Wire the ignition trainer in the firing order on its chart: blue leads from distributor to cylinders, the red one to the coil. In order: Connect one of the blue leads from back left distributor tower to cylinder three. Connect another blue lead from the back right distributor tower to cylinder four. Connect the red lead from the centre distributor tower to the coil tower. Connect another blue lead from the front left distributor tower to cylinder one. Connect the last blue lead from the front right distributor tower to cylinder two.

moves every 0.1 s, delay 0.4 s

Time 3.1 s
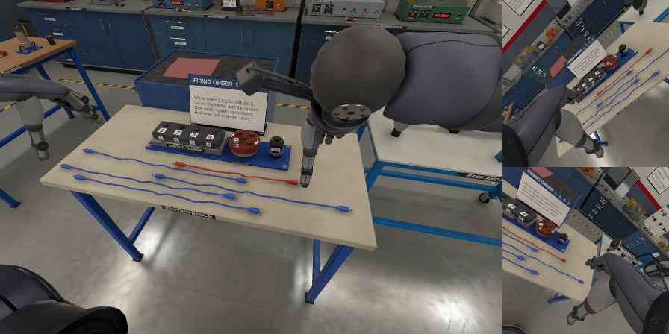C546 R528566323500600500532500595096t515488623i521606624m504606625r487607622l472604602e599521280 L415563336500600500468500405096t515512623i521394624m504394625r487393622l472396602e371569268 E518546

hold
B500500502
B500500509
B500500518
B500500527
L498500499 B500500535
B500500544
R499500500 B500500552
B500500558
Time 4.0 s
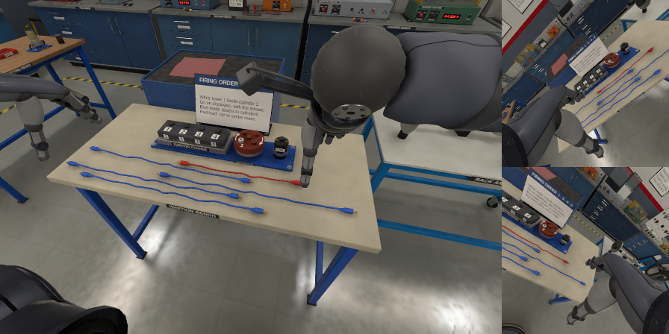C546 R528566323500600500532500595096t515488623i521606624m504606625r487607622l472604602e600521279 L415562336500600500468500405096t515512623i521394624m504394625r487393622l472396602e371569269 E518546

L499500499 B500500564
B500500569
R499500499 B500500574
B500500578
B500500581
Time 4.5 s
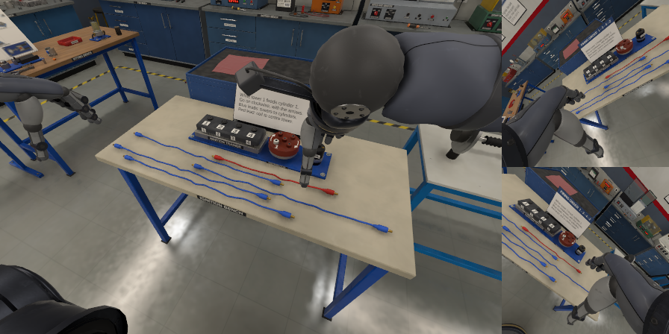C546 R528566323500600500532500595096t515488623i521606624m504606625r487607622l472604602e600521278 L415563336500600500468500405096t515512623i521394624m504394625r487393622l472396602e372569271 E518546

R500499500 B500500583
B500500585
B500500585
B500500584
B500500581
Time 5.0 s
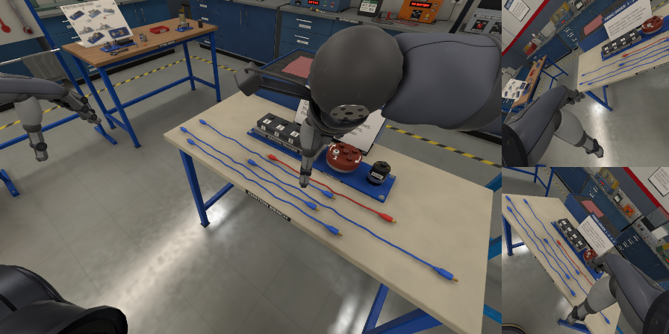C546 R528566323500600500532500595096t515488623i521606624m504606625r487607622l472604602e601521277 L414563335500600500468500405096t515512623i521394624m504394625r487393622l472396602e372569272 E518546

B500500579
B500500575
B500500570
B500500565
B500500559
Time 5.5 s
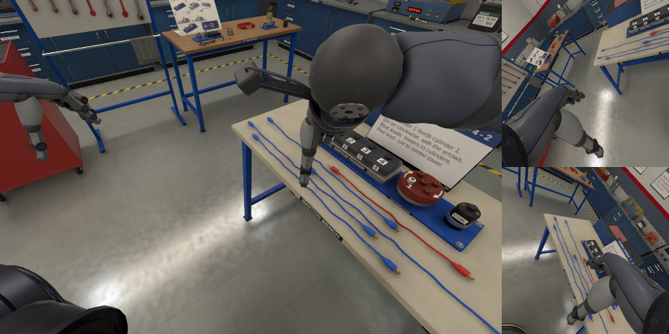C546 R528566323500600500532500595096t515488623i521606624m504606625r487607622l472604602e601521278 L415563335500600500468500405096t515512623i521394624m504394625r487393622l472396602e372569272 E518546

B500500552
B500500544
B500500536
B500500528
R502500499 L502499501 B500500519
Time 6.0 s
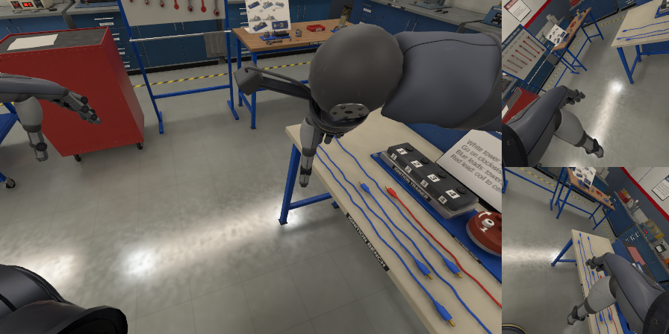C546 R528566323500600500532500595096t515488623i521606624m504606625r487607622l472604602e600521279 L415563335500600500468500405096t515512623i521394624m504394625r487393622l472396602e372569270 E518546

B500500510
B503500503
B510500500
B522500499
B533500499
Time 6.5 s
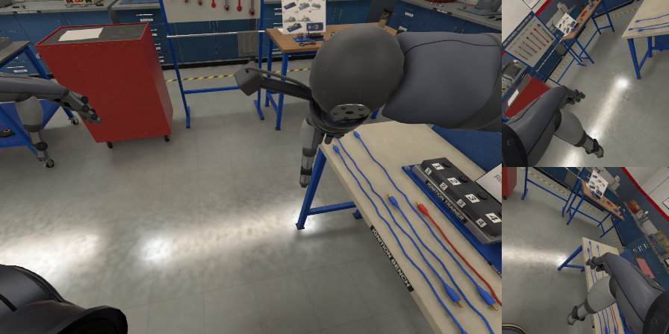C546 R528566323500600500532500595096t515488623i521606624m504606625r487607622l472604602e600521280 L415562336500600500468500405096t515512623i521394624m504394625r487393622l472396602e371569269 E518546

B544500499
L502502505 B552500500
B559500500
B564500500
B567500500
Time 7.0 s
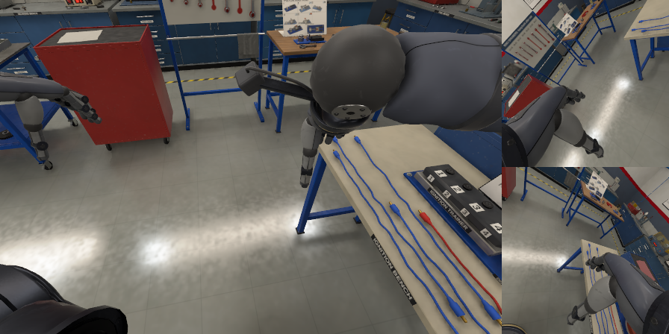C546 R528565323500600500532500595096t515488623i521606624m504606625r487607622l472604602e599521279 L415562336500600500468500405096t515512623i521394624m504394625r487393622l472396602e370569267 E518546

B568500500
B566500500
B562500500
B556500500
B548500500
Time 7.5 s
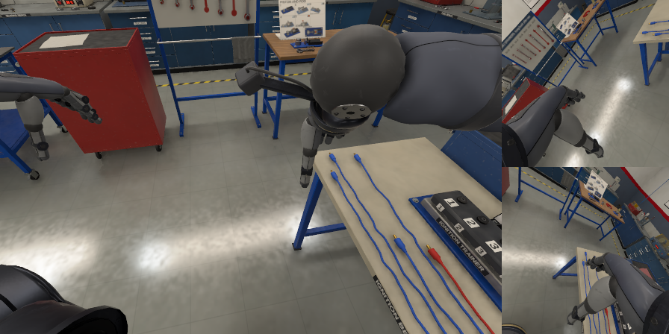C546 R528566323500600500532500595096t515488623i521606624m504606625r487607622l472604602e598521277 L415562336500600500468500405096t515512623i521394624m504394625r487393622l472396602e370569265 E518546

B539500500
B529500500
B517500500
hold
B500500494
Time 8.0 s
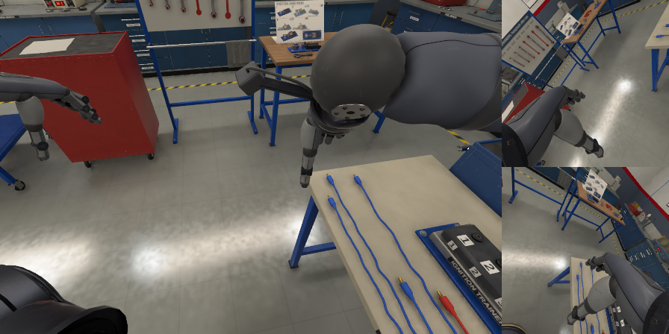C546 R528566323500600500532500595096t515488623i521606624m504606625r487607622l472604602e598521278 L415563336500600500468500405096t515512623i521394624m504394625r487393622l472396602e370569266 E518546

B499500485
B500500475
R503501502 L503500503 B500500466
B500500457
B500500449
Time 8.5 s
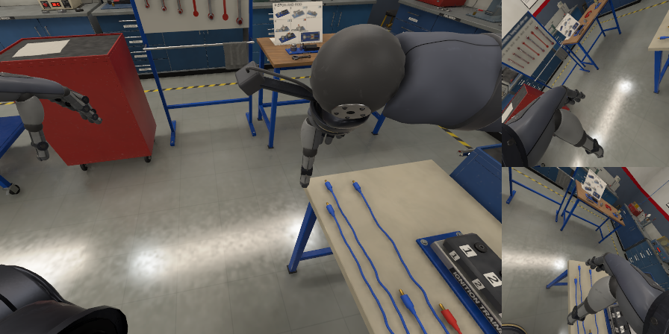C546 R528566323500600500532500595096t515488623i521606624m504606625r487607622l472604602e599521281 L415563336500600500468500405096t515512623i521394624m504394625r487393622l472396602e371569268 E518546

R501499498 L501499498 B500500442
B500500435
L501500500 B500500429
B500500425
B500500422
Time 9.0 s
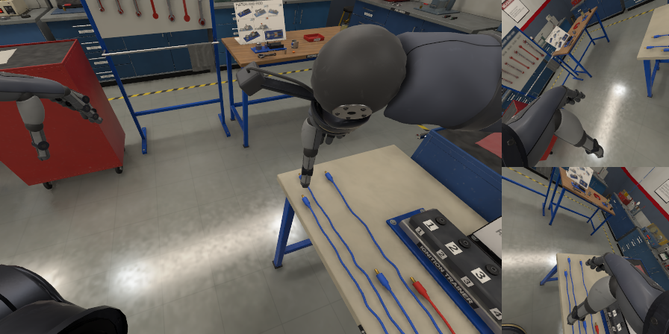C546 R528566323500600500532500595096t515488623i521606624m504606625r487607622l472604602e598521282 L415563336500600500468500405096t515512623i521394624m504394625r487393622l472396602e370569265 E518546

R501500499 B500500419
B500500417
B500500416
L501500500 B500500417
B500500419
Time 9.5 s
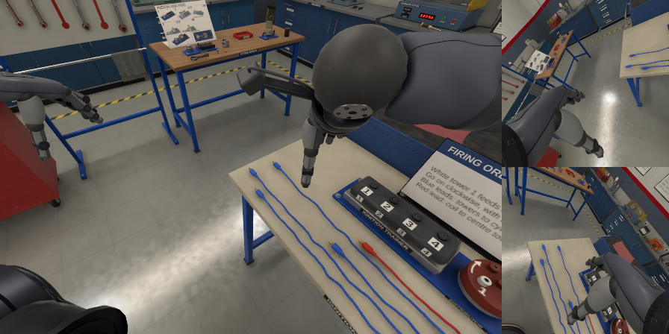C546 R529566323500600500532500595096t515488623i521606624m504606625r487607622l472604602e598521283 L415563336500600500468500405096t515512623i521394624m504394625r487393622l472396602e369569264 E518546

B500500422
B500500426
B500500431
B500500437
L499500499 B500500444
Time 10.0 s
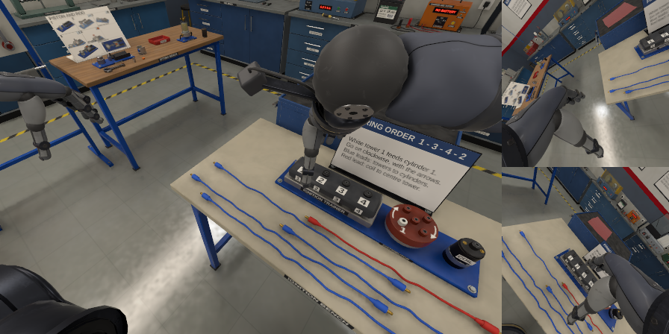C546 R529566323500600500532500595096t515488623i521606624m504606625r487607622l472604602e598521283 L415563336500600500468500405096t515512623i521394624m504394625r487393622l472396602e369569265 E518546

R499500500 B500500452
B500500460
B500500468
L499499499 B500500478
R499500500 B500500487
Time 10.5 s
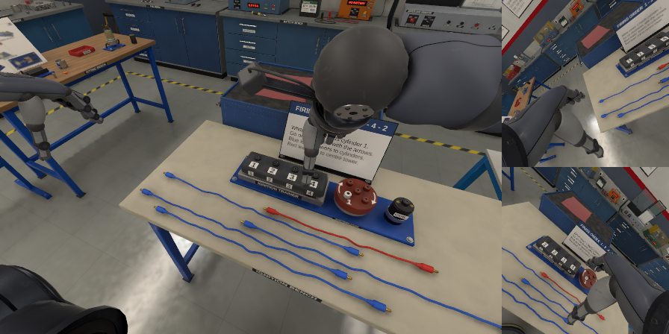C546 R529566323500600500532500595096t515488623i521606624m504606625r487607622l472604602e598521282 L415563336500600500468500405096t515512623i521394624m504394625r487393622l472396602e370569266 E518546

R498500500 L498500499
hold
hold
hold
hold
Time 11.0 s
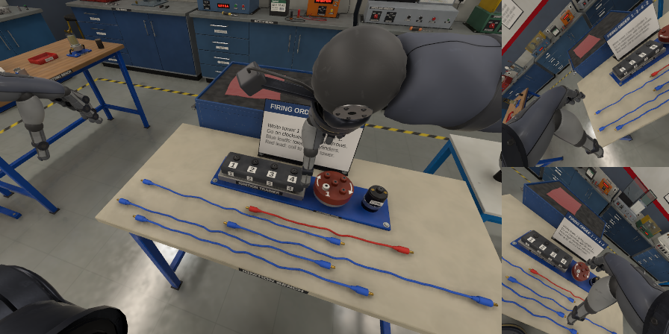C546 R528566323500600500532500595096t515488623i521606624m504606625r487607622l472604602e599521280 L415562336500600500468500405096t515512623i521394624m504394625r487393622l472396602e370569268 E518546

E499500
E486506
E461518
E437530
E428533
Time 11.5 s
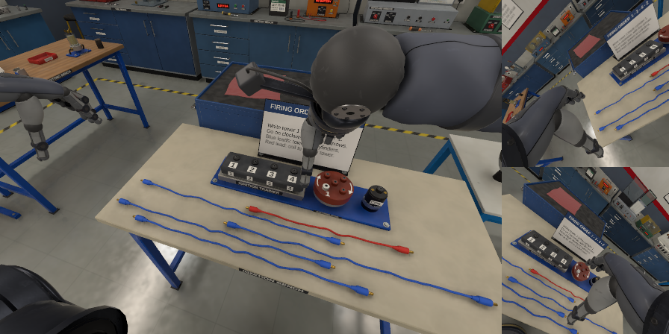C546 R528566323500600500532500595096t515488623i521606624m504606625r487607622l472604602e599521280 L415563336500600500468500405096t515512623i521394624m504394625r487393622l472396602e371569268 E518546

E443526
hold
hold
hold
hold
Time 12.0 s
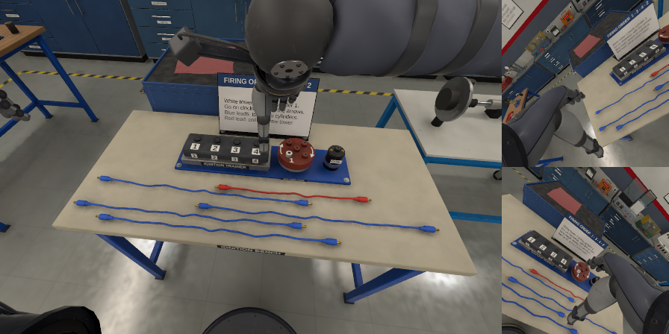C552 R505564329500600500508500600096t515488623i521606624m504606625r487607622l472604602e584519305 L392560314500600500492500400096t515512623i521394624m504394625r487393622l472396602e365567238 E504552

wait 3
Rm500497500
Ri498500500m500480498r500487501l500497502
Ri496500500m501453483r500460494l502476507
Ri495500500m502444459r502439468l506444494
Rm502461454r503449451l507439465
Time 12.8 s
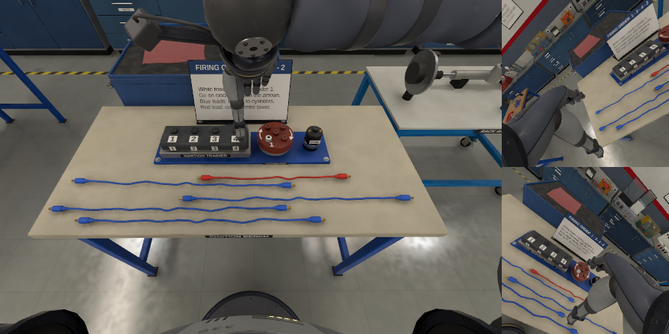C554 R497563329500600500500500600096t515488623i521606624m504606625r487607622l472604602e578518311 L386560305500600500500500400096t515512623i521394624m504394625r487393622l472396602e365566228 E500554

Ri498500500m501484467r502476453l504462454
Rr501495474l501490464
Rl500500488
Rl501500498
R500501500r500500499l501500498
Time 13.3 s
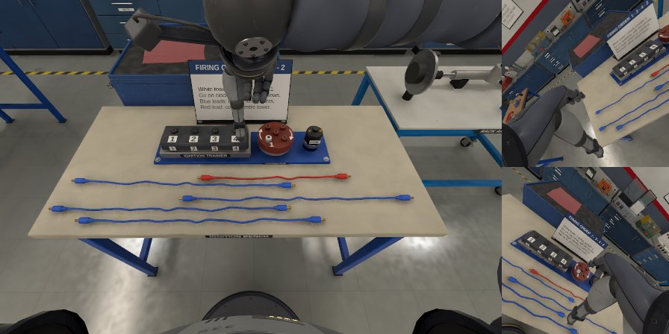C554 R497563329500600500500500600072t515488623i516604624m506545582r490541583l478540585e578518311 L386560305500600500500500400096t515512623i521394624m504394625r487393622l472396602e365566228 E500554

R500503501500499500500l500501497
R499506502500497500500e502511504
R499509503501495500500l500501499e503520506
R499513505502493500500e504526507
R499517506502492501500e505533507
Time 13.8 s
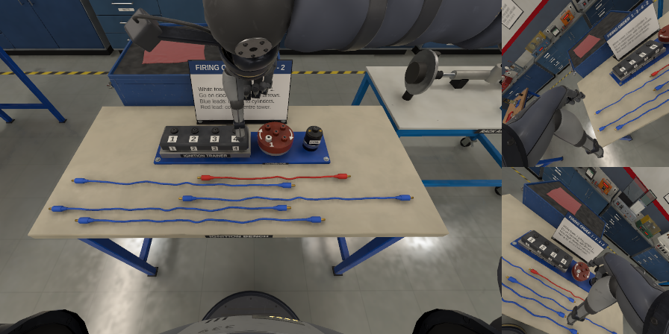C554 R497563329500600500500500600072t515488623i516605624m506543575r490540567l479538561e578518312 L386560305500600500500500400096t515512623i521394624m504394625r487393622l472396602e365566228 E500554

R499520506502491501500e506537506
R500522506503490501500e507542504
R501523506504490501500e507548502
R502525506504491500500e507551499
R505527506505492500500e507554495 Le500500500
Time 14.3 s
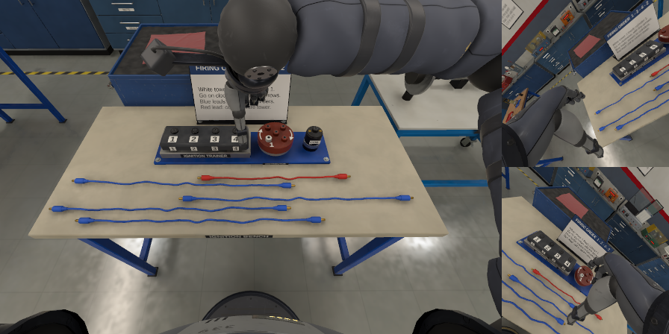C554 R496570332499600502489498599072t515488623i516606624m506543575r490540566l478539560e579529314 L386560305500600500500500400096t515512623i521394624m504394625r487393622l472396602e365566227 E500554

R507527505506493500500e509555491
R509528505506495500500e508556487
R511525505506496499500e508551483
R514526502506497498500e508549479
R515524501506499498500e508545477
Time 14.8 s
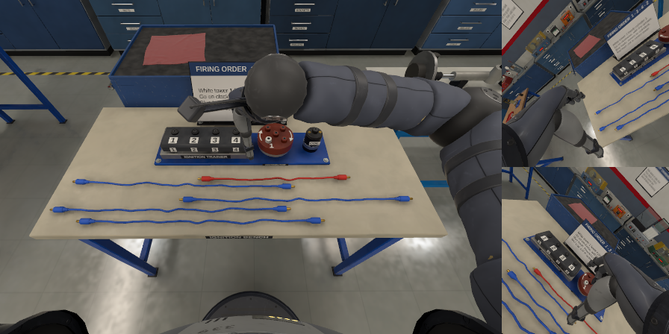C554 R497584335498600509472491596072t515488623i516606624m506543575r490540566l478539560e583554315 L386560305500600500500500400096t515512623i521394624m504394625r487393622l472396602e365566227 E500554

R516523500505500497500e507540477
R517521500505500496500e506535477
R516519499504501496500e506530478
R515515498503501496500e504524480
R513512498503501496500e504518483
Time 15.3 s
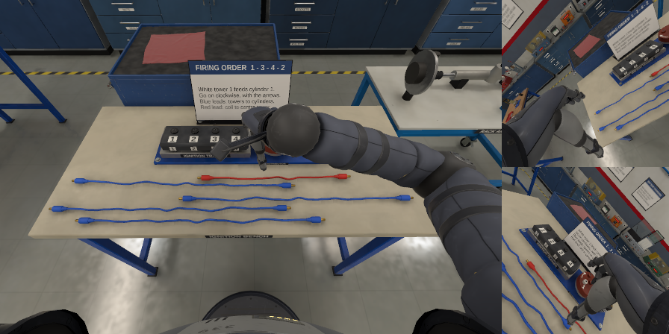C554 R504596338500598520467481592072t515488623i516606624m506543575r490540566l478539560e588581305 L386560305500600500500500400096t515512623i521394624m504394625r487393622l472396602e365566228 E500554

R509509498e503513487
R505506499501501499500e501508492
R503503500
hold
hold
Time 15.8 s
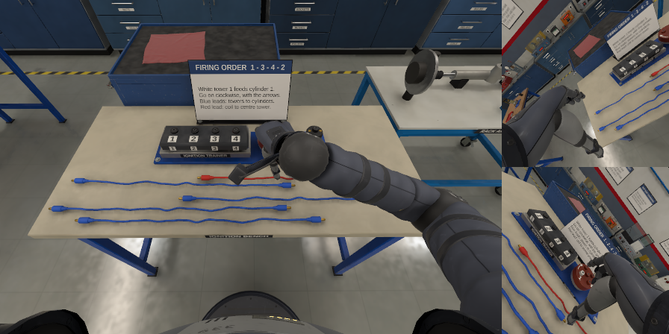C554 R512605337507596526466478592072t515488623i516606624m506543575r490540566l478539560e590596294 L386560305500600500500500400096t515512623i521394624m504394625r487393622l472396602e365566228 E500554

hold
Lm500503500
Li498500500m500520498r500513502l500503502
Li496500500m500547483r501546492l502524507
Li495500500m502556459r502561468l506556494
Lm502539454r502550450l507561465
Li498500500m502515467r501520456l504538454
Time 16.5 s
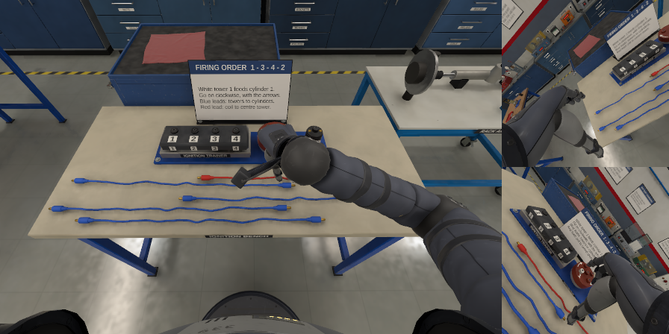C554 R513606337508596526467478592072t515488623i516606624m506543575r490540566l478539560e591598292 L386560305500600500500500400096t515512623i521394624m504394625r487393622l472396602e365566228 E500554

Lr501504475l501510464
Ll500500488
Ll501500498
L499501501r500500498l501500498
L498505503499498500500l500499497
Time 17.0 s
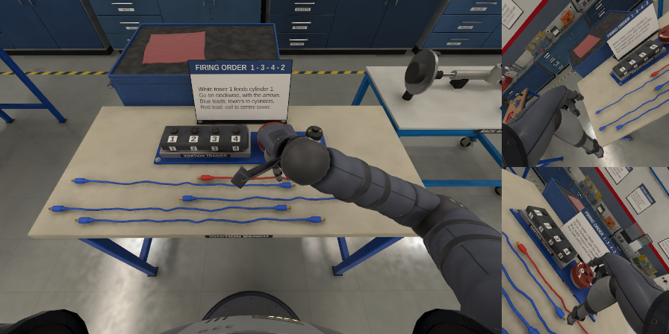C554 R513606337508596526467478592072t515488623i516606624m506543575r490540566l478539560e591598292 L386560305500600500500500400071t515512623i516396624m506456578r490460576l479462575e365566228 E500554

L495512507499496501500r500500499e501505502
L492520511498495502500l500499499e502509504
L490526515498494503500e503512505
L489531517497493503500e503513506
L490534517497493504500e504514507
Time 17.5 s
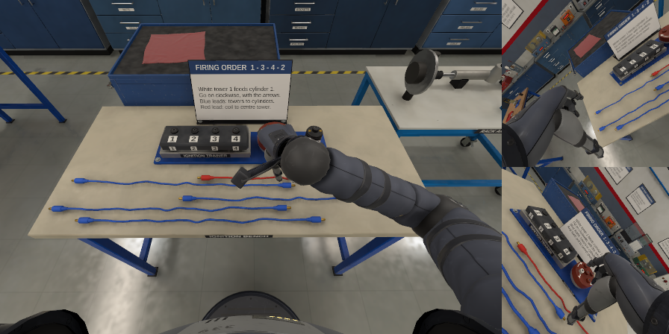C554 R513606337508596526467478592072t515488623i516606624m506543575r490540566l478539560e591598292 L385560306500600499501499400072t515512623i516395624m506456575r490460566l479462561e365566228 E500554

L493533516497494505500e504514508
L495531515498495505500e504513508
L497527513498496505500e503511507
L499521510498498504500e503508506
L500513506499499503500e502506504
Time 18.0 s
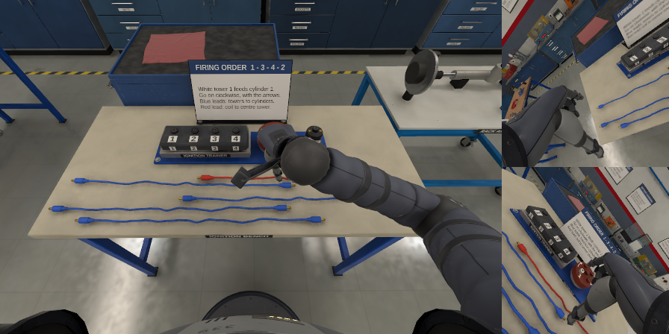C554 R513606337508596526467478592072t515488623i516606624m506543575r490540566l478539560e591598292 L380575313496600494512495401072t515512623i516394624m506456575r490460566l478461560e367572230 E500554

L500506503
hold
hold
hold
R500500500500500499500t500501500i500499500 L500501500t500499500i500501500
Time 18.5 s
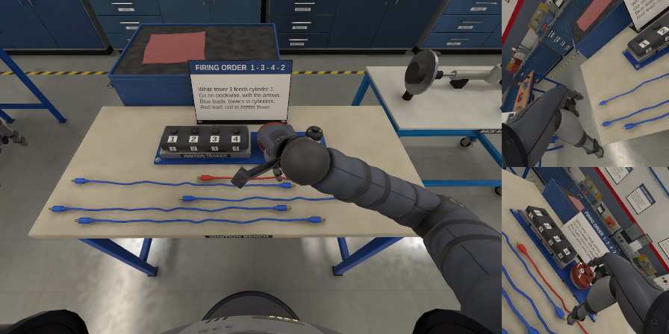C554 R513606337508596526467478592072t515488623i516606624m506543575r490540566l478539560e591598292 L378588319488599490518492402072t515512623i516394624m506456575r490460566l478461560e368577234 E500554

R501502500500501497500t500509502i500491502 L499505502500501502500t500491502i500509502
R502506501499503495500t500512501i500488501 L498511506500502505500t500488501i500512501
R505513503498506491500t500515501i500485501 L496520512500503510500t500485501i500515501
R507518504498508487500t500511500i500488500 L493529518501504513500t500489500i500512500
R508521505498509485500t500511500i500488500 L492535521501505515500t500489500i500512500
R508522505498510484500t500512500i500488500 L492537521501505516500t500488500i500512500
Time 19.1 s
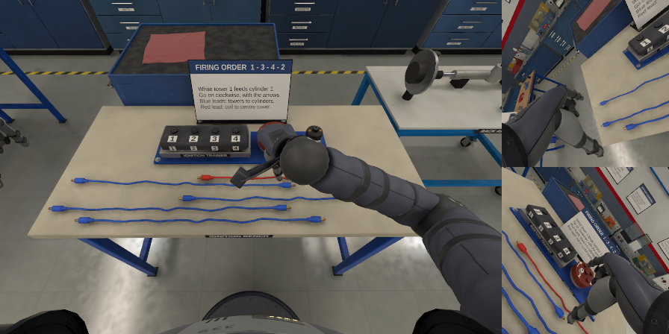C554 R513606337510596526467478592068t515490624i516603625m506543575r490540566l478539560e590598292 L378588320487599490518492402068t515510624i516398625m506456575r490460566l478461560e368577234 E500554

R509524505498510483500t500512500i500488500 L492538521501505517500t500488500i500512500
R508524505498510484500t500510500i500489500e484498508 L492538521501506516500t500490500i500511500
R506522504498508486500t500509500i500495500e490484516 L493533518501505514500t500491500i500505500
R504518503498506489500t500503500e495456533 L494528515501504511500t500501500
R506517503498506490500t501513497i501485496m501501498r500500499l501500499e494449535 L495527514501503510500t501487497i501516496m500500498r500500499l501500499
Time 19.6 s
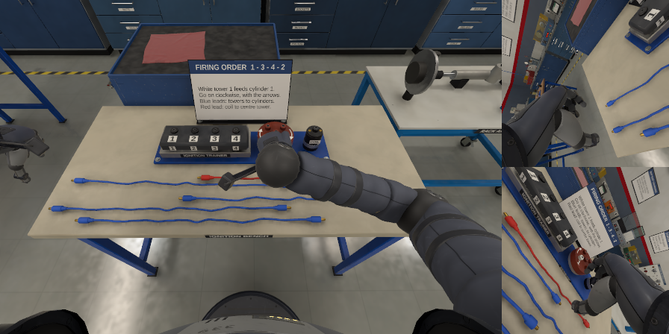C554 R518615339534592519477488597037t515510625i516581625m506543575r490540566l478539560e583598296 L374604329464593492512496401037t515490625i516419625m506456575r490460566l478461560e367573235 E500554

R509521504498508489500t500503500i499497500m500501500r500501500l501500500e485461526 L494532516501504511500t500497500i499502500m500501500r500500501l501500500
R509528504498509487500t501518495i502483495m500500499r500500499l500500499e476475517 L493539518501505513500t501480495i502517495m500500499r500500499l500500499
R508528505498508487500t499496501i499506502e475486511 L494540517501505513500t499503501i499493502
R506525504498507490500m500500501r500500501l500500501e479499504 L496535514500504511500m500500501r500500501l500500501
R504519502499505494500r500500501l500500501e486505500 L497526509500503508500t499509502m500500501r500500501l500500501
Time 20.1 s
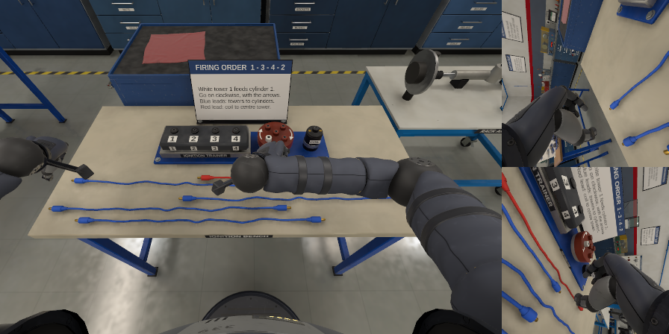C554 R522626341558581510489496599018t515523624i516569625m506543574r490540566l479539559e578585307 L369620338442581496505499400020t515479624i516431625m506456574r490460566l479461560e368577241 E500554

R503512501499502496500t500496501 L498516504
R501506500 L499507501501501502500
L500502500
hold
hold
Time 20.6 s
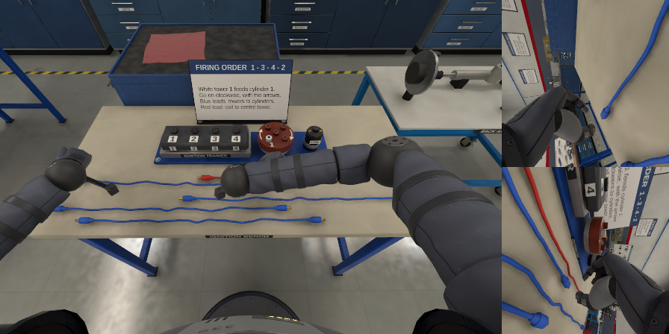C555 R527639342573568499502500600016t515525624i515569626m506543574r490540566l479539560e567579312 L366639346427568501498499400016t515475624i515431626m506456574r490460566l479461560e376591246 E500554

hold
hold
hold
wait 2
R501506500500501500500 L500505500500499500500
R502512499 L500511501
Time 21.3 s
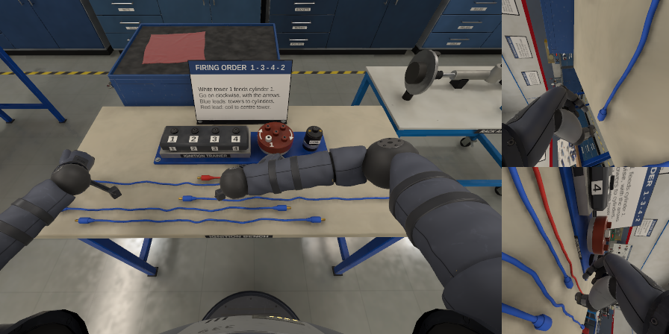C554 R527640342575567498502500600018t515523625i515569626m506544575r490540566l478539560e566580312 L365641347426567503497500400017t515476624i515430626m506456574r490460566l478461560e377593246 E500554

R501517499 L501517501
R500518500 L501518500
R500515500 L500515499
R500510500 L500510499
L500504500
hold
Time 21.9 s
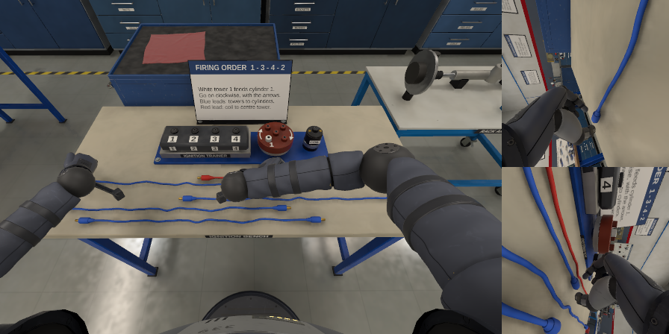C554 R527646342575567497503500600018t515523625i515569626m506544575r490540566l478539560e565582311 L365646347426567502498500400017t515476624i515430626m506456574r490460566l478461560e379595246 E500554

hold
hold
hold
Rt500506500i500495500 Lt500496500i500505499
Rt500507500i500494500 Lt500495500i500506499
Ri500494500 Lt500495500i500506500
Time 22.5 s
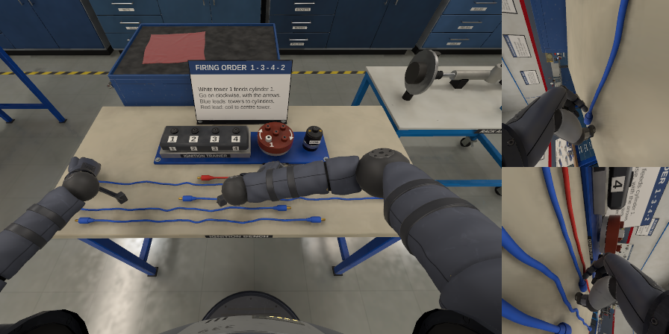C554 R527649342575567497503500600018t515523625i515569626m506544575r490540566l478539560e564585310 L365649347426567502498500400017t515476624i515430626m506456574r490460566l478461560e380597246 E500554

Rt500505500i500493500 Lt500496500
Rt500505500i500493500 Lt500496500i500504500
Rt500505500i501493500 Li500505500
Rt500506498i501493498m500500499 Lt500496500i500505500
Rt502516494i503483493m500500497r500500497l501500498 Lt501496499i501505499
Rt503526489i505474487 Lt502485495i503514494m500500497r500500498l501500498
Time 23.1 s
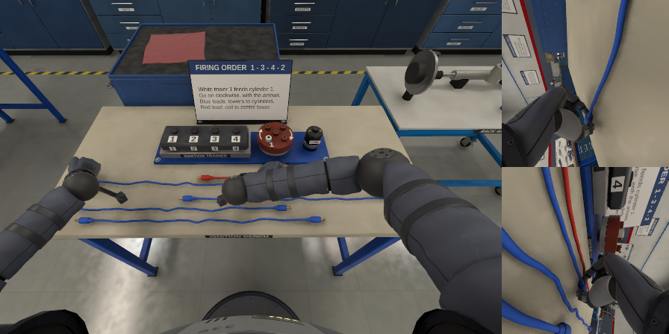C554 R527649342575567497503500600007t515531625i515562626m506544575r490540566l478539560e564585310 L365649347426567502498500400008t515470624i515437626m506456574r490460566l478461560e380597246 E500554

Rt503529488i505473487m500500497r500500497l501500497 Lt503476490i505523489r500500497
R500499500i505473487m500500497r500500497l501500497 L500499500t503473489i505525488m500500497r500500497l501500497
R499493500m500500497r500500497 L501493500i505525489m500500497r500500497
R498486500m500500497r500500497l501500498 L503486500m500500497r500500497l501500497
R497482500t504528488m500500497r500500497l500500498 L503482500m500500497r500500497
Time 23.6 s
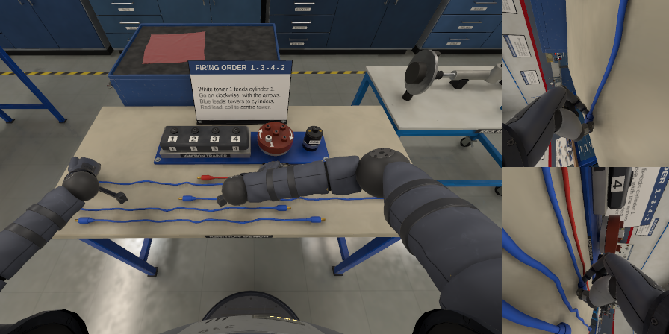C554 R527649342575567497503500600004t515532624i516558625m506544572r490540564l479539558e564585310 L365649347426567502498500400004t515467624i516440625m506456573r490460565l479461559e380597246 E500554

R497483500 L503483499m500500497r500500497l500500498
R498489500m500500497r500501497l500500498 L502489499m500500497r500500497l500500498
L501496500
Rm500500497l500501498 Lm500500497r500499498l500499498
hold
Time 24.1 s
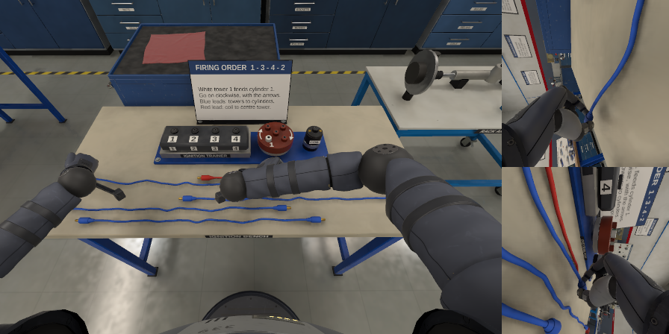C554 R526644342574567498503500600004t514533624i517559626m506544568r490540560l479539554e565583311 L366643347426567502498500400003t515467624i516441625m506456569r490460561l479461555e379595246 E500554

R500500500501500501500m500501498r499501499l500501499 L500499500500500499500
R501496500501500503500e505495502 L501496500500500497500m500499498r499499499l500499499
R502492500500500506500 L503492500500500494500
R505486502500500511500t505528488r500502499l500501499 L507486500500500489500
R508482503500500516500 L510481500500499484500r500499499l500499499
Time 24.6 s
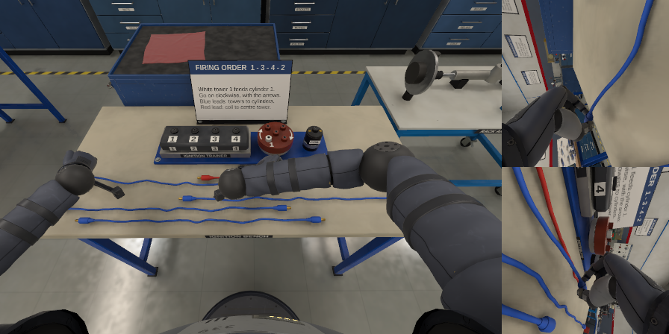C554 R526642342574567497503500600004t515533624i517559626m506544564r490541557l479540552e565582311 L366642347426567502498500400003t515467624i516441625m507456565r490459558l479460552e378594246 E500554

R510479503500500519500 L513479501500499482500
R511480503500500519500 L515480502500499481500
R512482504501500519500 L515481502500499480500
R513484505501501520500e541491486 L515483502500499480500
R514486505500501520500e541489484 L517486502500499480500
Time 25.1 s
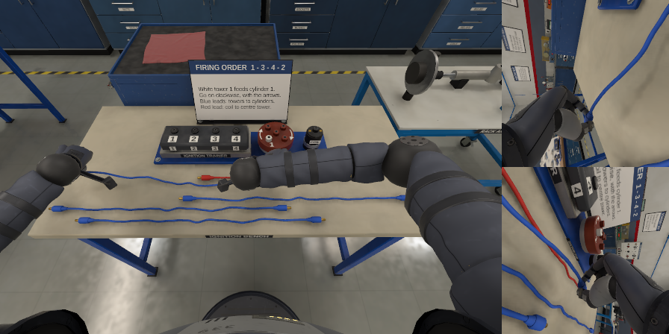C554 R528636343560580498503500600004t515533624i517559626m506545563r490543556l478541551e574578311 L370636347440580501499500400004t515467624i516441625m507455563r490458556l478458551e375590246 E500554

R515487505500500519500e540492480 L518487502500499480500
R515489505501500519500e539494477 L518488502500499481500
R515490505501500520500e538495474 L519489502500499481500
R515490505501500520500 L520491502500499480500
R515491505500501520500 L520491503500499480500
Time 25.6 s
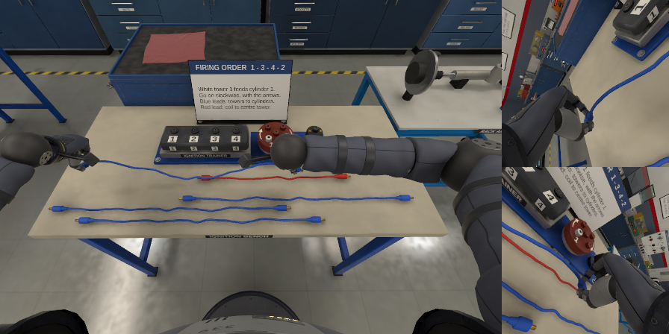C554 R533628345529596499504500600004t515533624i517559626m506545563r490543556l478541551e596573305 L380628348472596501500501400004t515467624i516441625m507455563r490458556l478458551e372585246 E500554

R515492505500501520500 L520492503500498480500
R514492505500501520500 L520493502499498480500
R512492504500501519500t505528488 L520493502499498480500
R511492504500502519500 L521493502499498481500
R510493504499502520500 L520493503499498481500
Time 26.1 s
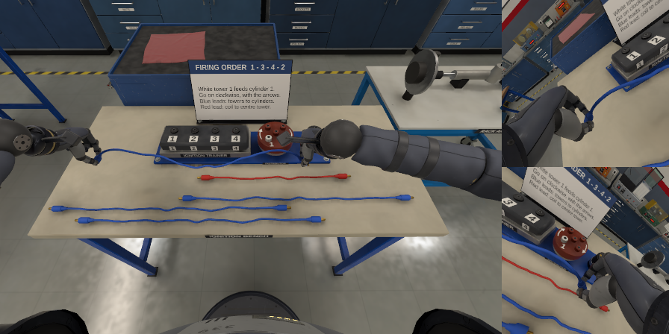C554 R540622348493600500504501600004t515533624i517559626m506545563r490543556l478541551e615570291 L392622350507600500502500400004t515467624i516441625m507455563r490458556l478458551e373586247 E500554

R509494504498502520500 L520493503499498480500
R508494503498502520500 L520493503499498480500
R507495503498502519500 L520495502498497481500
R506495502498503519500 L521495502498497481500
R505495502498503519500e507494488 L521495502498497481500
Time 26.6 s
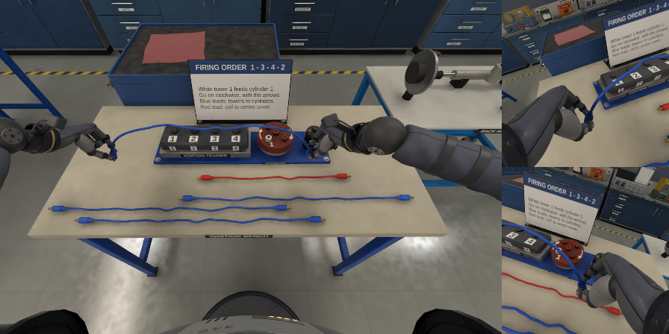C554 R544618351458591500506503600004t516533624i517559626m506545563r490543556l478541551e626568277 L404618351542591499506497400004t515467624i516440625m507455563r490458556l478458551e376591249 E500554

R504494503498503520500 L523495502497497481500
R503494504497503519500 L525495503497497481500
R500495504497504519500 L531494505497496481500
R496495506497505517500 L538494507497496483500
R488496509497505508500 L546495510498495492500
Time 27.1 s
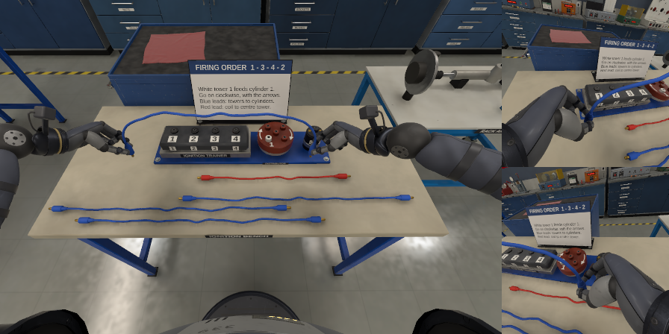C554 R546615352429571499509510599004t516533624i517559626m506545563r490543556l478541551e631566269 L416615352571570499509491401004t515467624i516440625m507455563r490458556l478458551e382598250 E500554

R479497514498505497500 L550498513499494503500
R473500522500506489500e482510530 L548501520500493511500
R472503531501508484500 L544505526501492515500
R472505539503509483500 L539507532502492516500
R472507543504509483500 L535509535504492516500
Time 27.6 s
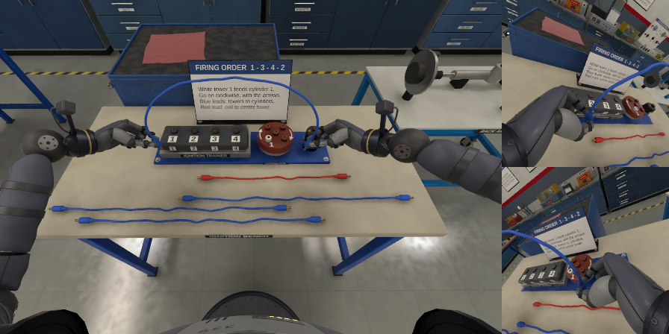C554 R543611356414551502513517598004t516533624i517559626m506545563r490543556l478541551e631567268 L437611356586552503513483402004t515467624i516440625m507455563r490458556l478458551e389606253 E500554

R471508542505508486500 L533510536506492513500
R471509539507506490500 L532510535507494509500
R474510533507504494500t505528488 L527510531506497505500
R478510525506501498500e472509517 L521509525506498503500
R485509516 L514509517504499501500
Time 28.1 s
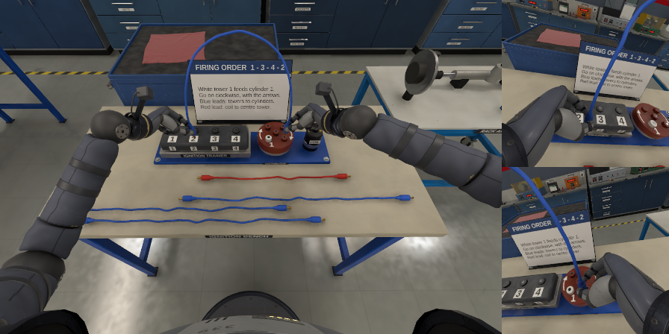C555 R529615374433572516530508595004t516533624i517559626m506545563r490543556l478541551e616575287 L458615372568571516530493405004t515467624i516440625m507455563r490458556l478458551e401609269 E500554

R492506509502500500500 L508507509502500500500
R497503503 L502503503
L500501500
hold
hold
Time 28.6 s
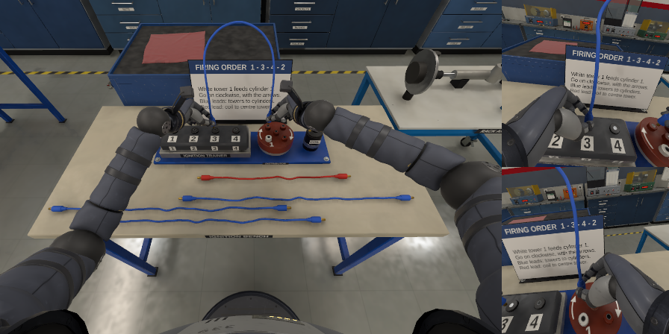C555 R518619389438575525534497594004t518533624i517559626m506545563r490543556l478541551e599581299 L470620385563574525534503406004t515467624i516440625m507455563r490458556l478458551e415611279 E500554

R500500500
hold
hold
hold
Rt501528488
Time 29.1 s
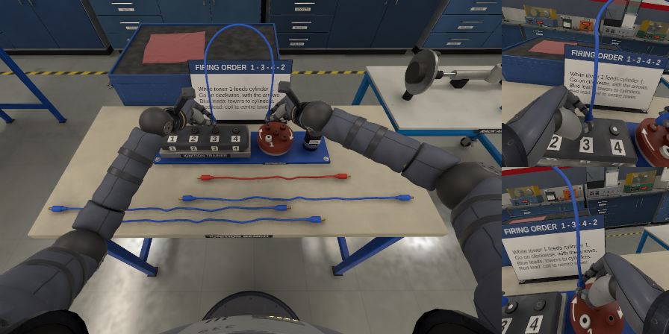C554 R517620390438575525534496594004t518533624i517559625m506545563r490543556l478541551e598582299 L470621386563574525534504406004t515467624i516440625m507455563r490458556l478458551e416611280 E500554

hold
hold
hold
hold
hold
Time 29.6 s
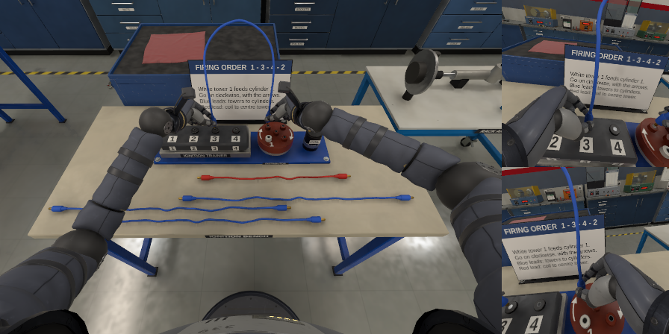C554 R517620390438575525534496594004t518533624i517559625m506545563r490543556l478541551e598582299 L470621386563574525534504406004t515467624i516440625m507455563r490458556l478458551e416611280 E500554

hold
hold
hold
R501501500 L501501499
R503503500 L501503499
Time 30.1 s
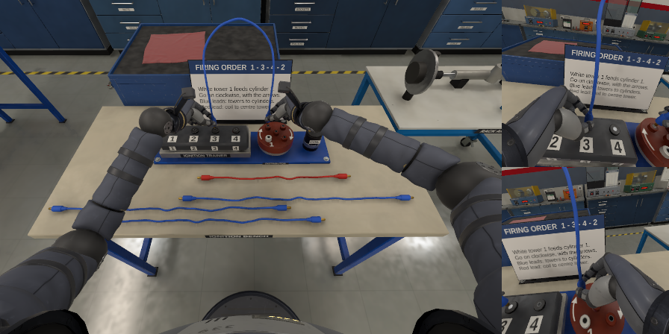C554 R517620390438575525534496594004t518533624i517559626m506545563r490543556l478541551e598582299 L470621386563574525534504406004t515467624i516440625m507455563r490458556l478458551e416611280 E500554

R503505500 L501505499
R501506500 L500506499
R500506500 L500506500
R500505500 L500506500
R500503500
Rt500528488
hold
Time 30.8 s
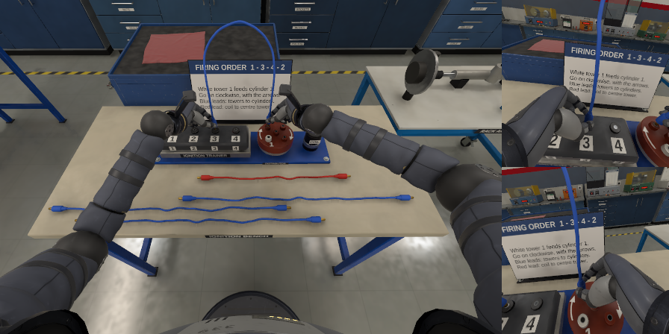C554 R518622390438575525534496594004t518533624i517559626m506545563r490543556l478541551e598583299 L470623386563574525534504406004t515467624i516440625m507455563r490458556l478458551e416612279 E500554

Lt501474489r500499500
R499503500t501532486i505469484 L500503500t502470486i506529485
R499508499t502535483i506466481 L500507500t503467484i507532483
R498512499 L501512500i507533482
R498515499 L501515500
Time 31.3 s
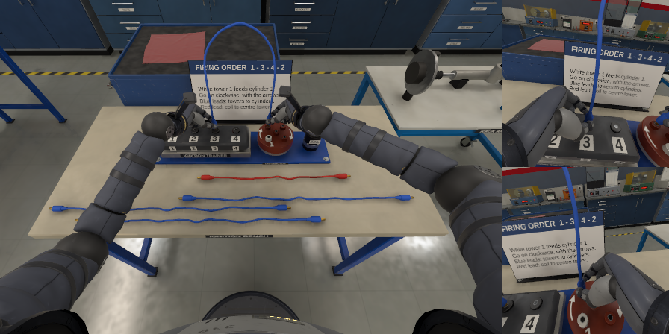C554 R518623390438574526534496594004t518533624i517559626m506545563r490543556l478541551e598583299 L470624386563574526534504406004t516466624i516440625m507455563r490458556l478458551e417612279 E500554

R499518499499500499500i507465481 L501518500
R498515500 L501515500
R499514499
hold
hold
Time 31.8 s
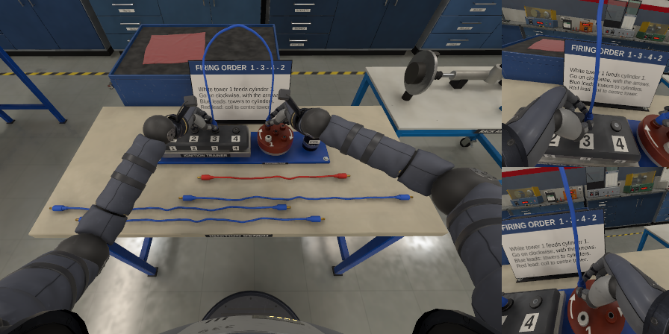C554 R518624390438574527534495594003t518534624i516559625m506545563r490543556l478541551e597585299 L470626387563573527534505406003t516466623i516440625m507455563r490457556l478458551e417613279 E500554

hold
Rt500534483i507464480
hold
hold
hold
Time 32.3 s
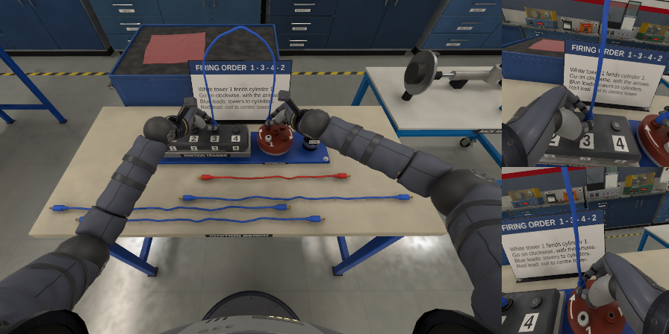C554 R518624391438574527534494594003t518534624i516559626m506545563r490543556l478541551e597585299 L470626387563573527534506406003t516466623i516440625m507455563r490457556l478458551e417613279 E500554

hold
R498517499 L501516501
R497520498 L501520501
R497523498t502534483 L501523501
R497526499 L501525501
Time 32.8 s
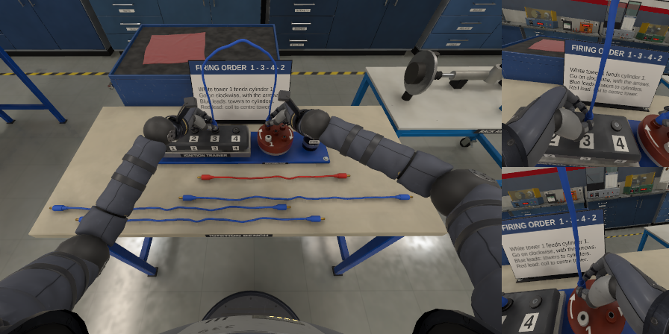C554 R518625391438574527535494594003t518534624i516559626m506545563r490543556l478541551e597585299 L470626387563573527534506406003t516466623i516440625m507455563r490457556l478458551e417613279 E500554

R498526499 L501526502
R499525500 L502526502
Lt500468484
hold
hold
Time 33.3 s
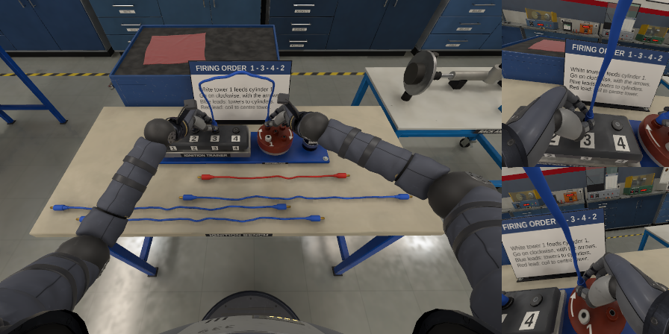C554 R517626391438573528535494594002t520536623i516561626m506545563r490543556l478541551e596587300 L470628387563572528534506406003t519465623i516440625m507455563r490457556l478458551e417613280 E500554

hold
hold
hold
hold
hold
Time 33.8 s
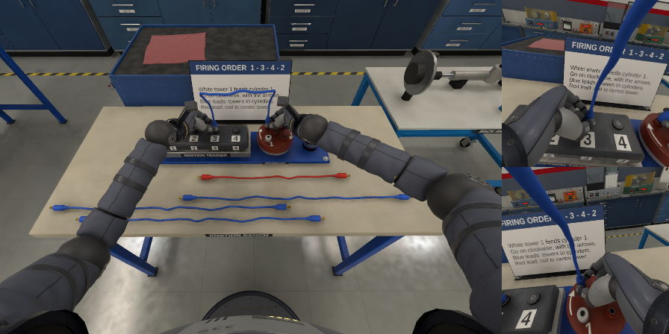C554 R517628390438574528535494594002t520536623i516561626m506545563r490543556l478541551e596588299 L470628387563572528534506406003t520465623i516440625m507455563r490457556l478458551e417614279 E500554

R499510500499500499500t500526489i505468485 L501516501
R500504500500500500500t500510497i502487496 L501513501
R499496501498500500500t500499500i500501500e503493502 L501510501
R498488502496500501500t500498500i500502500e503487506 L500507500
R497483503496500501500t500497500i499503500e502485508 L500504500
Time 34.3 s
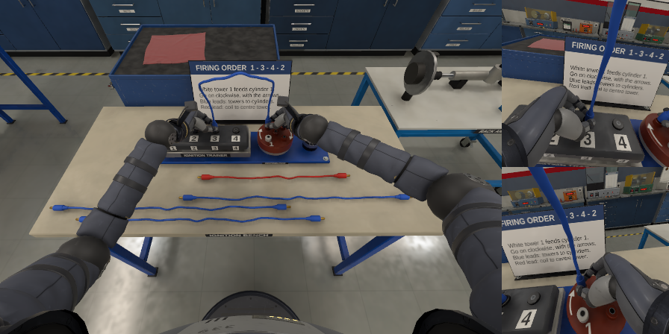C554 R517628390438574528535494594002t520536623i516561626m506545563r490543556l478541551e596588299 L470628387563572528534506406003t520465623i516440625m507455563r490457556l478458551e417614279 E500554

R498484502496500501500t501497500i500503500 L500502500
R499490502497500500500t498495500i499503499m500500503r500499502l500499501 L500501500
Rt497496501i499501499m500499507r500498506l501498505
Rt496497501m500498508r500499505l500499504
Rm500500504r500499503l501499506
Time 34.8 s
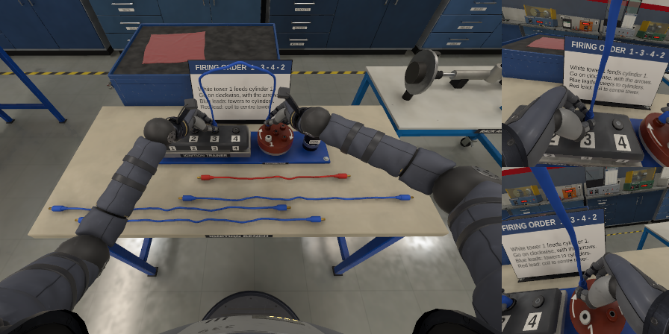C554 R517622389437574525535498594007t519532623i516565626m506545563r490543556l478541551e597584299 L470628386563573526534504406003t519466623i516440625m507455563r490457556l478458551e417613278 E500554

Ri500499500m500501503r500498504
Rm500500502l501499504
Rm500499503l500500502
R500501500m500500502r500500502
Rm500500502r500501501
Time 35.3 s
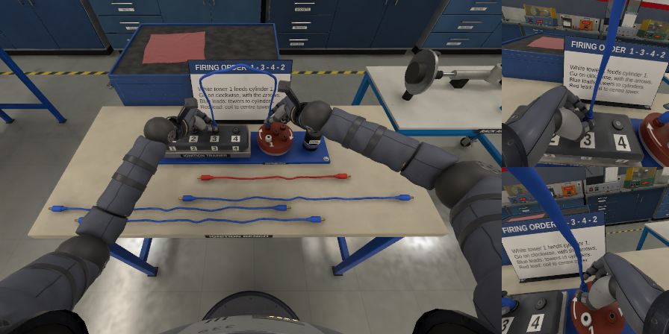C554 R517621389438574524535500594013t516528624i515567626m506544570r490541561l478539556e597582300 L470628386563574526534504406003t519466623i516440625m507455563r490457556l478458551e417613278 E500554

Rr500501501
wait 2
R501500500t499505500i500494500
R501499499
R501499499t500505500i501494500
Rt500505500i501494500
Rt500505500i501494500
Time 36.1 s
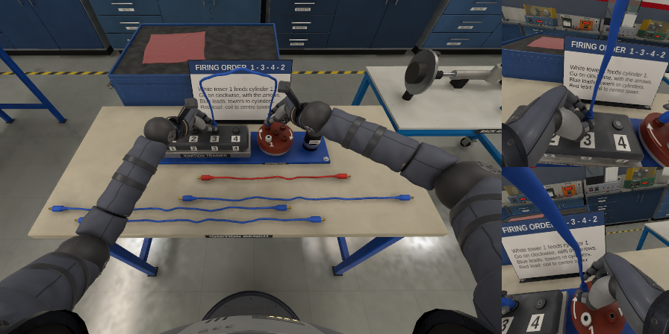C554 R517621389438574524535500594012t516528624i515566626m507543574r490540566l478539559e597582300 L470628386563574526534504406003t519466623i516440625m507455563r490457556l478458551e417613278 E500554

Rt500505500i500499500 Lt502467484i507533483
Rt500506498i501492497
Rt502517493i503481492m500500497r500500498l501500498
R499503501t503527488i505471486r500500497
R499506501t504529486i506470485m500500497l501500497
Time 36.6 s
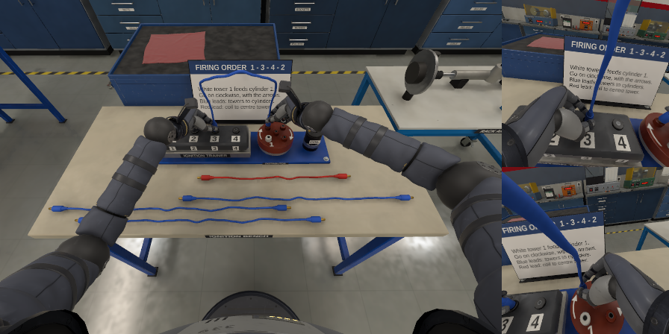C554 R517621389438574524535500594002t515534625i516559627m506543574r490540566l478539559e598582300 L470628386563574526534504406003t519466623i516440625m507455563r490457556l478458551e417613278 E500554

R499512501t504529486m500500497r500500497
R499517501499500500500m500500497r500500497l501500498
R499522500m500500497l500500498
R500526499m500500497r500500497l500500498
R501527498
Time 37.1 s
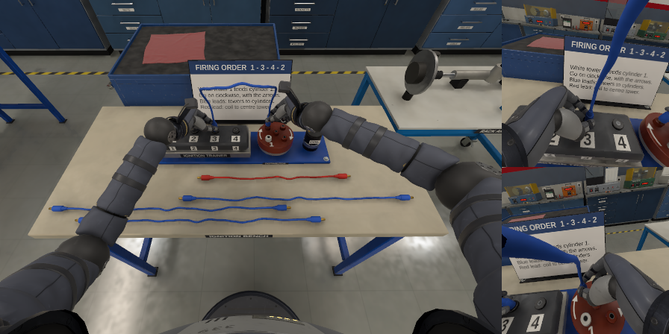C554 R517621390437574524535499594000t516536624i516556625m507544571r490540563l479539557e598582300 L470628386563574526534504406003t519465623i516440625m507455563r490457556l478458551e417613278 E500554

R501528498t501528487m500500497r500501497l500501498
R501528498
Rm500500497l500501498
Lt502469485i507535482
Rm500501498r499501499l500501499
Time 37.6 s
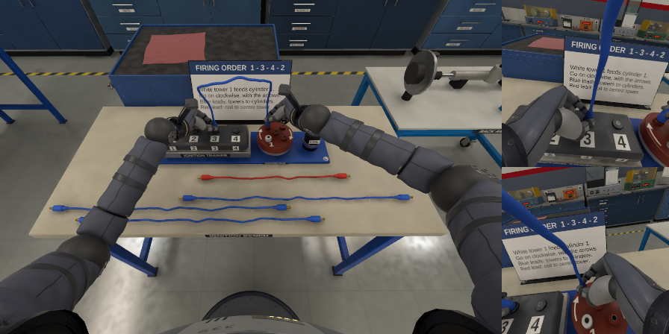C554 R516622391436572526534497594000t518537624i517556625m507544567r490540559l479539554e597584300 L470628387562574526534504406002t519464623i515439625m507455563r490457556l478458551e417613279 E500554

hold
hold
Rr500502499l500501499
hold
R501528497
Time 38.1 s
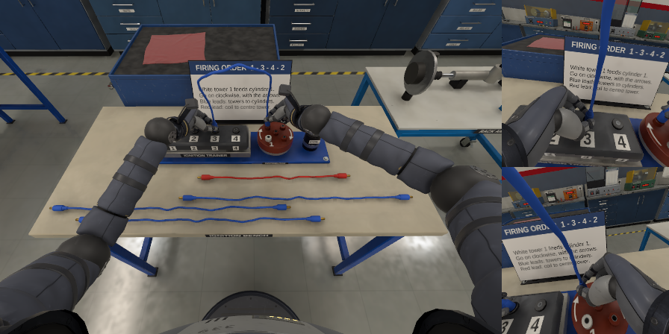C554 R516622391436572526534497594000t518537624i517556625m507544563r490541557l478541552e597584300 L470628387562574526534505406002t519464623i516439625m507455563r490457556l478458551e417613279 E500554

R503528496
R504529495
R504529495
hold
hold
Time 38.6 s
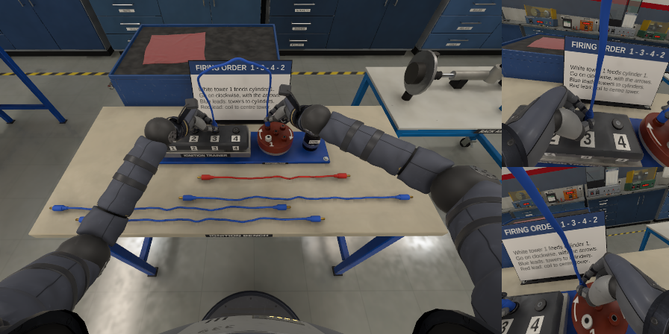C554 R517622391436572526534497594000t518537624i517556625m507545563r490543556l478542551e597584300 L470628387562574526534504406002t519464623i516439625m507455563r490457556l478458551e418613279 E500554

hold
hold
hold
hold
R501518498
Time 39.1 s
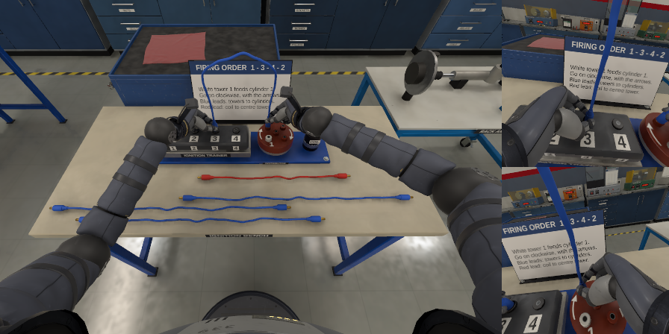C554 R517623391436572526535497594000t518537624i517556625m507545563r490543556l478542551e597585299 L470628386563574526534504406002t519465623i516439625m507455563r490457556l478458551e418613279 E500554

R500510499 L499501501
R500503500 L499499500
R500498500 L500498500
R500497500
hold
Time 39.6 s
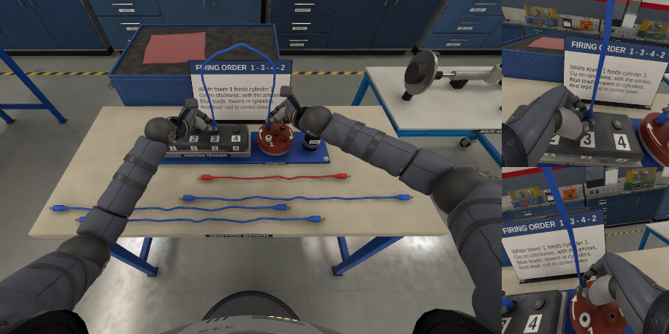C554 R517623390436573525535498594000t518537624i517556625m507545563r490543556l478542551e597584299 L470628386563574526534504406003t519465623i516439625m507455563r490457556l478458551e418613279 E500554

Rt503525489i505473487 L500498499
Rt502518494i504481492m500501499 Lt503468484
Rt501513496i502486495
Rt502513496
Rt502515495i496487495
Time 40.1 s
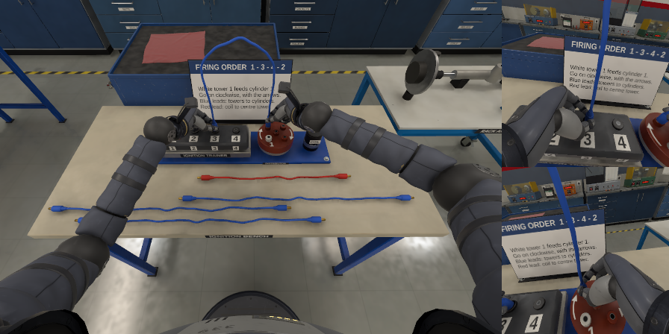C555 R517622389437574523535500594000t516537624i516556625m507545563r490543556l478542551e597583299 L470627385562574526534504406003t519465624i516440625m507455563r490457556l478458551e417613277 E500554

Rt502517494i501483493m500499501
Rt501519492i503481491
Rt502523491i503478489
R505502499t502524490i504477488
Rt503526488i505475486e503497500
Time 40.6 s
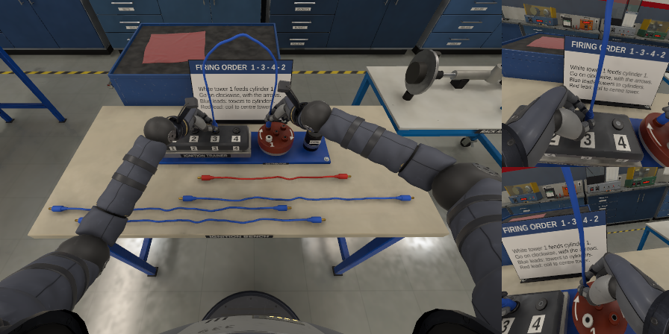C555 R517621390437574523535500594000t516538624i518552625m507546562r490543556l478542551e597583299 L470627385563574525534504406003t519465624i516440625m507455563r490457556l478458551e418613277 E500554

Rt503528486i505473485
hold
Rt502526487i505475486
hold
hold
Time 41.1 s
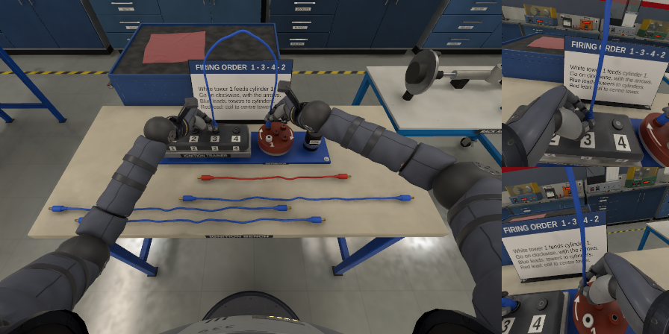C555 R516621390437574523534500594000t516540623i517551624m507545563r490543556l478542551e597582299 L470627385563574526534504406003t519465624i516440625m507455563r490457556l478458551e418613277 E500554

hold
hold
hold
L500498499
hold
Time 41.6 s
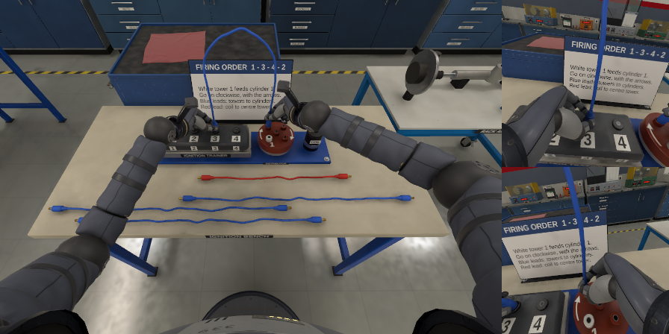C555 R516621390437574523534500594000t518542623i518548623m507545563r490543556l478542551e597582300 L470627385563574525534504406003t519465624i516440625m507455563r490457556l478458551e418613277 E500554

hold
hold
Lt504467484
hold
hold
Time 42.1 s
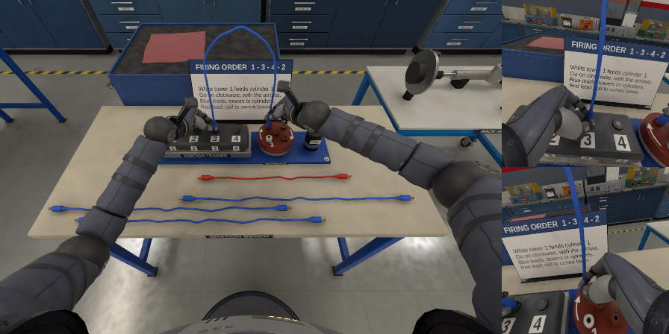C555 R516621390437574523534500594000t518542623i518548623m507545563r490543556l478542551e597582300 L470627385563574525534504406003t519465624i516440625m507455563r490457556l478458551e418613277 E500554

hold
hold
hold
hold
hold
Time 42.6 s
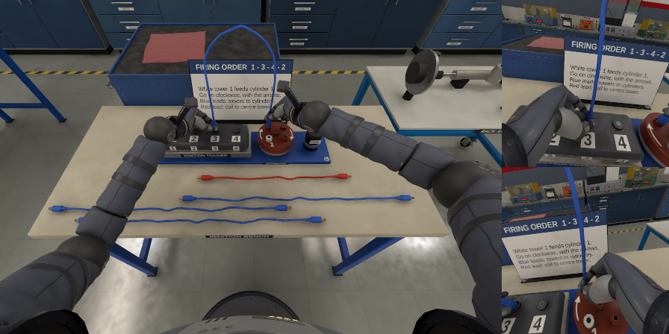C555 R516621390437574523534500594000t518542623i518548623m507545563r490543556l478542551e597582300 L470627385563574525534504406003t519466624i516440625m507455563r490457556l478458551e418613277 E500554

hold
hold
hold
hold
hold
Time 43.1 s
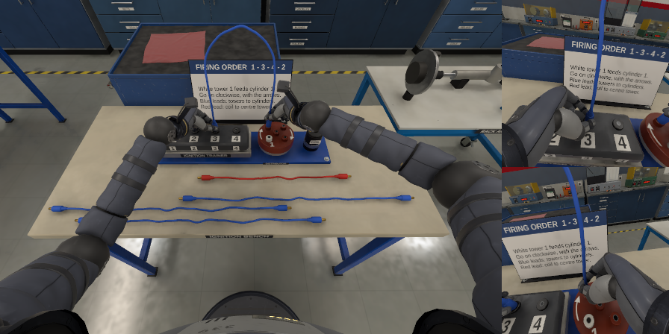C555 R516621390437574523534500594000t518542623i518548623m507545563r490543556l478542551e597582300 L470627385563574525534504406003t520466624i516440625m507455563r490457556l478458551e418613277 E500554

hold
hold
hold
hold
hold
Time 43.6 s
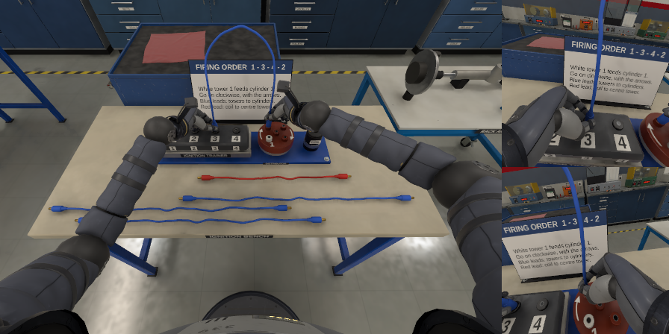C555 R516621390437574523534500594000t518542623i518548623m507545563r490543556l478542551e597582300 L470627385563574525534504406003t520466624i516440625m507455563r490457556l478458551e418613277 E500554

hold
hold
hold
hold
Rt501524488i504478487 Lt503476490i505524489
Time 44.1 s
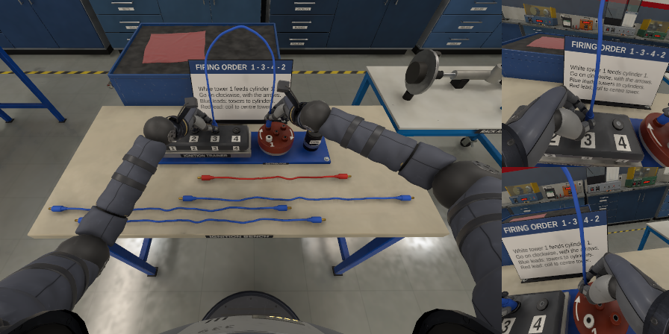C555 R516621390437574523534500594000t518542623i518548623m507545563r490543556l478542551e597582300 L470627385563574525534504406003t520466624i516440625m507455563r490457556l478458551e418613277 E500554

Rt500514493i502488493m500500503r500499502l500499501 Lt501493498i501507498
Rt498496500i499506500m500499506r500498507l501498505 Lt500501500i500499500
R506501498t497485502i497518502m500499510r500499506l501497506 Lt500502500i500498500
R506501499t496484502i495518502m500499508r500499504l501498507 Lt500503500i500497500
Rt496484502i496516502m499500505r500500502 Lt500505500i500496500m500500501
Rt499494500i499506500r500500502l500500502 Lt498506500i500495500m500499504r500502504l500501501
Rt500499500i500501500r500500502l500500501 Lt497504500m500501507r500501504l501502505
Rt501502500r500500502 Lt497502500i500499500m500503506r500502507l500502504
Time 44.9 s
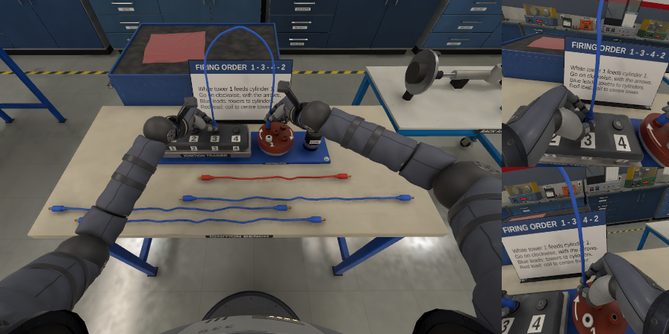C554 R517622390437574523535500594002t517534624i517559624m507543571r490541562l479539556e597582300 L470627386563574526534504406007t519468624i515437626m507455563r490457556l478458551e417613278 E500554

Ri500499500 Lt498500500m500501506l501501506
R501499499r500499501 L499499499m500501504r500501505
R506496496r500499501 L495496496t499500500r500500502l501501504
R512491491 L488491491500500501500m499500502r500500502l500500502
R518484480500499498500 L482484479500500503500l500500501
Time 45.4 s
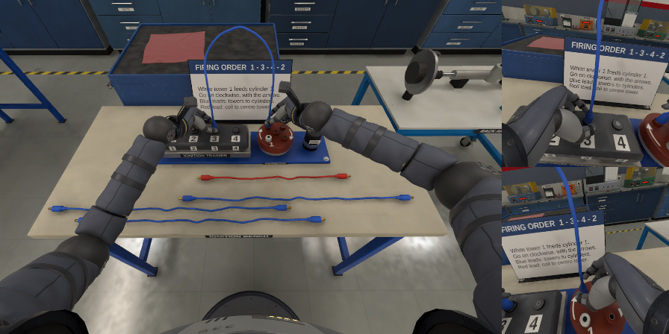C554 R517622390437574523535500594015t515525625i515568625m506544574r490541565l478539559e598582300 L470627385563574526534504406014t517474624i515432626m507457570r490459562l478460555e417613278 E500554

R524480470499499495500 L479480469499501505500
R530483464498499492500 L482482464498501507500e472493482
R534489464498498490500 L486487465498502510500
R538496468498497488500e531479478 L491494470498502512500
R542502473497497487500 L494499475497502513500
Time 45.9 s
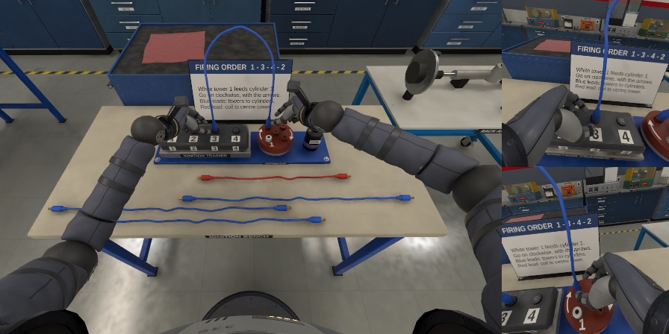C555 R523617384439576523534499594015t515526625i515568625m506544574r490540566l478539559e603580296 L464622379560576525534504406014t515474624i516433626m506457573r490460566l479461559e412612274 E500554

R545505476497497486500 L497502478496503514500
R546507477497497486500 L498504479497503514500
R546507478497497486500 L499504481497502514500
R546508479497498486500 L500505482497502514500
R546509480497497486500 L500506483497503514500
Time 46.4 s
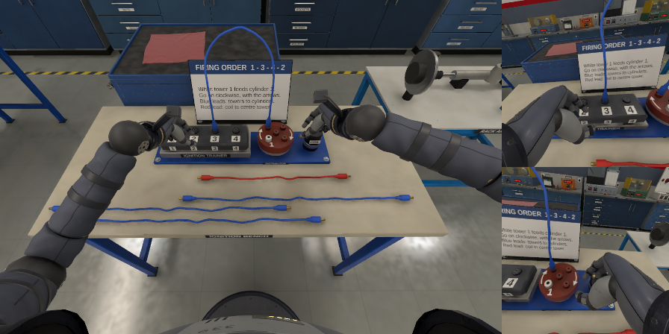C554 R543614367455587518531496595015t515526625i515568625m506544574r490540566l478539559e620571285 L457618363545587521530507405014t515474624i516433626m506457574r490460566l479461559e401610268 E500554

R546510481497497486500 L500507483497503514500
R545511481497497485500e513484477 L500507483497502515500
R545511481497497484500 L501507483497502516500
R544511481497497483500 L502508483496503517500
R543512481497497483500 L502509484496503517500
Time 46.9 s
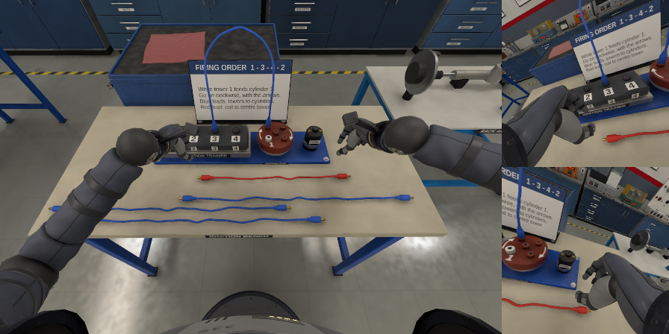C554 R569619355478597512524494597015t515526625i515568625m506544574r490540566l478539559e631564271 L456622353522597514523509403014t515474624i516433626m506457574r490460566l479461559e399608268 E500554

R541512481497497482500 L502509484496503518500
R538512482497497482500 L501510484496503518500
R532512484497497482500 L501510486496503518500
R527512486496497481500 L502511487496502518500
R521512488496497481500 L502511488496502518500e510499512
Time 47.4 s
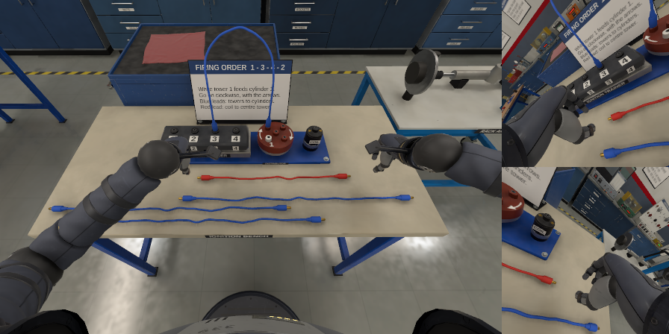C554 R593625345507600506517493598015t515526625i515568625m506544574r490540566l478539559e636557259 L455626344492599508516510402014t515474624i516433626m506457574r490460566l479461559e400608271 E500554

R517512489497497482500 L502511490496503518500
R512512490497496482500 L502511491496503519500
R509512491497496482500 L502511491496503518500
R508512492497497482500 L502512492497503518500e516507503
R507512493497497483500 L502513493497503517500e523520487
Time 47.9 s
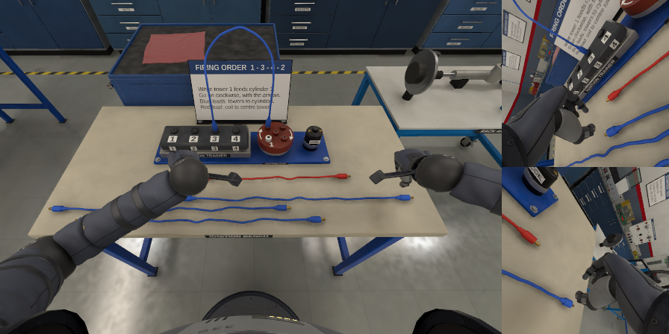C554 R610631337540592501509495599015t515526625i515568625m506544574r490540566l478539559e637557254 L455631336460592503508507401014t515474624i516433626m506457574r490460566l479461559e405608276 E500554

R506512494497498485500 L502513493497502514500e522521483
R505511495498498488500 L501511494497501511500e516514488
R502509496499499492500 L500509497498501508500e509508493
R501507498499499495500 L500508499499501505500e506505494
Le503503496
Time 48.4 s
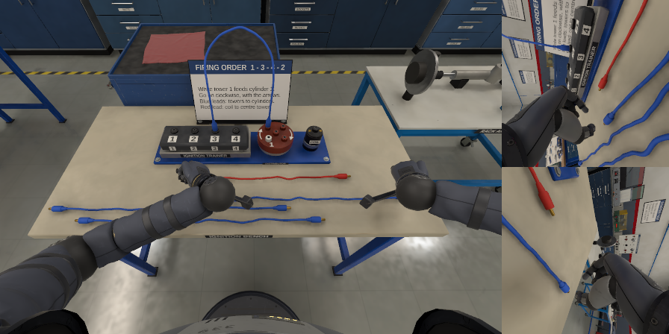C554 R616637332566575500502498600015t515526625i515568625m506544574r490540566l478539559e636562258 L455637332433574501501502400014t515474624i516433626m506457574r490460566l479461559e414612277 E500554

hold
L500500499
hold
hold
hold
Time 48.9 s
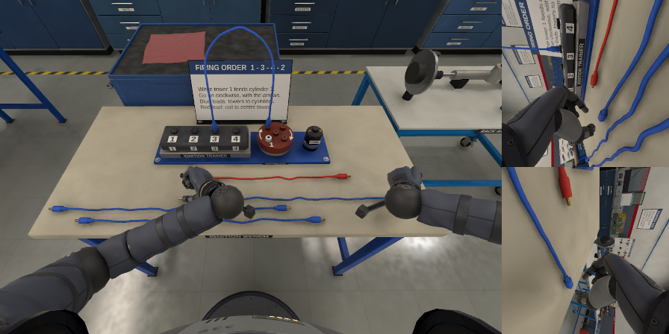C554 R617640331574567500500500600015t515526625i515568625m506544574r490540566l478539559e634565261 L455640331426567500500500400014t515474624i516433626m506457574r490460566l479461559e419616272 E500554

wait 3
Re500504497
Re500509492
Re500512489
Re499513489
Re499514489
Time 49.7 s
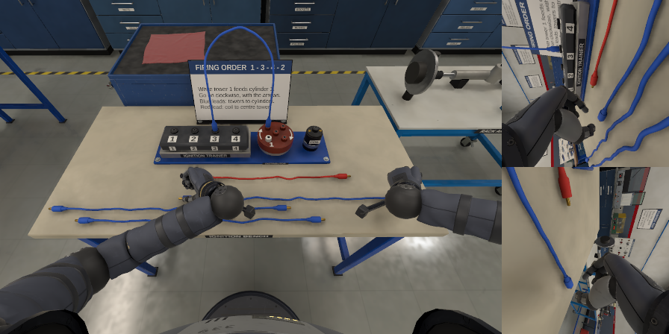C554 R617640331574567500500500600015t515526625i515568625m506544574r490540566l478539559e634565261 L455640331426567500500500400014t515474624i516433626m506457574r490460566l479461559e419617272 E500554

Re498514489
R499499500e498514489
Re497515488
Re496517488
Re495517487
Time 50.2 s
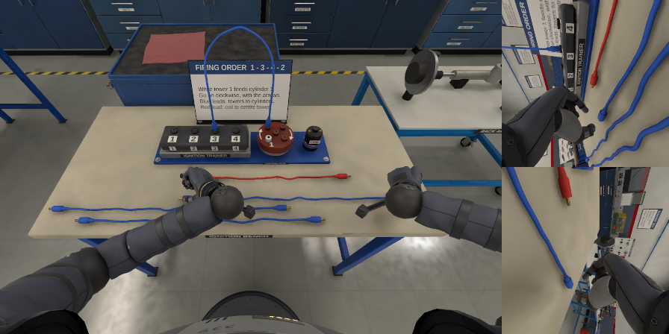C554 R617640331574567500500501600015t515526625i515568625m506544574r490540566l478539559e634571256 L455640331426567500500500400014t515474624i516433626m506457574r490460566l479461559e419616272 E500554

Re494519486
Re492521485
Re490523484
Re488524484
Re485527483
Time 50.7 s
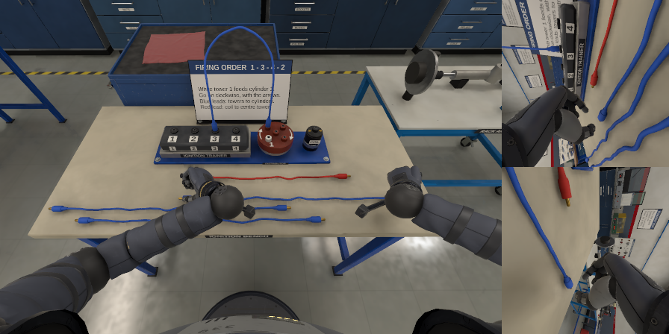C554 R617640331574567500500501600015t515526625i515568625m506544574r490540566l478539559e632580249 L455640331426567500500500400014t515474624i516433626m506457574r490460566l479461559e419617272 E500554

Re482529483
Re479530483
Re475530484
R500500500e479524487
Re489512494
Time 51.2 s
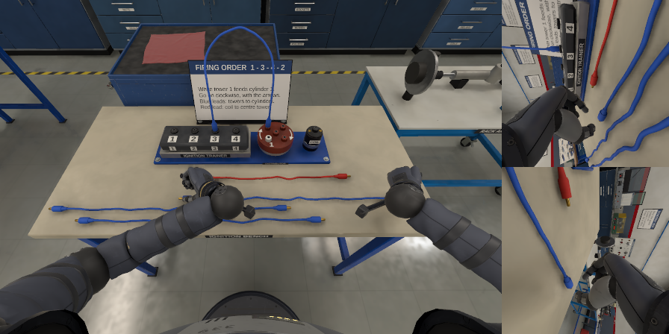C554 R617640331574567500500501600015t515526625i515568625m506544574r490540566l478539559e626592241 L455640331426567500500500400014t515474624i516433626m506457574r490460566l479461559e419617272 E500554

hold
hold
R500506500t500498500i500502500 L500505500t500502500i500498500
R500512500501500500500 L500511500e504505491
R499517499 L501517500t500502500e507509485
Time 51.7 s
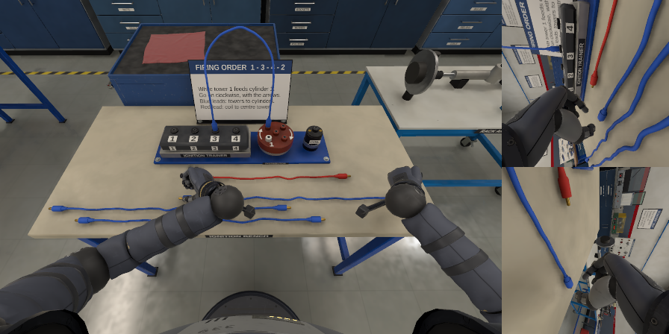C554 R617640331574567500500500600015t515526625i515568625m506544574r490540566l478539559e616604234 L455640331426567500500500400014t515474624i516433626m506457574r490460566l479461559e419617272 E500554

R500518499 L500518500e508510483
R500515500 L500515500e506508486
R500510500 L500509500e505505490
L500504500e502503494
hold
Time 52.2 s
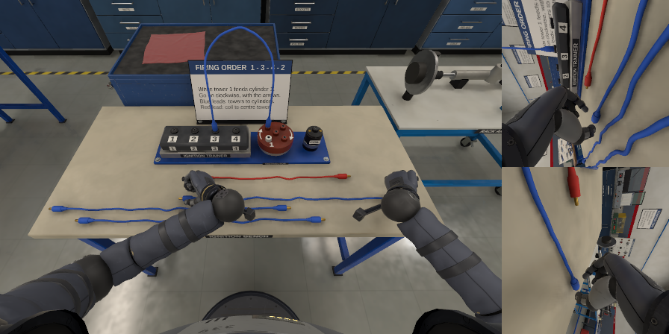C554 R617646331574567500500500600017t515524625i516569625m506544574r490540566l478539559e615606233 L455646331426567500500500400017t515476624i516431626m506457574r490460566l479461559e420619269 E500554

hold
hold
Rt500506500i499496500 Lt500496500i500505500
hold
Rt500506500i500496500 Lt500496500i500505500
Rt500505500i500495500 Lt500496500i500506500
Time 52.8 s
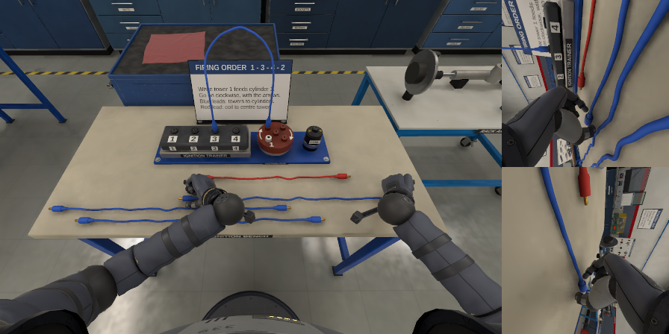C554 R617649331574567501500500600017t515524625i516570625m506544574r490540566l478539559e614607233 L455649331426567500500500400017t515476624i516431626m506457574r490460566l479461559e423621265 E500554

Rt500505500i500495500 Li500506500
Rt500505500i500495500 Lt500497501i500506500
Rt500501500 Lt499497500
Rt501510497i502489497m500500499r500500499l501500499 Lt500495499i501507498
Rt502521492i504480492m500500497r500500497l501500497 Lt501484494i503517493m500500498r500500497l500500498
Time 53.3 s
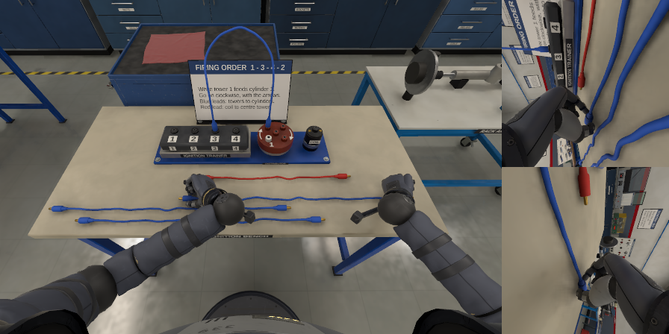C554 R617649331574567500500500600007t515532625i515564626m506543574r490540566l478539559e614607233 L455649331426567500500500400008t515471624i516438626m506457574r490460566l479461559e423621265 E500554

Rt503529487i505473487 Lt503475490i505526488m501500497
R499496500t503527488m500500497r500500497l501500497 L500497500t503473488i505526487r500500497l501500497
R498490500t504527488i504472488m501500497r500500497l501500497 L502490500t503472489i505527488m500500497r500500497e507504495
R497484500i504473488m501500497 L503483500i505527487m500500497r500500497l501499498e512506492
R496482500m500500497r500500497l500500498 L504482499t503476491i505524489m500500497r500500497l501499498e513506492
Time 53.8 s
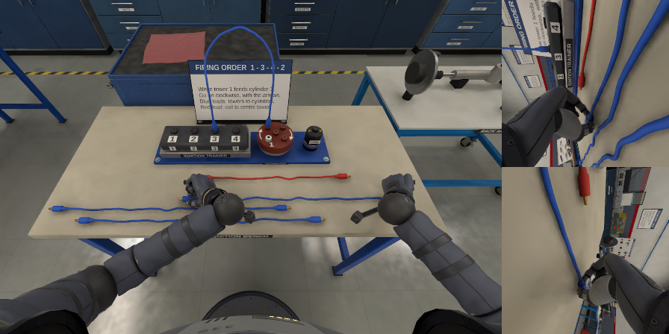C554 R617649331574567501500500600003t515535624i517561625m506544572r490540564l479539557e614607233 L455649331426567500500500400005t515469624i516442625m506457573r490460564l479461558e423621265 E500554

R497486500 L502486500t503480493i503519492m500500497r500500497l500500498e510504495
R499493500m500500497r500501497l500501498 L501493500m500500497l500500498e505502497
Lm500500497r500499497l500500498e501501499
Lm500500497l500499498
Rm500501498r499501499l500501499
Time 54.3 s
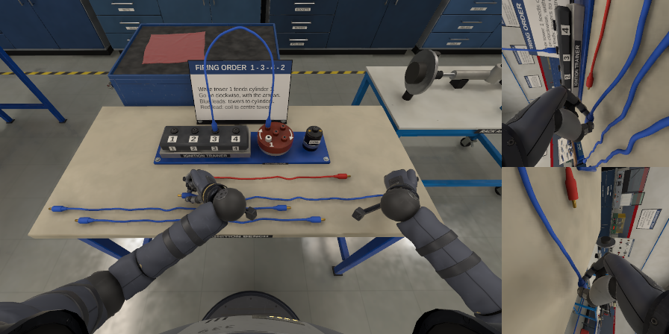C554 R616643331574567501500499600002t515535624i515561625m507544567r490540560l479539554e615606234 L456642331426567500500500400004t514468624i516443625m507456568r490460560l479460555e426623262 E500554

R499499500 L500499500
R498496501500500503500 L500496501500500497500m500499498r499499499l500499499e501501497
R497491503500500506500m500500499r500501499l500501499 L499492503500500494500e503502494
R496485505500501511500 L497486505500500489500e505503492
R494482507500501516500 L496481506501500484500r500498499
R492480508500500519500 L495480508501500481500
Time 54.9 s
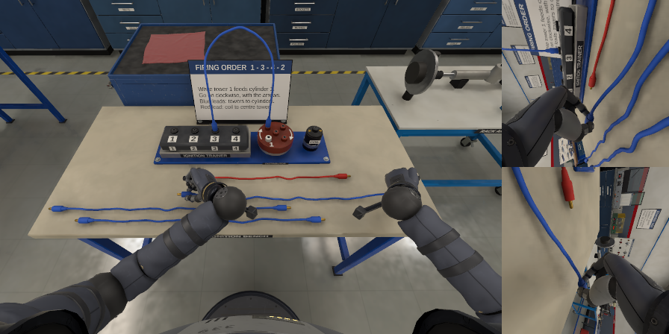C554 R616641331574567500500500600003t515535624i515561625m507545564r490541557l479541552e615605234 L456641331426567500500500400004t515468624i516442626m507456564r490459557l479459552e428624262 E500554

R491480509500500519500 L494481509500499481500
R491482509500500519500 L493482509500499481500
R491483510500501519500 L493484509501499481500
R490485510500501520500 L493486509501500481500
R488487510500501520500 L493487510501500481500
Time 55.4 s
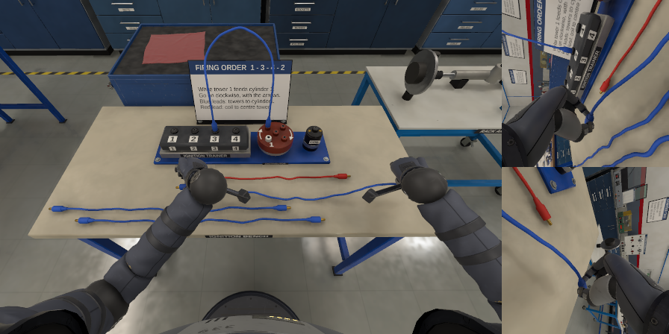C554 R612634334554584500500500600003t515535624i515561625m507545563r490542556l478542551e617603237 L455634334446584500500501400005t515468624i516442626m507455563r490457556l478458551e428625259 E500554

R488489510500501520500 L492488510501499481500e495498503
R488490511500501519500 L492490511500499481500e493498503
R488490511500501519500 L492491511500499481500e497499502
R487491510500501519500 L493491510500499480500
R487492509500501520500 L493492509500499480500
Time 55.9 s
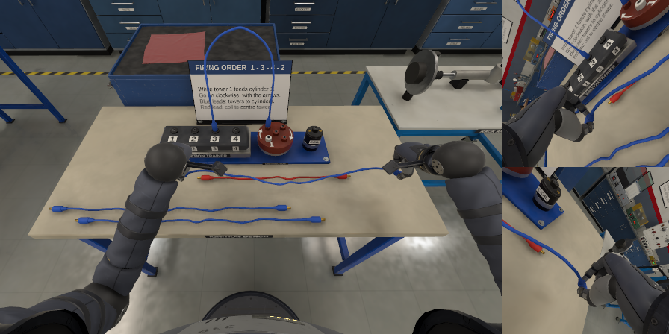C554 R605626339522598500502500600003t515535624i515561625m507545563r490542556l478542551e618603242 L453626339478598501502501400005t515468624i516442626m507455563r490457556l478458551e428624259 E500554

R487492509500501520500 L494492509500498481500e497499501
R487492508500502519500 L495493508500498481500e496499501
R486493508500502519500 L495493508500498481500e498499501
R486493507499502519500 L496493507499498481500e493498500
R486493507499502519500 L497493507499498481500t504480493e493498500
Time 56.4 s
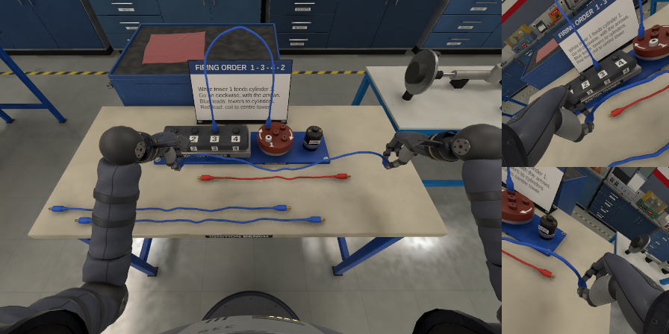C554 R597622345486599499503501600003t515535624i515561625m507545563r490542556l478542551e614605248 L451622345514599500504500400005t515468624i516442626m507455563r490457556l478458551e427624260 E500554

R486494506498502519500 L497494506499498481500
R486494506498503519500 L499494506499497481500
R486495505498503519500 L500495505498497481500e497500498
R485495504498503519500 L501495505498497481500e494500497
R483495504497503519500 L500495504498497481500e501501498
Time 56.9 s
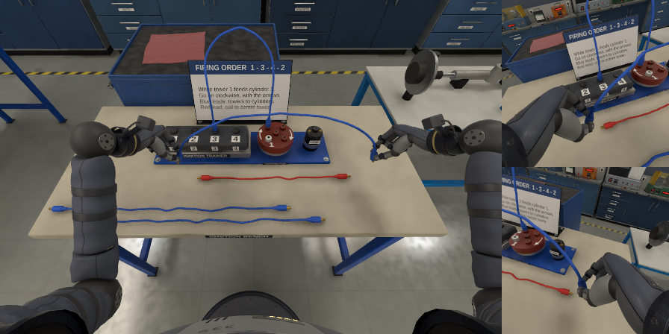C554 R588617349453588499506504600003t515535624i515561625m507545563r490542556l478542551e609609253 L450618349547588500507496400005t515468624i516442626m507455563r490457556l478458551e425623261 E500554

R481495505497503519500 L502495505498496481500e503501497
R478494506497503518500 L506495506497494482500e501502495
R473495507497504516500 L510495506497491484500e500502493
R468496509498504510500 L515496507497487491500e502503492
R465496510498504503500 L519496508498485499500e502502493
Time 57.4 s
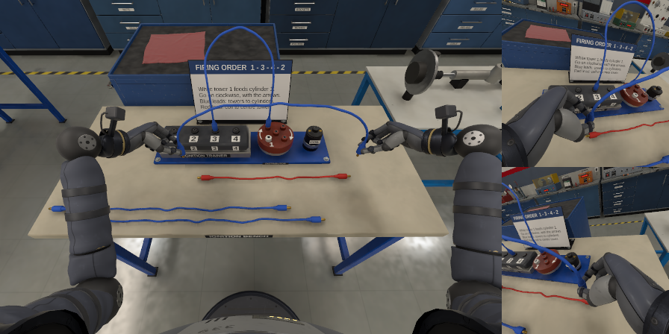C554 R579614352425566499509511599003t515535624i515561625m507545563r490542556l478542551e603613256 L451614352575566501510490401005t516468624i516442626m507455563r490457556l478458551e425623260 E500554

R467497511499504497500 L522498509498484505500e504501498
R471499512500504493500 L523500509498484509500e503500503
R474502515500505490500 L524501511499484511500e502498509
R475503518501505490500 L524502513499484511500e501496515
R475503521502505490500 L524503515499484511500e504494521
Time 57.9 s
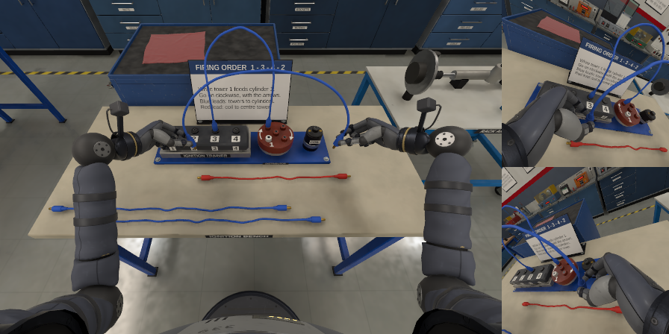C554 R563611356414552502513518598003t515535624i515561625m507545563r490542556l478542551e593618259 L459611356583554515528483406005t516468624i516442626m507455563r490457556l478458551e426624257 E500554

R476504524502505490500 L525505516499483511500e507493525
R476506526503506489500 L526506518499483510500e511491530
R475507529504506490500 L527507521500484510500e513487534
R471508533505505491500 L528507528502486509500e511482538
R469508534506504493500 L526508533503489507500e508478540
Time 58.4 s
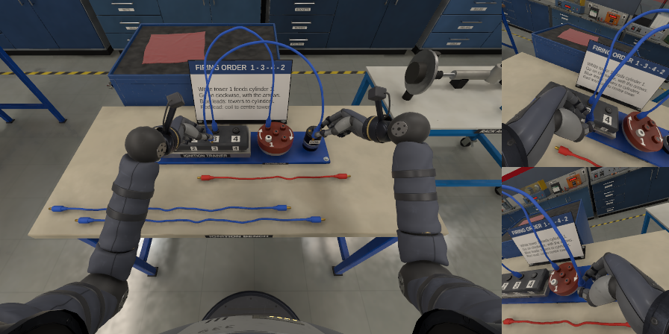C554 R549613366425565510524513596003t515535624i515561625m507545563r490542556l478542551e587618266 L471613364563569535557489419005t516468624i516442626m507455563r490457556l478458551e427623263 E500554

R472509530506503496500e488493517 L520509532504494504500t501487496i502512496e502479534
R478509524505501498500e496493513 L513509527505498501500t501484495i503515494e501485521
R487508515504500500500e496496507 L507508518t501481494i503518493e502493510
R493506507t505527489r500501499 L504506509502500500500t502479493i504521491
R498503502 L502503503501500500500t501482494i503518493
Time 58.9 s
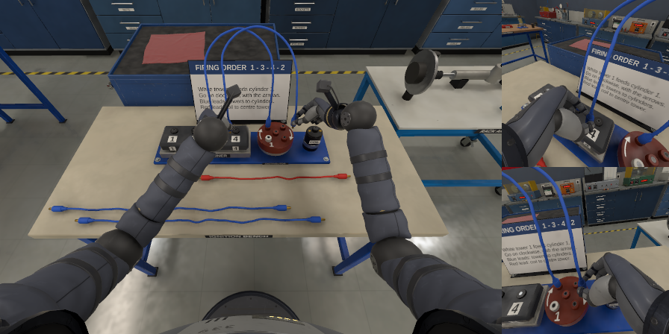C554 R535617383437575522533501594003t515535624i515561625m507545563r490542556l478542551e575616277 L484617378541576550576501435005t516468624i516442626m507455563r490457556l478458551e433615281 E500554

Lt501488496i500513495
R500500500 L499500500i496513495
Lt504488496
Rt501526488
hold
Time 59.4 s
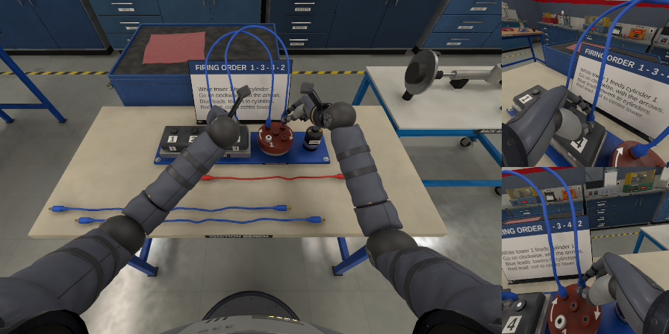C554 R530620389438574525534497594003t517535624i515561625m507545563r490543556l478542551e573614281 L487621385540574554577504436004t514468624i520442626m507455562r490457556l478458551e434611287 E500554

hold
hold
hold
hold
Rt500526489i506472487
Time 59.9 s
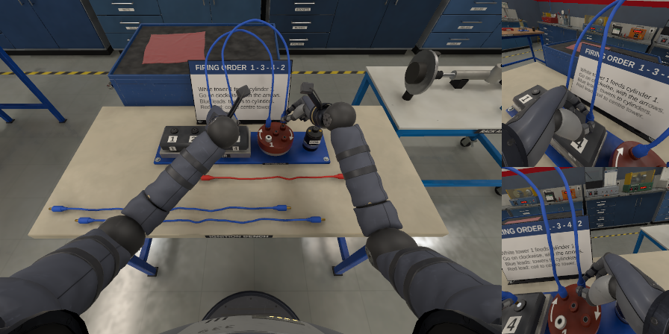C554 R530620389438574525534497594003t518535624i515561625m507545563r490543556l478542551e573614281 L487621385541574554577504436005t517468624i516442626m507455562r490457556l478458551e434611287 E500554

hold
hold
hold
hold
hold
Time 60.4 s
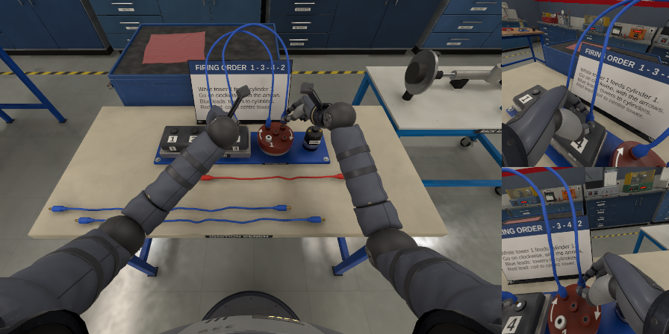C554 R530620389438574525534497594003t518535624i515561625m507545563r490543556l478542551e573614281 L487621385541574554577504436005t517468624i516442626m507455562r490457556l478458551e434611287 E500554

hold
R502501500 L500501500
R503503501 L500503500t500487496
R503505501t499526489 L500505500
R501505500 L500506500
R500505500 L500507500
R500505500 L500506499
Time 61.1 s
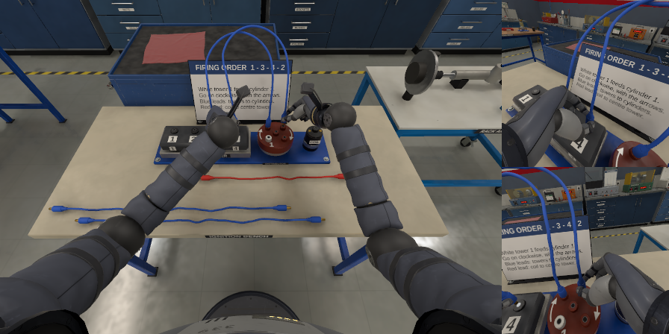C554 R531621389438574525534497594003t517535624i515561625m507545563r490543556l478542551e573614281 L487621385540574554577504436005t517468624i516442626m507455562r490457556l478458551e434611287 E500554

R500505500
Li502515494
Lt501483495i503517493
L500502501t501481494i503520492
Lt501478492i504522490
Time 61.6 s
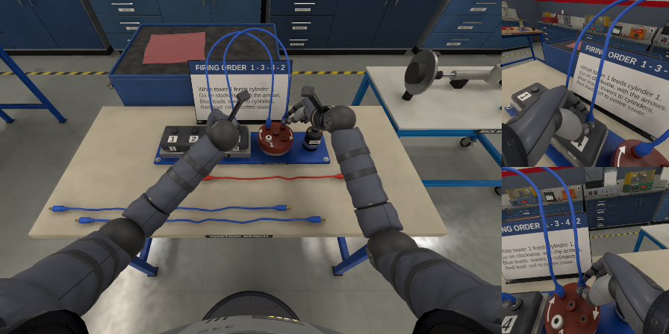C554 R531623390438574525534496594003t516535624i515561625m507545563r490543556l478542551e574615281 L487624386541574554577504436005t516468624i516442626m507455562r490457556l478458551e434612287 E500554

Lt502477492i505524490
Lt502474490i505526488
L500502501t502473489i505527487
Rt500527488i506471486 Lt502472488i506528486
R499506499t501533484i507465481 L501506501t503467484i507534481
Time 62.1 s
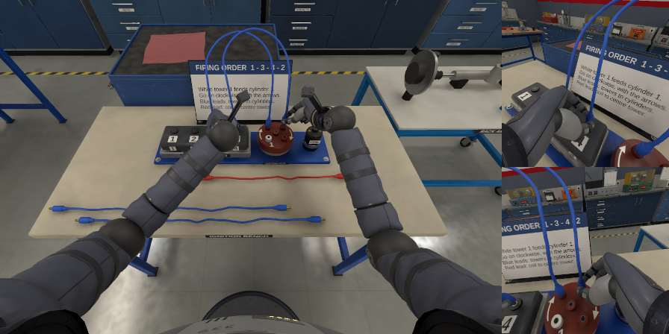C554 R531623390437574525534496594003t517535624i515561625m507545563r490543556l478542551e573615281 L487624386541574554577504436004t516468624i516442625m507455562r490457556l478458551e434612286 E500554

R499510498 L502510501t503466484
R499514498t500534484 L502514500i508535480
R499517499499500499500i507465481 L502517500i507535480
R498514501t501534483 L502514501t502467484
R499514501
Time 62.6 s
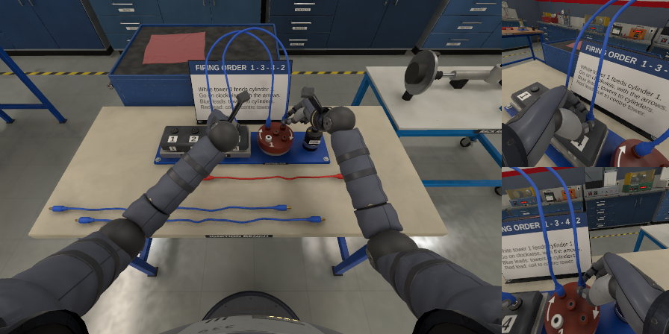C554 R531623390437574526534496594002t517535624i516561625m507545563r490543556l478542551e573615281 L487624386541573554577505436003t517467623i516442626m507455562r490457556l478458551e434612287 E500554

hold
hold
hold
hold
hold
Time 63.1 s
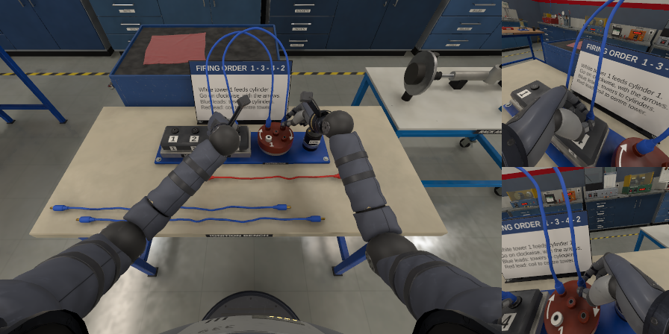C554 R531625390438573527534494594002t516535624i516561625m507545563r490543556l478542551e573616281 L487626386541573555577505436003t518466623i516442626m507455562r490457556l478458551e435613286 E500554

hold
Lt500468485
hold
L503513502
R500517502 L505516502
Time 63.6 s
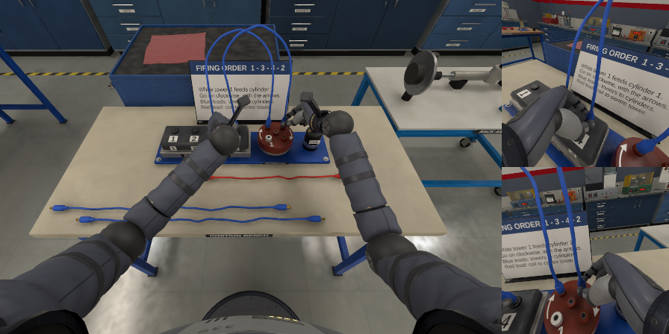C554 R531625390438573527534494594002t516536624i516561625m507545563r490543556l478542551e573616280 L487626386541573555577505436003t518466623i516442626m507455562r490457556l478458551e434613286 E500554

R500520502 L506519501
R500523502t504535482i507466482 L507522501t502468485
R500525502 L506525502
R499525503 L506525502
R498522503 L506522503
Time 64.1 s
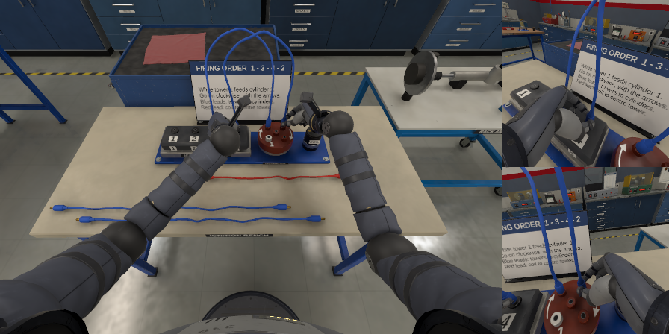C554 R531625390437573527534494594002t516535624i516561625m507545563r490543556l478542551e573616281 L488626386541572556577506437003t518466623i516442626m507455562r490457556l478458551e435613287 E500554

hold
hold
hold
hold
hold
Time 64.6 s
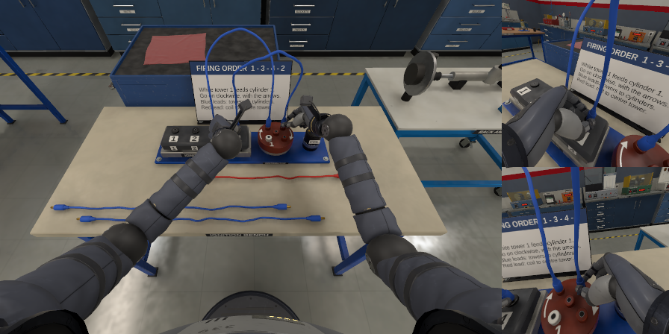C554 R531627391438573528534494594001t521537624i515561625m507545563r490543556l478542551e573616281 L488628387540572557577506437001t521464623i516441626m507455562r490457556l478458551e435614286 E500554

hold
hold
R498516502 L503512502498501500500t499475489i505530485
R499513502 L500503501499500500500t499490497i501512496e494500499
R499510502 L501496503498500499500t500501500i500499500
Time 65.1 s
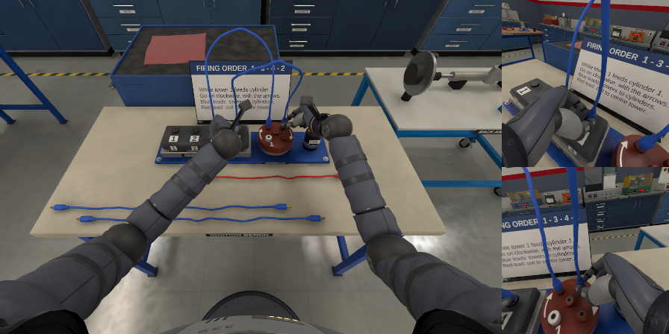C554 R531627391438573528534493594001t521537624i515561625m507545563r490543556l478542551e573616281 L488628386540572557577506437001t521464623i516441626m507455562r490457556l478458551e436614286 E500554

R500506501 L502489505496500498500t500502500i500498500
R500503500 L503485506495500498500t500503500i500497500
R500501500 L503485506495500498500t501503500i500497500
R501501500 Lt498505500i499496499m500500502r500501502l500500502
L501498501t496504501m500501507r500502506l500501504
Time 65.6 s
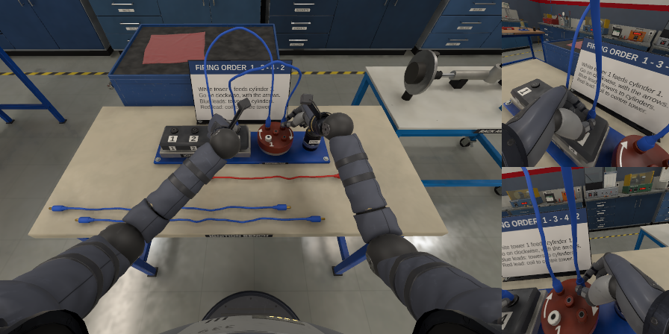C554 R531626389438574526534495594001t521536624i516560625m507545563r490543556l478542551e573616279 L488626385541572556577505437004t520466623i516438626m507455562r490457556l478458551e434613285 E500554

R500501500 Li500499499m500501505r500502504l501503504
Lt497501501m500501507r500502507l501502505
Li500501500m500500505l500500503
Lm499500505r500501505l500500503
Lt499500500r500500502
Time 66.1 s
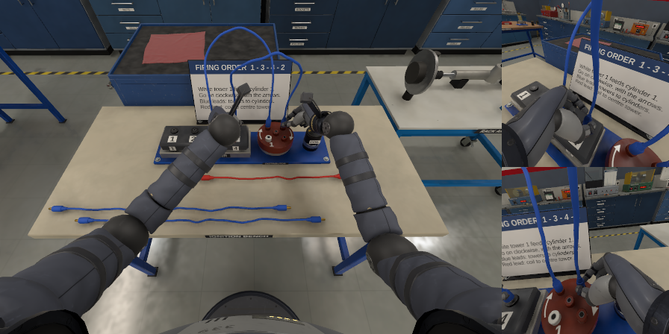C554 R531626389438574525534496594001t520536624i516561625m507545563r490543556l478542551e573616279 L489622386543574552577500436011t518471624i515434625m507456567r490458559l478459554e436611288 E500554

Lm500500502
L500500500t499495500i500504500l501500501
L499499501
Li500504500
Lt500496500i500505500
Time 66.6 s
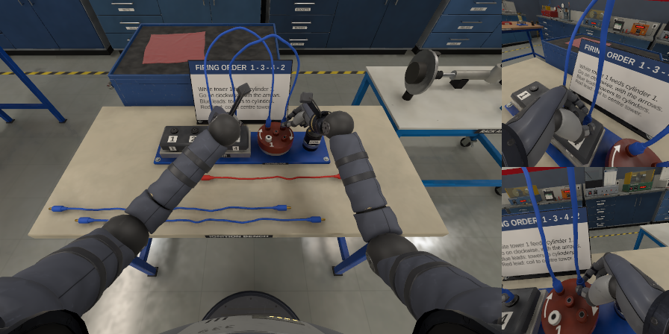C554 R531626389438574525534496594001t520536624i516561625m507545563r490543556l478542551e573616279 L489622386543574552577500437012t516472624i515434625m506457573r490460566l478461559e436611288 E500554

Lt500496500
Lt500496500i500505500
Li501505500
Lt501492497i502509497m500500499
Lt502482493i503518492m500500497r500500497l500500498
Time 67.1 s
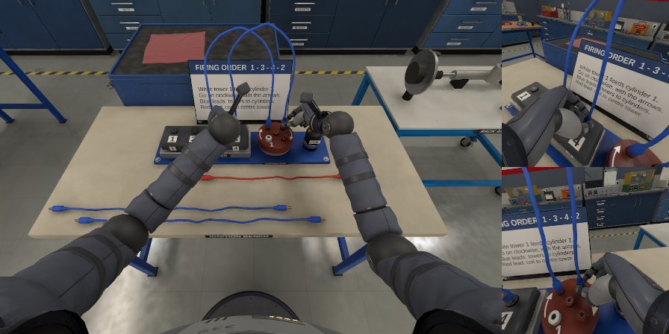C554 R531626389438574525534496594001t520536624i516561625m507545563r490543556l478542551e573616279 L488621386542574552577500437003t515466624i515440625m507457574r490460566l479461559e436611288 E500554

Lt503473488i505526487
L500501500t503473488m500500497r500500497l501500497
Rt502534482 L500503500m500500497r500500497
L499508500m500500497r500500497l501500498
L499514499t504472487i506527486m500500497r500500497l500500498
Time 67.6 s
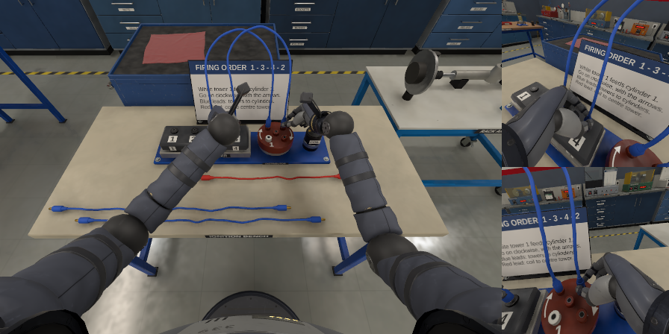C554 R531626389438574525534496594001t520536624i516561625m507545563r490543556l478542551e573616279 L488621386542574552577500437000t515463624i516443625m507457572r490460564l479461558e436611288 E500554

R500501500 L499519499m500500497r500500497l500500498
L500523500t502472487i506528486m500500497l500500498
L501526499m500500497r500499497l500499498
L501527499m500500497l500499498
L501527500
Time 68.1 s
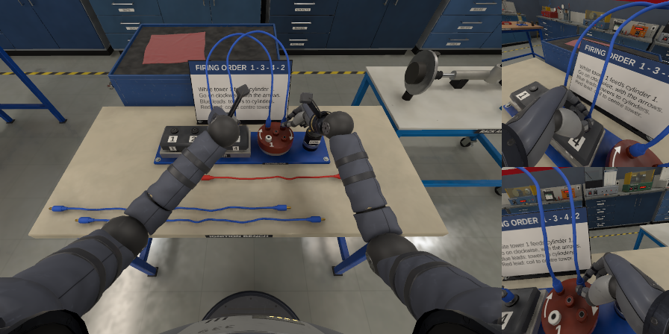C554 R531626389438574525534496594001t520537624i515561625m507545563r490543556l478542551e573616279 L488622386543573553577501436000t517463624i516443625m507456568r490460560l479460555e435612288 E500554

R501501501t501532483 L502527500
Lt500471486m500499499r499499499l500499499
hold
hold
L501527497r500498499
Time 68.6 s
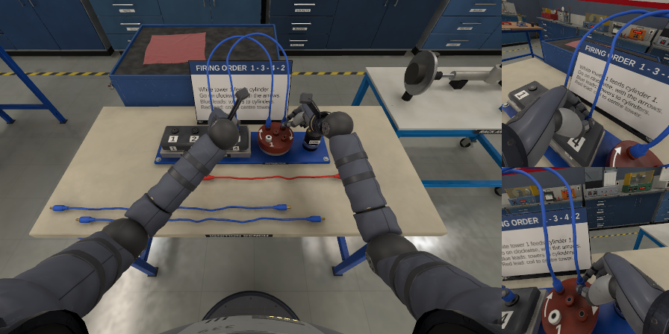C554 R531627390438574526534496594001t520537623i515562625m507545563r490543556l478542551e573616280 L488623387543572555577502436000t519463624i516444624m507456564r491459557l479459552e436612287 E500554

L501528495
hold
L501525497
R500501501 Le498502497
hold
hold
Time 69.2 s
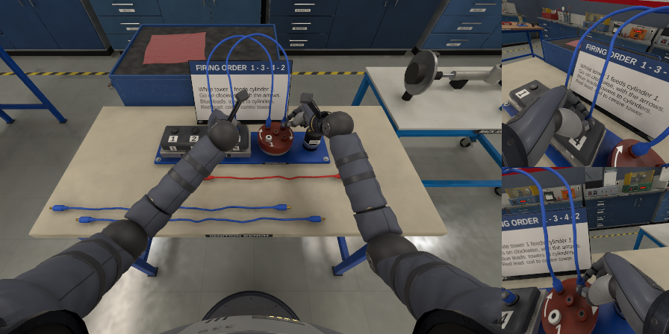C554 R531626389438574526534496594001t520537623i515562625m507545563r490543556l478542551e573616280 L488624386543572555577502437000t519464624i516444624m507455563r490457556l478458551e435613286 E500554

hold
hold
hold
hold
L501517499
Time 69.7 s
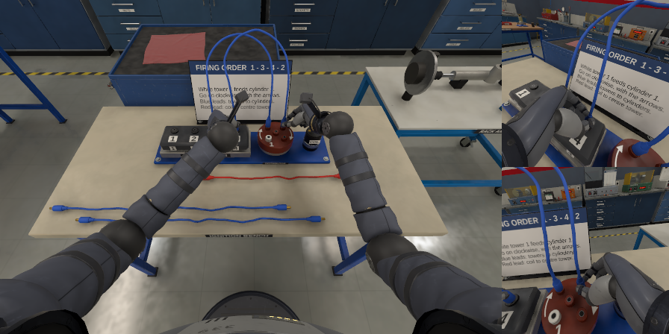C554 R531626389438574526534496594001t520537623i515562625m507545563r490543556l478542551e573616280 L488624386543572555577502437000t520464624i517444624m507455563r490457556l478458551e434613286 E500554

R500500501 L500509499
R500499500 L500503500
R501497500t502532484 L500498500
L500497500
hold
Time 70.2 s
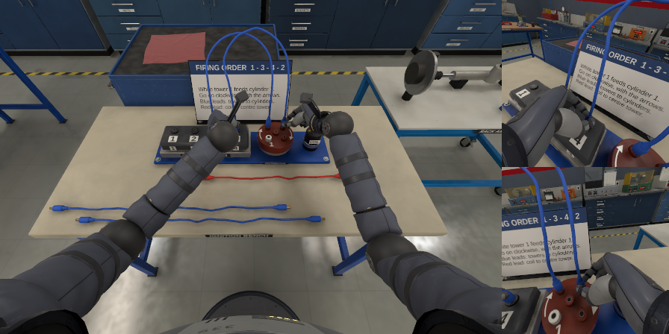C554 R531626389438574526534496594001t520537623i515561625m507545563r490543556l478542551e573616280 L488624386543572554577502436000t519464624i517444624m507455563r490457556l478458551e434612287 E500554

L500498499
hold
R500497499
Rt503533483
L500497499
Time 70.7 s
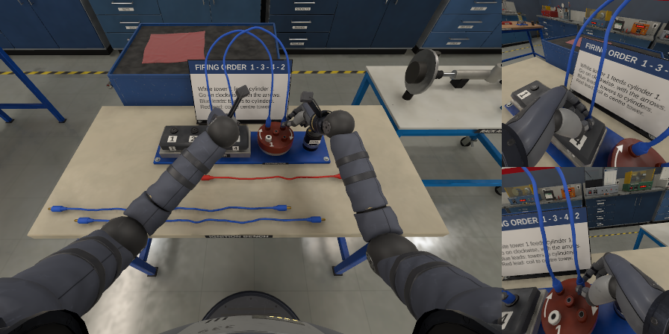C555 R531626388438575525534497594001t520537624i515561625m507545563r490543556l478542551e573616278 L488623385542574552577500437000t518464624i516444625m507455563r490457556l478458551e435612287 E500554

L500497498
hold
L499497498
hold
hold
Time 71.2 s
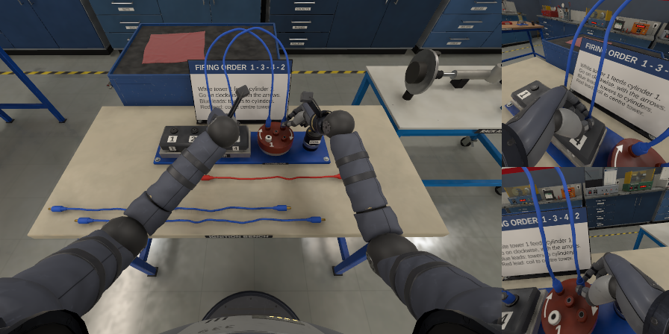C555 R531626388438575525534497594001t520537624i515561625m507545563r490543556l478542551e573616278 L488623385542575551577500437000t517464624i516444625m507455563r490457556l478458551e435612286 E500554

hold
hold
hold
hold
hold
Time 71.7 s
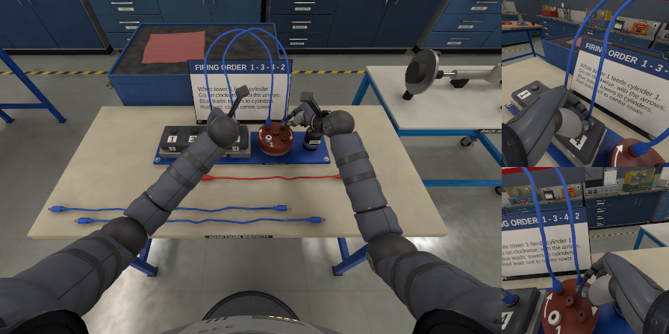C555 R531626388438574525534497594001t520537624i515561625m507545563r490543556l478542551e573616278 L488623385542575552577500437000t517463624i516444625m507455563r490457556l478458551e435612286 E500554

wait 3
Rt503529486i506470485 Lt502470486
Rt501513496i502487496 Lt501476490i504521490m500500501r500501502l500500501
Rt500499500i500501500 Lt499493497i501506497m499500504r500502506l501502503
Rt500498500i500502500 Lt498507500i499492500m499500507r500503507l501502505
Rt500498500i500503500 Lt498510501i499489501m500501509r500501507l501502507
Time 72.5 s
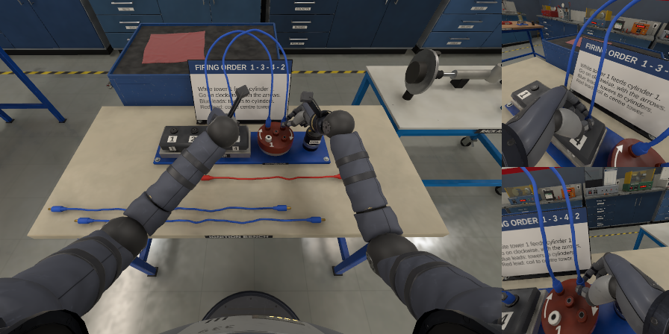C555 R531626388438574525534497594001t520536624i515561625m507545563r490543556l478542551e573616278 L488623385542574552577500437000t517463624i516444625m507455563r490457556l478458551e435612286 E500554

Rt501497500i500503500 Lt499511501i499488501
Rt499492500i500505500m500500503r500499504l500499503 Lt499506501i499493501m500501504r500500502
Rt497493500i500505500m500499504 Lt500502500i499498500r500500502
Rt496495500i500502500m500500506r500498507l501498506 Li500501500l500500501
Ri500499500m499500506r500499504l500499503
Rm499500506
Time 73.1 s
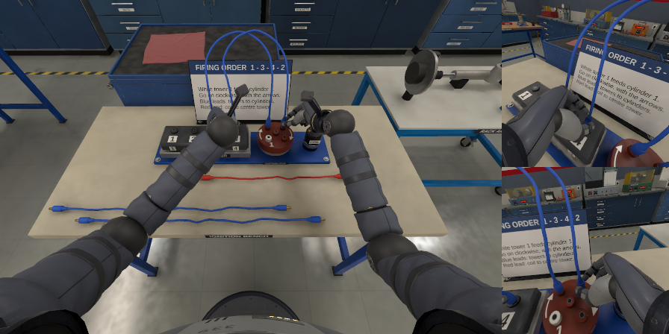C554 R531625389438574525534496594007t520533624i515565626m507545563r490543556l478542551e573616279 L488622385543574552577500437012t515472625i515434625m507456572r490460564l479461558e435612287 E500554

R504497497t499500500m500499504r500500502l500500502 L498497496
R510494494m500500503 L494493490
R517487484500500498500m500500502r500500502 L490487479499501502500e485502493
R521482473499499496500r500500502l500500502 L487482468498502504500e480502491
R523481465499499493500 L487481462497503507500e480501492
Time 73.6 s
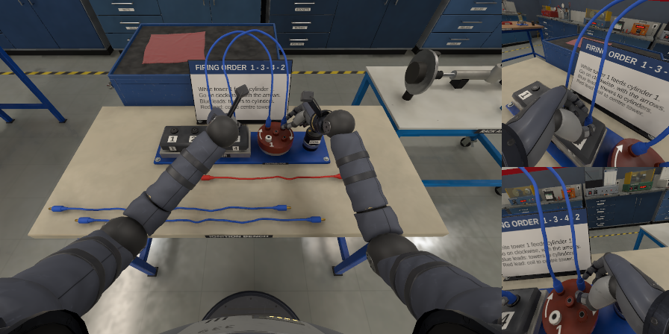C554 R531625388438574525534496594015t516526624i515568626m506544571r490541562l478540556e573616279 L488622385542574552577500437014t515474624i515433626m506457574r490460566l479461560e435612287 E500554

R523484462498498489500l501500501 L488485461495505510500e482500494
R522490466497498486500 L489492468493506513500e485497498
R521497473497497485500 L490499476492507515500e487495502
R520502478496497484500 L491504482492507515500e489493504
R520504480496497483500 L492506484492507515500
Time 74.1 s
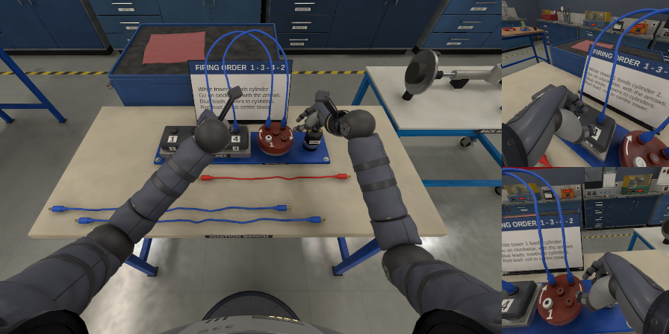C554 R540619378442578524533495594014t515526624i515568626m506543574r490541565l478540559e582617273 L482616373539578549576503435014t515474624i515433626m506457574r490460566l479461560e428613283 E500554

R518504482497497483500 L493506486493508516500
R517506483497497484500 L493507488493508516500
R517506485497497484500 L493509489492507515500
R517507486496497484500 L494510490492507515500
R515507487496498484500 L494509491492507515500
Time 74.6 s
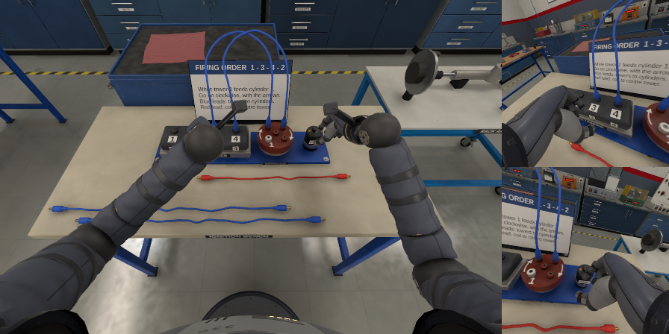C554 R552618363465592518527492596014t515526624i515568626m506543574r490541566l479540559e594614267 L476616359523591534565512425014t515474624i515433626m506457574r490460566l479461560e421610283 E500554

R514508488497498483500 L494509491492507515500
R512508490497497483500 L495510492493507515500
R511509491497497484500 L496510494493507515500
R510509493497497484500 L497510495493507515500e500492510
R509510494497497484500 L498510496492507515500
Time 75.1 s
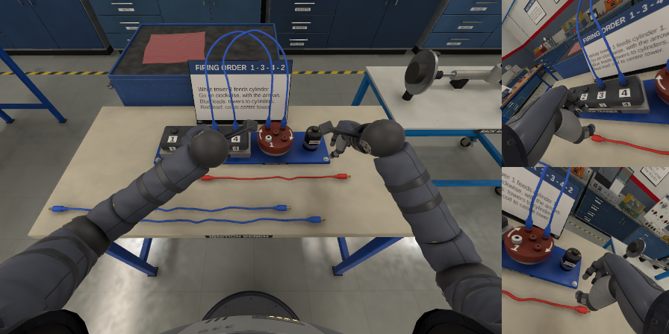C554 R562621355493599511520491598014t515526624i515568626m506543574r490541566l479540559e601611265 L472620353499598520550518415014t515474624i515433626m506457574r490460566l479461560e418607286 E500554

R508510496497498483500 L498511497492507515500
R506510497497498483500 L499511499493507515500
R504511499497497484500e499496508 L499512500493507515500
R503512500497497484500e498497509 L499512501493507515500
R502512502497498484500 L500512501492507515500
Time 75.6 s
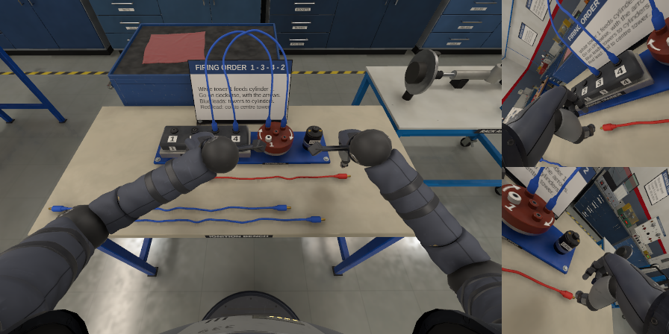C554 R569626350523597506511491599014t515526624i515568626m506543574r490541566l479540559e605608265 L469625349473596508533517407014t515474624i515433626m506457574r490460566l479461560e418604290 E500554

R501513502497497484500 L501512502492508515500
R501513503497497484500 L501513503493507515500
R501514502497497484500 L500514502493507515500
R500513502498498486500 L500513501494506512500
R500513501498499489500 L500512501495505510500
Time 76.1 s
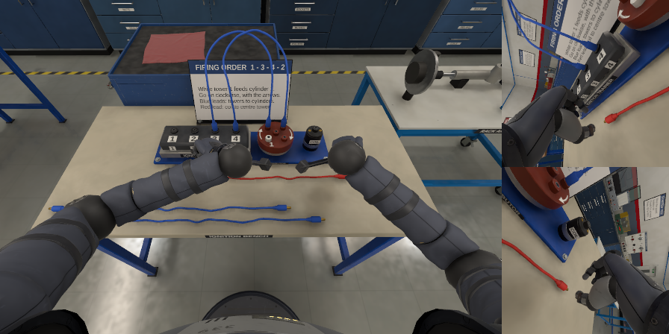C554 R573631350551586503505494600014t515526624i515568626m506543574r490541566l479540559e604607269 L467631349448585501517511402014t515474624i515433626m506457574r490460566l479461560e422601295 E500554

R500511501498499493500 L501510501497504507500
R501508500499499496500 L501508500498502504500
R500504500500499498500 L500505500499501502500
hold
hold
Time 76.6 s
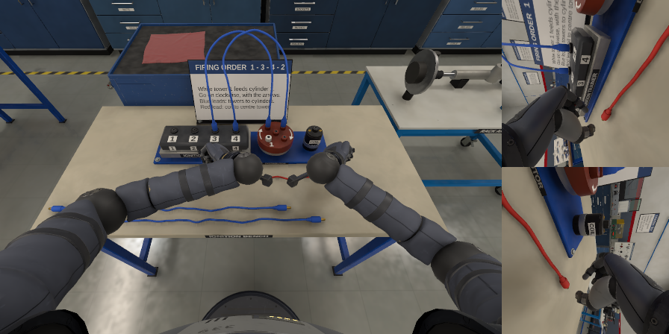C554 R574638351572570501500498600014t515526624i515568626m506543574r490541566l479540559e599608272 L467638349429570499503502400014t515474624i515433626m506457574r490460566l479461560e427600297 E500554

hold
hold
hold
L500501500
hold
hold
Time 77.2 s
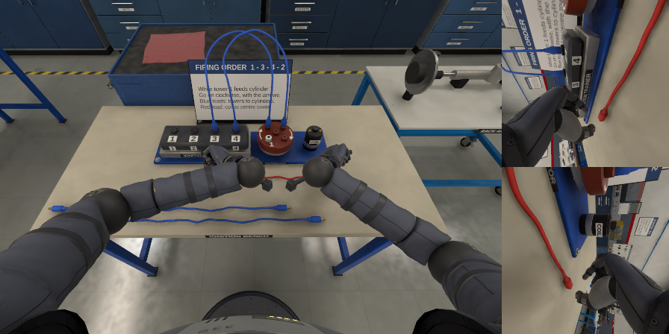C554 R574640351574567502498499600014t515526624i515568626m506543574r490541566l479540559e599608272 L467640350426567499501500400014t515474624i515433626m506457574r490460566l479461560e428600297 E500554

hold
R500506499t500497500i500502500 L500506500t500502500i500498500
R500512499499501500500 L500512500
R500517499t500498500 L500517499
R500518500 L500518500500501500500e502502498
R500515500 L500514500
R500509500 L500508500
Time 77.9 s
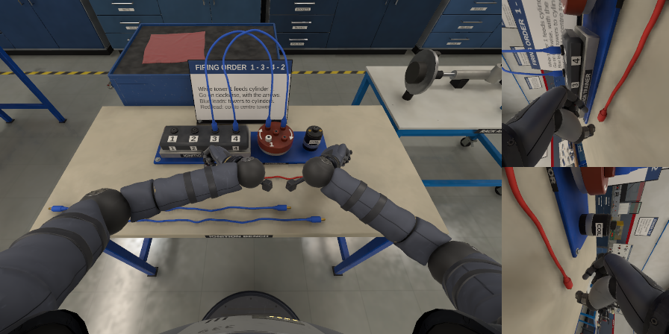C554 R574641351574567502499499600015t515526624i515568626m506543574r490541566l479540559e599609272 L467641350426567499501500400015t515474625i515432626m506457574r490460566l479461560e428601297 E500554

R500504499 L500504499
hold
R500500500 L500500500
hold
Rt500504500i500495500 Lt501495500i500505500
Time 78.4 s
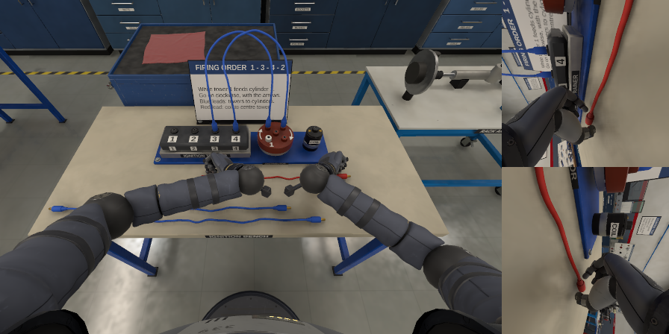C554 R574649351574567500499500600018t515524624i515570626m506544574r490541566l479540559e597610271 L467649350426567500500500400017t515476625i515431626m506457574r490460566l479461560e429602296 E500554

Rt500505500 Lt501494500
Rt500505500i500494500 Lt500494500i500506500
Rt500504500i500494500 Lt500495500i500506500
Rt500504500i500494500 Lt500496500i500506500
Ri500494500 Lt500495500i501506500
Rt499504500 Lt500495498i501506498
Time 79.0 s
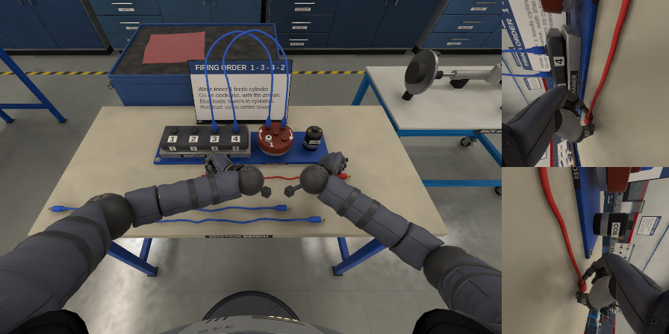C554 R574649351574567500499500600012t515528624i516566626m506543574r490541566l479540559e597611271 L467649350426567500500500400011t515471625i515435626m506457574r490460566l479461560e429603296 E500554

Rt501509497i502489496m500500499 Lt501484495i502516494m500500498r500500497l500500498
Rt502519493i504480491m500500497r500500497l500500498 Lt503475489i505525488m500500497l501500497
Rt503528488i505472486 Lt503472488i505526487m500500497r500500497
R499499500i504474488m500500497r500500497l500500497 L501499500t503472488i505527488m500500497r500500497l501499497
R498493500m500500497r500500497 L502493500i505526488m500500497r500500497
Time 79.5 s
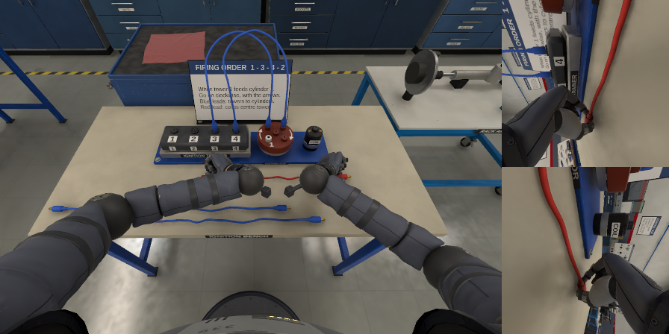C554 R574649351574567500499500600006t515531625i515560626m506543574r490541566l479540559e597611271 L467649350426567500500500400005t515468625i516440626m506457574r490460566l479461560e429603296 E500554

R497486500t504527489m500500497l501501498 L503486500m500500497r500500497l500500498
R497482500i504473487m500500497r500500497l501501498 L503482500m500500497r500500497l500500498
R497483500 L502483500
R498489500t505526489i504473487m500500497r500500497l500500498 L502489500m500500497r500499497l500499498
hold
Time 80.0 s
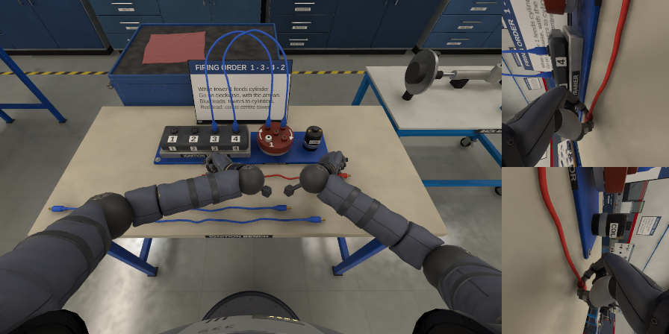C554 R574647351574567500499500600003t514533624i517559626m506544570r490541562l479540556e597610271 L467647350426567500500500400003t515467624i516441625m506456569r490460561l479460555e429602296 E500554

Rm500500497r500501498l500500498 Lm500500497l500499498
hold
R500499499m500501498r499501498l500501498 L500499500m500499498r499499499l500499499
R500496499500500502500e504497501 L500496500500500497500
R501492500500500506500e507495500 L501492500500500494500
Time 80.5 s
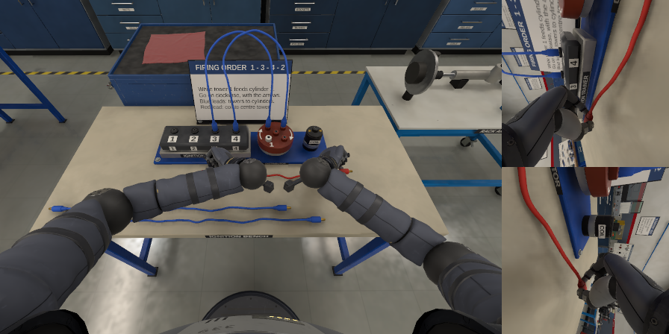C554 R573642351574567500499500600004t515533624i516559625m506544566r491541558l479540553e597610272 L468642350426567500500500400003t515467624i516441625m506456565r490459557l479460552e429601297 E500554

R502486500500500511500t505526489m500500499r500502499e510495498 L503487499500500489500
R502482499500500515500e512495495 L504482499500499485500
R503480499500501518500e514494494 L504480500501499482500
R504481500500501519500 L504481500501499481500
R505482500500501519500 L505483500500499481500
R505484500500500519500 L505484501500499481500
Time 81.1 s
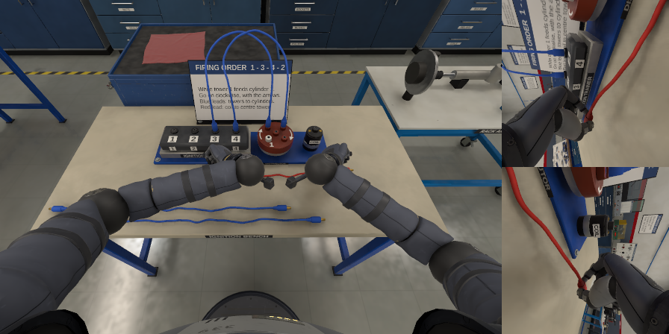C554 R573639351568573500499500600004t515533624i516559625m506545563r490542556l478541551e600608272 L469639350432573500500500400004t515467624i516441625m507455563r490458556l478458551e426600297 E500554

R505486501500501519500 L506485501501500481500
R506487501500501519500 L506487501501500482500e487501492
R506488501501501519500 L506488501500499481500e489501492
R507489501501501519500 L506490502500499481500
R507490501500501519500 L506491502501499481500
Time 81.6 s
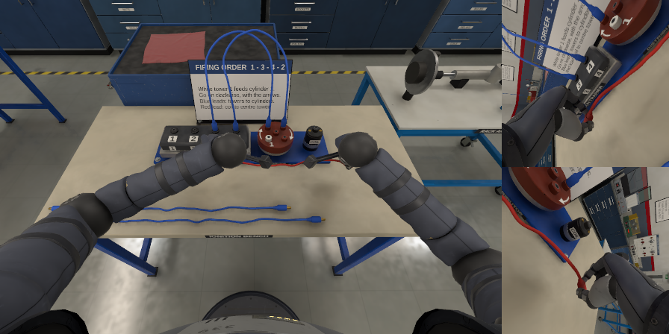C554 R574630350540592500500500600004t517533624i516559625m506545563r490543556l478542551e607605268 L473630350460592499502500400004t515467624i516441625m507455563r490458556l478458551e419600294 E500554

R507491501500501519500 L507491502501499481500
R506491501500501519500 L508491501500499481500
R506491501499501519500 L508491501499499481500
R506491502499502519500 L509491502499499481500
R505491502498502518500 L510491503499498481500
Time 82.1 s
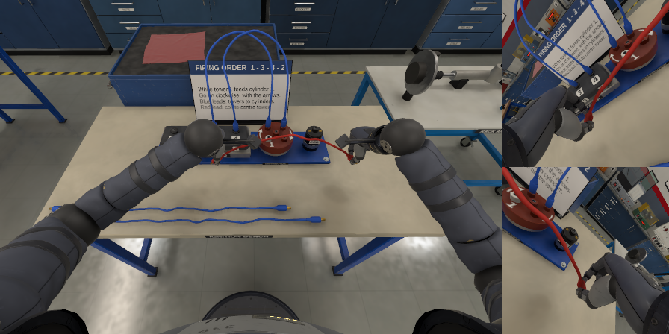C554 R576624351506600500502500600004t517533624i516559625m506545563r490543556l478542551e612603262 L477624351494600500503500400004t515467624i516441625m507455563r490458556l478458551e414603289 E500554

R503491502498502518500 L511491502498498481500
R502490502497503519500 L512490502497498481500t504473489r500499499
R501490502496503519500 L514490502497497482500
R500490503495504518500t502526489 L517490503496496482500
R498490504495504516500 L519490504496493483500e513507499
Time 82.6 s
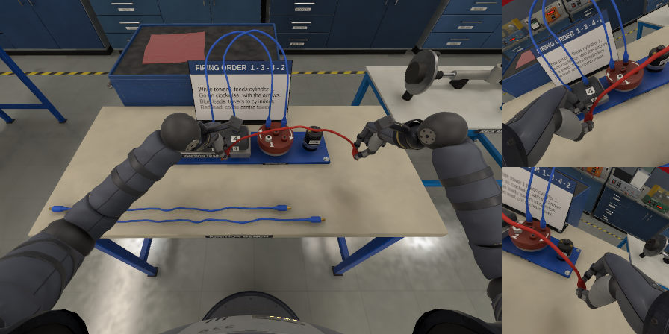C554 R578619352472596499505503600004t517533624i516559625m506545563r490543556l478542551e614603257 L484619352529596499505498400004t515467624i516441625m507455563r490458556l478458551e412606283 E500554

R496491504495504515500 L520491504496490486500
R493493505496504512500 L521493504497486490500
R491495506498504509500 L520495504498483493500
R491497506499504505500 L518497504500482497500
R491499506500504502500 L516498504501481501500
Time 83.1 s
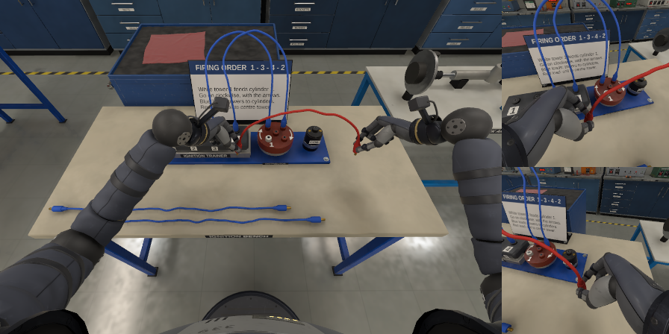C554 R577613353442581495509512599004t517533624i516559625m506545563r490543556l478542551e612604258 L493613353559581497510489401004t515467624i516441625m507455563r490457556l478458551e416610280 E500554

R491500507501504500500 L515500505501481503500e521497511
R492500507501504499500 L514501505500481503500e513490519
R492500509501504499500 L513502506501481503500e514488520
R493500510502504499500 L514502507501481504500e524493514
R495500511502505498500 L514502507501482504500e532495509
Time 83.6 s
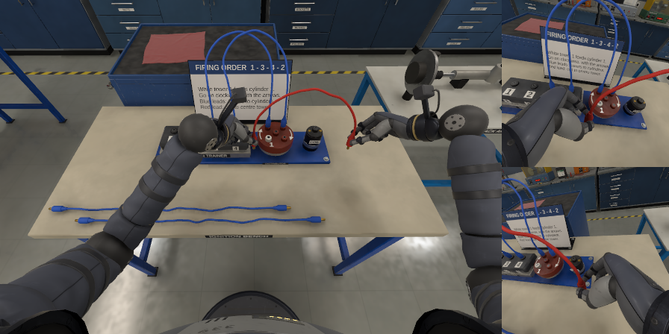C554 R572611356431572497514517598004t517533624i516559625m506545563r490543556l478542551e609606261 L503611356565575514538484409004t515467624i516441625m507455563r490457556l478458551e430615281 E500554

R496501511503505498500 L515503507502482504500e534496507
R496500512503505498500 L514505508502482504500
R495501513503505498500 L514505509502482504500e532489511
R494501515504505498500 L514505510502481505500e528481518
R492502517505505498500 L515506514503482505500e526475521
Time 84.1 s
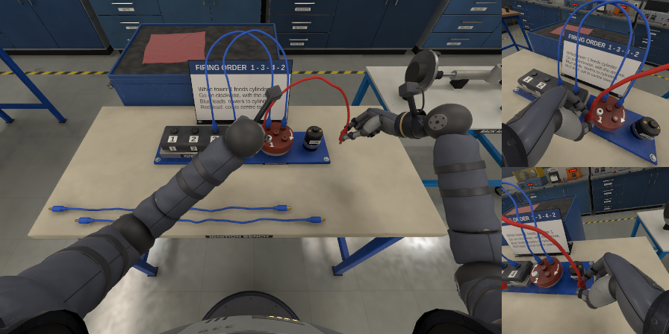C554 R569611361432573504521514597004t517533624i516559625m506545563r490543556l478542551e606607263 L510612360552578536567489427004t516467624i516441625m507455563r490457556l478458551e441611289 E500554

R488503522506505498500 L515508521504484504500e527472521
R483505526507504498500t501526490 L515509528505486503500e528469519
R480507526506502498500 L511509530505491501500e520471517
R480508523505501499500 L506508529505497500500e510476515
R485507516504501500500 L502508521503500500500e504485510
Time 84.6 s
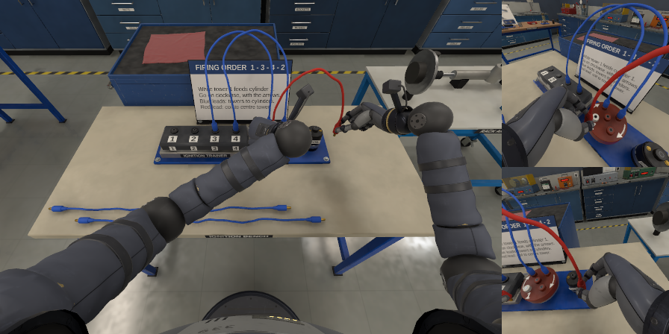C554 R566611370436575515531507595004t517533624i516559625m506545563r490543556l478542551e602609267 L517615367530579553588498453004t516467624i516441625m507455563r490457556l478458551e457603296 E500554

R491506509 L500506512502500500500e502491505
R497503503501500500500 L500503504
L501501500
hold
hold
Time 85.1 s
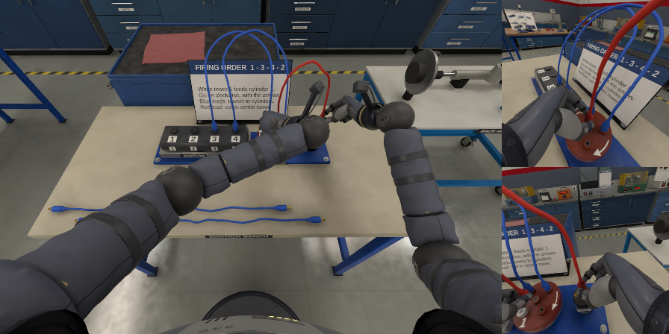C555 R557615382438574525534497594004t516532624i516558625m506545563r490543556l478542551e593611273 L522619381520575563594504466004t516467624i516441625m507455563r490457556l478458551e466590304 E500554

hold
R500501499 L500502499
R501503499 L501504498e499498502
R502505499 L501507498e498497503
R501507499 L500507500e498497502
R500507500 L500507500e499496502
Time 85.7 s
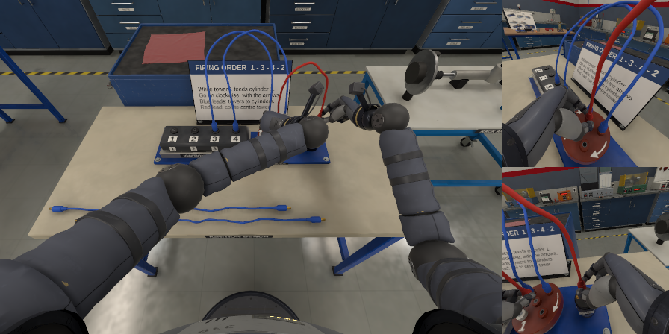C554 R556616383438574526534496594004t516532624i516558625m506545563r490543556l478542551e592612274 L522620382520574564594504466004t516467624i516441625m507455563r490457556l478458551e467589304 E500554

R499506500 L500505500
L499505500
hold
hold
hold
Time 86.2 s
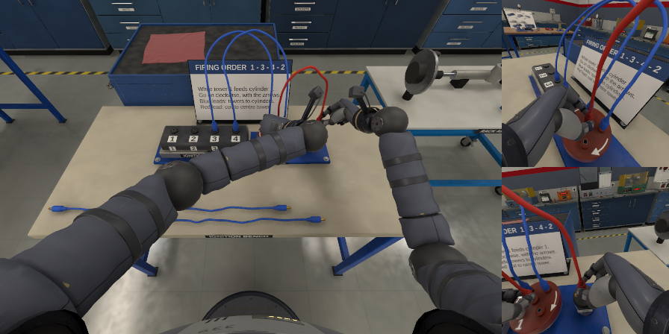C554 R557619383438574526534496594004t516532624i516558625m506545563r490543556l478542551e592612273 L522623382520574564594504466004t516467624i516441625m507455563r490457556l478458551e466588305 E500554

hold
hold
R499507500t503530486i505469484 L501508501t503469486i506531484
R499512500t504533485i507467482 L502513501t503466484i507534482e502498500
R499515500t504534484i507466481 L502515501e502497501
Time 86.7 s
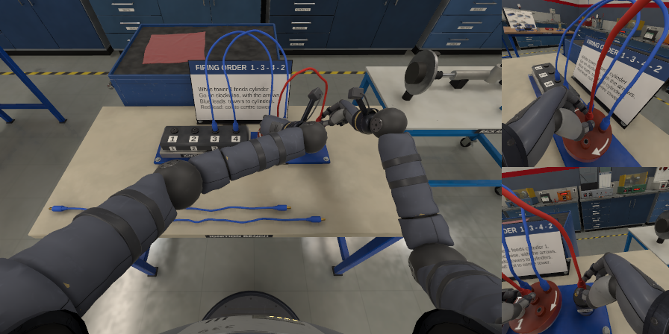C554 R557619383438574526534496594004t516533624i516558625m506545563r490543556l478542551e592612273 L522623382520574564594504466004t517467624i516441625m507455563r490457556l478458551e466588306 E500554

R499517500 L502515501t502466483i507534481e502498500
Ri507466481
L503513502
hold
hold
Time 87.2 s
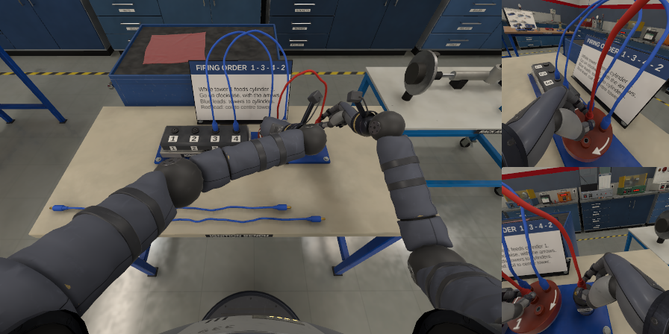C554 R557621384438574527535495594004t517533624i516559625m506545563r490543556l478542551e592613273 L522625383520573565594505467003t519466624i516441625m507455563r490457556l478458551e467587307 E500554

R499513501
Rt501526489i505473487 L502511502t500475489i505528487
R499508500499500500500t500509497i501490497 L501508501t499491497i501510497
R499503500t500499500i500501500 L500503500499500500500t500501500i500499500
R499498500498500500500t500498500i500502500 L500497501499500499500t500502500i500498500e494496504
R498492500497500500500t500497500i500503500 L499491502498500498500t499503500i500498500e493489508
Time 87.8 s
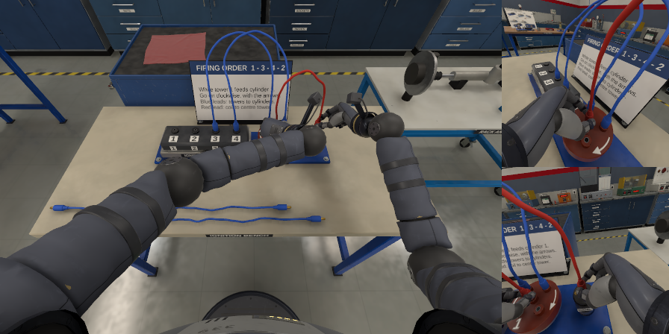C554 R557621384438573528535494594003t517533624i516559625m506545563r490543556l478542551e592613273 L523626383519573565594505467002t520465623i516440625m507455563r490457556l478458551e467586307 E500554

R498489500496500500500t500496500i500503500 L499487501498500497500t500503500i500498500e494488507
R498488499496500501500t499496500i500504499m500499505r500498504l500500503 L499487500498500497500t500503500
Rt499498501m500499504l500499503 L499493500t499503500m500500502r500501502l500501502
Ri499502500m500499508r500498507l501498506 Lt497502501m500503504r500503503l500501504
Rt499501500r500500504l500499503 L500500500t496502501m500501507r500502506l500501503
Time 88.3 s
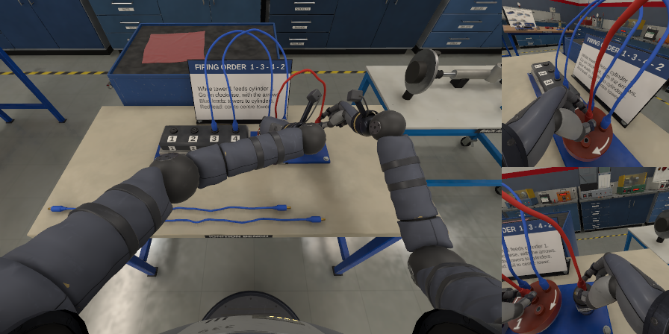C555 R556619382438574526535496594008t517531624i516562626m506545563r490543556l478542551e591613272 L522624382520574564594503466007t520468623i516437626m507455563r490457556l478458551e464584308 E500554

Rm500501504r500500502 Lt496501501m500500504r500501504l501501505
R500499500t499505500i500496500m500501504r500499504l500499504 Lt497497500i500505500m500499507r500500507l501501505
R501499500i500495500m500500503 L500500500t498495500i500506500
R501500501i500495500 Lt499495500i500507500
Rt500505500i501494500 Lt500495500i501507500
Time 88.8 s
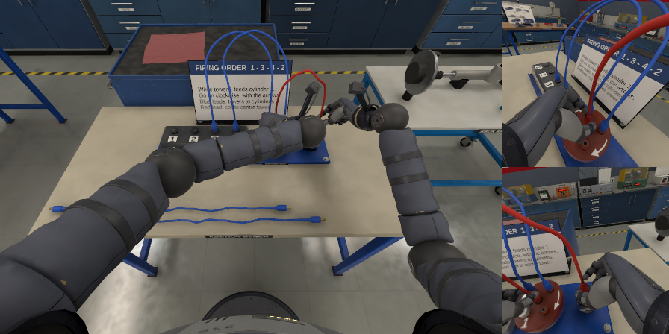C554 R556617382437574524535500594012t516527625i515566625m506543570r490541562l479540556e591612274 L522621382522575563594500466010t518472624i516435626m507457567r490460559l478460554e463583309 E500554

R500500501t500505500i501494500 Lt500495500i501507500
Rt500505500i501494500 Lt500495500i500502499
Rt500501499i500498499 Lt500494498i501509497
Rt501510496i502489496m500500499r500500499l501501498 Lt502483493i504520491m500500498r500500497l500500498
R500501500t502520492i503480491m500500497r500500497 L500501501t503473487i506530485m500500497
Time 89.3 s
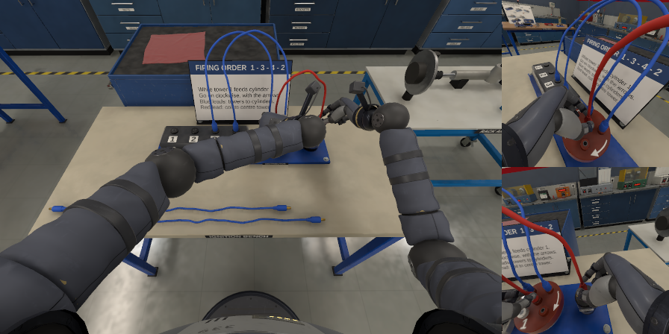C554 R556617383437574524535500594004t515533625i515561626m507543574r490540566l478539560e591612274 L522621382522575563594500466003t515467624i516441626m507456574r490460566l479461559e463583309 E500554

R500502500t503528488i505474487l501500497 L500502501t503470486i503531483m500500497r500500497l501500497
R500505500i505474487m500500497r500500497l501500497 L500505500m500500497r500500497
R499511501m500500497r500500497 L500512500500500500500m500500497r500500497l501499498
R499517501499500499500t503529487i505472486m500500497r500500497l500500498 L500518501i504530484m500500497r500500497l501500498
R499521501m500500497r500500497l500500498 L500523501m500500497r500500497l500500498
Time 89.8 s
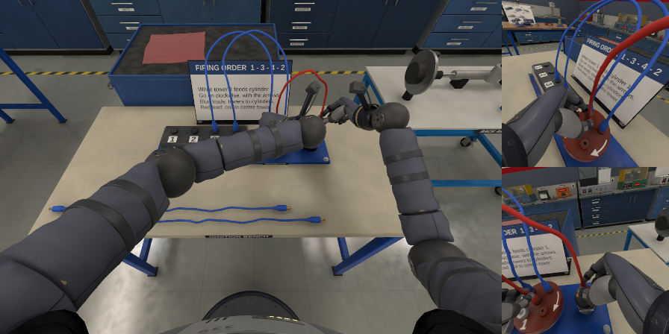C554 R556617383437574524535500594000t515536624i516557625m507543573r490540565l479539559e591612274 L522621382523575563594500466000t515463624i523446625m507456572r490460564l478461558e463583309 E500554

R500526502m500500497r500500497l500500498 L500527502
R500527503i504472485m500500497l500501498 L499528502m500500497r500499497l500500498
R500527503 L499529503
Rm500500497r500501498l500501498
Lm500499498r500499499l500499499
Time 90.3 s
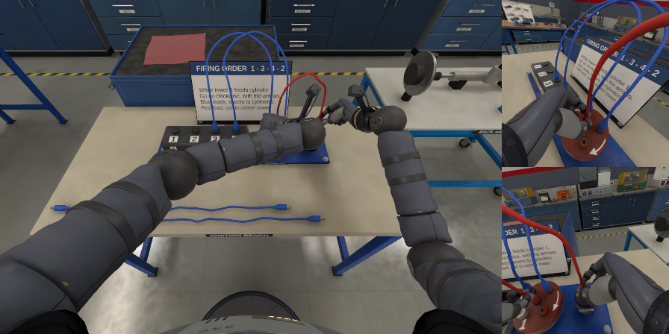C554 R557618385437573526535497594000t517537624i517556625m507544568r490540560l479539555e591612276 L523622384523572565594500466000t513462623i518445626m507456567r490460560l479460554e465584310 E500554

hold
Rm500501499r499501499l500501499
Lr499499499l500499499
R500523502
Rr500502499 L500524503
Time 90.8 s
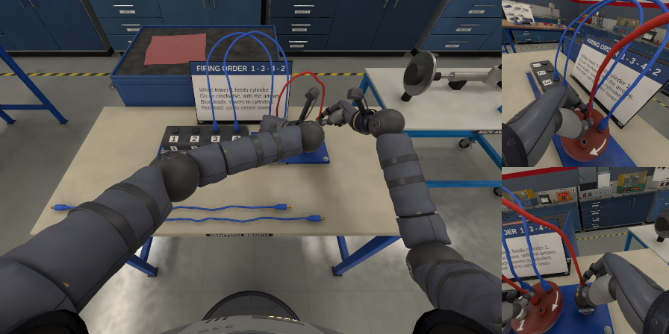C554 R557619385437573526535497594000t518538624i518557625m507544564r491540557l479541552e591613276 L523623385523572566594501466000t517462623i518444626m507456564r490459557l479460552e466584310 E500554

L501524503
L501525503
hold
hold
R500522502 L500524502
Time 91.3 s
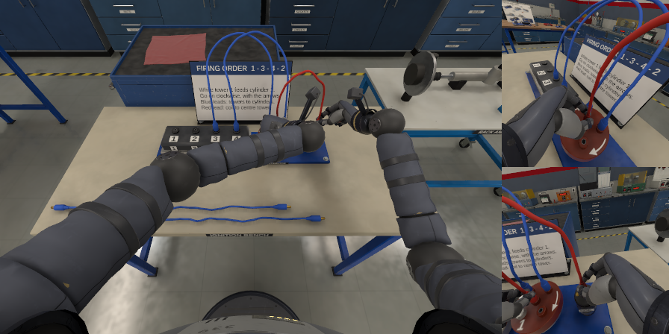C554 R557619385437573526535497594000t518538624i518557625m507545563r490542556l478542551e591613276 L523623385523572566594501466000t517462623i518444626m507455563r490458556l478458551e466584310 E500554

R500516502 L500517502
R500508501 L500509501
R500502501 L500502501
R500497500 L500497500e497495503
R500496500 L499497499
hold
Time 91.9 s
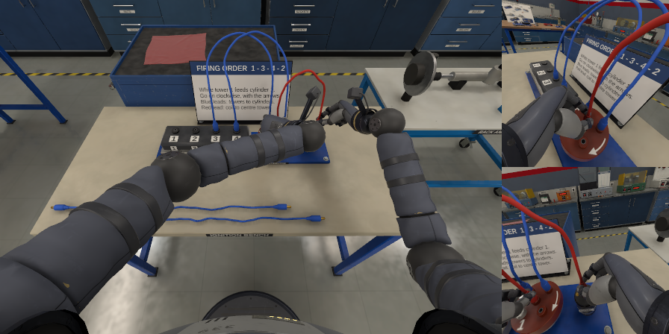C554 R557619385437573526535497594000t518538624i517557625m507545563r490543556l478542551e591613276 L523623385523572565594501466000t516462623i518444626m507455563r490458556l478458551e466584310 E500554

Rt504528486 Lt506475489i505529485r500499500
Lt506473488i505530484
Rt503522491i503478490 L500499498t505478491i504524489
Rt501508498i501492498 Lt501492497i501509497
Rt500499500i499501500 Lt500501500i500499500r500501500
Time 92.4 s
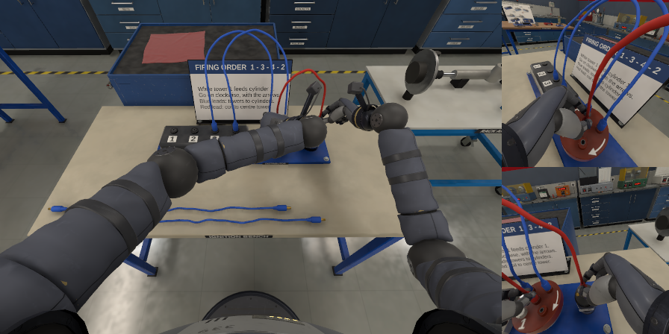C555 R556618383438575523535500594000t515537624i517557625m507545563r490543556l478542551e591612274 L523622383523574563594500466000t513462623i517444626m507455563r490458556l478458551e464582308 E500554

Rt500498500i498503500 L500499498t501502500i501498500
Rt501497499i499504499 Lt501503500i501497500
Rt501497500i500504500 Lt500504500i500497500
Rt500492500i499507500m500501503r500498504l500498504 Lt501509501i499490499m500500502r500500503l500501504
Ri499506500m500499504r500499503l500499503 Lt501507501i498491499m500501507r500501504l500501503
Rm500499508r500498507l501498506 Li498494499m500501505r500501507l501502506
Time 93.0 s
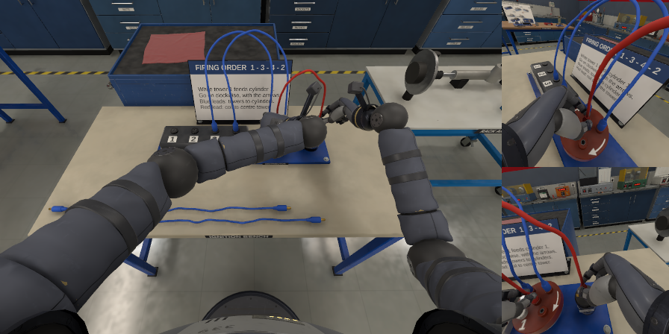C555 R556617383438575524535500594002t515535624i517558625m507545563r490543556l478542551e591612274 L523622383523574563594500466001t513464623i516442626m507455563r490458556l478458551e465582308 E500554

Ri499502500r500499504 Lt501502500i499499500m500500506l501501503
R501500499m500501504l500500503 L499500499m500500502r500501504l500500503
R505497496m500500502r500500502l500500502 L498497494m500500502r500500502l500500502
R511492492m499500502r500500502l500500502 L496492486m499500502r500500502
R518486481499499498500r500500502 L495485474499501502500r500500502e483496506
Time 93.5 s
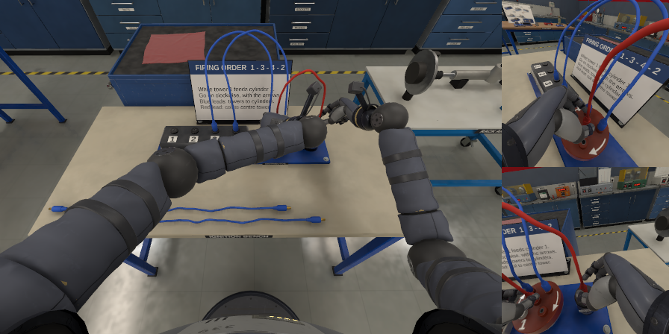C554 R556617383438575523535500594013t515527624i516566625m507544568r490541560l478540555e591612274 L523622382523574563594500466013t514473624i515432625m507456568r490459560l478460555e464582309 E500554

R521481471499499495500m500500502r500500502 L491481464497503504500m500500502l501500501e478491509
R515483466499498493500 L481483462495504506500m500500502e470493508
R505489467498498492500 L469489466494505508500m500500502e464497505
R496496473498498491500 L458496474494506509500e457499503
R490501480498498490500 L451500481494506508500e452498500
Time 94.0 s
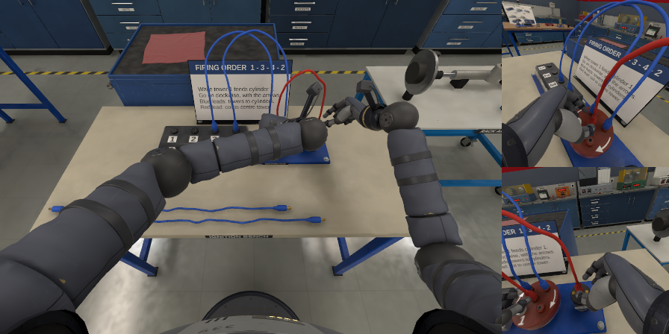C555 R561614379438575523535500594014t515527624i515567625m506544573r490540564l478539559e595611272 L521618376522575562594500466014t515473624i515432626m506456572r490460565l478461559e460582309 E500554

R487505484498498490500 L448503485494505508500e450497497
R487505485498498491500 L448504487494505508500e450496494
R486506486498498492500 L448505487494505509500e451495492
R485506487498498492500 L448505488494506508500e451492489
R484506488498498491500 L448505489494505508500e452490486
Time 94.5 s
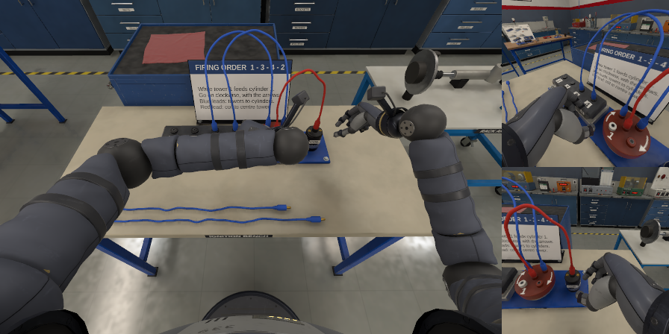C554 R563610364450584519532497595014t515527624i515567625m507544574r490540566l478539559e603609264 L504613360518583553590509456014t515473624i515432626m506457574r490460566l479460559e440580312 E500554

R484506488499499491500 L448506490494505508500e453489483
R484507489499499491500 L449506491495505508500e454489480
R484508489498498492500 L449506491495505507500e455487477
R484508489498498492500 L449506491494505507500e457486474
R484508489498498491500 L448507491494505508500e459485471
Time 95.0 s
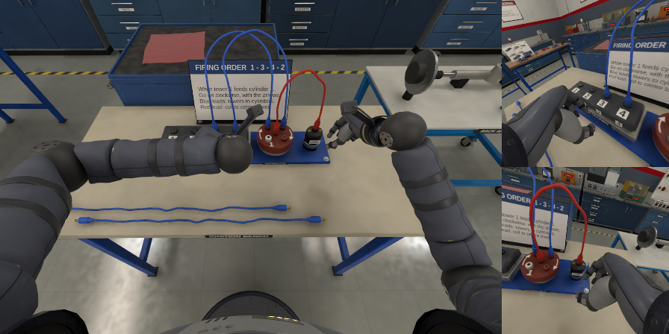C554 R556613356464592515528495596014t515527624i515567625m507544574r490540566l478539559e602610264 L476616353510590543583517446014t515473624i515432626m506457574r490460566l479460559e413577307 E500554

R484508490498499491500 L448506491495505508500e462484469
R484508490499499491500 L449506491495505508500e464486466
R483508489499498491500 L449507491494505508500e467489463
R483508489498498491500 L449508490494506508500e470488461
R484509489498498490500 L449507490494506508500e474485462
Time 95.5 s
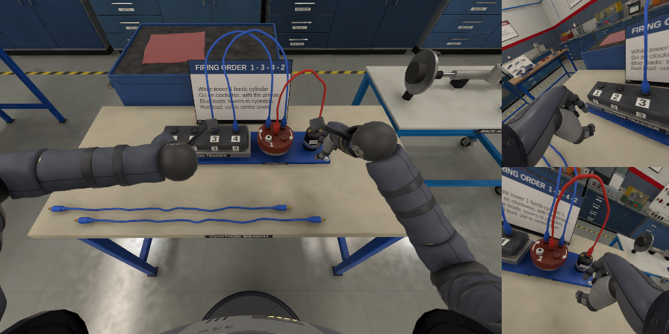C554 R548617350479597511524494597014t515527624i515567625m507544574r490540566l478539559e599612267 L448620348501594533574522437014t515473624i515432626m506457574r490460566l479460559e390570294 E500554

R484509489498498490500 L449507490494506509500e477484463
R483509488498498489500 L449507491494506510500
R483510488498498489500 L450508490493507510500
R483510488498498488500 L450508489492507510500
R483510487497498487500 L450509488492508511500
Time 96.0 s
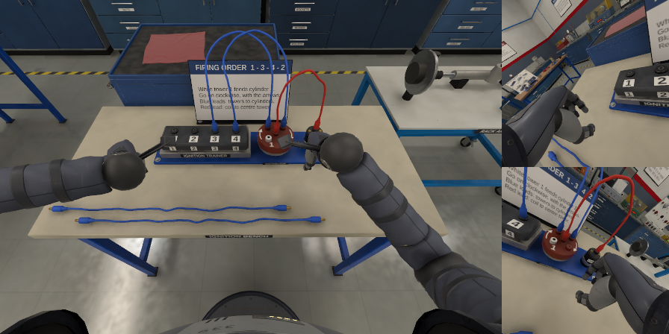C554 R540622345495600509520493598014t515527624i515567625m507544574r490540566l478539559e593613270 L421624343490597524564525427014t515473624i515432626m506457574r490460566l479460559e373562275 E500554

R483510486497497486500 L451509488492509512500
R484511486497497485500 L454509488491509513500
R486511487497497485500 L460509488491509513500
R487510488497497485500e472511494 L466509488491509514500
R489510488497497485500e462521477 L473509488491509514500
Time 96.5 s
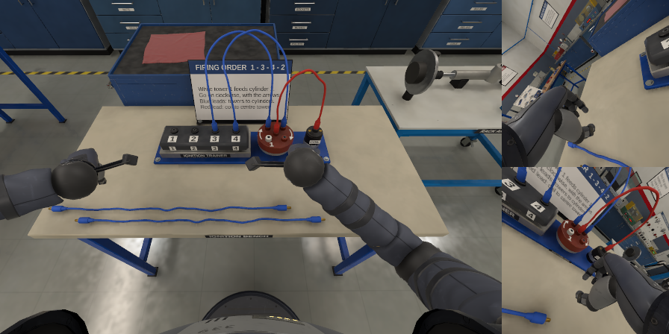C554 R532627338517599505515493599014t515527624i515567625m507544574r490540566l478539559e584614275 L393628337474596513549525416014t515473624i515432626m506457574r490460566l479460559e365555257 E500554

R491509487497498485500e461521472 L479509488490510513500
R493509487497498484500e468515476 L483509488490510513500
R494509488497497484500e475510481 L485509489491509514500
R494510489498497485500e480507485 L486509490491509513500
R494511490498497485500e484505488 L487510491491509513500
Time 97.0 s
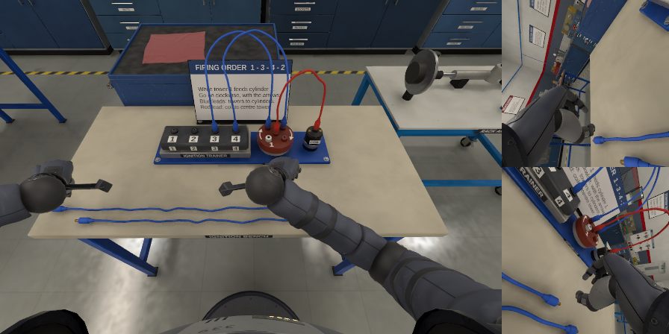C554 R525632331543590501508495600014t515527624i515567625m507544574r490540566l478539559e571619274 L372632330452588504528519406014t515473624i515432626m506457574r490460566l479460559e363552247 E500554

R495511492498497487500e488503491 L489510492492508511500
R496510494498498490500e491502493 L492510494494506508500
R498508496499499494500e494502494 L495508496496504506500
R499507498499499496500e495502493 L498506498498502504500
R500504499 L500503499499501502500
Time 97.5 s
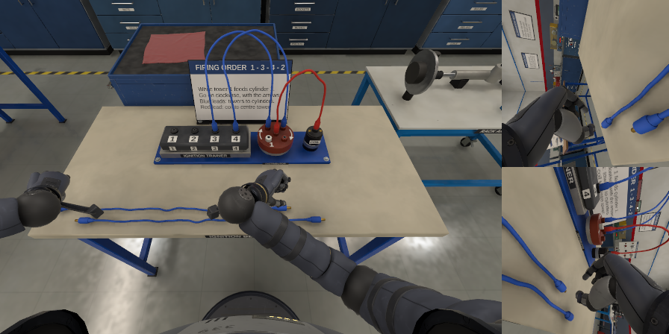C554 R523637325566575500502498600014t515527624i515567625m507544574r490540566l478539559e557624264 L362637324433574500508506400014t515473624i515432626m506457574r490460566l479460559e363552246 E500554

hold
hold
hold
hold
Le501503497
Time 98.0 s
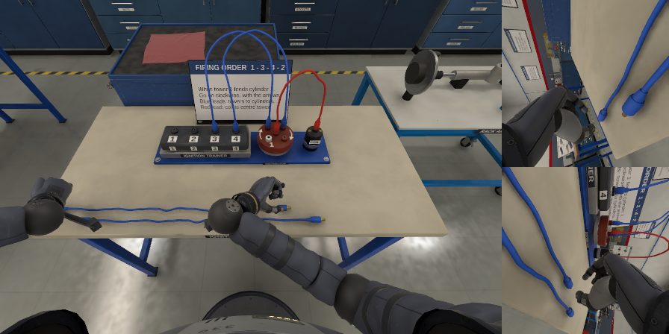C554 R522640323575567500500501600014t515527624i515567625m507544574r490540566l478539559e554625261 L360640323426567500500500400014t515473624i515432626m506457574r490460566l479460559e363554247 E500554

hold
hold
Re500500499 Le500504496
hold
Le501506495
hold
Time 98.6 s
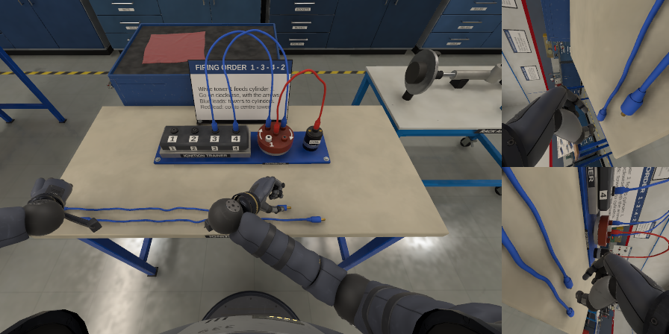C554 R522640323574567500500501600014t515527624i515567625m507544574r490540566l478539559e554625261 L360640322426567500500500400014t515473624i515432626m506457574r490460566l479460559e363554246 E500554

Le500503496
hold
Le500504495
Le500506493
hold
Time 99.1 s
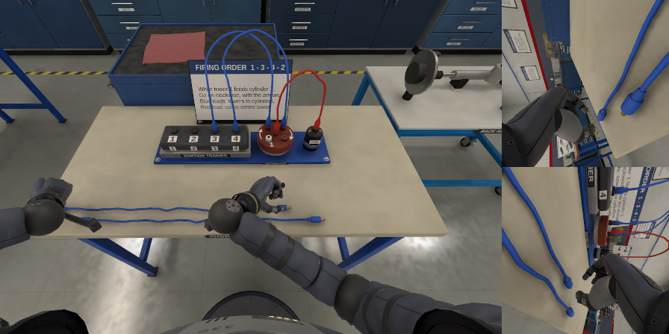C554 R522640323574567500500500600014t515527624i515567625m507544574r490540566l478539559e554626261 L360640323425567500500500400014t515473624i515432626m506457574r490460566l479460559e363556244 E500554

Le501507495
Le501508493
Le501509492
Le502511492
Le502512489
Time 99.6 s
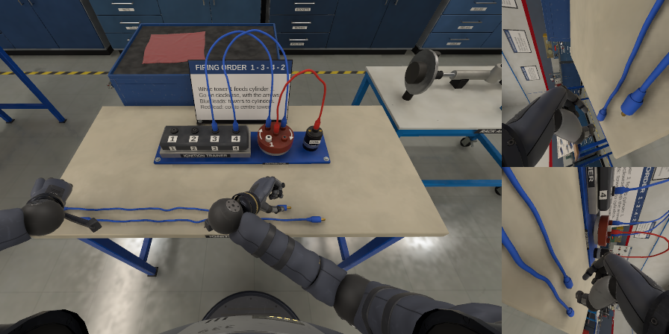C554 R522640323574567500500501600014t515527624i515567625m507544574r490540566l478539559e554626261 L360640323426567500500500400014t515473624i515432626m506457574r490460566l479460559e363558242 E500554

Le503514488
L501500500e505520485
Le507524482
Le510529480
Le513532480
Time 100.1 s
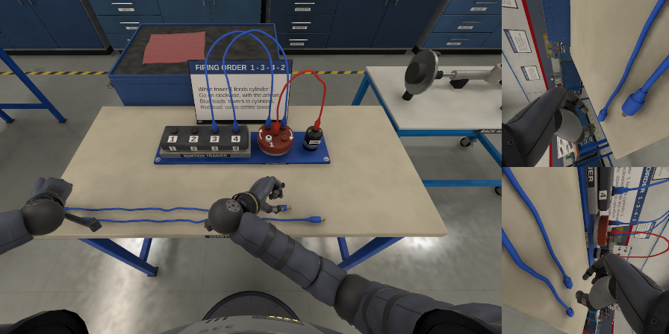C554 R522640323574567500500501600014t515527624i515567625m507544574r490540566l478539559e554625261 L360640323426567500500500400014t515473624i515432626m506457574r490460566l479460559e364564238 E500554

L500500500e517535480
Le521537481
L500500500e524538483
Le526538486
L500500500e520527491
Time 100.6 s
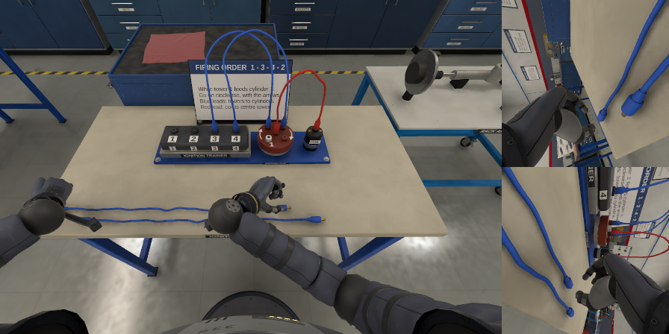C554 R522640323574567500500501600014t515527624i515567625m507544574r490540566l478539559e554626261 L360640323426567500500500400014t515473624i515432626m506457574r490460566l479460559e368577229 E500554

Le510512496
hold
hold
R500506500500501500500t500497500i500503500 L501505500t500503500i500498500
R500512499e497503490 L501511500
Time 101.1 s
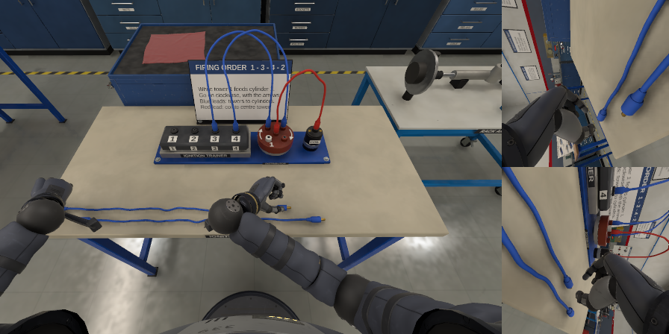C554 R522640323574567500500501600014t515527624i515567625m507544574r490540566l478539559e554626261 L360640323426567500500500400014t515473624i515432626m506457574r490460566l479460559e380595221 E500554

R500517499e495505484 L500517500
R500518499501500500500e497504487 L500518500
R500515500 L500515500
R500510501 L501509500
L500504500
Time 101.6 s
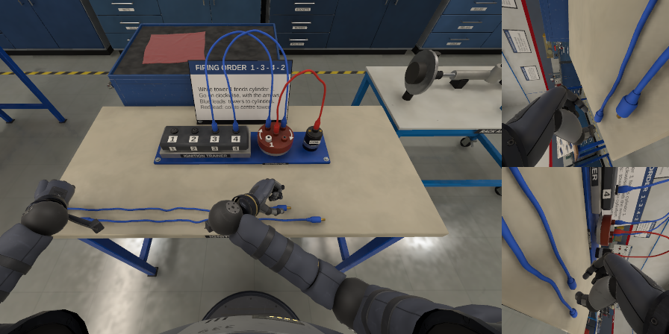C554 R522644323574567499501501600017t515524624i515570625m507544574r490540566l478539559e553626259 L360644323426567500500500400017t515476624i515431626m506456574r490460566l479460559e381597221 E500554

hold
hold
hold
Rt500504500i500496500 Lt500495500i500506500
hold
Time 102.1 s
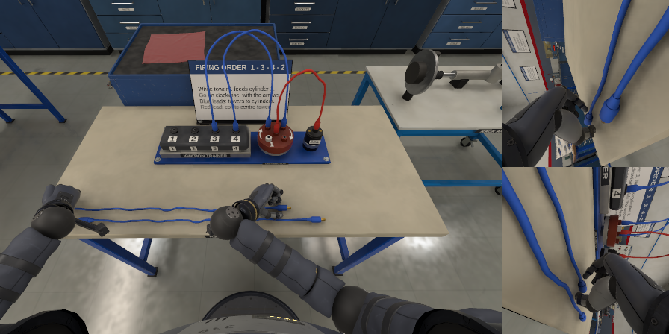C554 R522649323575567500501500600018t515524624i515570625m507544574r490540566l478539559e552627255 L360649323425567500500500400018t515476624i515430626m506456574r490460566l479460559e384600221 E500554

Ri500496500 Li500506500
Rt500503500i500496500 Lt500496500i500506500
Rt500503500i500496500 Li500506500
Ri500496500 Lt500496500i501507499
Rt500503500i500495500 Lt500499500i500502499
Rt500503500 Lt501490497i502511496m500500499r500500499
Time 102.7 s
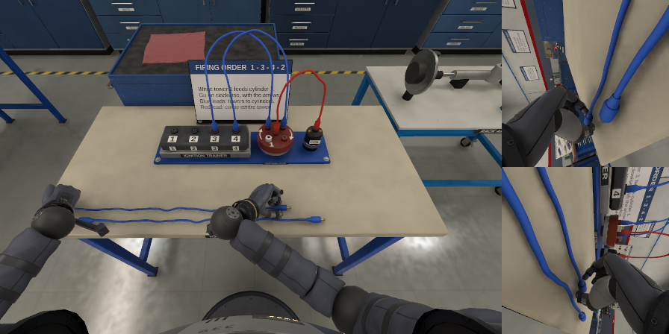C554 R522649323575567500501500600012t515527624i515566625m507544574r490540566l478539559e553627255 L360649323426567500500500400010t515472624i515436626m506456574r490460566l479460559e384600221 E500554

Ri501495500 Lt502480493i504520492m500500497r500500497l500500497
Rt500504499i501494498 Lt503472489i505527488
Rt501514495i503484494m500500497r500500498l501500498 Lm500500497r500500497
Rt502525491i504476489r500500497 Li503527487m500500497r500500497l501499498
R500496499t503527489i505475488m500500497l501500497 L501496500m500500497l501499498
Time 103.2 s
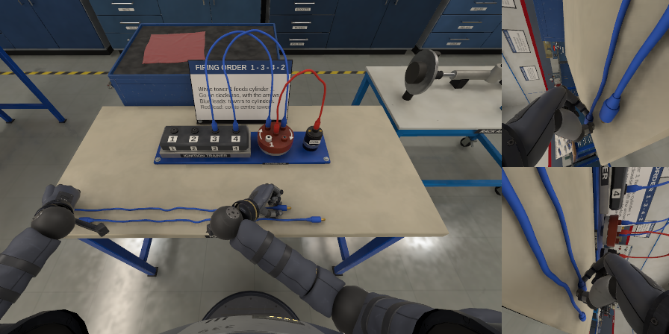C554 R522649323575567500501500600007t515531624i515561626m507544574r490540566l478539559e553627255 L360649323426567500500500400005t515469624i516441625m506456574r490460566l479460559e384600221 E500554

R499489499t503527489m500500497r500500497 L502489500t504474489m500500497r500500497l501499498
R497484500i502474488m500500497r500500497l501500498 L503483500m500500497r500500497l500500498
R497482501m500500497l500500498 L503481500
R498486500m500500497r500500497l500500498 L503486500m500500497r500499497l500500498
R499493500
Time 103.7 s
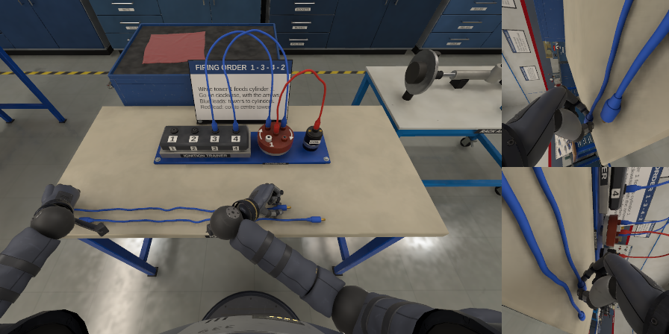C554 R522648323575567500501500600004t514532624i517559625m507544571r490540563l479539557e553627255 L360648323426567500500500400004t515468624i516442625m506456569r490460561l479460555e384600221 E500554

Rt505525490i503474487m500500497r500501497l500501498
Lt505474490m500499498r500499499l500499499
Rm500500497l500501498
Rt504526489i504474488m500501498r499501499
Lr499499499
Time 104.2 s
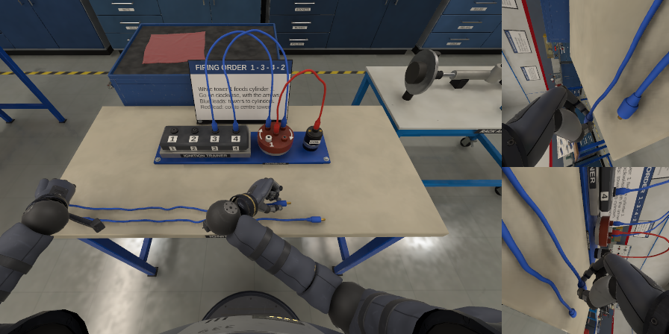C554 R521642323575567500500500600003t514533623i518559625m507544566r490540559l479539554e551626257 L361642323426567500500500400004t515468624i516442625m506456565r490459557l479459552e382597221 E500554

hold
R500498501500500502500r500501499l500501499 L501498501500500498500
R501495502500500504500 L501494502500500496500
R502490504500500508500 L503489504500500492500
R504484508500500513500 L506485507500500487500
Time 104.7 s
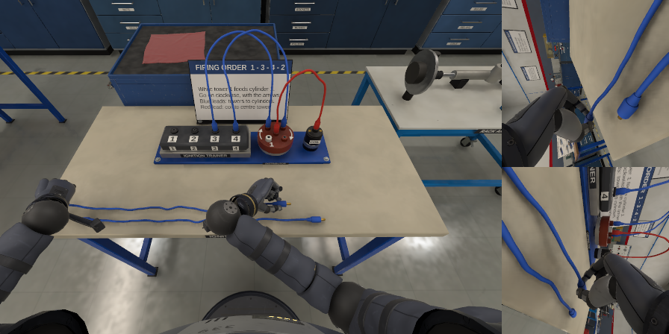C554 R521642323575567500501500600004t516532624i517559625m507545563r490542557l478541552e551626257 L361642323426567500500500400004t516468624i516442625m506455563r490458556l478458551e382597221 E500554

R506480511500501517500 L509481511500500483500
R508480512500501518500 L510479512501500481500
R508482512500500519500 L511480513501500481500
R509483513501500519500 L512482513500499481500
R509484513501501519500 L513484513500499480500
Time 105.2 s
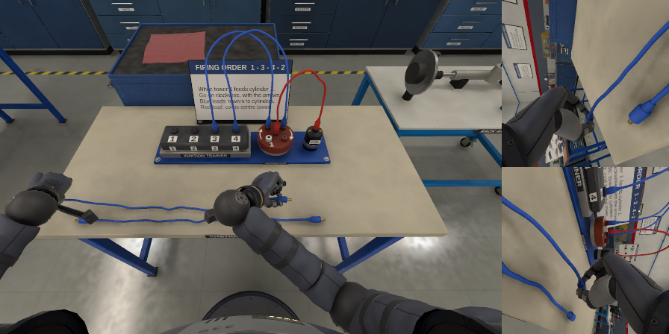C554 R522637325564577500501500600004t516533624i517559625m507545563r490542556l478542551e552626257 L363637325436577500500500400004t516468624i516442625m506455563r490458556l478458551e379594222 E500554

R510486514501501519500 L513486514500499480500
R510487514501501519500e504499502 L513488514500500481500
R511489514501500519500e506499504 L514489514501500481500
R511490514500500519500e514498507 L515490514501499480500
R511491514500501520500e523497510 L516490514500499480500
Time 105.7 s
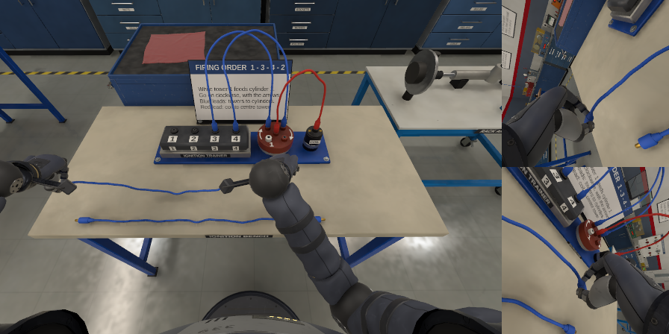C554 R525628332533594500502500600004t516533624i517559625m507545563r490542556l478542551e552626258 L371628332467594500501500400005t516468624i516442625m506455563r490458556l478458551e374589229 E500554

R510491514500501520500e528496511 L516491514500499481500
R510492513500501519500e529496509 L516492513500499481500
R509492512500501519500e529495506 L516492512500498481500
R507492511500502520500e529495503 L516492511500498480500
R506492510499502520500e523496501 L516493510500498480500
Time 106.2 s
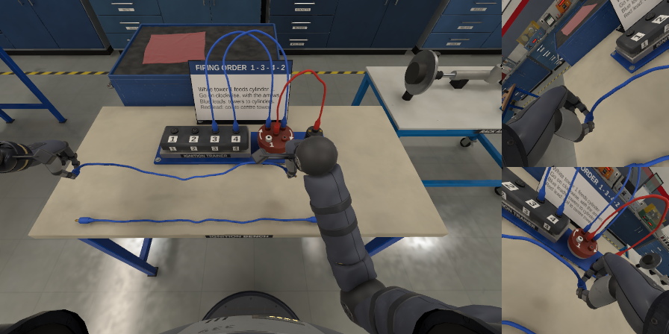C554 R529623340498600500503500600004t516533624i517559625m507545563r490542556l478542551e558626261 L380623340502600500502500400005t516468624i516442625m506455563r490458556l478458551e374588236 E500554

R506493509499502519500e513498498 L516493510499498481500
R505494509499502519500e513498496 L516494509499498481500
R504495508498502519500e510499495 L516494508499498481500
R504495507498502519500e502501495 L517494507498497481500
R503495506498503520500 L517494507498497481500
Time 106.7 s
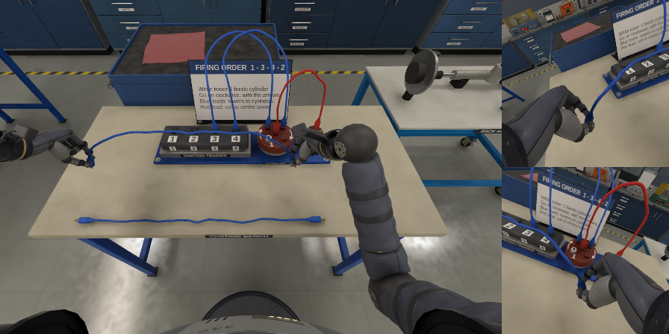C554 R532619346464593500506502600004t516533624i517559625m507545563r490542556l478542551e573623264 L390619346537593500505498400005t516468624i516442625m506455563r490458556l478458551e376592244 E500554

R502495506498503519500e497503494 L517495506498497481500
R500495506498504519500e505501494 L519495506498497481500
R499495506498506518500e502501494 L521495507497497481500
R497495507497508517500e499502492 L524495508497498482500
R494495507498511514500e500502492 L526495509497499485500
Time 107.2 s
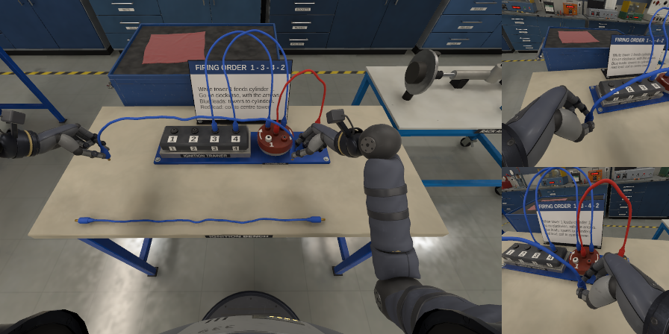C554 R532615350433575499508508599004t516533624i517559625m507545563r490542556l478542551e575623261 L400615350567575500508492401005t516468624i516442625m506455563r490458556l478458551e381597249 E500554

R490496507498515509500e499502493 L526496509498500490500
R487497506498517503500e497502496 L525497508498500495500
R485498504498517497500e496501501 L521498508499501500500
R486498503498517493500e492500505 L517499508500502504500
R488499504498518491500e493498509 L513500509501502506500
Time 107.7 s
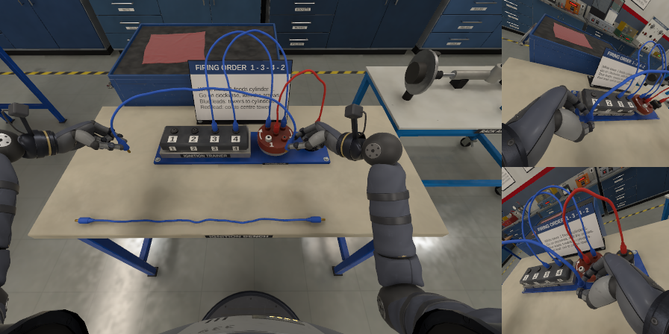C554 R530612354415552508520516597004t516533624i517559625m507545563r490542556l478542551e576624257 L413611354586551499508484402005t516468624i516442625m506455563r490458556l478458551e387603254 E500554

R489500504498518491500e496496513 L511501511501501506500
R491501503498517491500e499495517 L509502512501501506500
R492502503497517492500e499494521 L506502513502501507500
R494502503497517492500e498492524 L503503515502500508500
R494502503497518492500e497490526 L502503517502500507500
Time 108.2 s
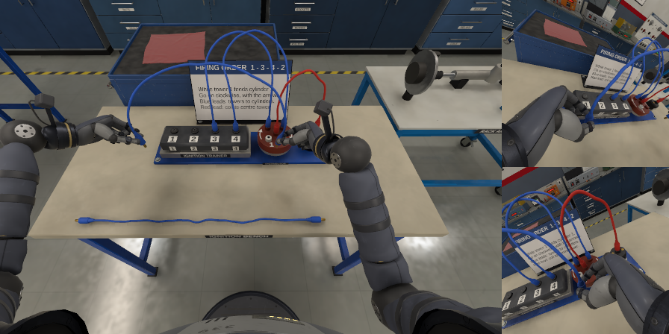C554 R523611357427560532550516585004t516533624i517559625m507545563r490542556l478542551e574625258 L423611358584554496506484401005t516468624i516442625m506455563r490458556l478458551e390604259 E500554

R495503502497518492500e496488527 L501504518503500507500
R496504503497517492500e490489526 L500505519504499507500
R496504505498517492500e480492521 L501505520504499508500
R494505510499517492500e473494518 L505506523505499507500t503473489i505526488r500499500
R492507518500516493500 L511507527506499507500
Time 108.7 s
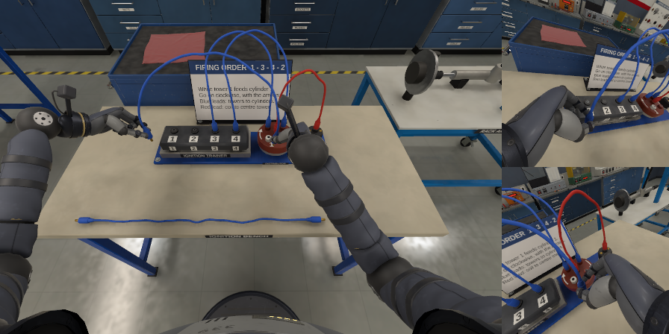C554 R520613359450571549577510564004t516533624i517559625m507545563r490542556l478542551e573621269 L425613367577564497507488401005t516468624i516442625m506455563r490458556l478458551e391603266 E500554

R493509525502512495500 L517509528507499505500
R494509529504506497500 L522509525506500503500
R496509526504502499500 L521509518505500501500
R497507517 L515506511
R499505508 L507504505502499500500
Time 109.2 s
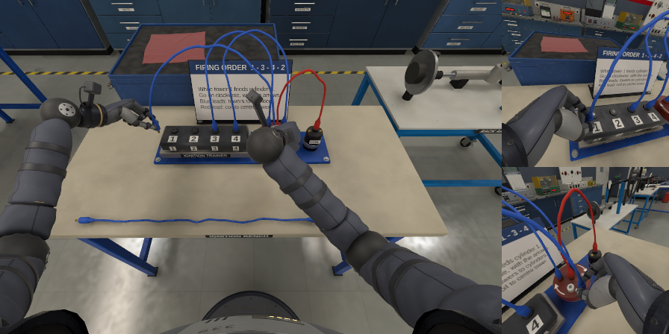C554 R518616366477577559593500537004t516533624i517559625m507545563r490542556l478542551e562616281 L428617379568573504509498400004t516468624i516442625m506455563r490457556l478458551e396602275 E500554

R499502502501499500500 L502502501
hold
hold
hold
hold
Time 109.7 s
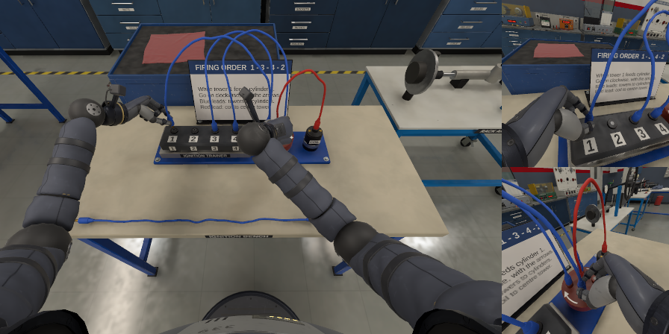C554 R517620376480575563594496534004t516533624i517559625m507545563r490542556l478542551e557614285 L435620387567574510509504401004t516468624i516442625m506455563r490457556l478458551e403603280 E500554

Lt502473489
hold
hold
hold
hold
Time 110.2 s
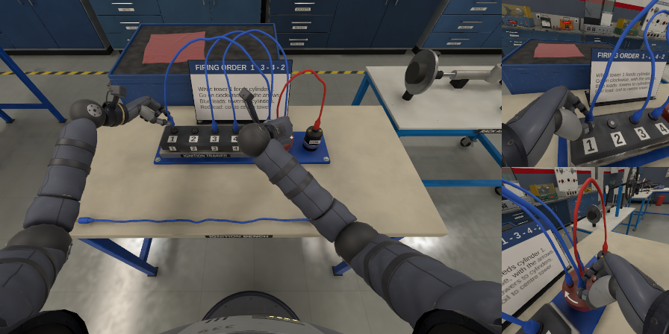C554 R516620376480575563594496535004t516533624i517559625m507545563r490542556l478542551e557614284 L435621387567574510509505401004t516468624i516442625m506455563r490457556l478458551e403604280 E500554

hold
hold
hold
hold
hold
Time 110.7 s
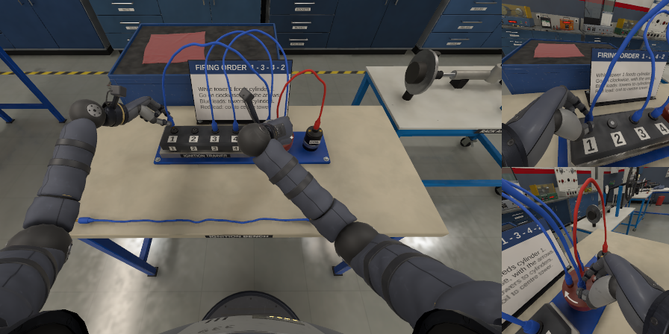C554 R517620376480575563594496535004t516533624i517559625m507545563r490542556l478542551e557614284 L435621387567574510509504401004t516468624i516442625m506455563r490457556l478458551e403604280 E500554

hold
hold
hold
hold
R501501499 L500501500
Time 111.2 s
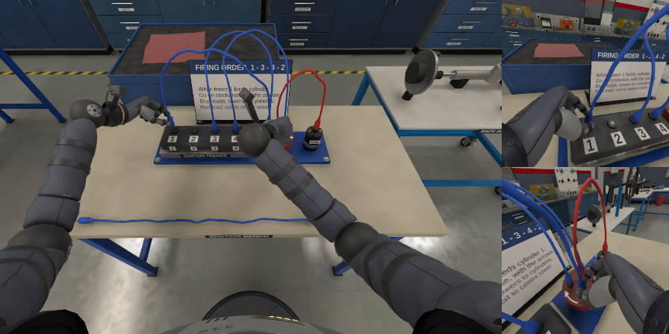C554 R517620376480575563594496535004t516533624i517559625m507545563r490542556l478542551e557614284 L435621387567574510509505401004t516468624i516442625m506455563r490457556l478458551e403604279 E500554

R501503499 L500503499
R501505499 L500505499
R500506500 L501506500
R500506500e503500500 L501507500
R500505500 L500506500
L500503500
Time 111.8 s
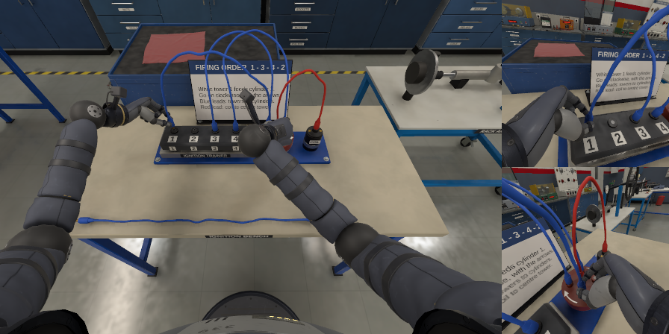C554 R517621376480575563594496535004t516533624i517559625m507545563r490542556l478542551e557614284 L435622386567574510509504401004t516468624i516442625m506455563r490457556l478458551e403604279 E500554

hold
hold
hold
R499507500t504530487i505471485r500501500 L501507500t502469487i506530485
R499512500t504533485i506468483 L501512499t503466484i507533482
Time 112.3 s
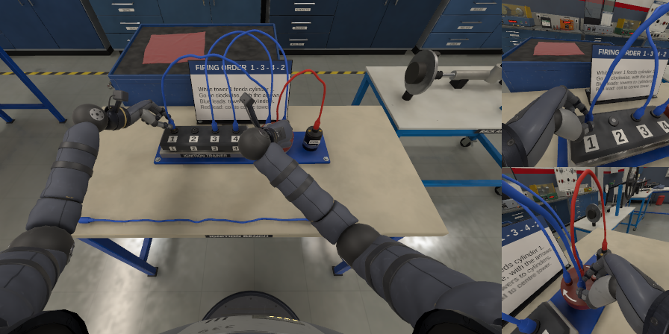C554 R517623376480575563594496535004t517533624i517559625m507545563r490542556l478542551e558615284 L435624387567573510510505401004t516468624i516442625m506455563r490457556l478458551e403604279 E500554

R499515500i506467482 L501515499
R498517501t502533484 L501518499
Li507534481
L500514500
R497512502
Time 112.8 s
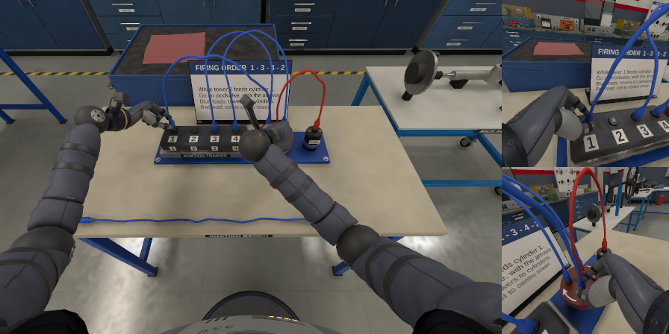C554 R517624376480574564594496535004t519533624i516559625m507545563r490543556l478542551e558615284 L435625387567573511510506401004t516468624i516442625m506455563r490457556l478458551e404605280 E500554

L501514500497501501500
Rt499532485
hold
hold
hold
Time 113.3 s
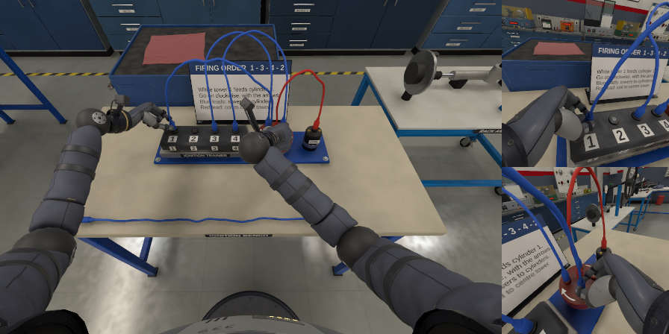C554 R517625376480573565594495534003t521534623i516559625m507545563r490543556l478542551e558615284 L435626388567573511510506401004t517467623i516442625m506455563r490457556l478458551e404605280 E500554

hold
hold
hold
R498508501499500500500t499525490i505474488 L500509500499501500500t501474489i505527487
R500503500t499509497i501490497 L500504500t500491497i501510497
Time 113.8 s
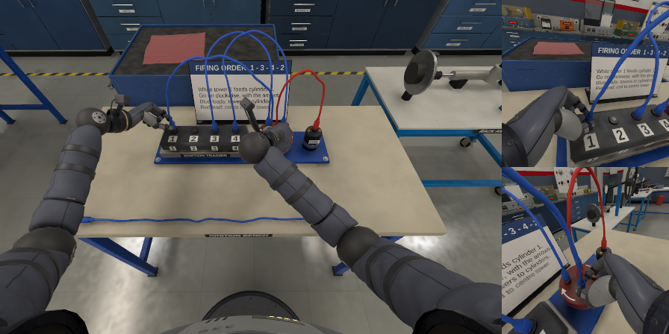C554 R517625376480573565594495534003t521534623i516559625m507545563r490543556l478542551e558615284 L435626388567573511510506401004t517467623i516442625m506455563r490457556l478458551e404605280 E500554

R500498501499500501500t500499500i500501500 L500498500497500501500t500501500i500499500
R500493501498500502500t500498500i500502500 L501493499496500501500t500502500i500498500
R499490501498500503500t500498500i500503500 L501490499496500501500t501502500i500497500
R500489501498500503500t501497500i500503500 L501489499496500501500t501503500i500497500
R500494501499500502500i500503500 L501493499t500504500i500495499m500502503r500501502l500501501
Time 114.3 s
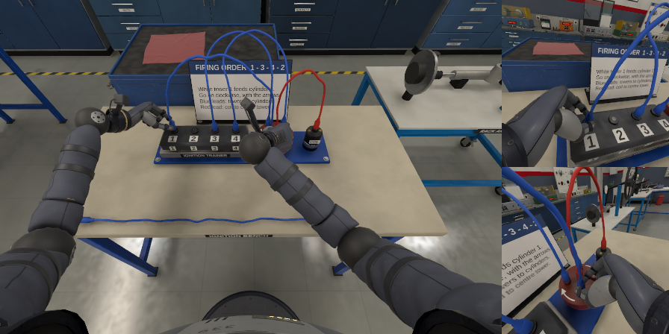C554 R517624375480573565594495534005t521532624i516559625m507545563r490543556l478542551e558616282 L435625387568573510509506401005t516468624i516441626m506455563r490457556l478458551e404605279 E500554

R501498501t498498500m500498503r500498503l500499503 Lt498502501i499496500m500503505r500502506l501502505
Rt496499500i500502500m500497505r500497504 Lm500501507r500501504l500501504
Rt495499500m500499507r500498506l501498506 Ll500501503
R499500499r500500504 Lt500499500m500500504r500500502l500500502
Ri499500500m500500504r500500503l500500503 Lm500500502
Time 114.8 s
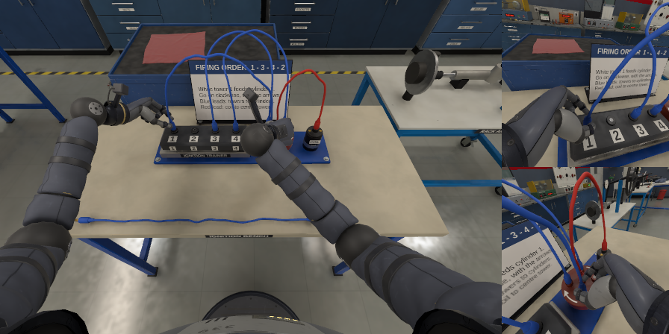C554 R517621376477574563594500534011t521529624i516564625m507545563r490543556l478542551e557615284 L436621386566575506509500400012t517473624i516436625m506456565r490458557l478459552e403603281 E500554

Rt499503501i500495500m499501505r500500504l500500503 Lt500494500i501506500m500499504r500501505l501501504
R499500501 L499500500500500499500
Rt499504500i500495500 Li501507500
Rt499505500i500495500 Lt500495500i500506500
Rt500505500i501495500 Lt500495500i500506500
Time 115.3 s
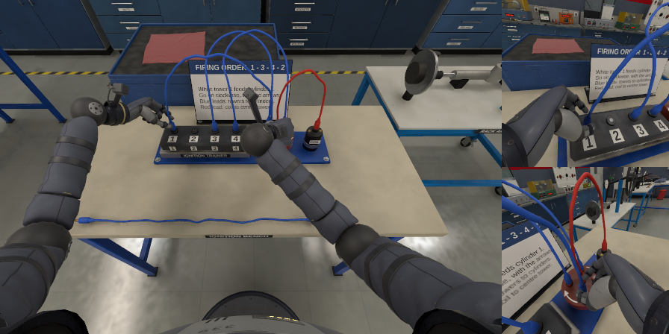C554 R517621376477574563594500534011t516528624i515566625m507543571r490541563l478540557e557615283 L436621386566575506509500400012t515472624i515434626m507457571r490459563l478460557e403603281 E500554

Rt500504500i501494500 Lt500495500i500505500
Rt500503500i500499500 Lt500494498i501508497l500500499
Rt501509497i501491497m500500499r500500499l501500499 Lt502482493i504519492m500500497r500500497l500500498
Rt502517494i503483493m500500497r500500497l501500497 Lt503472487i506529485l501500497
Rt502523490i504477489 Lt503470485i505529484m500500497r500500497
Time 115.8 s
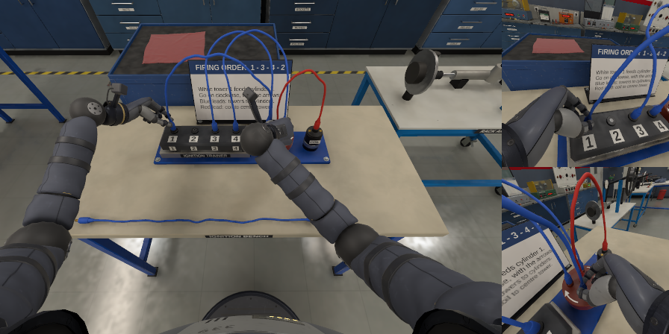C554 R517621376477574563594500534002t515534625i516558626m506544575r490540566l478539559e557615284 L435621386567574506509500400001t515465625i516442627m506456574r490460566l479461560e403603280 E500554

R500502500t502522491m500500497r500500497 L500501500t502478491i503523489m500500497r500500497l501499497
R499504500t502522491i503477489m500500497r500500497l500500498 L500504500t502487495i502514494m500500497r500500497
R499508500i502477490m500500497l500500498e502500500 L500508501t502486495i502515494m500500497r500500497l500500498
R499514500t503525490i503475488m500500497r500500497l500501498 L500514501t503482493i503517492m500500497r500500497l500500498
R500519501t503528488i504472486m501500497r500500497l500501498 L500519501t503478492i504520491m500500497l500499498
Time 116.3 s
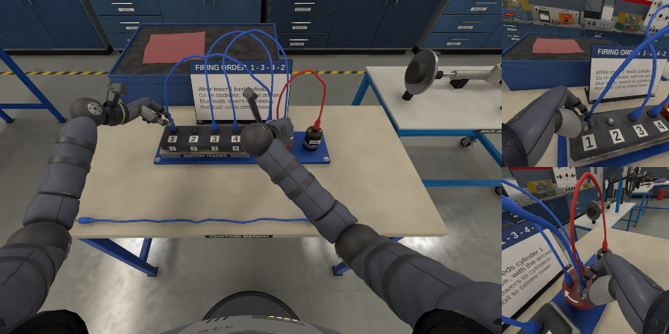C554 R517621376477574563594500534000t515536624i518556625m506544572r490540563l479539557e557615284 L435621386567574506509500400000t515464624i517444625m506456571r490460563l479461557e403603280 E500554

R500524501t503529486i505470484m501500497l500501498 L500524501t502475490i504522490m500500497r500499497l500499498
R499527502m500500497r500501497l500501498 L500527501t502473488i505525487m500500497l500499498
R498527503t502530486m500500497l500501498 L500528501t502470486i506528485m500500497
R497525503 Lm500499498r500499499l500499499
Rm500501498r499501499 L501527501
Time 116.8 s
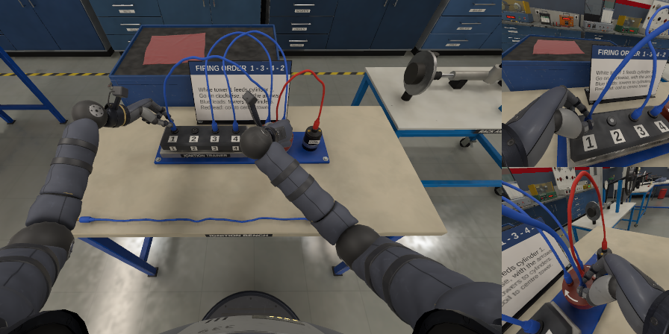C554 R516622377477572565594500534000t517536624i517556625m506544567r490540559l479540554e557615285 L435623388567573508509502400000t517465624i516445625m507456566r490460559l479460553e403603283 E500554

Lr500499499l500499499
hold
hold
hold
hold
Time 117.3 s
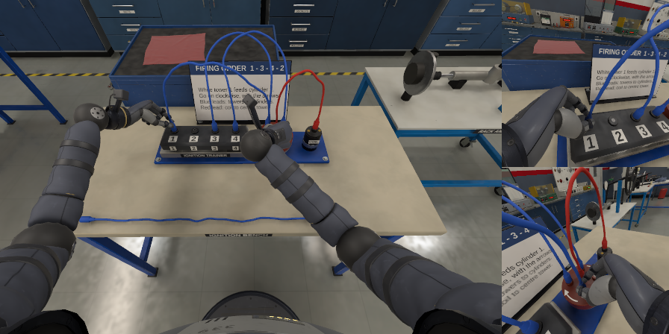C554 R516623378477571566594499534000t518536624i517556625m507545563r490542556l478542551e557616285 L434624389568573509510503401000t518464624i517444625m507455563r490458557l478459551e404604283 E500554

hold
hold
hold
R499516501 L501516500
R499509500 L501508500
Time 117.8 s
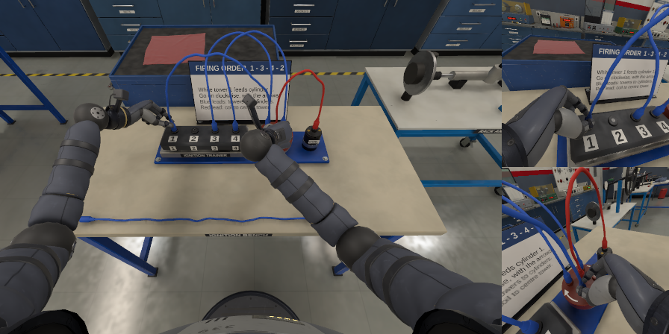C554 R516623378477571566594499534000t518536624i517556625m506545563r490542556l478542551e557616285 L434624389568573509510503401000t518464624i517444625m507455563r490458556l478458551e404604283 E500554

R499502500 L500502500
R500497499 L500497499
R500497499 L500496499
hold
R500498498t503527488i505474487r500502499 Lt502474489i505526488r499499499
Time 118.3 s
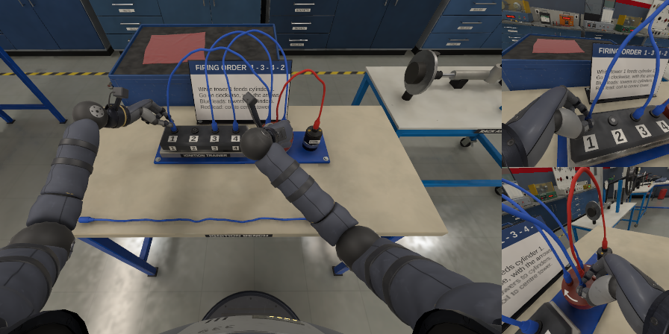C554 R517622376477573564594500534000t518536624i517555625m506545563r490542556l478542551e558615283 L435623387567574507509501400000t518464624i516444625m507455563r490458556l478458551e404603281 E500554

Rt502523491i504478490m500500499l500500499 Lt502479491i504522490m500500499
Rt503526489i505475488 Lt502481493i504520492
Rt503521492i504479491 Lt502486495i503515494
Rt502514496i502486495 Lt501487496i502514495
hold
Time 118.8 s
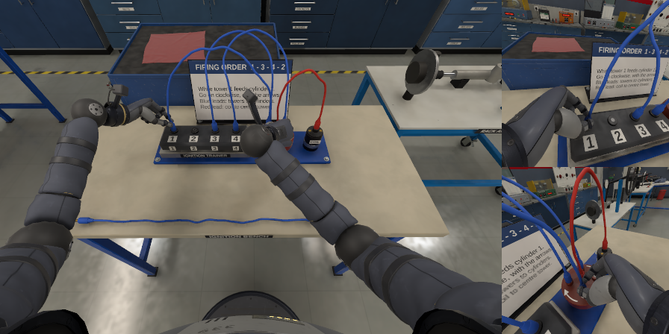C555 R517622375477574563594500534000t516536624i516556625m506545563r490543556l478542551e557615283 L435623386567574506509499400000t516464624i516444625m507455563r490457556l478458551e403603280 E500554

Rt502514495 Lt502486496
hold
Lt502487496i502513495
Rt501507498i501493498 Lt501494498i501506498
Rt500500501i500501500 Lt500500499i500499500
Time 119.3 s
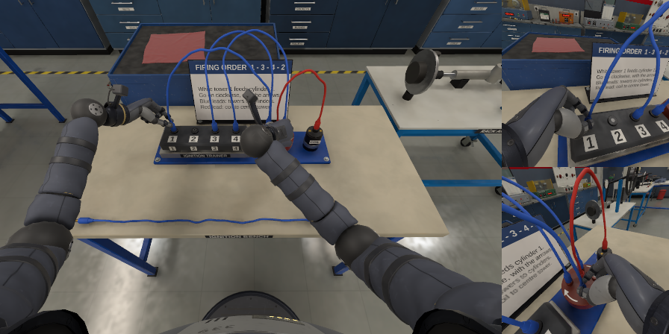C555 R517622375477574563594500534000t516536624i516556626m507545562r490544555l478542550e557615283 L435623386567574506509500400000t516465624i516444626m507455562r490457555l478458551e403603280 E500554

Rt500498500i500502500 Lt500502500i500498500
Rt500497500i500503500 Lt500503500i500497500
Rt500496499i499503499 Lt500504500i499496500
Rt500492500i499508500m500499503r500498502l501499502 Lt500508500i499491500m500501503r500502502l500501502
Ri499508500m500499504r500499504l500499503 Lm500501504r500501504l500501503
Rm500499508r500498507l501498506 Lm500501508r500502507l501502506
Rm500499504r500500505l501498505 Lt499501500m500501505l501501504
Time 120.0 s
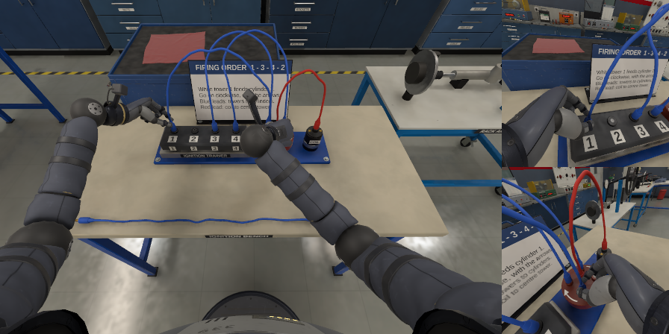C554 R517621375477574563594500534004t516533625i516559626m507545562r490544555l478542550e557615283 L435622386567574506509500400004t516467624i516441626m507455562r490457555l478458551e403603281 E500554

Rm500498505r500499502l500500502 Lm500500502r500500503
Rm500499504r500500502l500500502 Lm500501504r500500502l500500502
Rt499500500r500500502 Lr500500502
R501498496r500500502l501499503e504499501 L496498499
R503494490m500501502r500500502l501500502 L491494497m499499502r500500502l501500502
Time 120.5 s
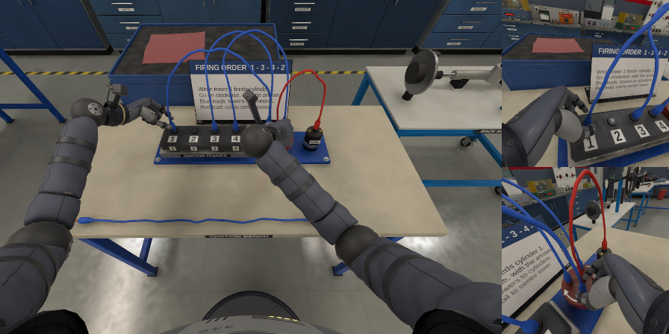C554 R517622375477574563594500534015t516526625i515568626m507543569r490542562l479539556e557615283 L435622386567574506509500400014t515474624i515432626m507457569r490460562l478460556e403603281 E500554

R505488480499499499500 L483488489500500502500
R507483468498498497500r500499501 L477482479500500504500
R508482461496496494500r500499501 L473481469500500506500r500500501l500501501
R510486461494494492500e515503494 L473485462500501509500
R511493466492493489500e518500497 L474493461499501512500
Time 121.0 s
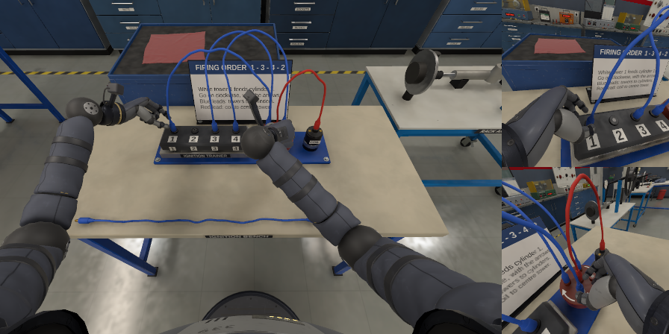C555 R518620372477574563594500534015t515526625i515568626m507543573r490541565l479539559e559615283 L432621385567574506509500400014t515474624i515432626m506457573r490460565l478460559e402602280 E500554

R513501473491492487500 L476500465499501514500
R514506479491491487500 L477506469499501515500
R514509482490491487500 L479509471499501515500
R514510484490491487500e511503492 L479509473499501515500
R514511486491491487500e506506487 L480510474498501515500
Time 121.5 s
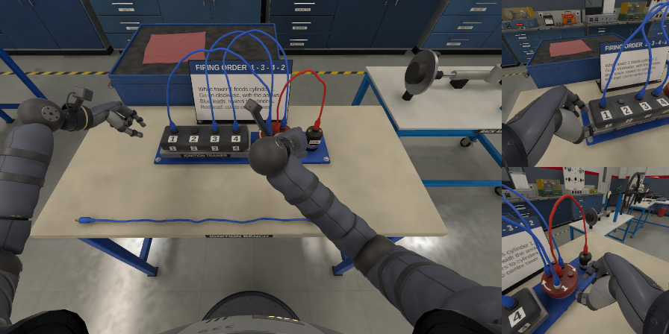C554 R523614354482583553589491544015t515526625i515568626m507543574r490540566l479539559e566617279 L418614368554584506509501400014t515474624i515432626m506457574r490460566l478461560e389600267 E500554

R513512487491491486500e505507486 L480511474498501515500
R513512487491491486500e506505487 L481512475499501515500
R513513487491491487500e505505486 L482512476499501515500
R512512487491491487500e504506486 L484511477499501516500
R511512487490491487500e503505487 L485511477499501516500
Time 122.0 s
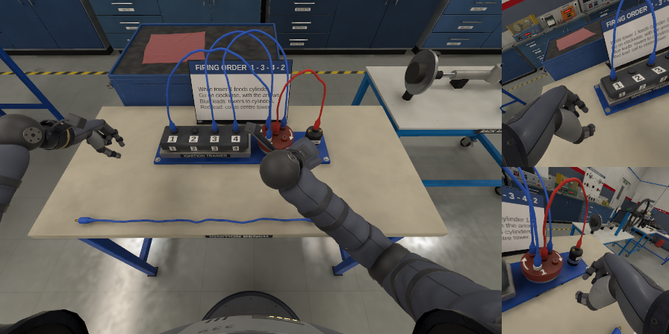C554 R531619344496593536577480560015t515526625i515568626m507543574r490540566l479539559e573618275 L406619353528596503507501400014t515474624i515432626m506457574r490460566l478461560e379594252 E500554

R510511487490491487500e503505487 L486511477499501515500
R509511487491491487500e502505486 L486510478499500515500
R508511486491491487500e502505486 L488511479499500515500
R508510486491491487500e501505486 L489510480499501515500
R507509486491491486500e500505487 L491509480499501516500
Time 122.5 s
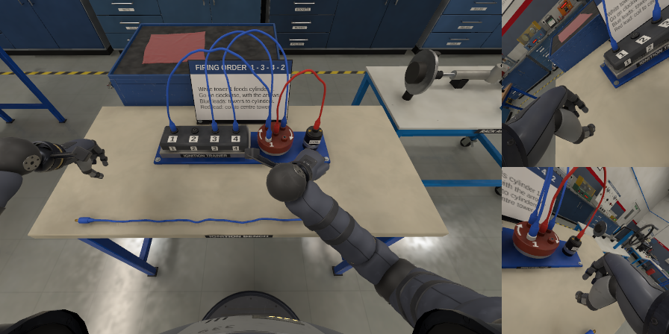C554 R538626336515597520560475576015t515526625i515568626m507543574r490540566l479539559e576621268 L395626340500600502505502400014t515474624i515432626m506457574r490460566l478461560e373588240 E500554

R505509486491491486500e498505487 L493509481499501516500
R504509485491491487500e497504486 L494509482499501515500
R503508485491491487500e497504486 L496508483499500515500
R502507485491491487500e496504486 L497508483499500515500
R501507485491491487500e495504486 L498508484499501516500
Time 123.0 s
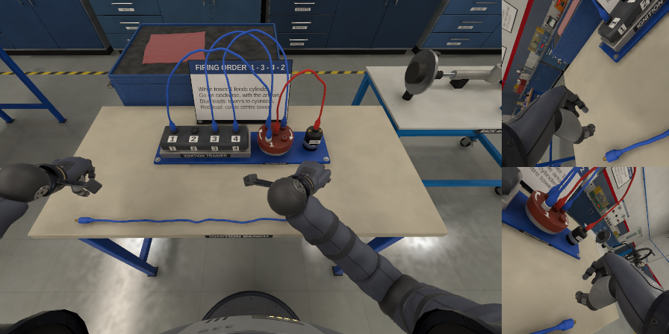C554 R543631329536593508539476589015t515526625i515568626m507543574r490540566l479539559e576623261 L388631329472596501503502400014t515474624i515432626m506457574r490460566l478461560e372585230 E500554

R501508485490491487500e495504485 L498508485499501516500
R501509486491491487500e495504484 L499508485499500515500
R501509486491491487500e496504483 L499509486499500514500
R501509487492492489500e495504483 L499510488499501513500
R500509490493493491500e494503483 L499510490499501511500
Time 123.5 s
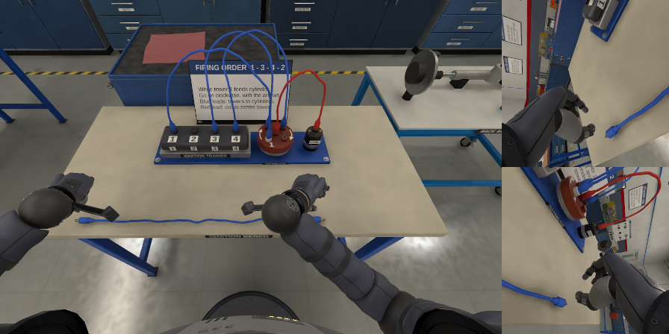C554 R545635320557582501519485597015t515526625i515568626m507543574r490540566l479539559e574626253 L385635320446584500501501400014t515474624i515432626m506457574r490460566l478461560e373586225 E500554

R500508494495495493500e493503485 L499508493499500508500
R500507496497497496500e494502488 L500506496500500505500
R500505498499499498500e497501492 L500504499500500503500
Re499500497 L500502500
hold
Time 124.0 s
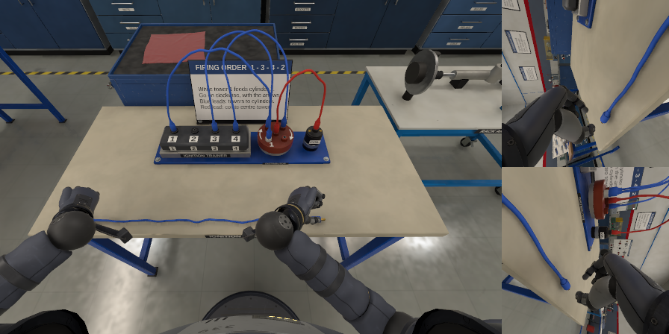C554 R545639314572569500502498600015t515526625i515568626m507543574r490540566l479539559e571628244 L384639314429570500500500400014t515474624i515432626m506457574r490460566l478461560e376590222 E500554

hold
R500501501 L500501500
R501505501500499500500t500498500i500502500 L500506499t500503500i500498499
R501511501499498500500 L500512499500501500500e502502501
R501516500 L500517500t500502500i500498500e503504501
R500518500 L500517501
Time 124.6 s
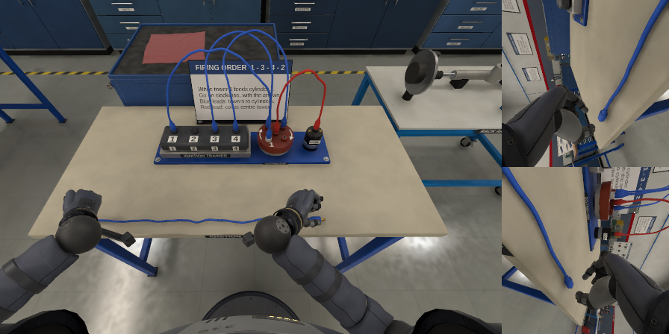C554 R546640313574567500501500600015t515526625i515568626m507543574r490540566l479539559e570628241 L384640313426567500500500400014t515474624i515432626m506457574r490460566l478461560e377592222 E500554

R500514500 L500515500
R500509500 L500509500500500500500
R500504500 L500504500
hold
hold
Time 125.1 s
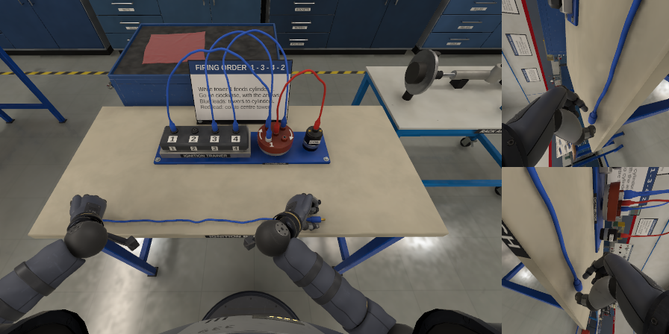C554 R546647314574567500499501600018t515524625i515570626m507543574r490540566l479539559e571628239 L383647313426567500500500400018t515476624i515430626m506457574r490460566l478461560e379594222 E500554

hold
Rt500507500i500493500 L500500499t500495500i500506500
hold
Rt500507500i500493500 Lt500495500i500506500
Rt500505500i500493500 Lt500496500i500506500
Rt500505500i500493500 Lt500496500i500506500
Rt500502499i500497499 Lt500496500i500506500
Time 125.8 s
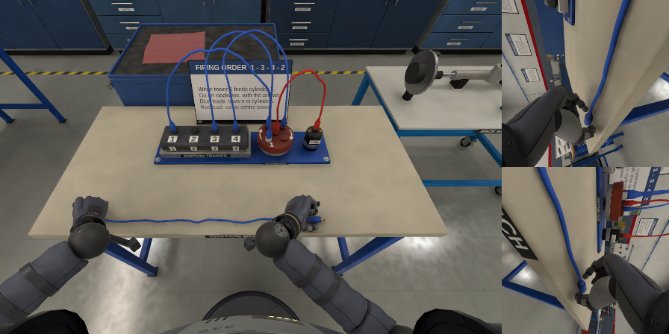C554 R546649314574567500499500600016t515525625i515569626m507543574r490540566l479539559e571628239 L383649313426567500500500400017t515475624i515431626m506457574r490460566l478461560e380595222 E500554

Rt501512496i502488495m500500499r500500499l500500499 Lt500498500i500503500
Rt503522491i504478490m500500497r500500497l500500497 Lt501490497i502511496m500500499r500500499l501500499
Rt504529488i506472487 Lt502480493i504521491m500500497r500500497l501500497
Ri505473488m500500497r500500497 Lt503472488i505528486
R500497500m500500497r500500497l501501498 L501496500i505526488m500500497r500500497l501500497
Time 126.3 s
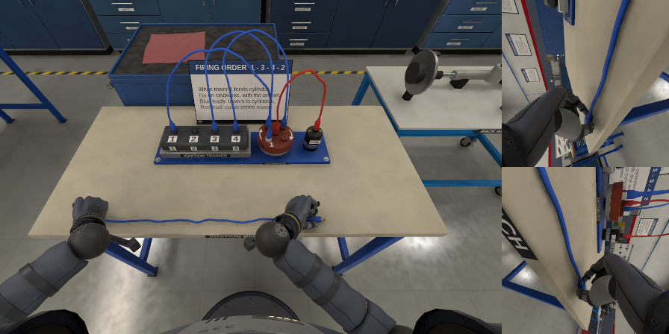C554 R546649314574567500499500600006t515531625i515561627m507543574r490540566l479539559e571628239 L383649313426567500500500400006t515469625i515439626m506457574r490460566l478461560e380595222 E500554

R498490500m500500497l501501498 L502489500t503472488i504527487m500500497r500500497l501499497
R497484500m500500497r500500497l501501498 L503484500t503473489m500500497
R497482500i505473487m500500497l500500498 L504482500m500500497r500500497l500500498
R498486500m500500497r500501497l500500498 L503486500m500500497r500499497l500500498
R499493500 L501493500
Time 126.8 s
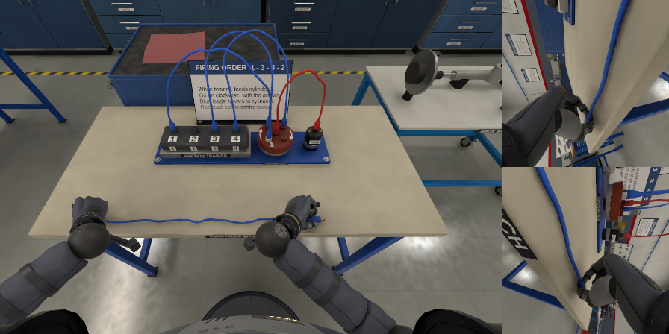C554 R546649314574567500499501600003t515533624i516559625m507544570r490540562l479539556e571628239 L384649313426567500500500400003t515467624i517442625m506457571r490460563l479461557e379595222 E500554

Rm500500497r500501498l500501498 Lt504473489m500500497r500499497l500499498
hold
hold
R500496502500500503500m500501499r499501499l500501499 L501496502500500497500m500499498r500499499l500499499
R501492505500500506500 L502492505500500494500
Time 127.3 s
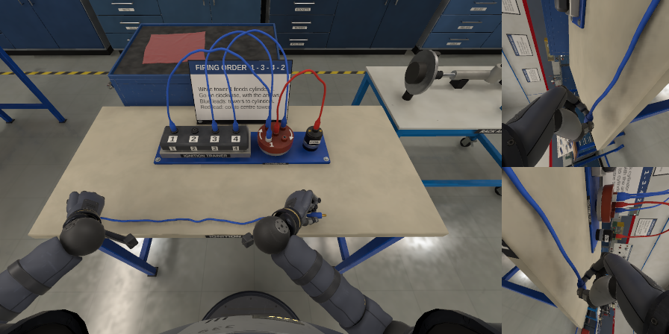C554 R545642314574567500499500600003t515533624i516559625m507544566r490541558l479540553e569628241 L385642313426567500500500400003t515468624i517442625m506456566r490459559l479460553e378592222 E500554

R502486509500500511500 L504486509500499489500
R503482513500501515500 L507482513500499485500r499499499l500499499
R505480516501501518500 L508479516500500482500
R506480517501500519500 L509480517500500481500e490487510
R506482517500500519500 L509482517501499480500
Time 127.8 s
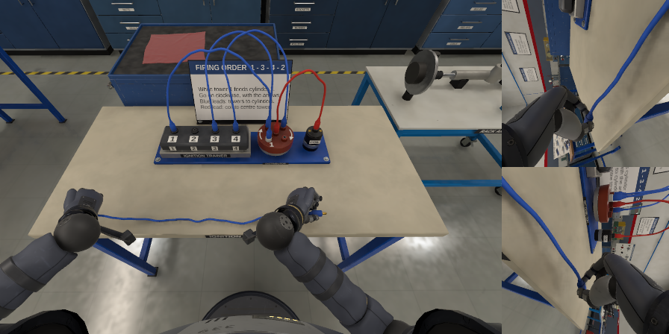C554 R545640315570571500499501600004t515533624i516559625m507545563r490542556l478542551e569628241 L385640315430571500500500400004t515468624i517442625m506455563r490458557l478459551e377591223 E500554

R506484517500501519500 L510483518501499480500
R507485518500501519500e502498513 L510485518500499481500t505472489
R507486518501501519500e515495518 L511487518500500481500
R508489519501501519500e523494518 L512489519501500480500
R508490518500501520500e517495514 L512489519501499480500
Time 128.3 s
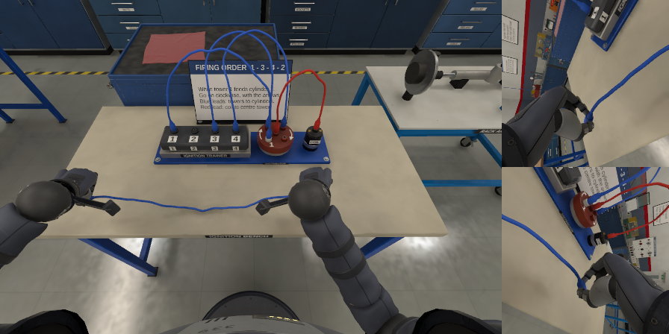C554 R546630323543590500500500600004t515533624i516559625m507545563r490542556l478542551e568628245 L391631323458591500501500400004t515468624i517442625m506455563r489457556l478458551e373586228 E500554

R508490518500501520500e506497510 L512490518500499481500
R506491518500501519500e507497508 L512492517500499481500
R505492517500501519500e511496508 L512492517500498480500
R506492516500502520500e506497506 L513492516500498480500
R506493514500502520500 L514492515500499481500
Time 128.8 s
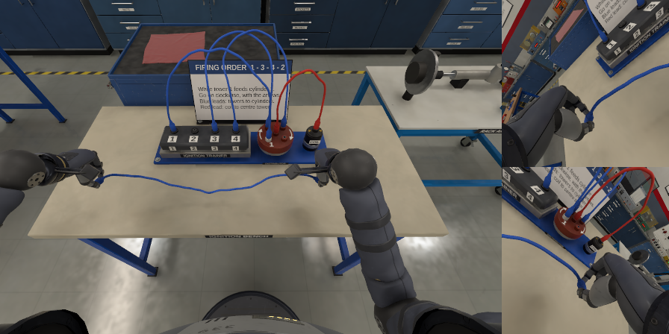C554 R549624333508600500502500600004t515533624i516559625m507545563r490542556l478542551e574626253 L398624333492600500502500400004t516467624i517442625m506455563r489457556l478458551e372586234 E500554

R504493513500502519500 L513492514500498481500
R503493513499502519500e505497505 L513493513500498481500
R502493512499502519500e508497505 L513494512499498481500
R503494511499502519500e501499504 L515494511499498481500
R502495510498502519500e494500504 L515494510498497481500
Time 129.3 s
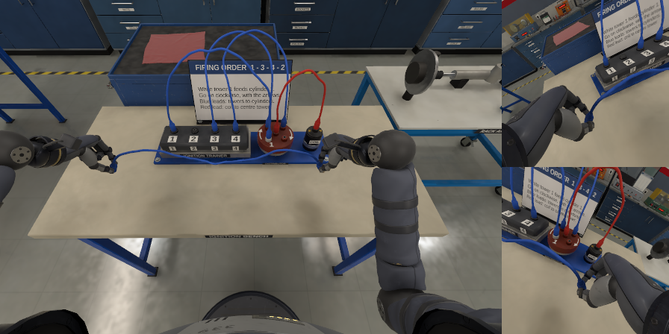C554 R550620342473596500505501600004t515533624i516559625m507545563r490542556l478542551e576624257 L406620342527596500505498400004t516467624i517442625m506455563r489457556l478458551e375591241 E500554

R501495509498503519500e502498501 L514494509498497481500
R499495507498503519500e505499500 L514495508498497481500
R499495507497503519500e498501501 L516495507498497481500
R498495508497503519500e497500501 L519495507498496481500
R495495509497504518500e500499500 L522495509498494482500
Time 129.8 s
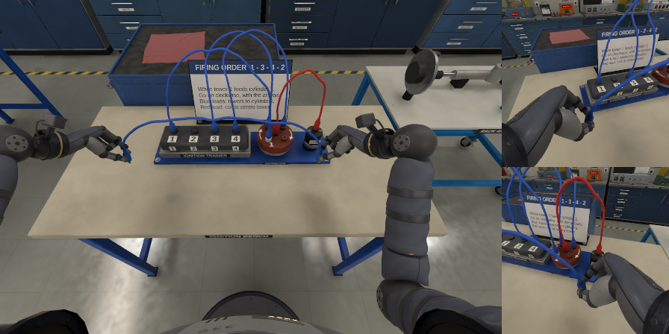C554 R550616348441581499507506600004t515533624i516559625m507545563r490542556l478542551e576624260 L415616348559581499508493401004t516468624i517442625m506455563r489457556l478458551e380597246 E500554

R493495509497504517500e498500500 L526495510497492484500
R488495510498504511500e498500503 L531495510497488490500
R484496512498505504500e501498505 L535496510498485497500
R484498510499505498500e501498506 L532498509498484504500
R486499509500504493500 L526499509498484509500
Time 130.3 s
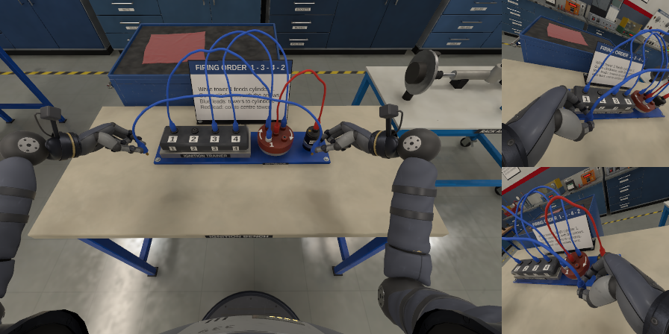C554 R548612352418557500510514598004t515533624i516559625m507545563r490542556l478542551e577623260 L426613352582557502512486402004t516467624i517442625m506455563r489457556l478458551e387604250 E500554

R490501508500504491500 L520501510498484511500
R493502508501504490500 L516502512499484511500
R496503508502505490500 L512504515499484511500
R498503508502505490500 L510505516498484511500
R499505509502505490500 L507506518498484511500
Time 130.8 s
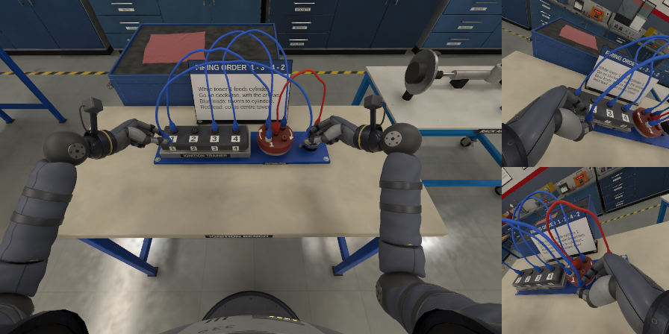C554 R540611358417556505517517597004t515533624i516559625m507545563r490542556l478542551e576623262 L442611358577559522539483409004t516467624i517442625m506455563r489457556l478458551e394610252 E500554

R498506512503506490500 L507507521499484511500
R492507517505506490500e503497506 L509508528501485510500
R487508522506505492500e502495509 L512509533503487509500
R483510525506503495500e498496510 L513510533505492506500
R481509523506501498500e500495511 L512509529505497502500
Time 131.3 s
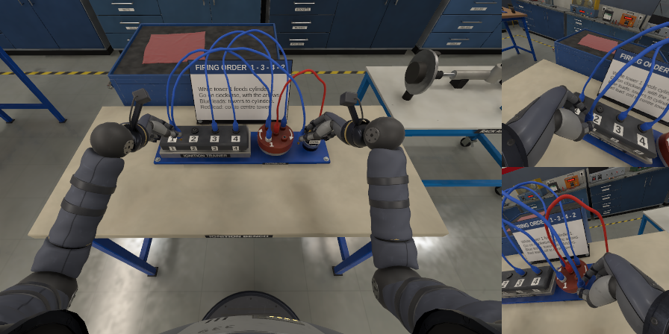C554 R539614363430570514529510595004t515533624i516559625m507545563r490542556l478542551e575622265 L447614367555573540565491425004t516467624i517442625m506455563r489457556l478458551e406615262 E500554

R485508515504500500500e502496508 L507508520504500500500
R492506508 L504506511t504472488i504526488
R497503503 L502504504
hold
hold
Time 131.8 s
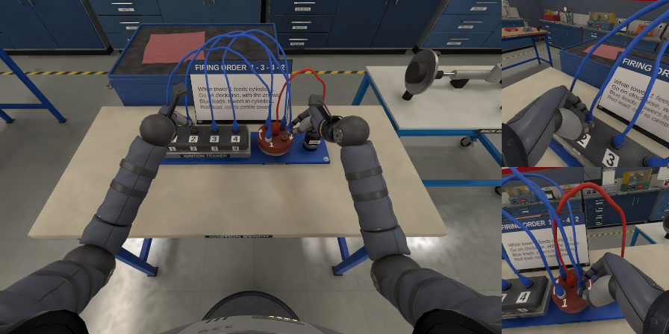C555 R532619375438575525534497594004t515533624i516559625m507545563r490542556l478542551e575620270 L452619383541575551577502436004t516467624i517442625m506455563r489457556l478458551e420616274 E500554

hold
hold
hold
hold
hold
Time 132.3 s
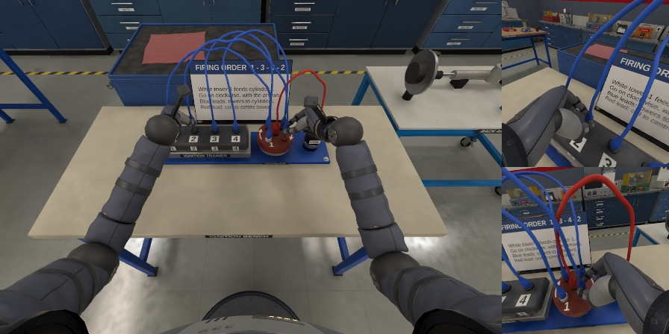C554 R531620377438574526535497594004t515533624i516559625m507545563r490542556l478542551e575620271 L453621386541575552576503435004t517467624i516441625m506455563r489457556l478458551e422616275 E500554

R500502500 L499501500
R500503499 L499503499
R500505499 L499505499
R500506499 L500506500
R500507500 L500507500
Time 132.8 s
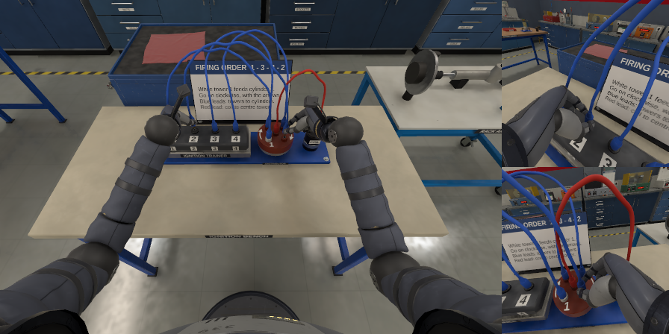C554 R531620376438574526535497594004t515533624i516559625m507545563r490542556l478542551e575620271 L453621386541575552576503435004t517467624i516441625m506455563r489457556l478458551e422616275 E500554

R500506500 L500506500t502473489
hold
hold
hold
R500508500t504531486i506470485r500501499 L501507500t501469486i506531485
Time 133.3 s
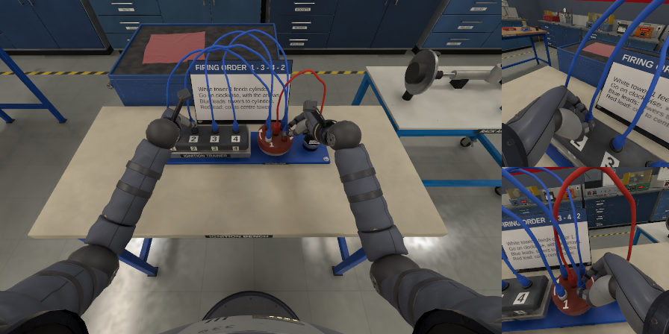C554 R531623376438574526535496594004t515533624i516559625m507545563r490542556l478542551e574620270 L453624386541575552576503435004t517467624i516441625m506455563r489457556l478458551e422617274 E500554

R500512500t505534483i507467482 L502512499t502466484i507533482
R500515500t504535483i507466482 L502515499t502465483i507534481
R499517500i507466481 L502517500t502466483
R498515500 L502514501i507535481
hold
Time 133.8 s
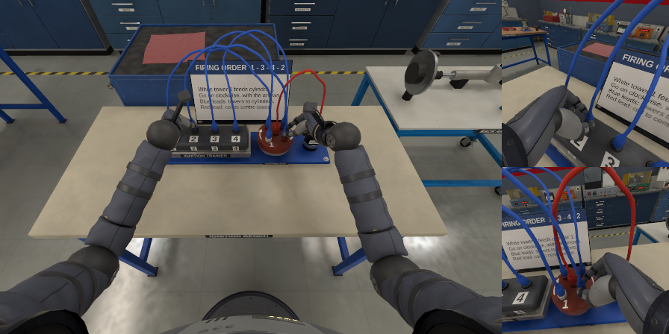C554 R531624377438574526535496594003t516534624i516559625m507545563r490543556l478542551e574621270 L453624386541574553576504435004t517467624i516441625m506455563r489457556l478458551e422617274 E500554

hold
hold
hold
Rt501533484 Lt500467484
hold
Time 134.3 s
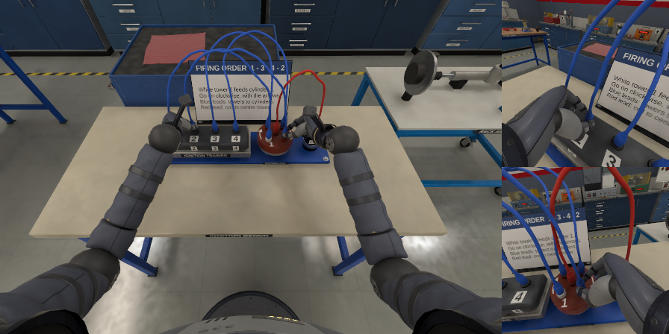C554 R531625377438573528535495594003t518534624i516559625m507545563r490543556l478542551e574621270 L453626386541573554576505436003t518466623i516441626m506455563r489457556l478458551e422618274 E500554

hold
R499508500499500500500t499523491i504476489 L501508500499500501500t499477491i504525489
R499503500t500506498i501494498 L500503500500500500500t500495498i501506498
R498498500498500500500t500499500i500501500 L500498501499500499500t500501500i500499500
R497493501497500500500t500498500i499502500 L500493501497500499500t500502500i499498500
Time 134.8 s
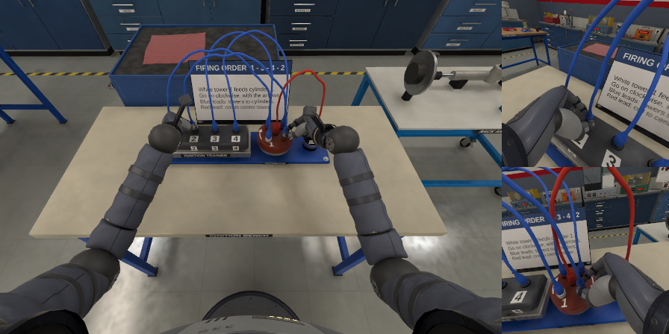C554 R531625377438573528535495594003t518534624i516559625m507545563r490543556l478542551e574621269 L453626386541573554576505436003t518466624i516441626m506455563r489457556l478458551e422618274 E500554

R497489501496500500500t500497500i499502500 L500489501497500498500t500503500i499497500
R498488501496500500500t500496500i499503500m500500501r500500501l500500501 L500488501498500498500t500504500i499496500m500500501r500500501l500500501
R499493500t499496500i500504499m500500502r500498504l500498504 L499493500t499504500i499496499m500501505r500500503l500502504
Rt498497500i500503499m499499507r500497505l500499503 L499497500499500500500t498502500m500501504r500501504l501503504
Rt498499500i500501500m499499505r500498506l501498505 Li500499500m500501507r500502507l501501503
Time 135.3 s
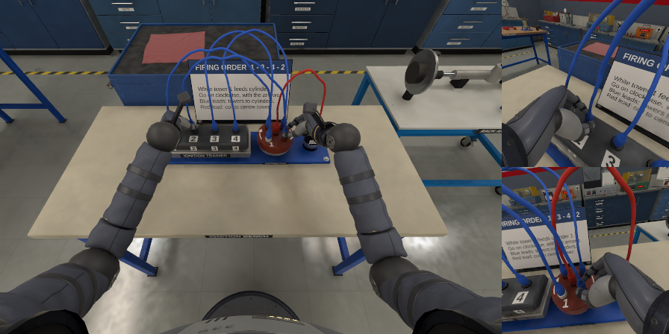C555 R530623376437574526535497594007t518532624i516562626m507545563r490543556l478542551e574621269 L453624385542574553577503436007t517469624i516438626m506455563r489457556l478458551e422617272 E500554

R500500500m500497505l500500503 L500500500m500500504r500501504l501502503
Rm500499504l500500503 Lm500499504r500499503l501502503
Rr500500502l500500502 Lt499500501m500500502r500500502l501501503
Rt499500500r500500502 Lm500500503r500500502
Rm500501502r500500502 Lm500500502
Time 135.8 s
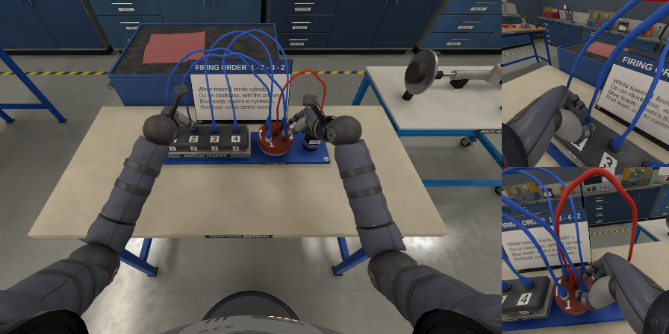C554 R530621376437574524535500594012t516528624i515566625m506543569r490540562l478540556e574620272 L452621385542575551577501436012t516472624i515433625m506457569r490459562l478460555e422616275 E500554

Rr500500502l501500501 Lm500500502r500500501l500500501
Ri500499500m500501502l501499502 Lt500498500i500502500r500501502l500499502
R499500501t500504500i500495500l501499501 Lt500494500i500506500
L500501500500500499500r500501501
R499501501t500504500i500494500 Lt500494500i500507500
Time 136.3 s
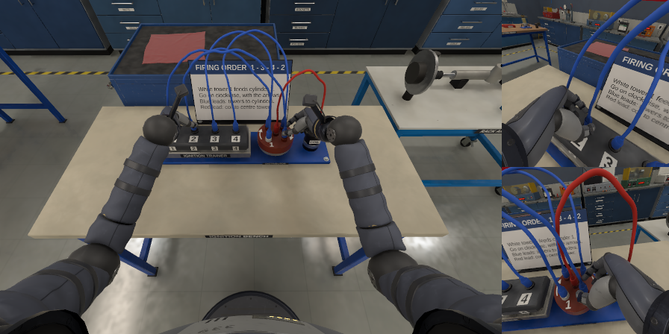C554 R530621376437574524535500594012t515528624i515566626m506543573r490540565l478540558e574620272 L452622385542575551577501436012t515473625i515434626m506456573r490459565l479462558e422616275 E500554

R499501501t500503500i500494500 Lt500494500i501507500
Rt500503500i501494500 Lt500499500i501507500
Rt500503500i500499499 Lt500494498i501507498r500500499l500500499
Rt500501500i500500499 Lt502484494i503516493m500500498r500500497l500500497
Rt501508498i502489497m500500498r500500499l500500499 Lt503473489i505523488m500500497l501500497
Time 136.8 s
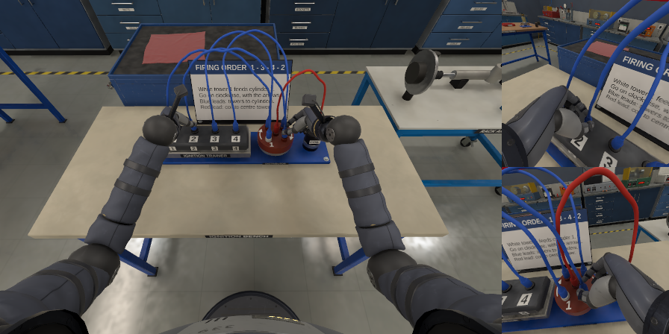C554 R529621377437574524535500594005t515532624i516560626m506544574r490540566l479539559e573619272 L452622385543574551577500436003t515467625i516440626m506457574r490460566l479461560e422617274 E500554

Rt501513496i503483495m500500497r500500497l501500497 Lt503471487i505526487m500500497r500500497
Rm500500497 Lt502475490i504522490m500500497r500500497l501499498
R501501499t501514496m500500497r500500497 L501501500t501484495i502514495m500500497l501500498
R501504499t501514495m500500497r500500497l501500497 L501504501t501486495i502513495m500500497r500500497l500500498
R501508500m500500497 L501509501m500500497r500500497l500500498
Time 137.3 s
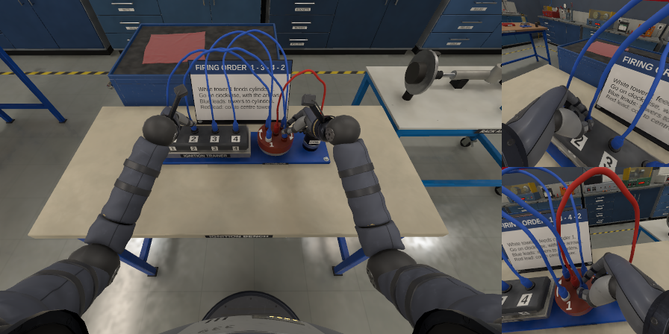C554 R529621377437574524535500594001t515534624i516556626m506544573r490540566l479539559e573619272 L452622385543574551577500436000t515464624i516444625m506456572r490460564l479461557e422617274 E500554

R502514500t501517494i502483493m500500497r500500497 L502515501t502483494i503517493m500500497l500500498
R502520500t502520493i503480492m500500497r500501497l500500498 L502520501t502480492i504520491m500500497r500499497l500499498
R501525500t502523491i504478490m500500497 L502525502t501476490i504522490m500500497l500499498
R500527501t502525489i505475487m500500497r500501498l500501498 L502527502t502473489i505525488m500500497l500499498
R499528501t502528488i506472485m500500497r500501498 L502527502t501471487i505527486m500499498r500499499
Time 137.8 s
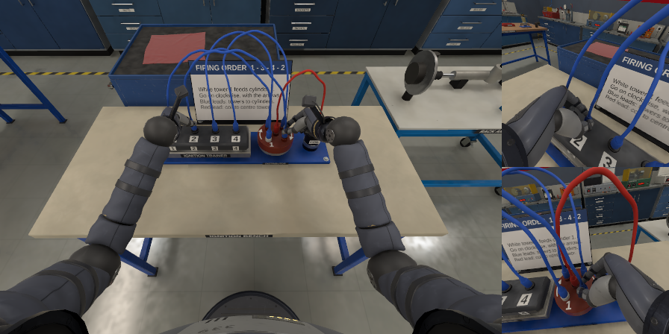C554 R530621377437574525535499594000t516534624i517555625m506544569r490540561l479539555e573620272 L453622386543573552577501436000t516464624i516444625m506456567r490460560l479460554e422617275 E500554

R499528502t502529487i505471484m500501498l500501499 L502527503t501469486i505529485l500499499
R500528501m500501498r500501499l500501499 L503524504m500499499r500499499
R499524500r499501499 L502523502r500499499
hold
hold
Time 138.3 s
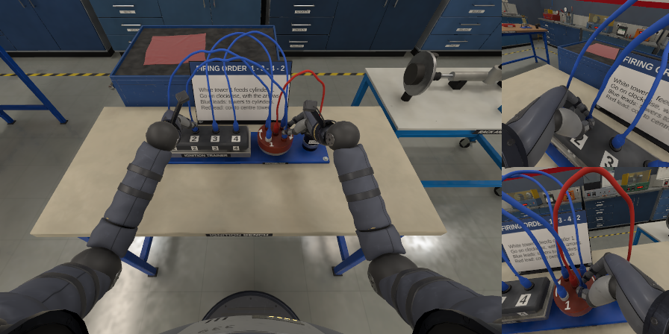C554 R530623379436572527535496593000t517535624i517554625m507544564r490541557l479540552e574621272 L453624387543572554577502436000t519464624i517444625m507456563r490459557l478459552e423618275 E500554

R499524500495499499500r500502499l500501500
hold
hold
hold
hold
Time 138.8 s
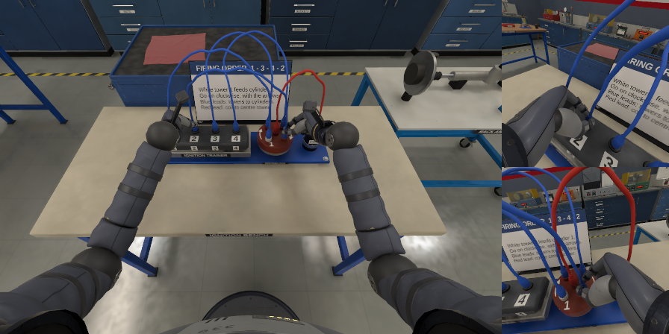C554 R530623379436572527535496593000t518536623i518555625m507545563r490542556l478541551e573621272 L453624387543572554577502436000t519464624i517445625m507455563r490458556l478458551e423618275 E500554

R499516500 L502516501e498500500
R499509501 L501509501
R499502501 L500503501
R500497500 L500498500
R500497500 L500497500
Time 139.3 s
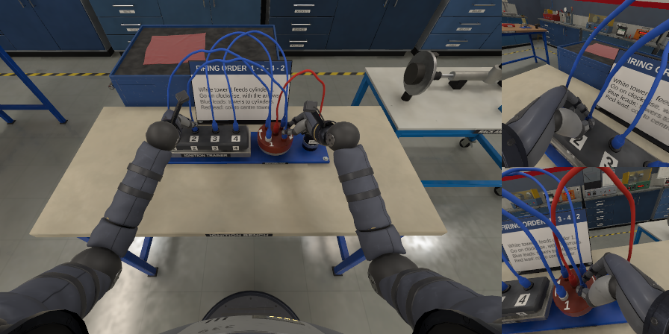C554 R530623379436572526535497594000t518536623i518555625m507545563r490543556l478542551e574620272 L453624387543572554577502436000t519464624i517444625m507455563r490458556l478458551e423618275 E500554

hold
R501497499 Lt502476490i504522490r499499499
Lt501485495i503514495l500500499
Li502513495
Lt501484494i502515494
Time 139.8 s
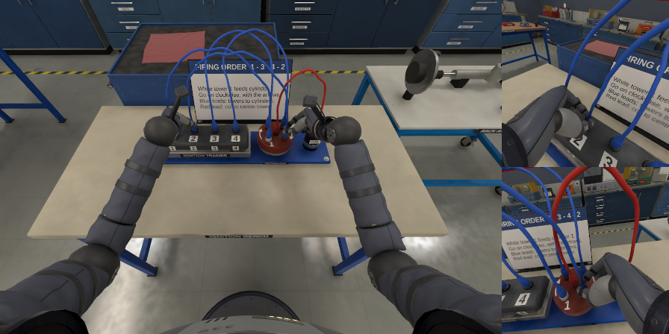C555 R530622377437574523535500594000t516535624i517554625m507545563r490543556l478542551e574620271 L453623385543574551577500436000t517464624i516444625m507455562r490458556l478458551e422617274 E500554

Rt502515495i503485494 Lt501491497i501508497
Rt501500500i500501500 Lt500499500i501500500l500500501
Rt500499500i499502500 Lt500501500i500498500
Rt500497500i498504500 Lt500502500i500497500
Rt500496500i499504500 Lt501503500i500496500
Rt500492500i499510500m500500502r500499502l500499501 Lt500507499i499492500m500500502r500501502l501501502
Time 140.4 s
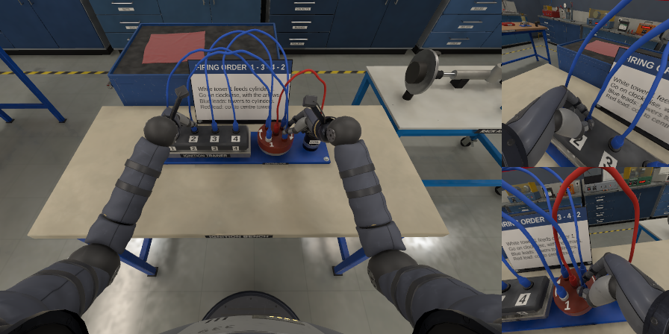C555 R530622377437574523535500594000t516535624i519553625m507545563r490543556l478542551e574620271 L453623385543574551577500436001t516465625i517444625m507455562r489457555l478458550e422617274 E500554

Ri498510500m500497504r500498505l500500503 Li499492500m500503504r501502506l501501503
Rt499496500m500499507r500499504l500499503 Lt499505500m500500505r500501504l501502505
Rm500500504r500497504l501498506 Lt499502500i499497500m500502505r500502504l501501503
Rm500500503r500498504 Lm500500506r500501505l501502503
R502499498t500500501m500501504l500500503 L498499497m500500502l501501503
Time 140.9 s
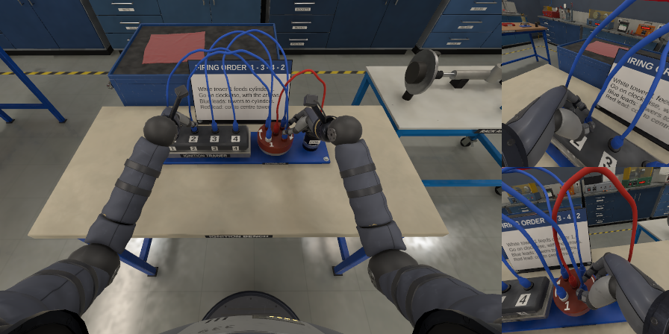C554 R530621377437574523535500594009t516529624i517562625m507545564r490543557l478541552e574619272 L453622385543574551577500436010t516471624i516437625m507455563r490458557l478459552e422617274 E500554

R507496496r500500502l500500502 L495495493m500500502r500499503
R513491488m500501503r500500502 L491490484m500500502r500500502l500500502
R519486478m500500502 L489486472
R524484470r500500502 L485485464500501500500m500500502l500500501e478502476
R527484466500499499500m500500502 L481485461499502501500m500499502e472499474
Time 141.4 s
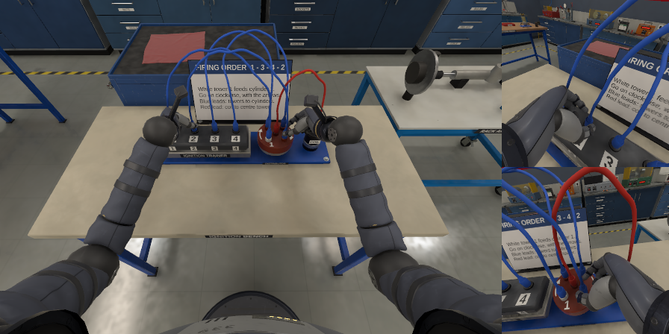C554 R531621376437574523535500594014t515526624i515567625m507543571r490540563l478540558e574619272 L452622384543574551577500436014t515474624i515432626m507457570r490460564l479461558e422617274 E500554

R530488467499499498500 L476488463499505502500
R533492471499498497500 L470491466498508502500
R536495474499497497500 L465494469498510503500
R538496476499497496500 L463496471498510503500
R539497477499497496500 L463496472498511503500
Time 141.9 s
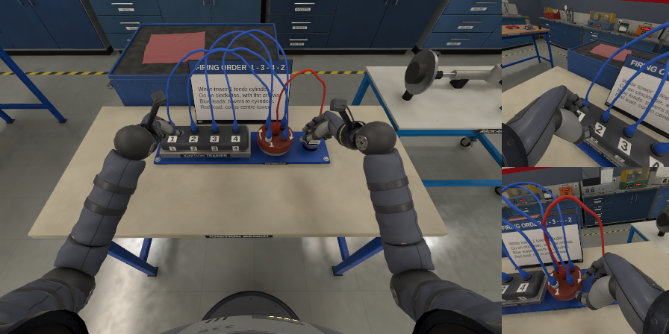C554 R542614363438575523534500594014t515527625i515567625m507544574r490540566l478539559e583620264 L444615369543575550575500434014t515474624i515432626m507457573r490460566l479461559e412617265 E500554

R538497478499496496500 L462496473497511504500
R538497479498496496500 L462497474497511504500
R538498481498497496500 L462498475498511504500
R534499483499498496500 L465498478498510503500
R529499486499498497500 L471498481498509503500
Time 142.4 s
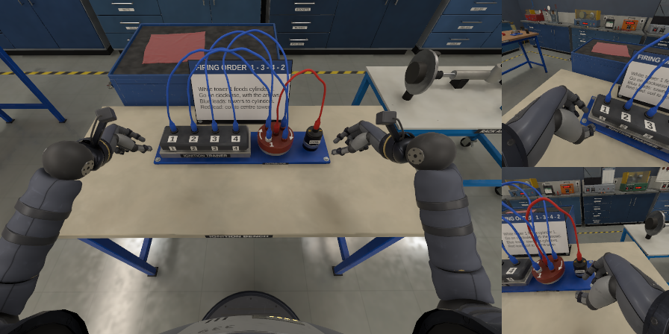C554 R562612349442579519530499595014t515527625i515567625m507544574r490540566l478539559e598617251 L425612352547579539562502422014t515474624i515432625m507456574r490460566l479461559e392609247 E500554

R521499489499498498500 L479498486499507502500e488479483
R514500494499499498500 L487499492499504501500e493487489
R508500497 L493500496499502501500
hold
R500501500500499500500
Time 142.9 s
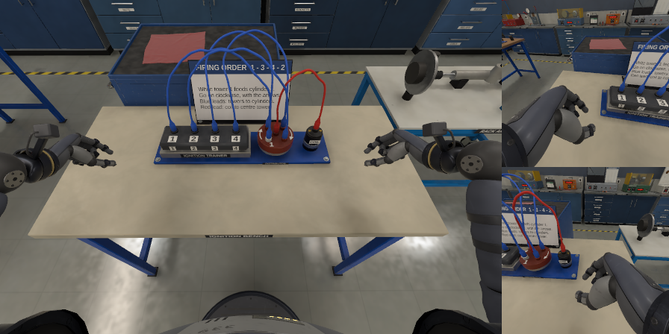C554 R580611340446583515525499597014t515527625i515567625m507544574r490540566l478539559e610610240 L408611340548583528547502412014t515474624i515432625m507456574r490460566l479461559e377593230 E500554

L500500500
R500500500500500500500
hold
hold
hold
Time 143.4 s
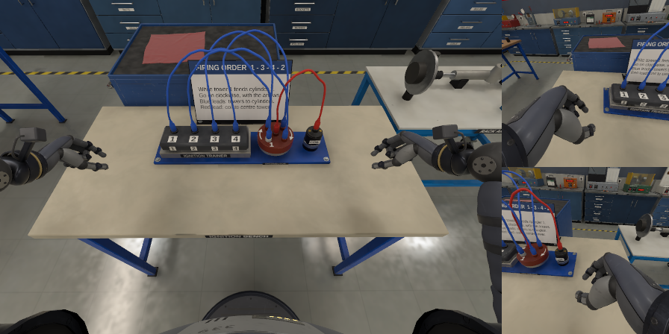C554 R583611339447584513524500597014t515527625i515567625m507544574r490540566l478539559e611609238 L405611338548584526544502410014t515474624i515432625m507456574r490460566l479461559e375590227 E500554

hold
hold
hold
hold
hold
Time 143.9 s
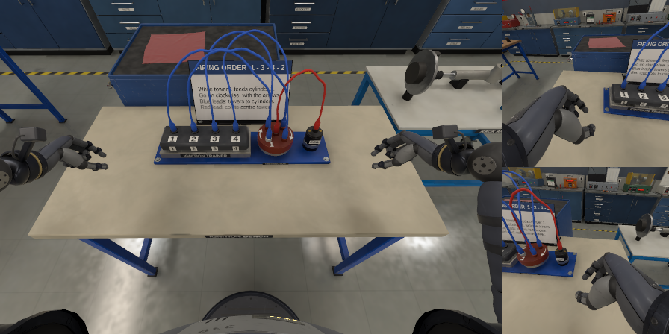C554 R583611339447584514524500597014t515527625i515567625m507544574r490540566l478539559e611609238 L405611338548584526544502410014t515474624i515432625m507456574r490460566l479461559e375590227 E500554

hold
hold
hold
hold
hold
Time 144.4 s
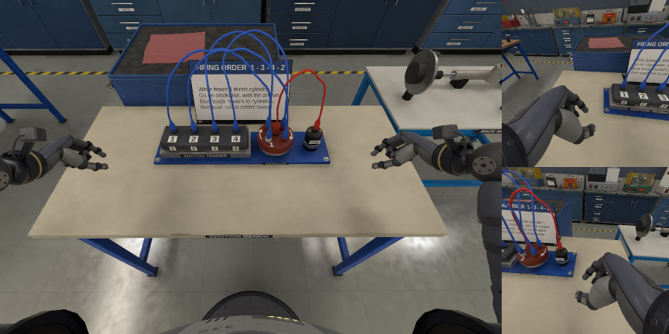C554 R583611339447584514524500597014t515527625i515567625m507544574r490540566l478539559e611609238 L405611338548584526544502410014t515474624i515432626m507456574r490460566l479461559e375590227 E500554

done
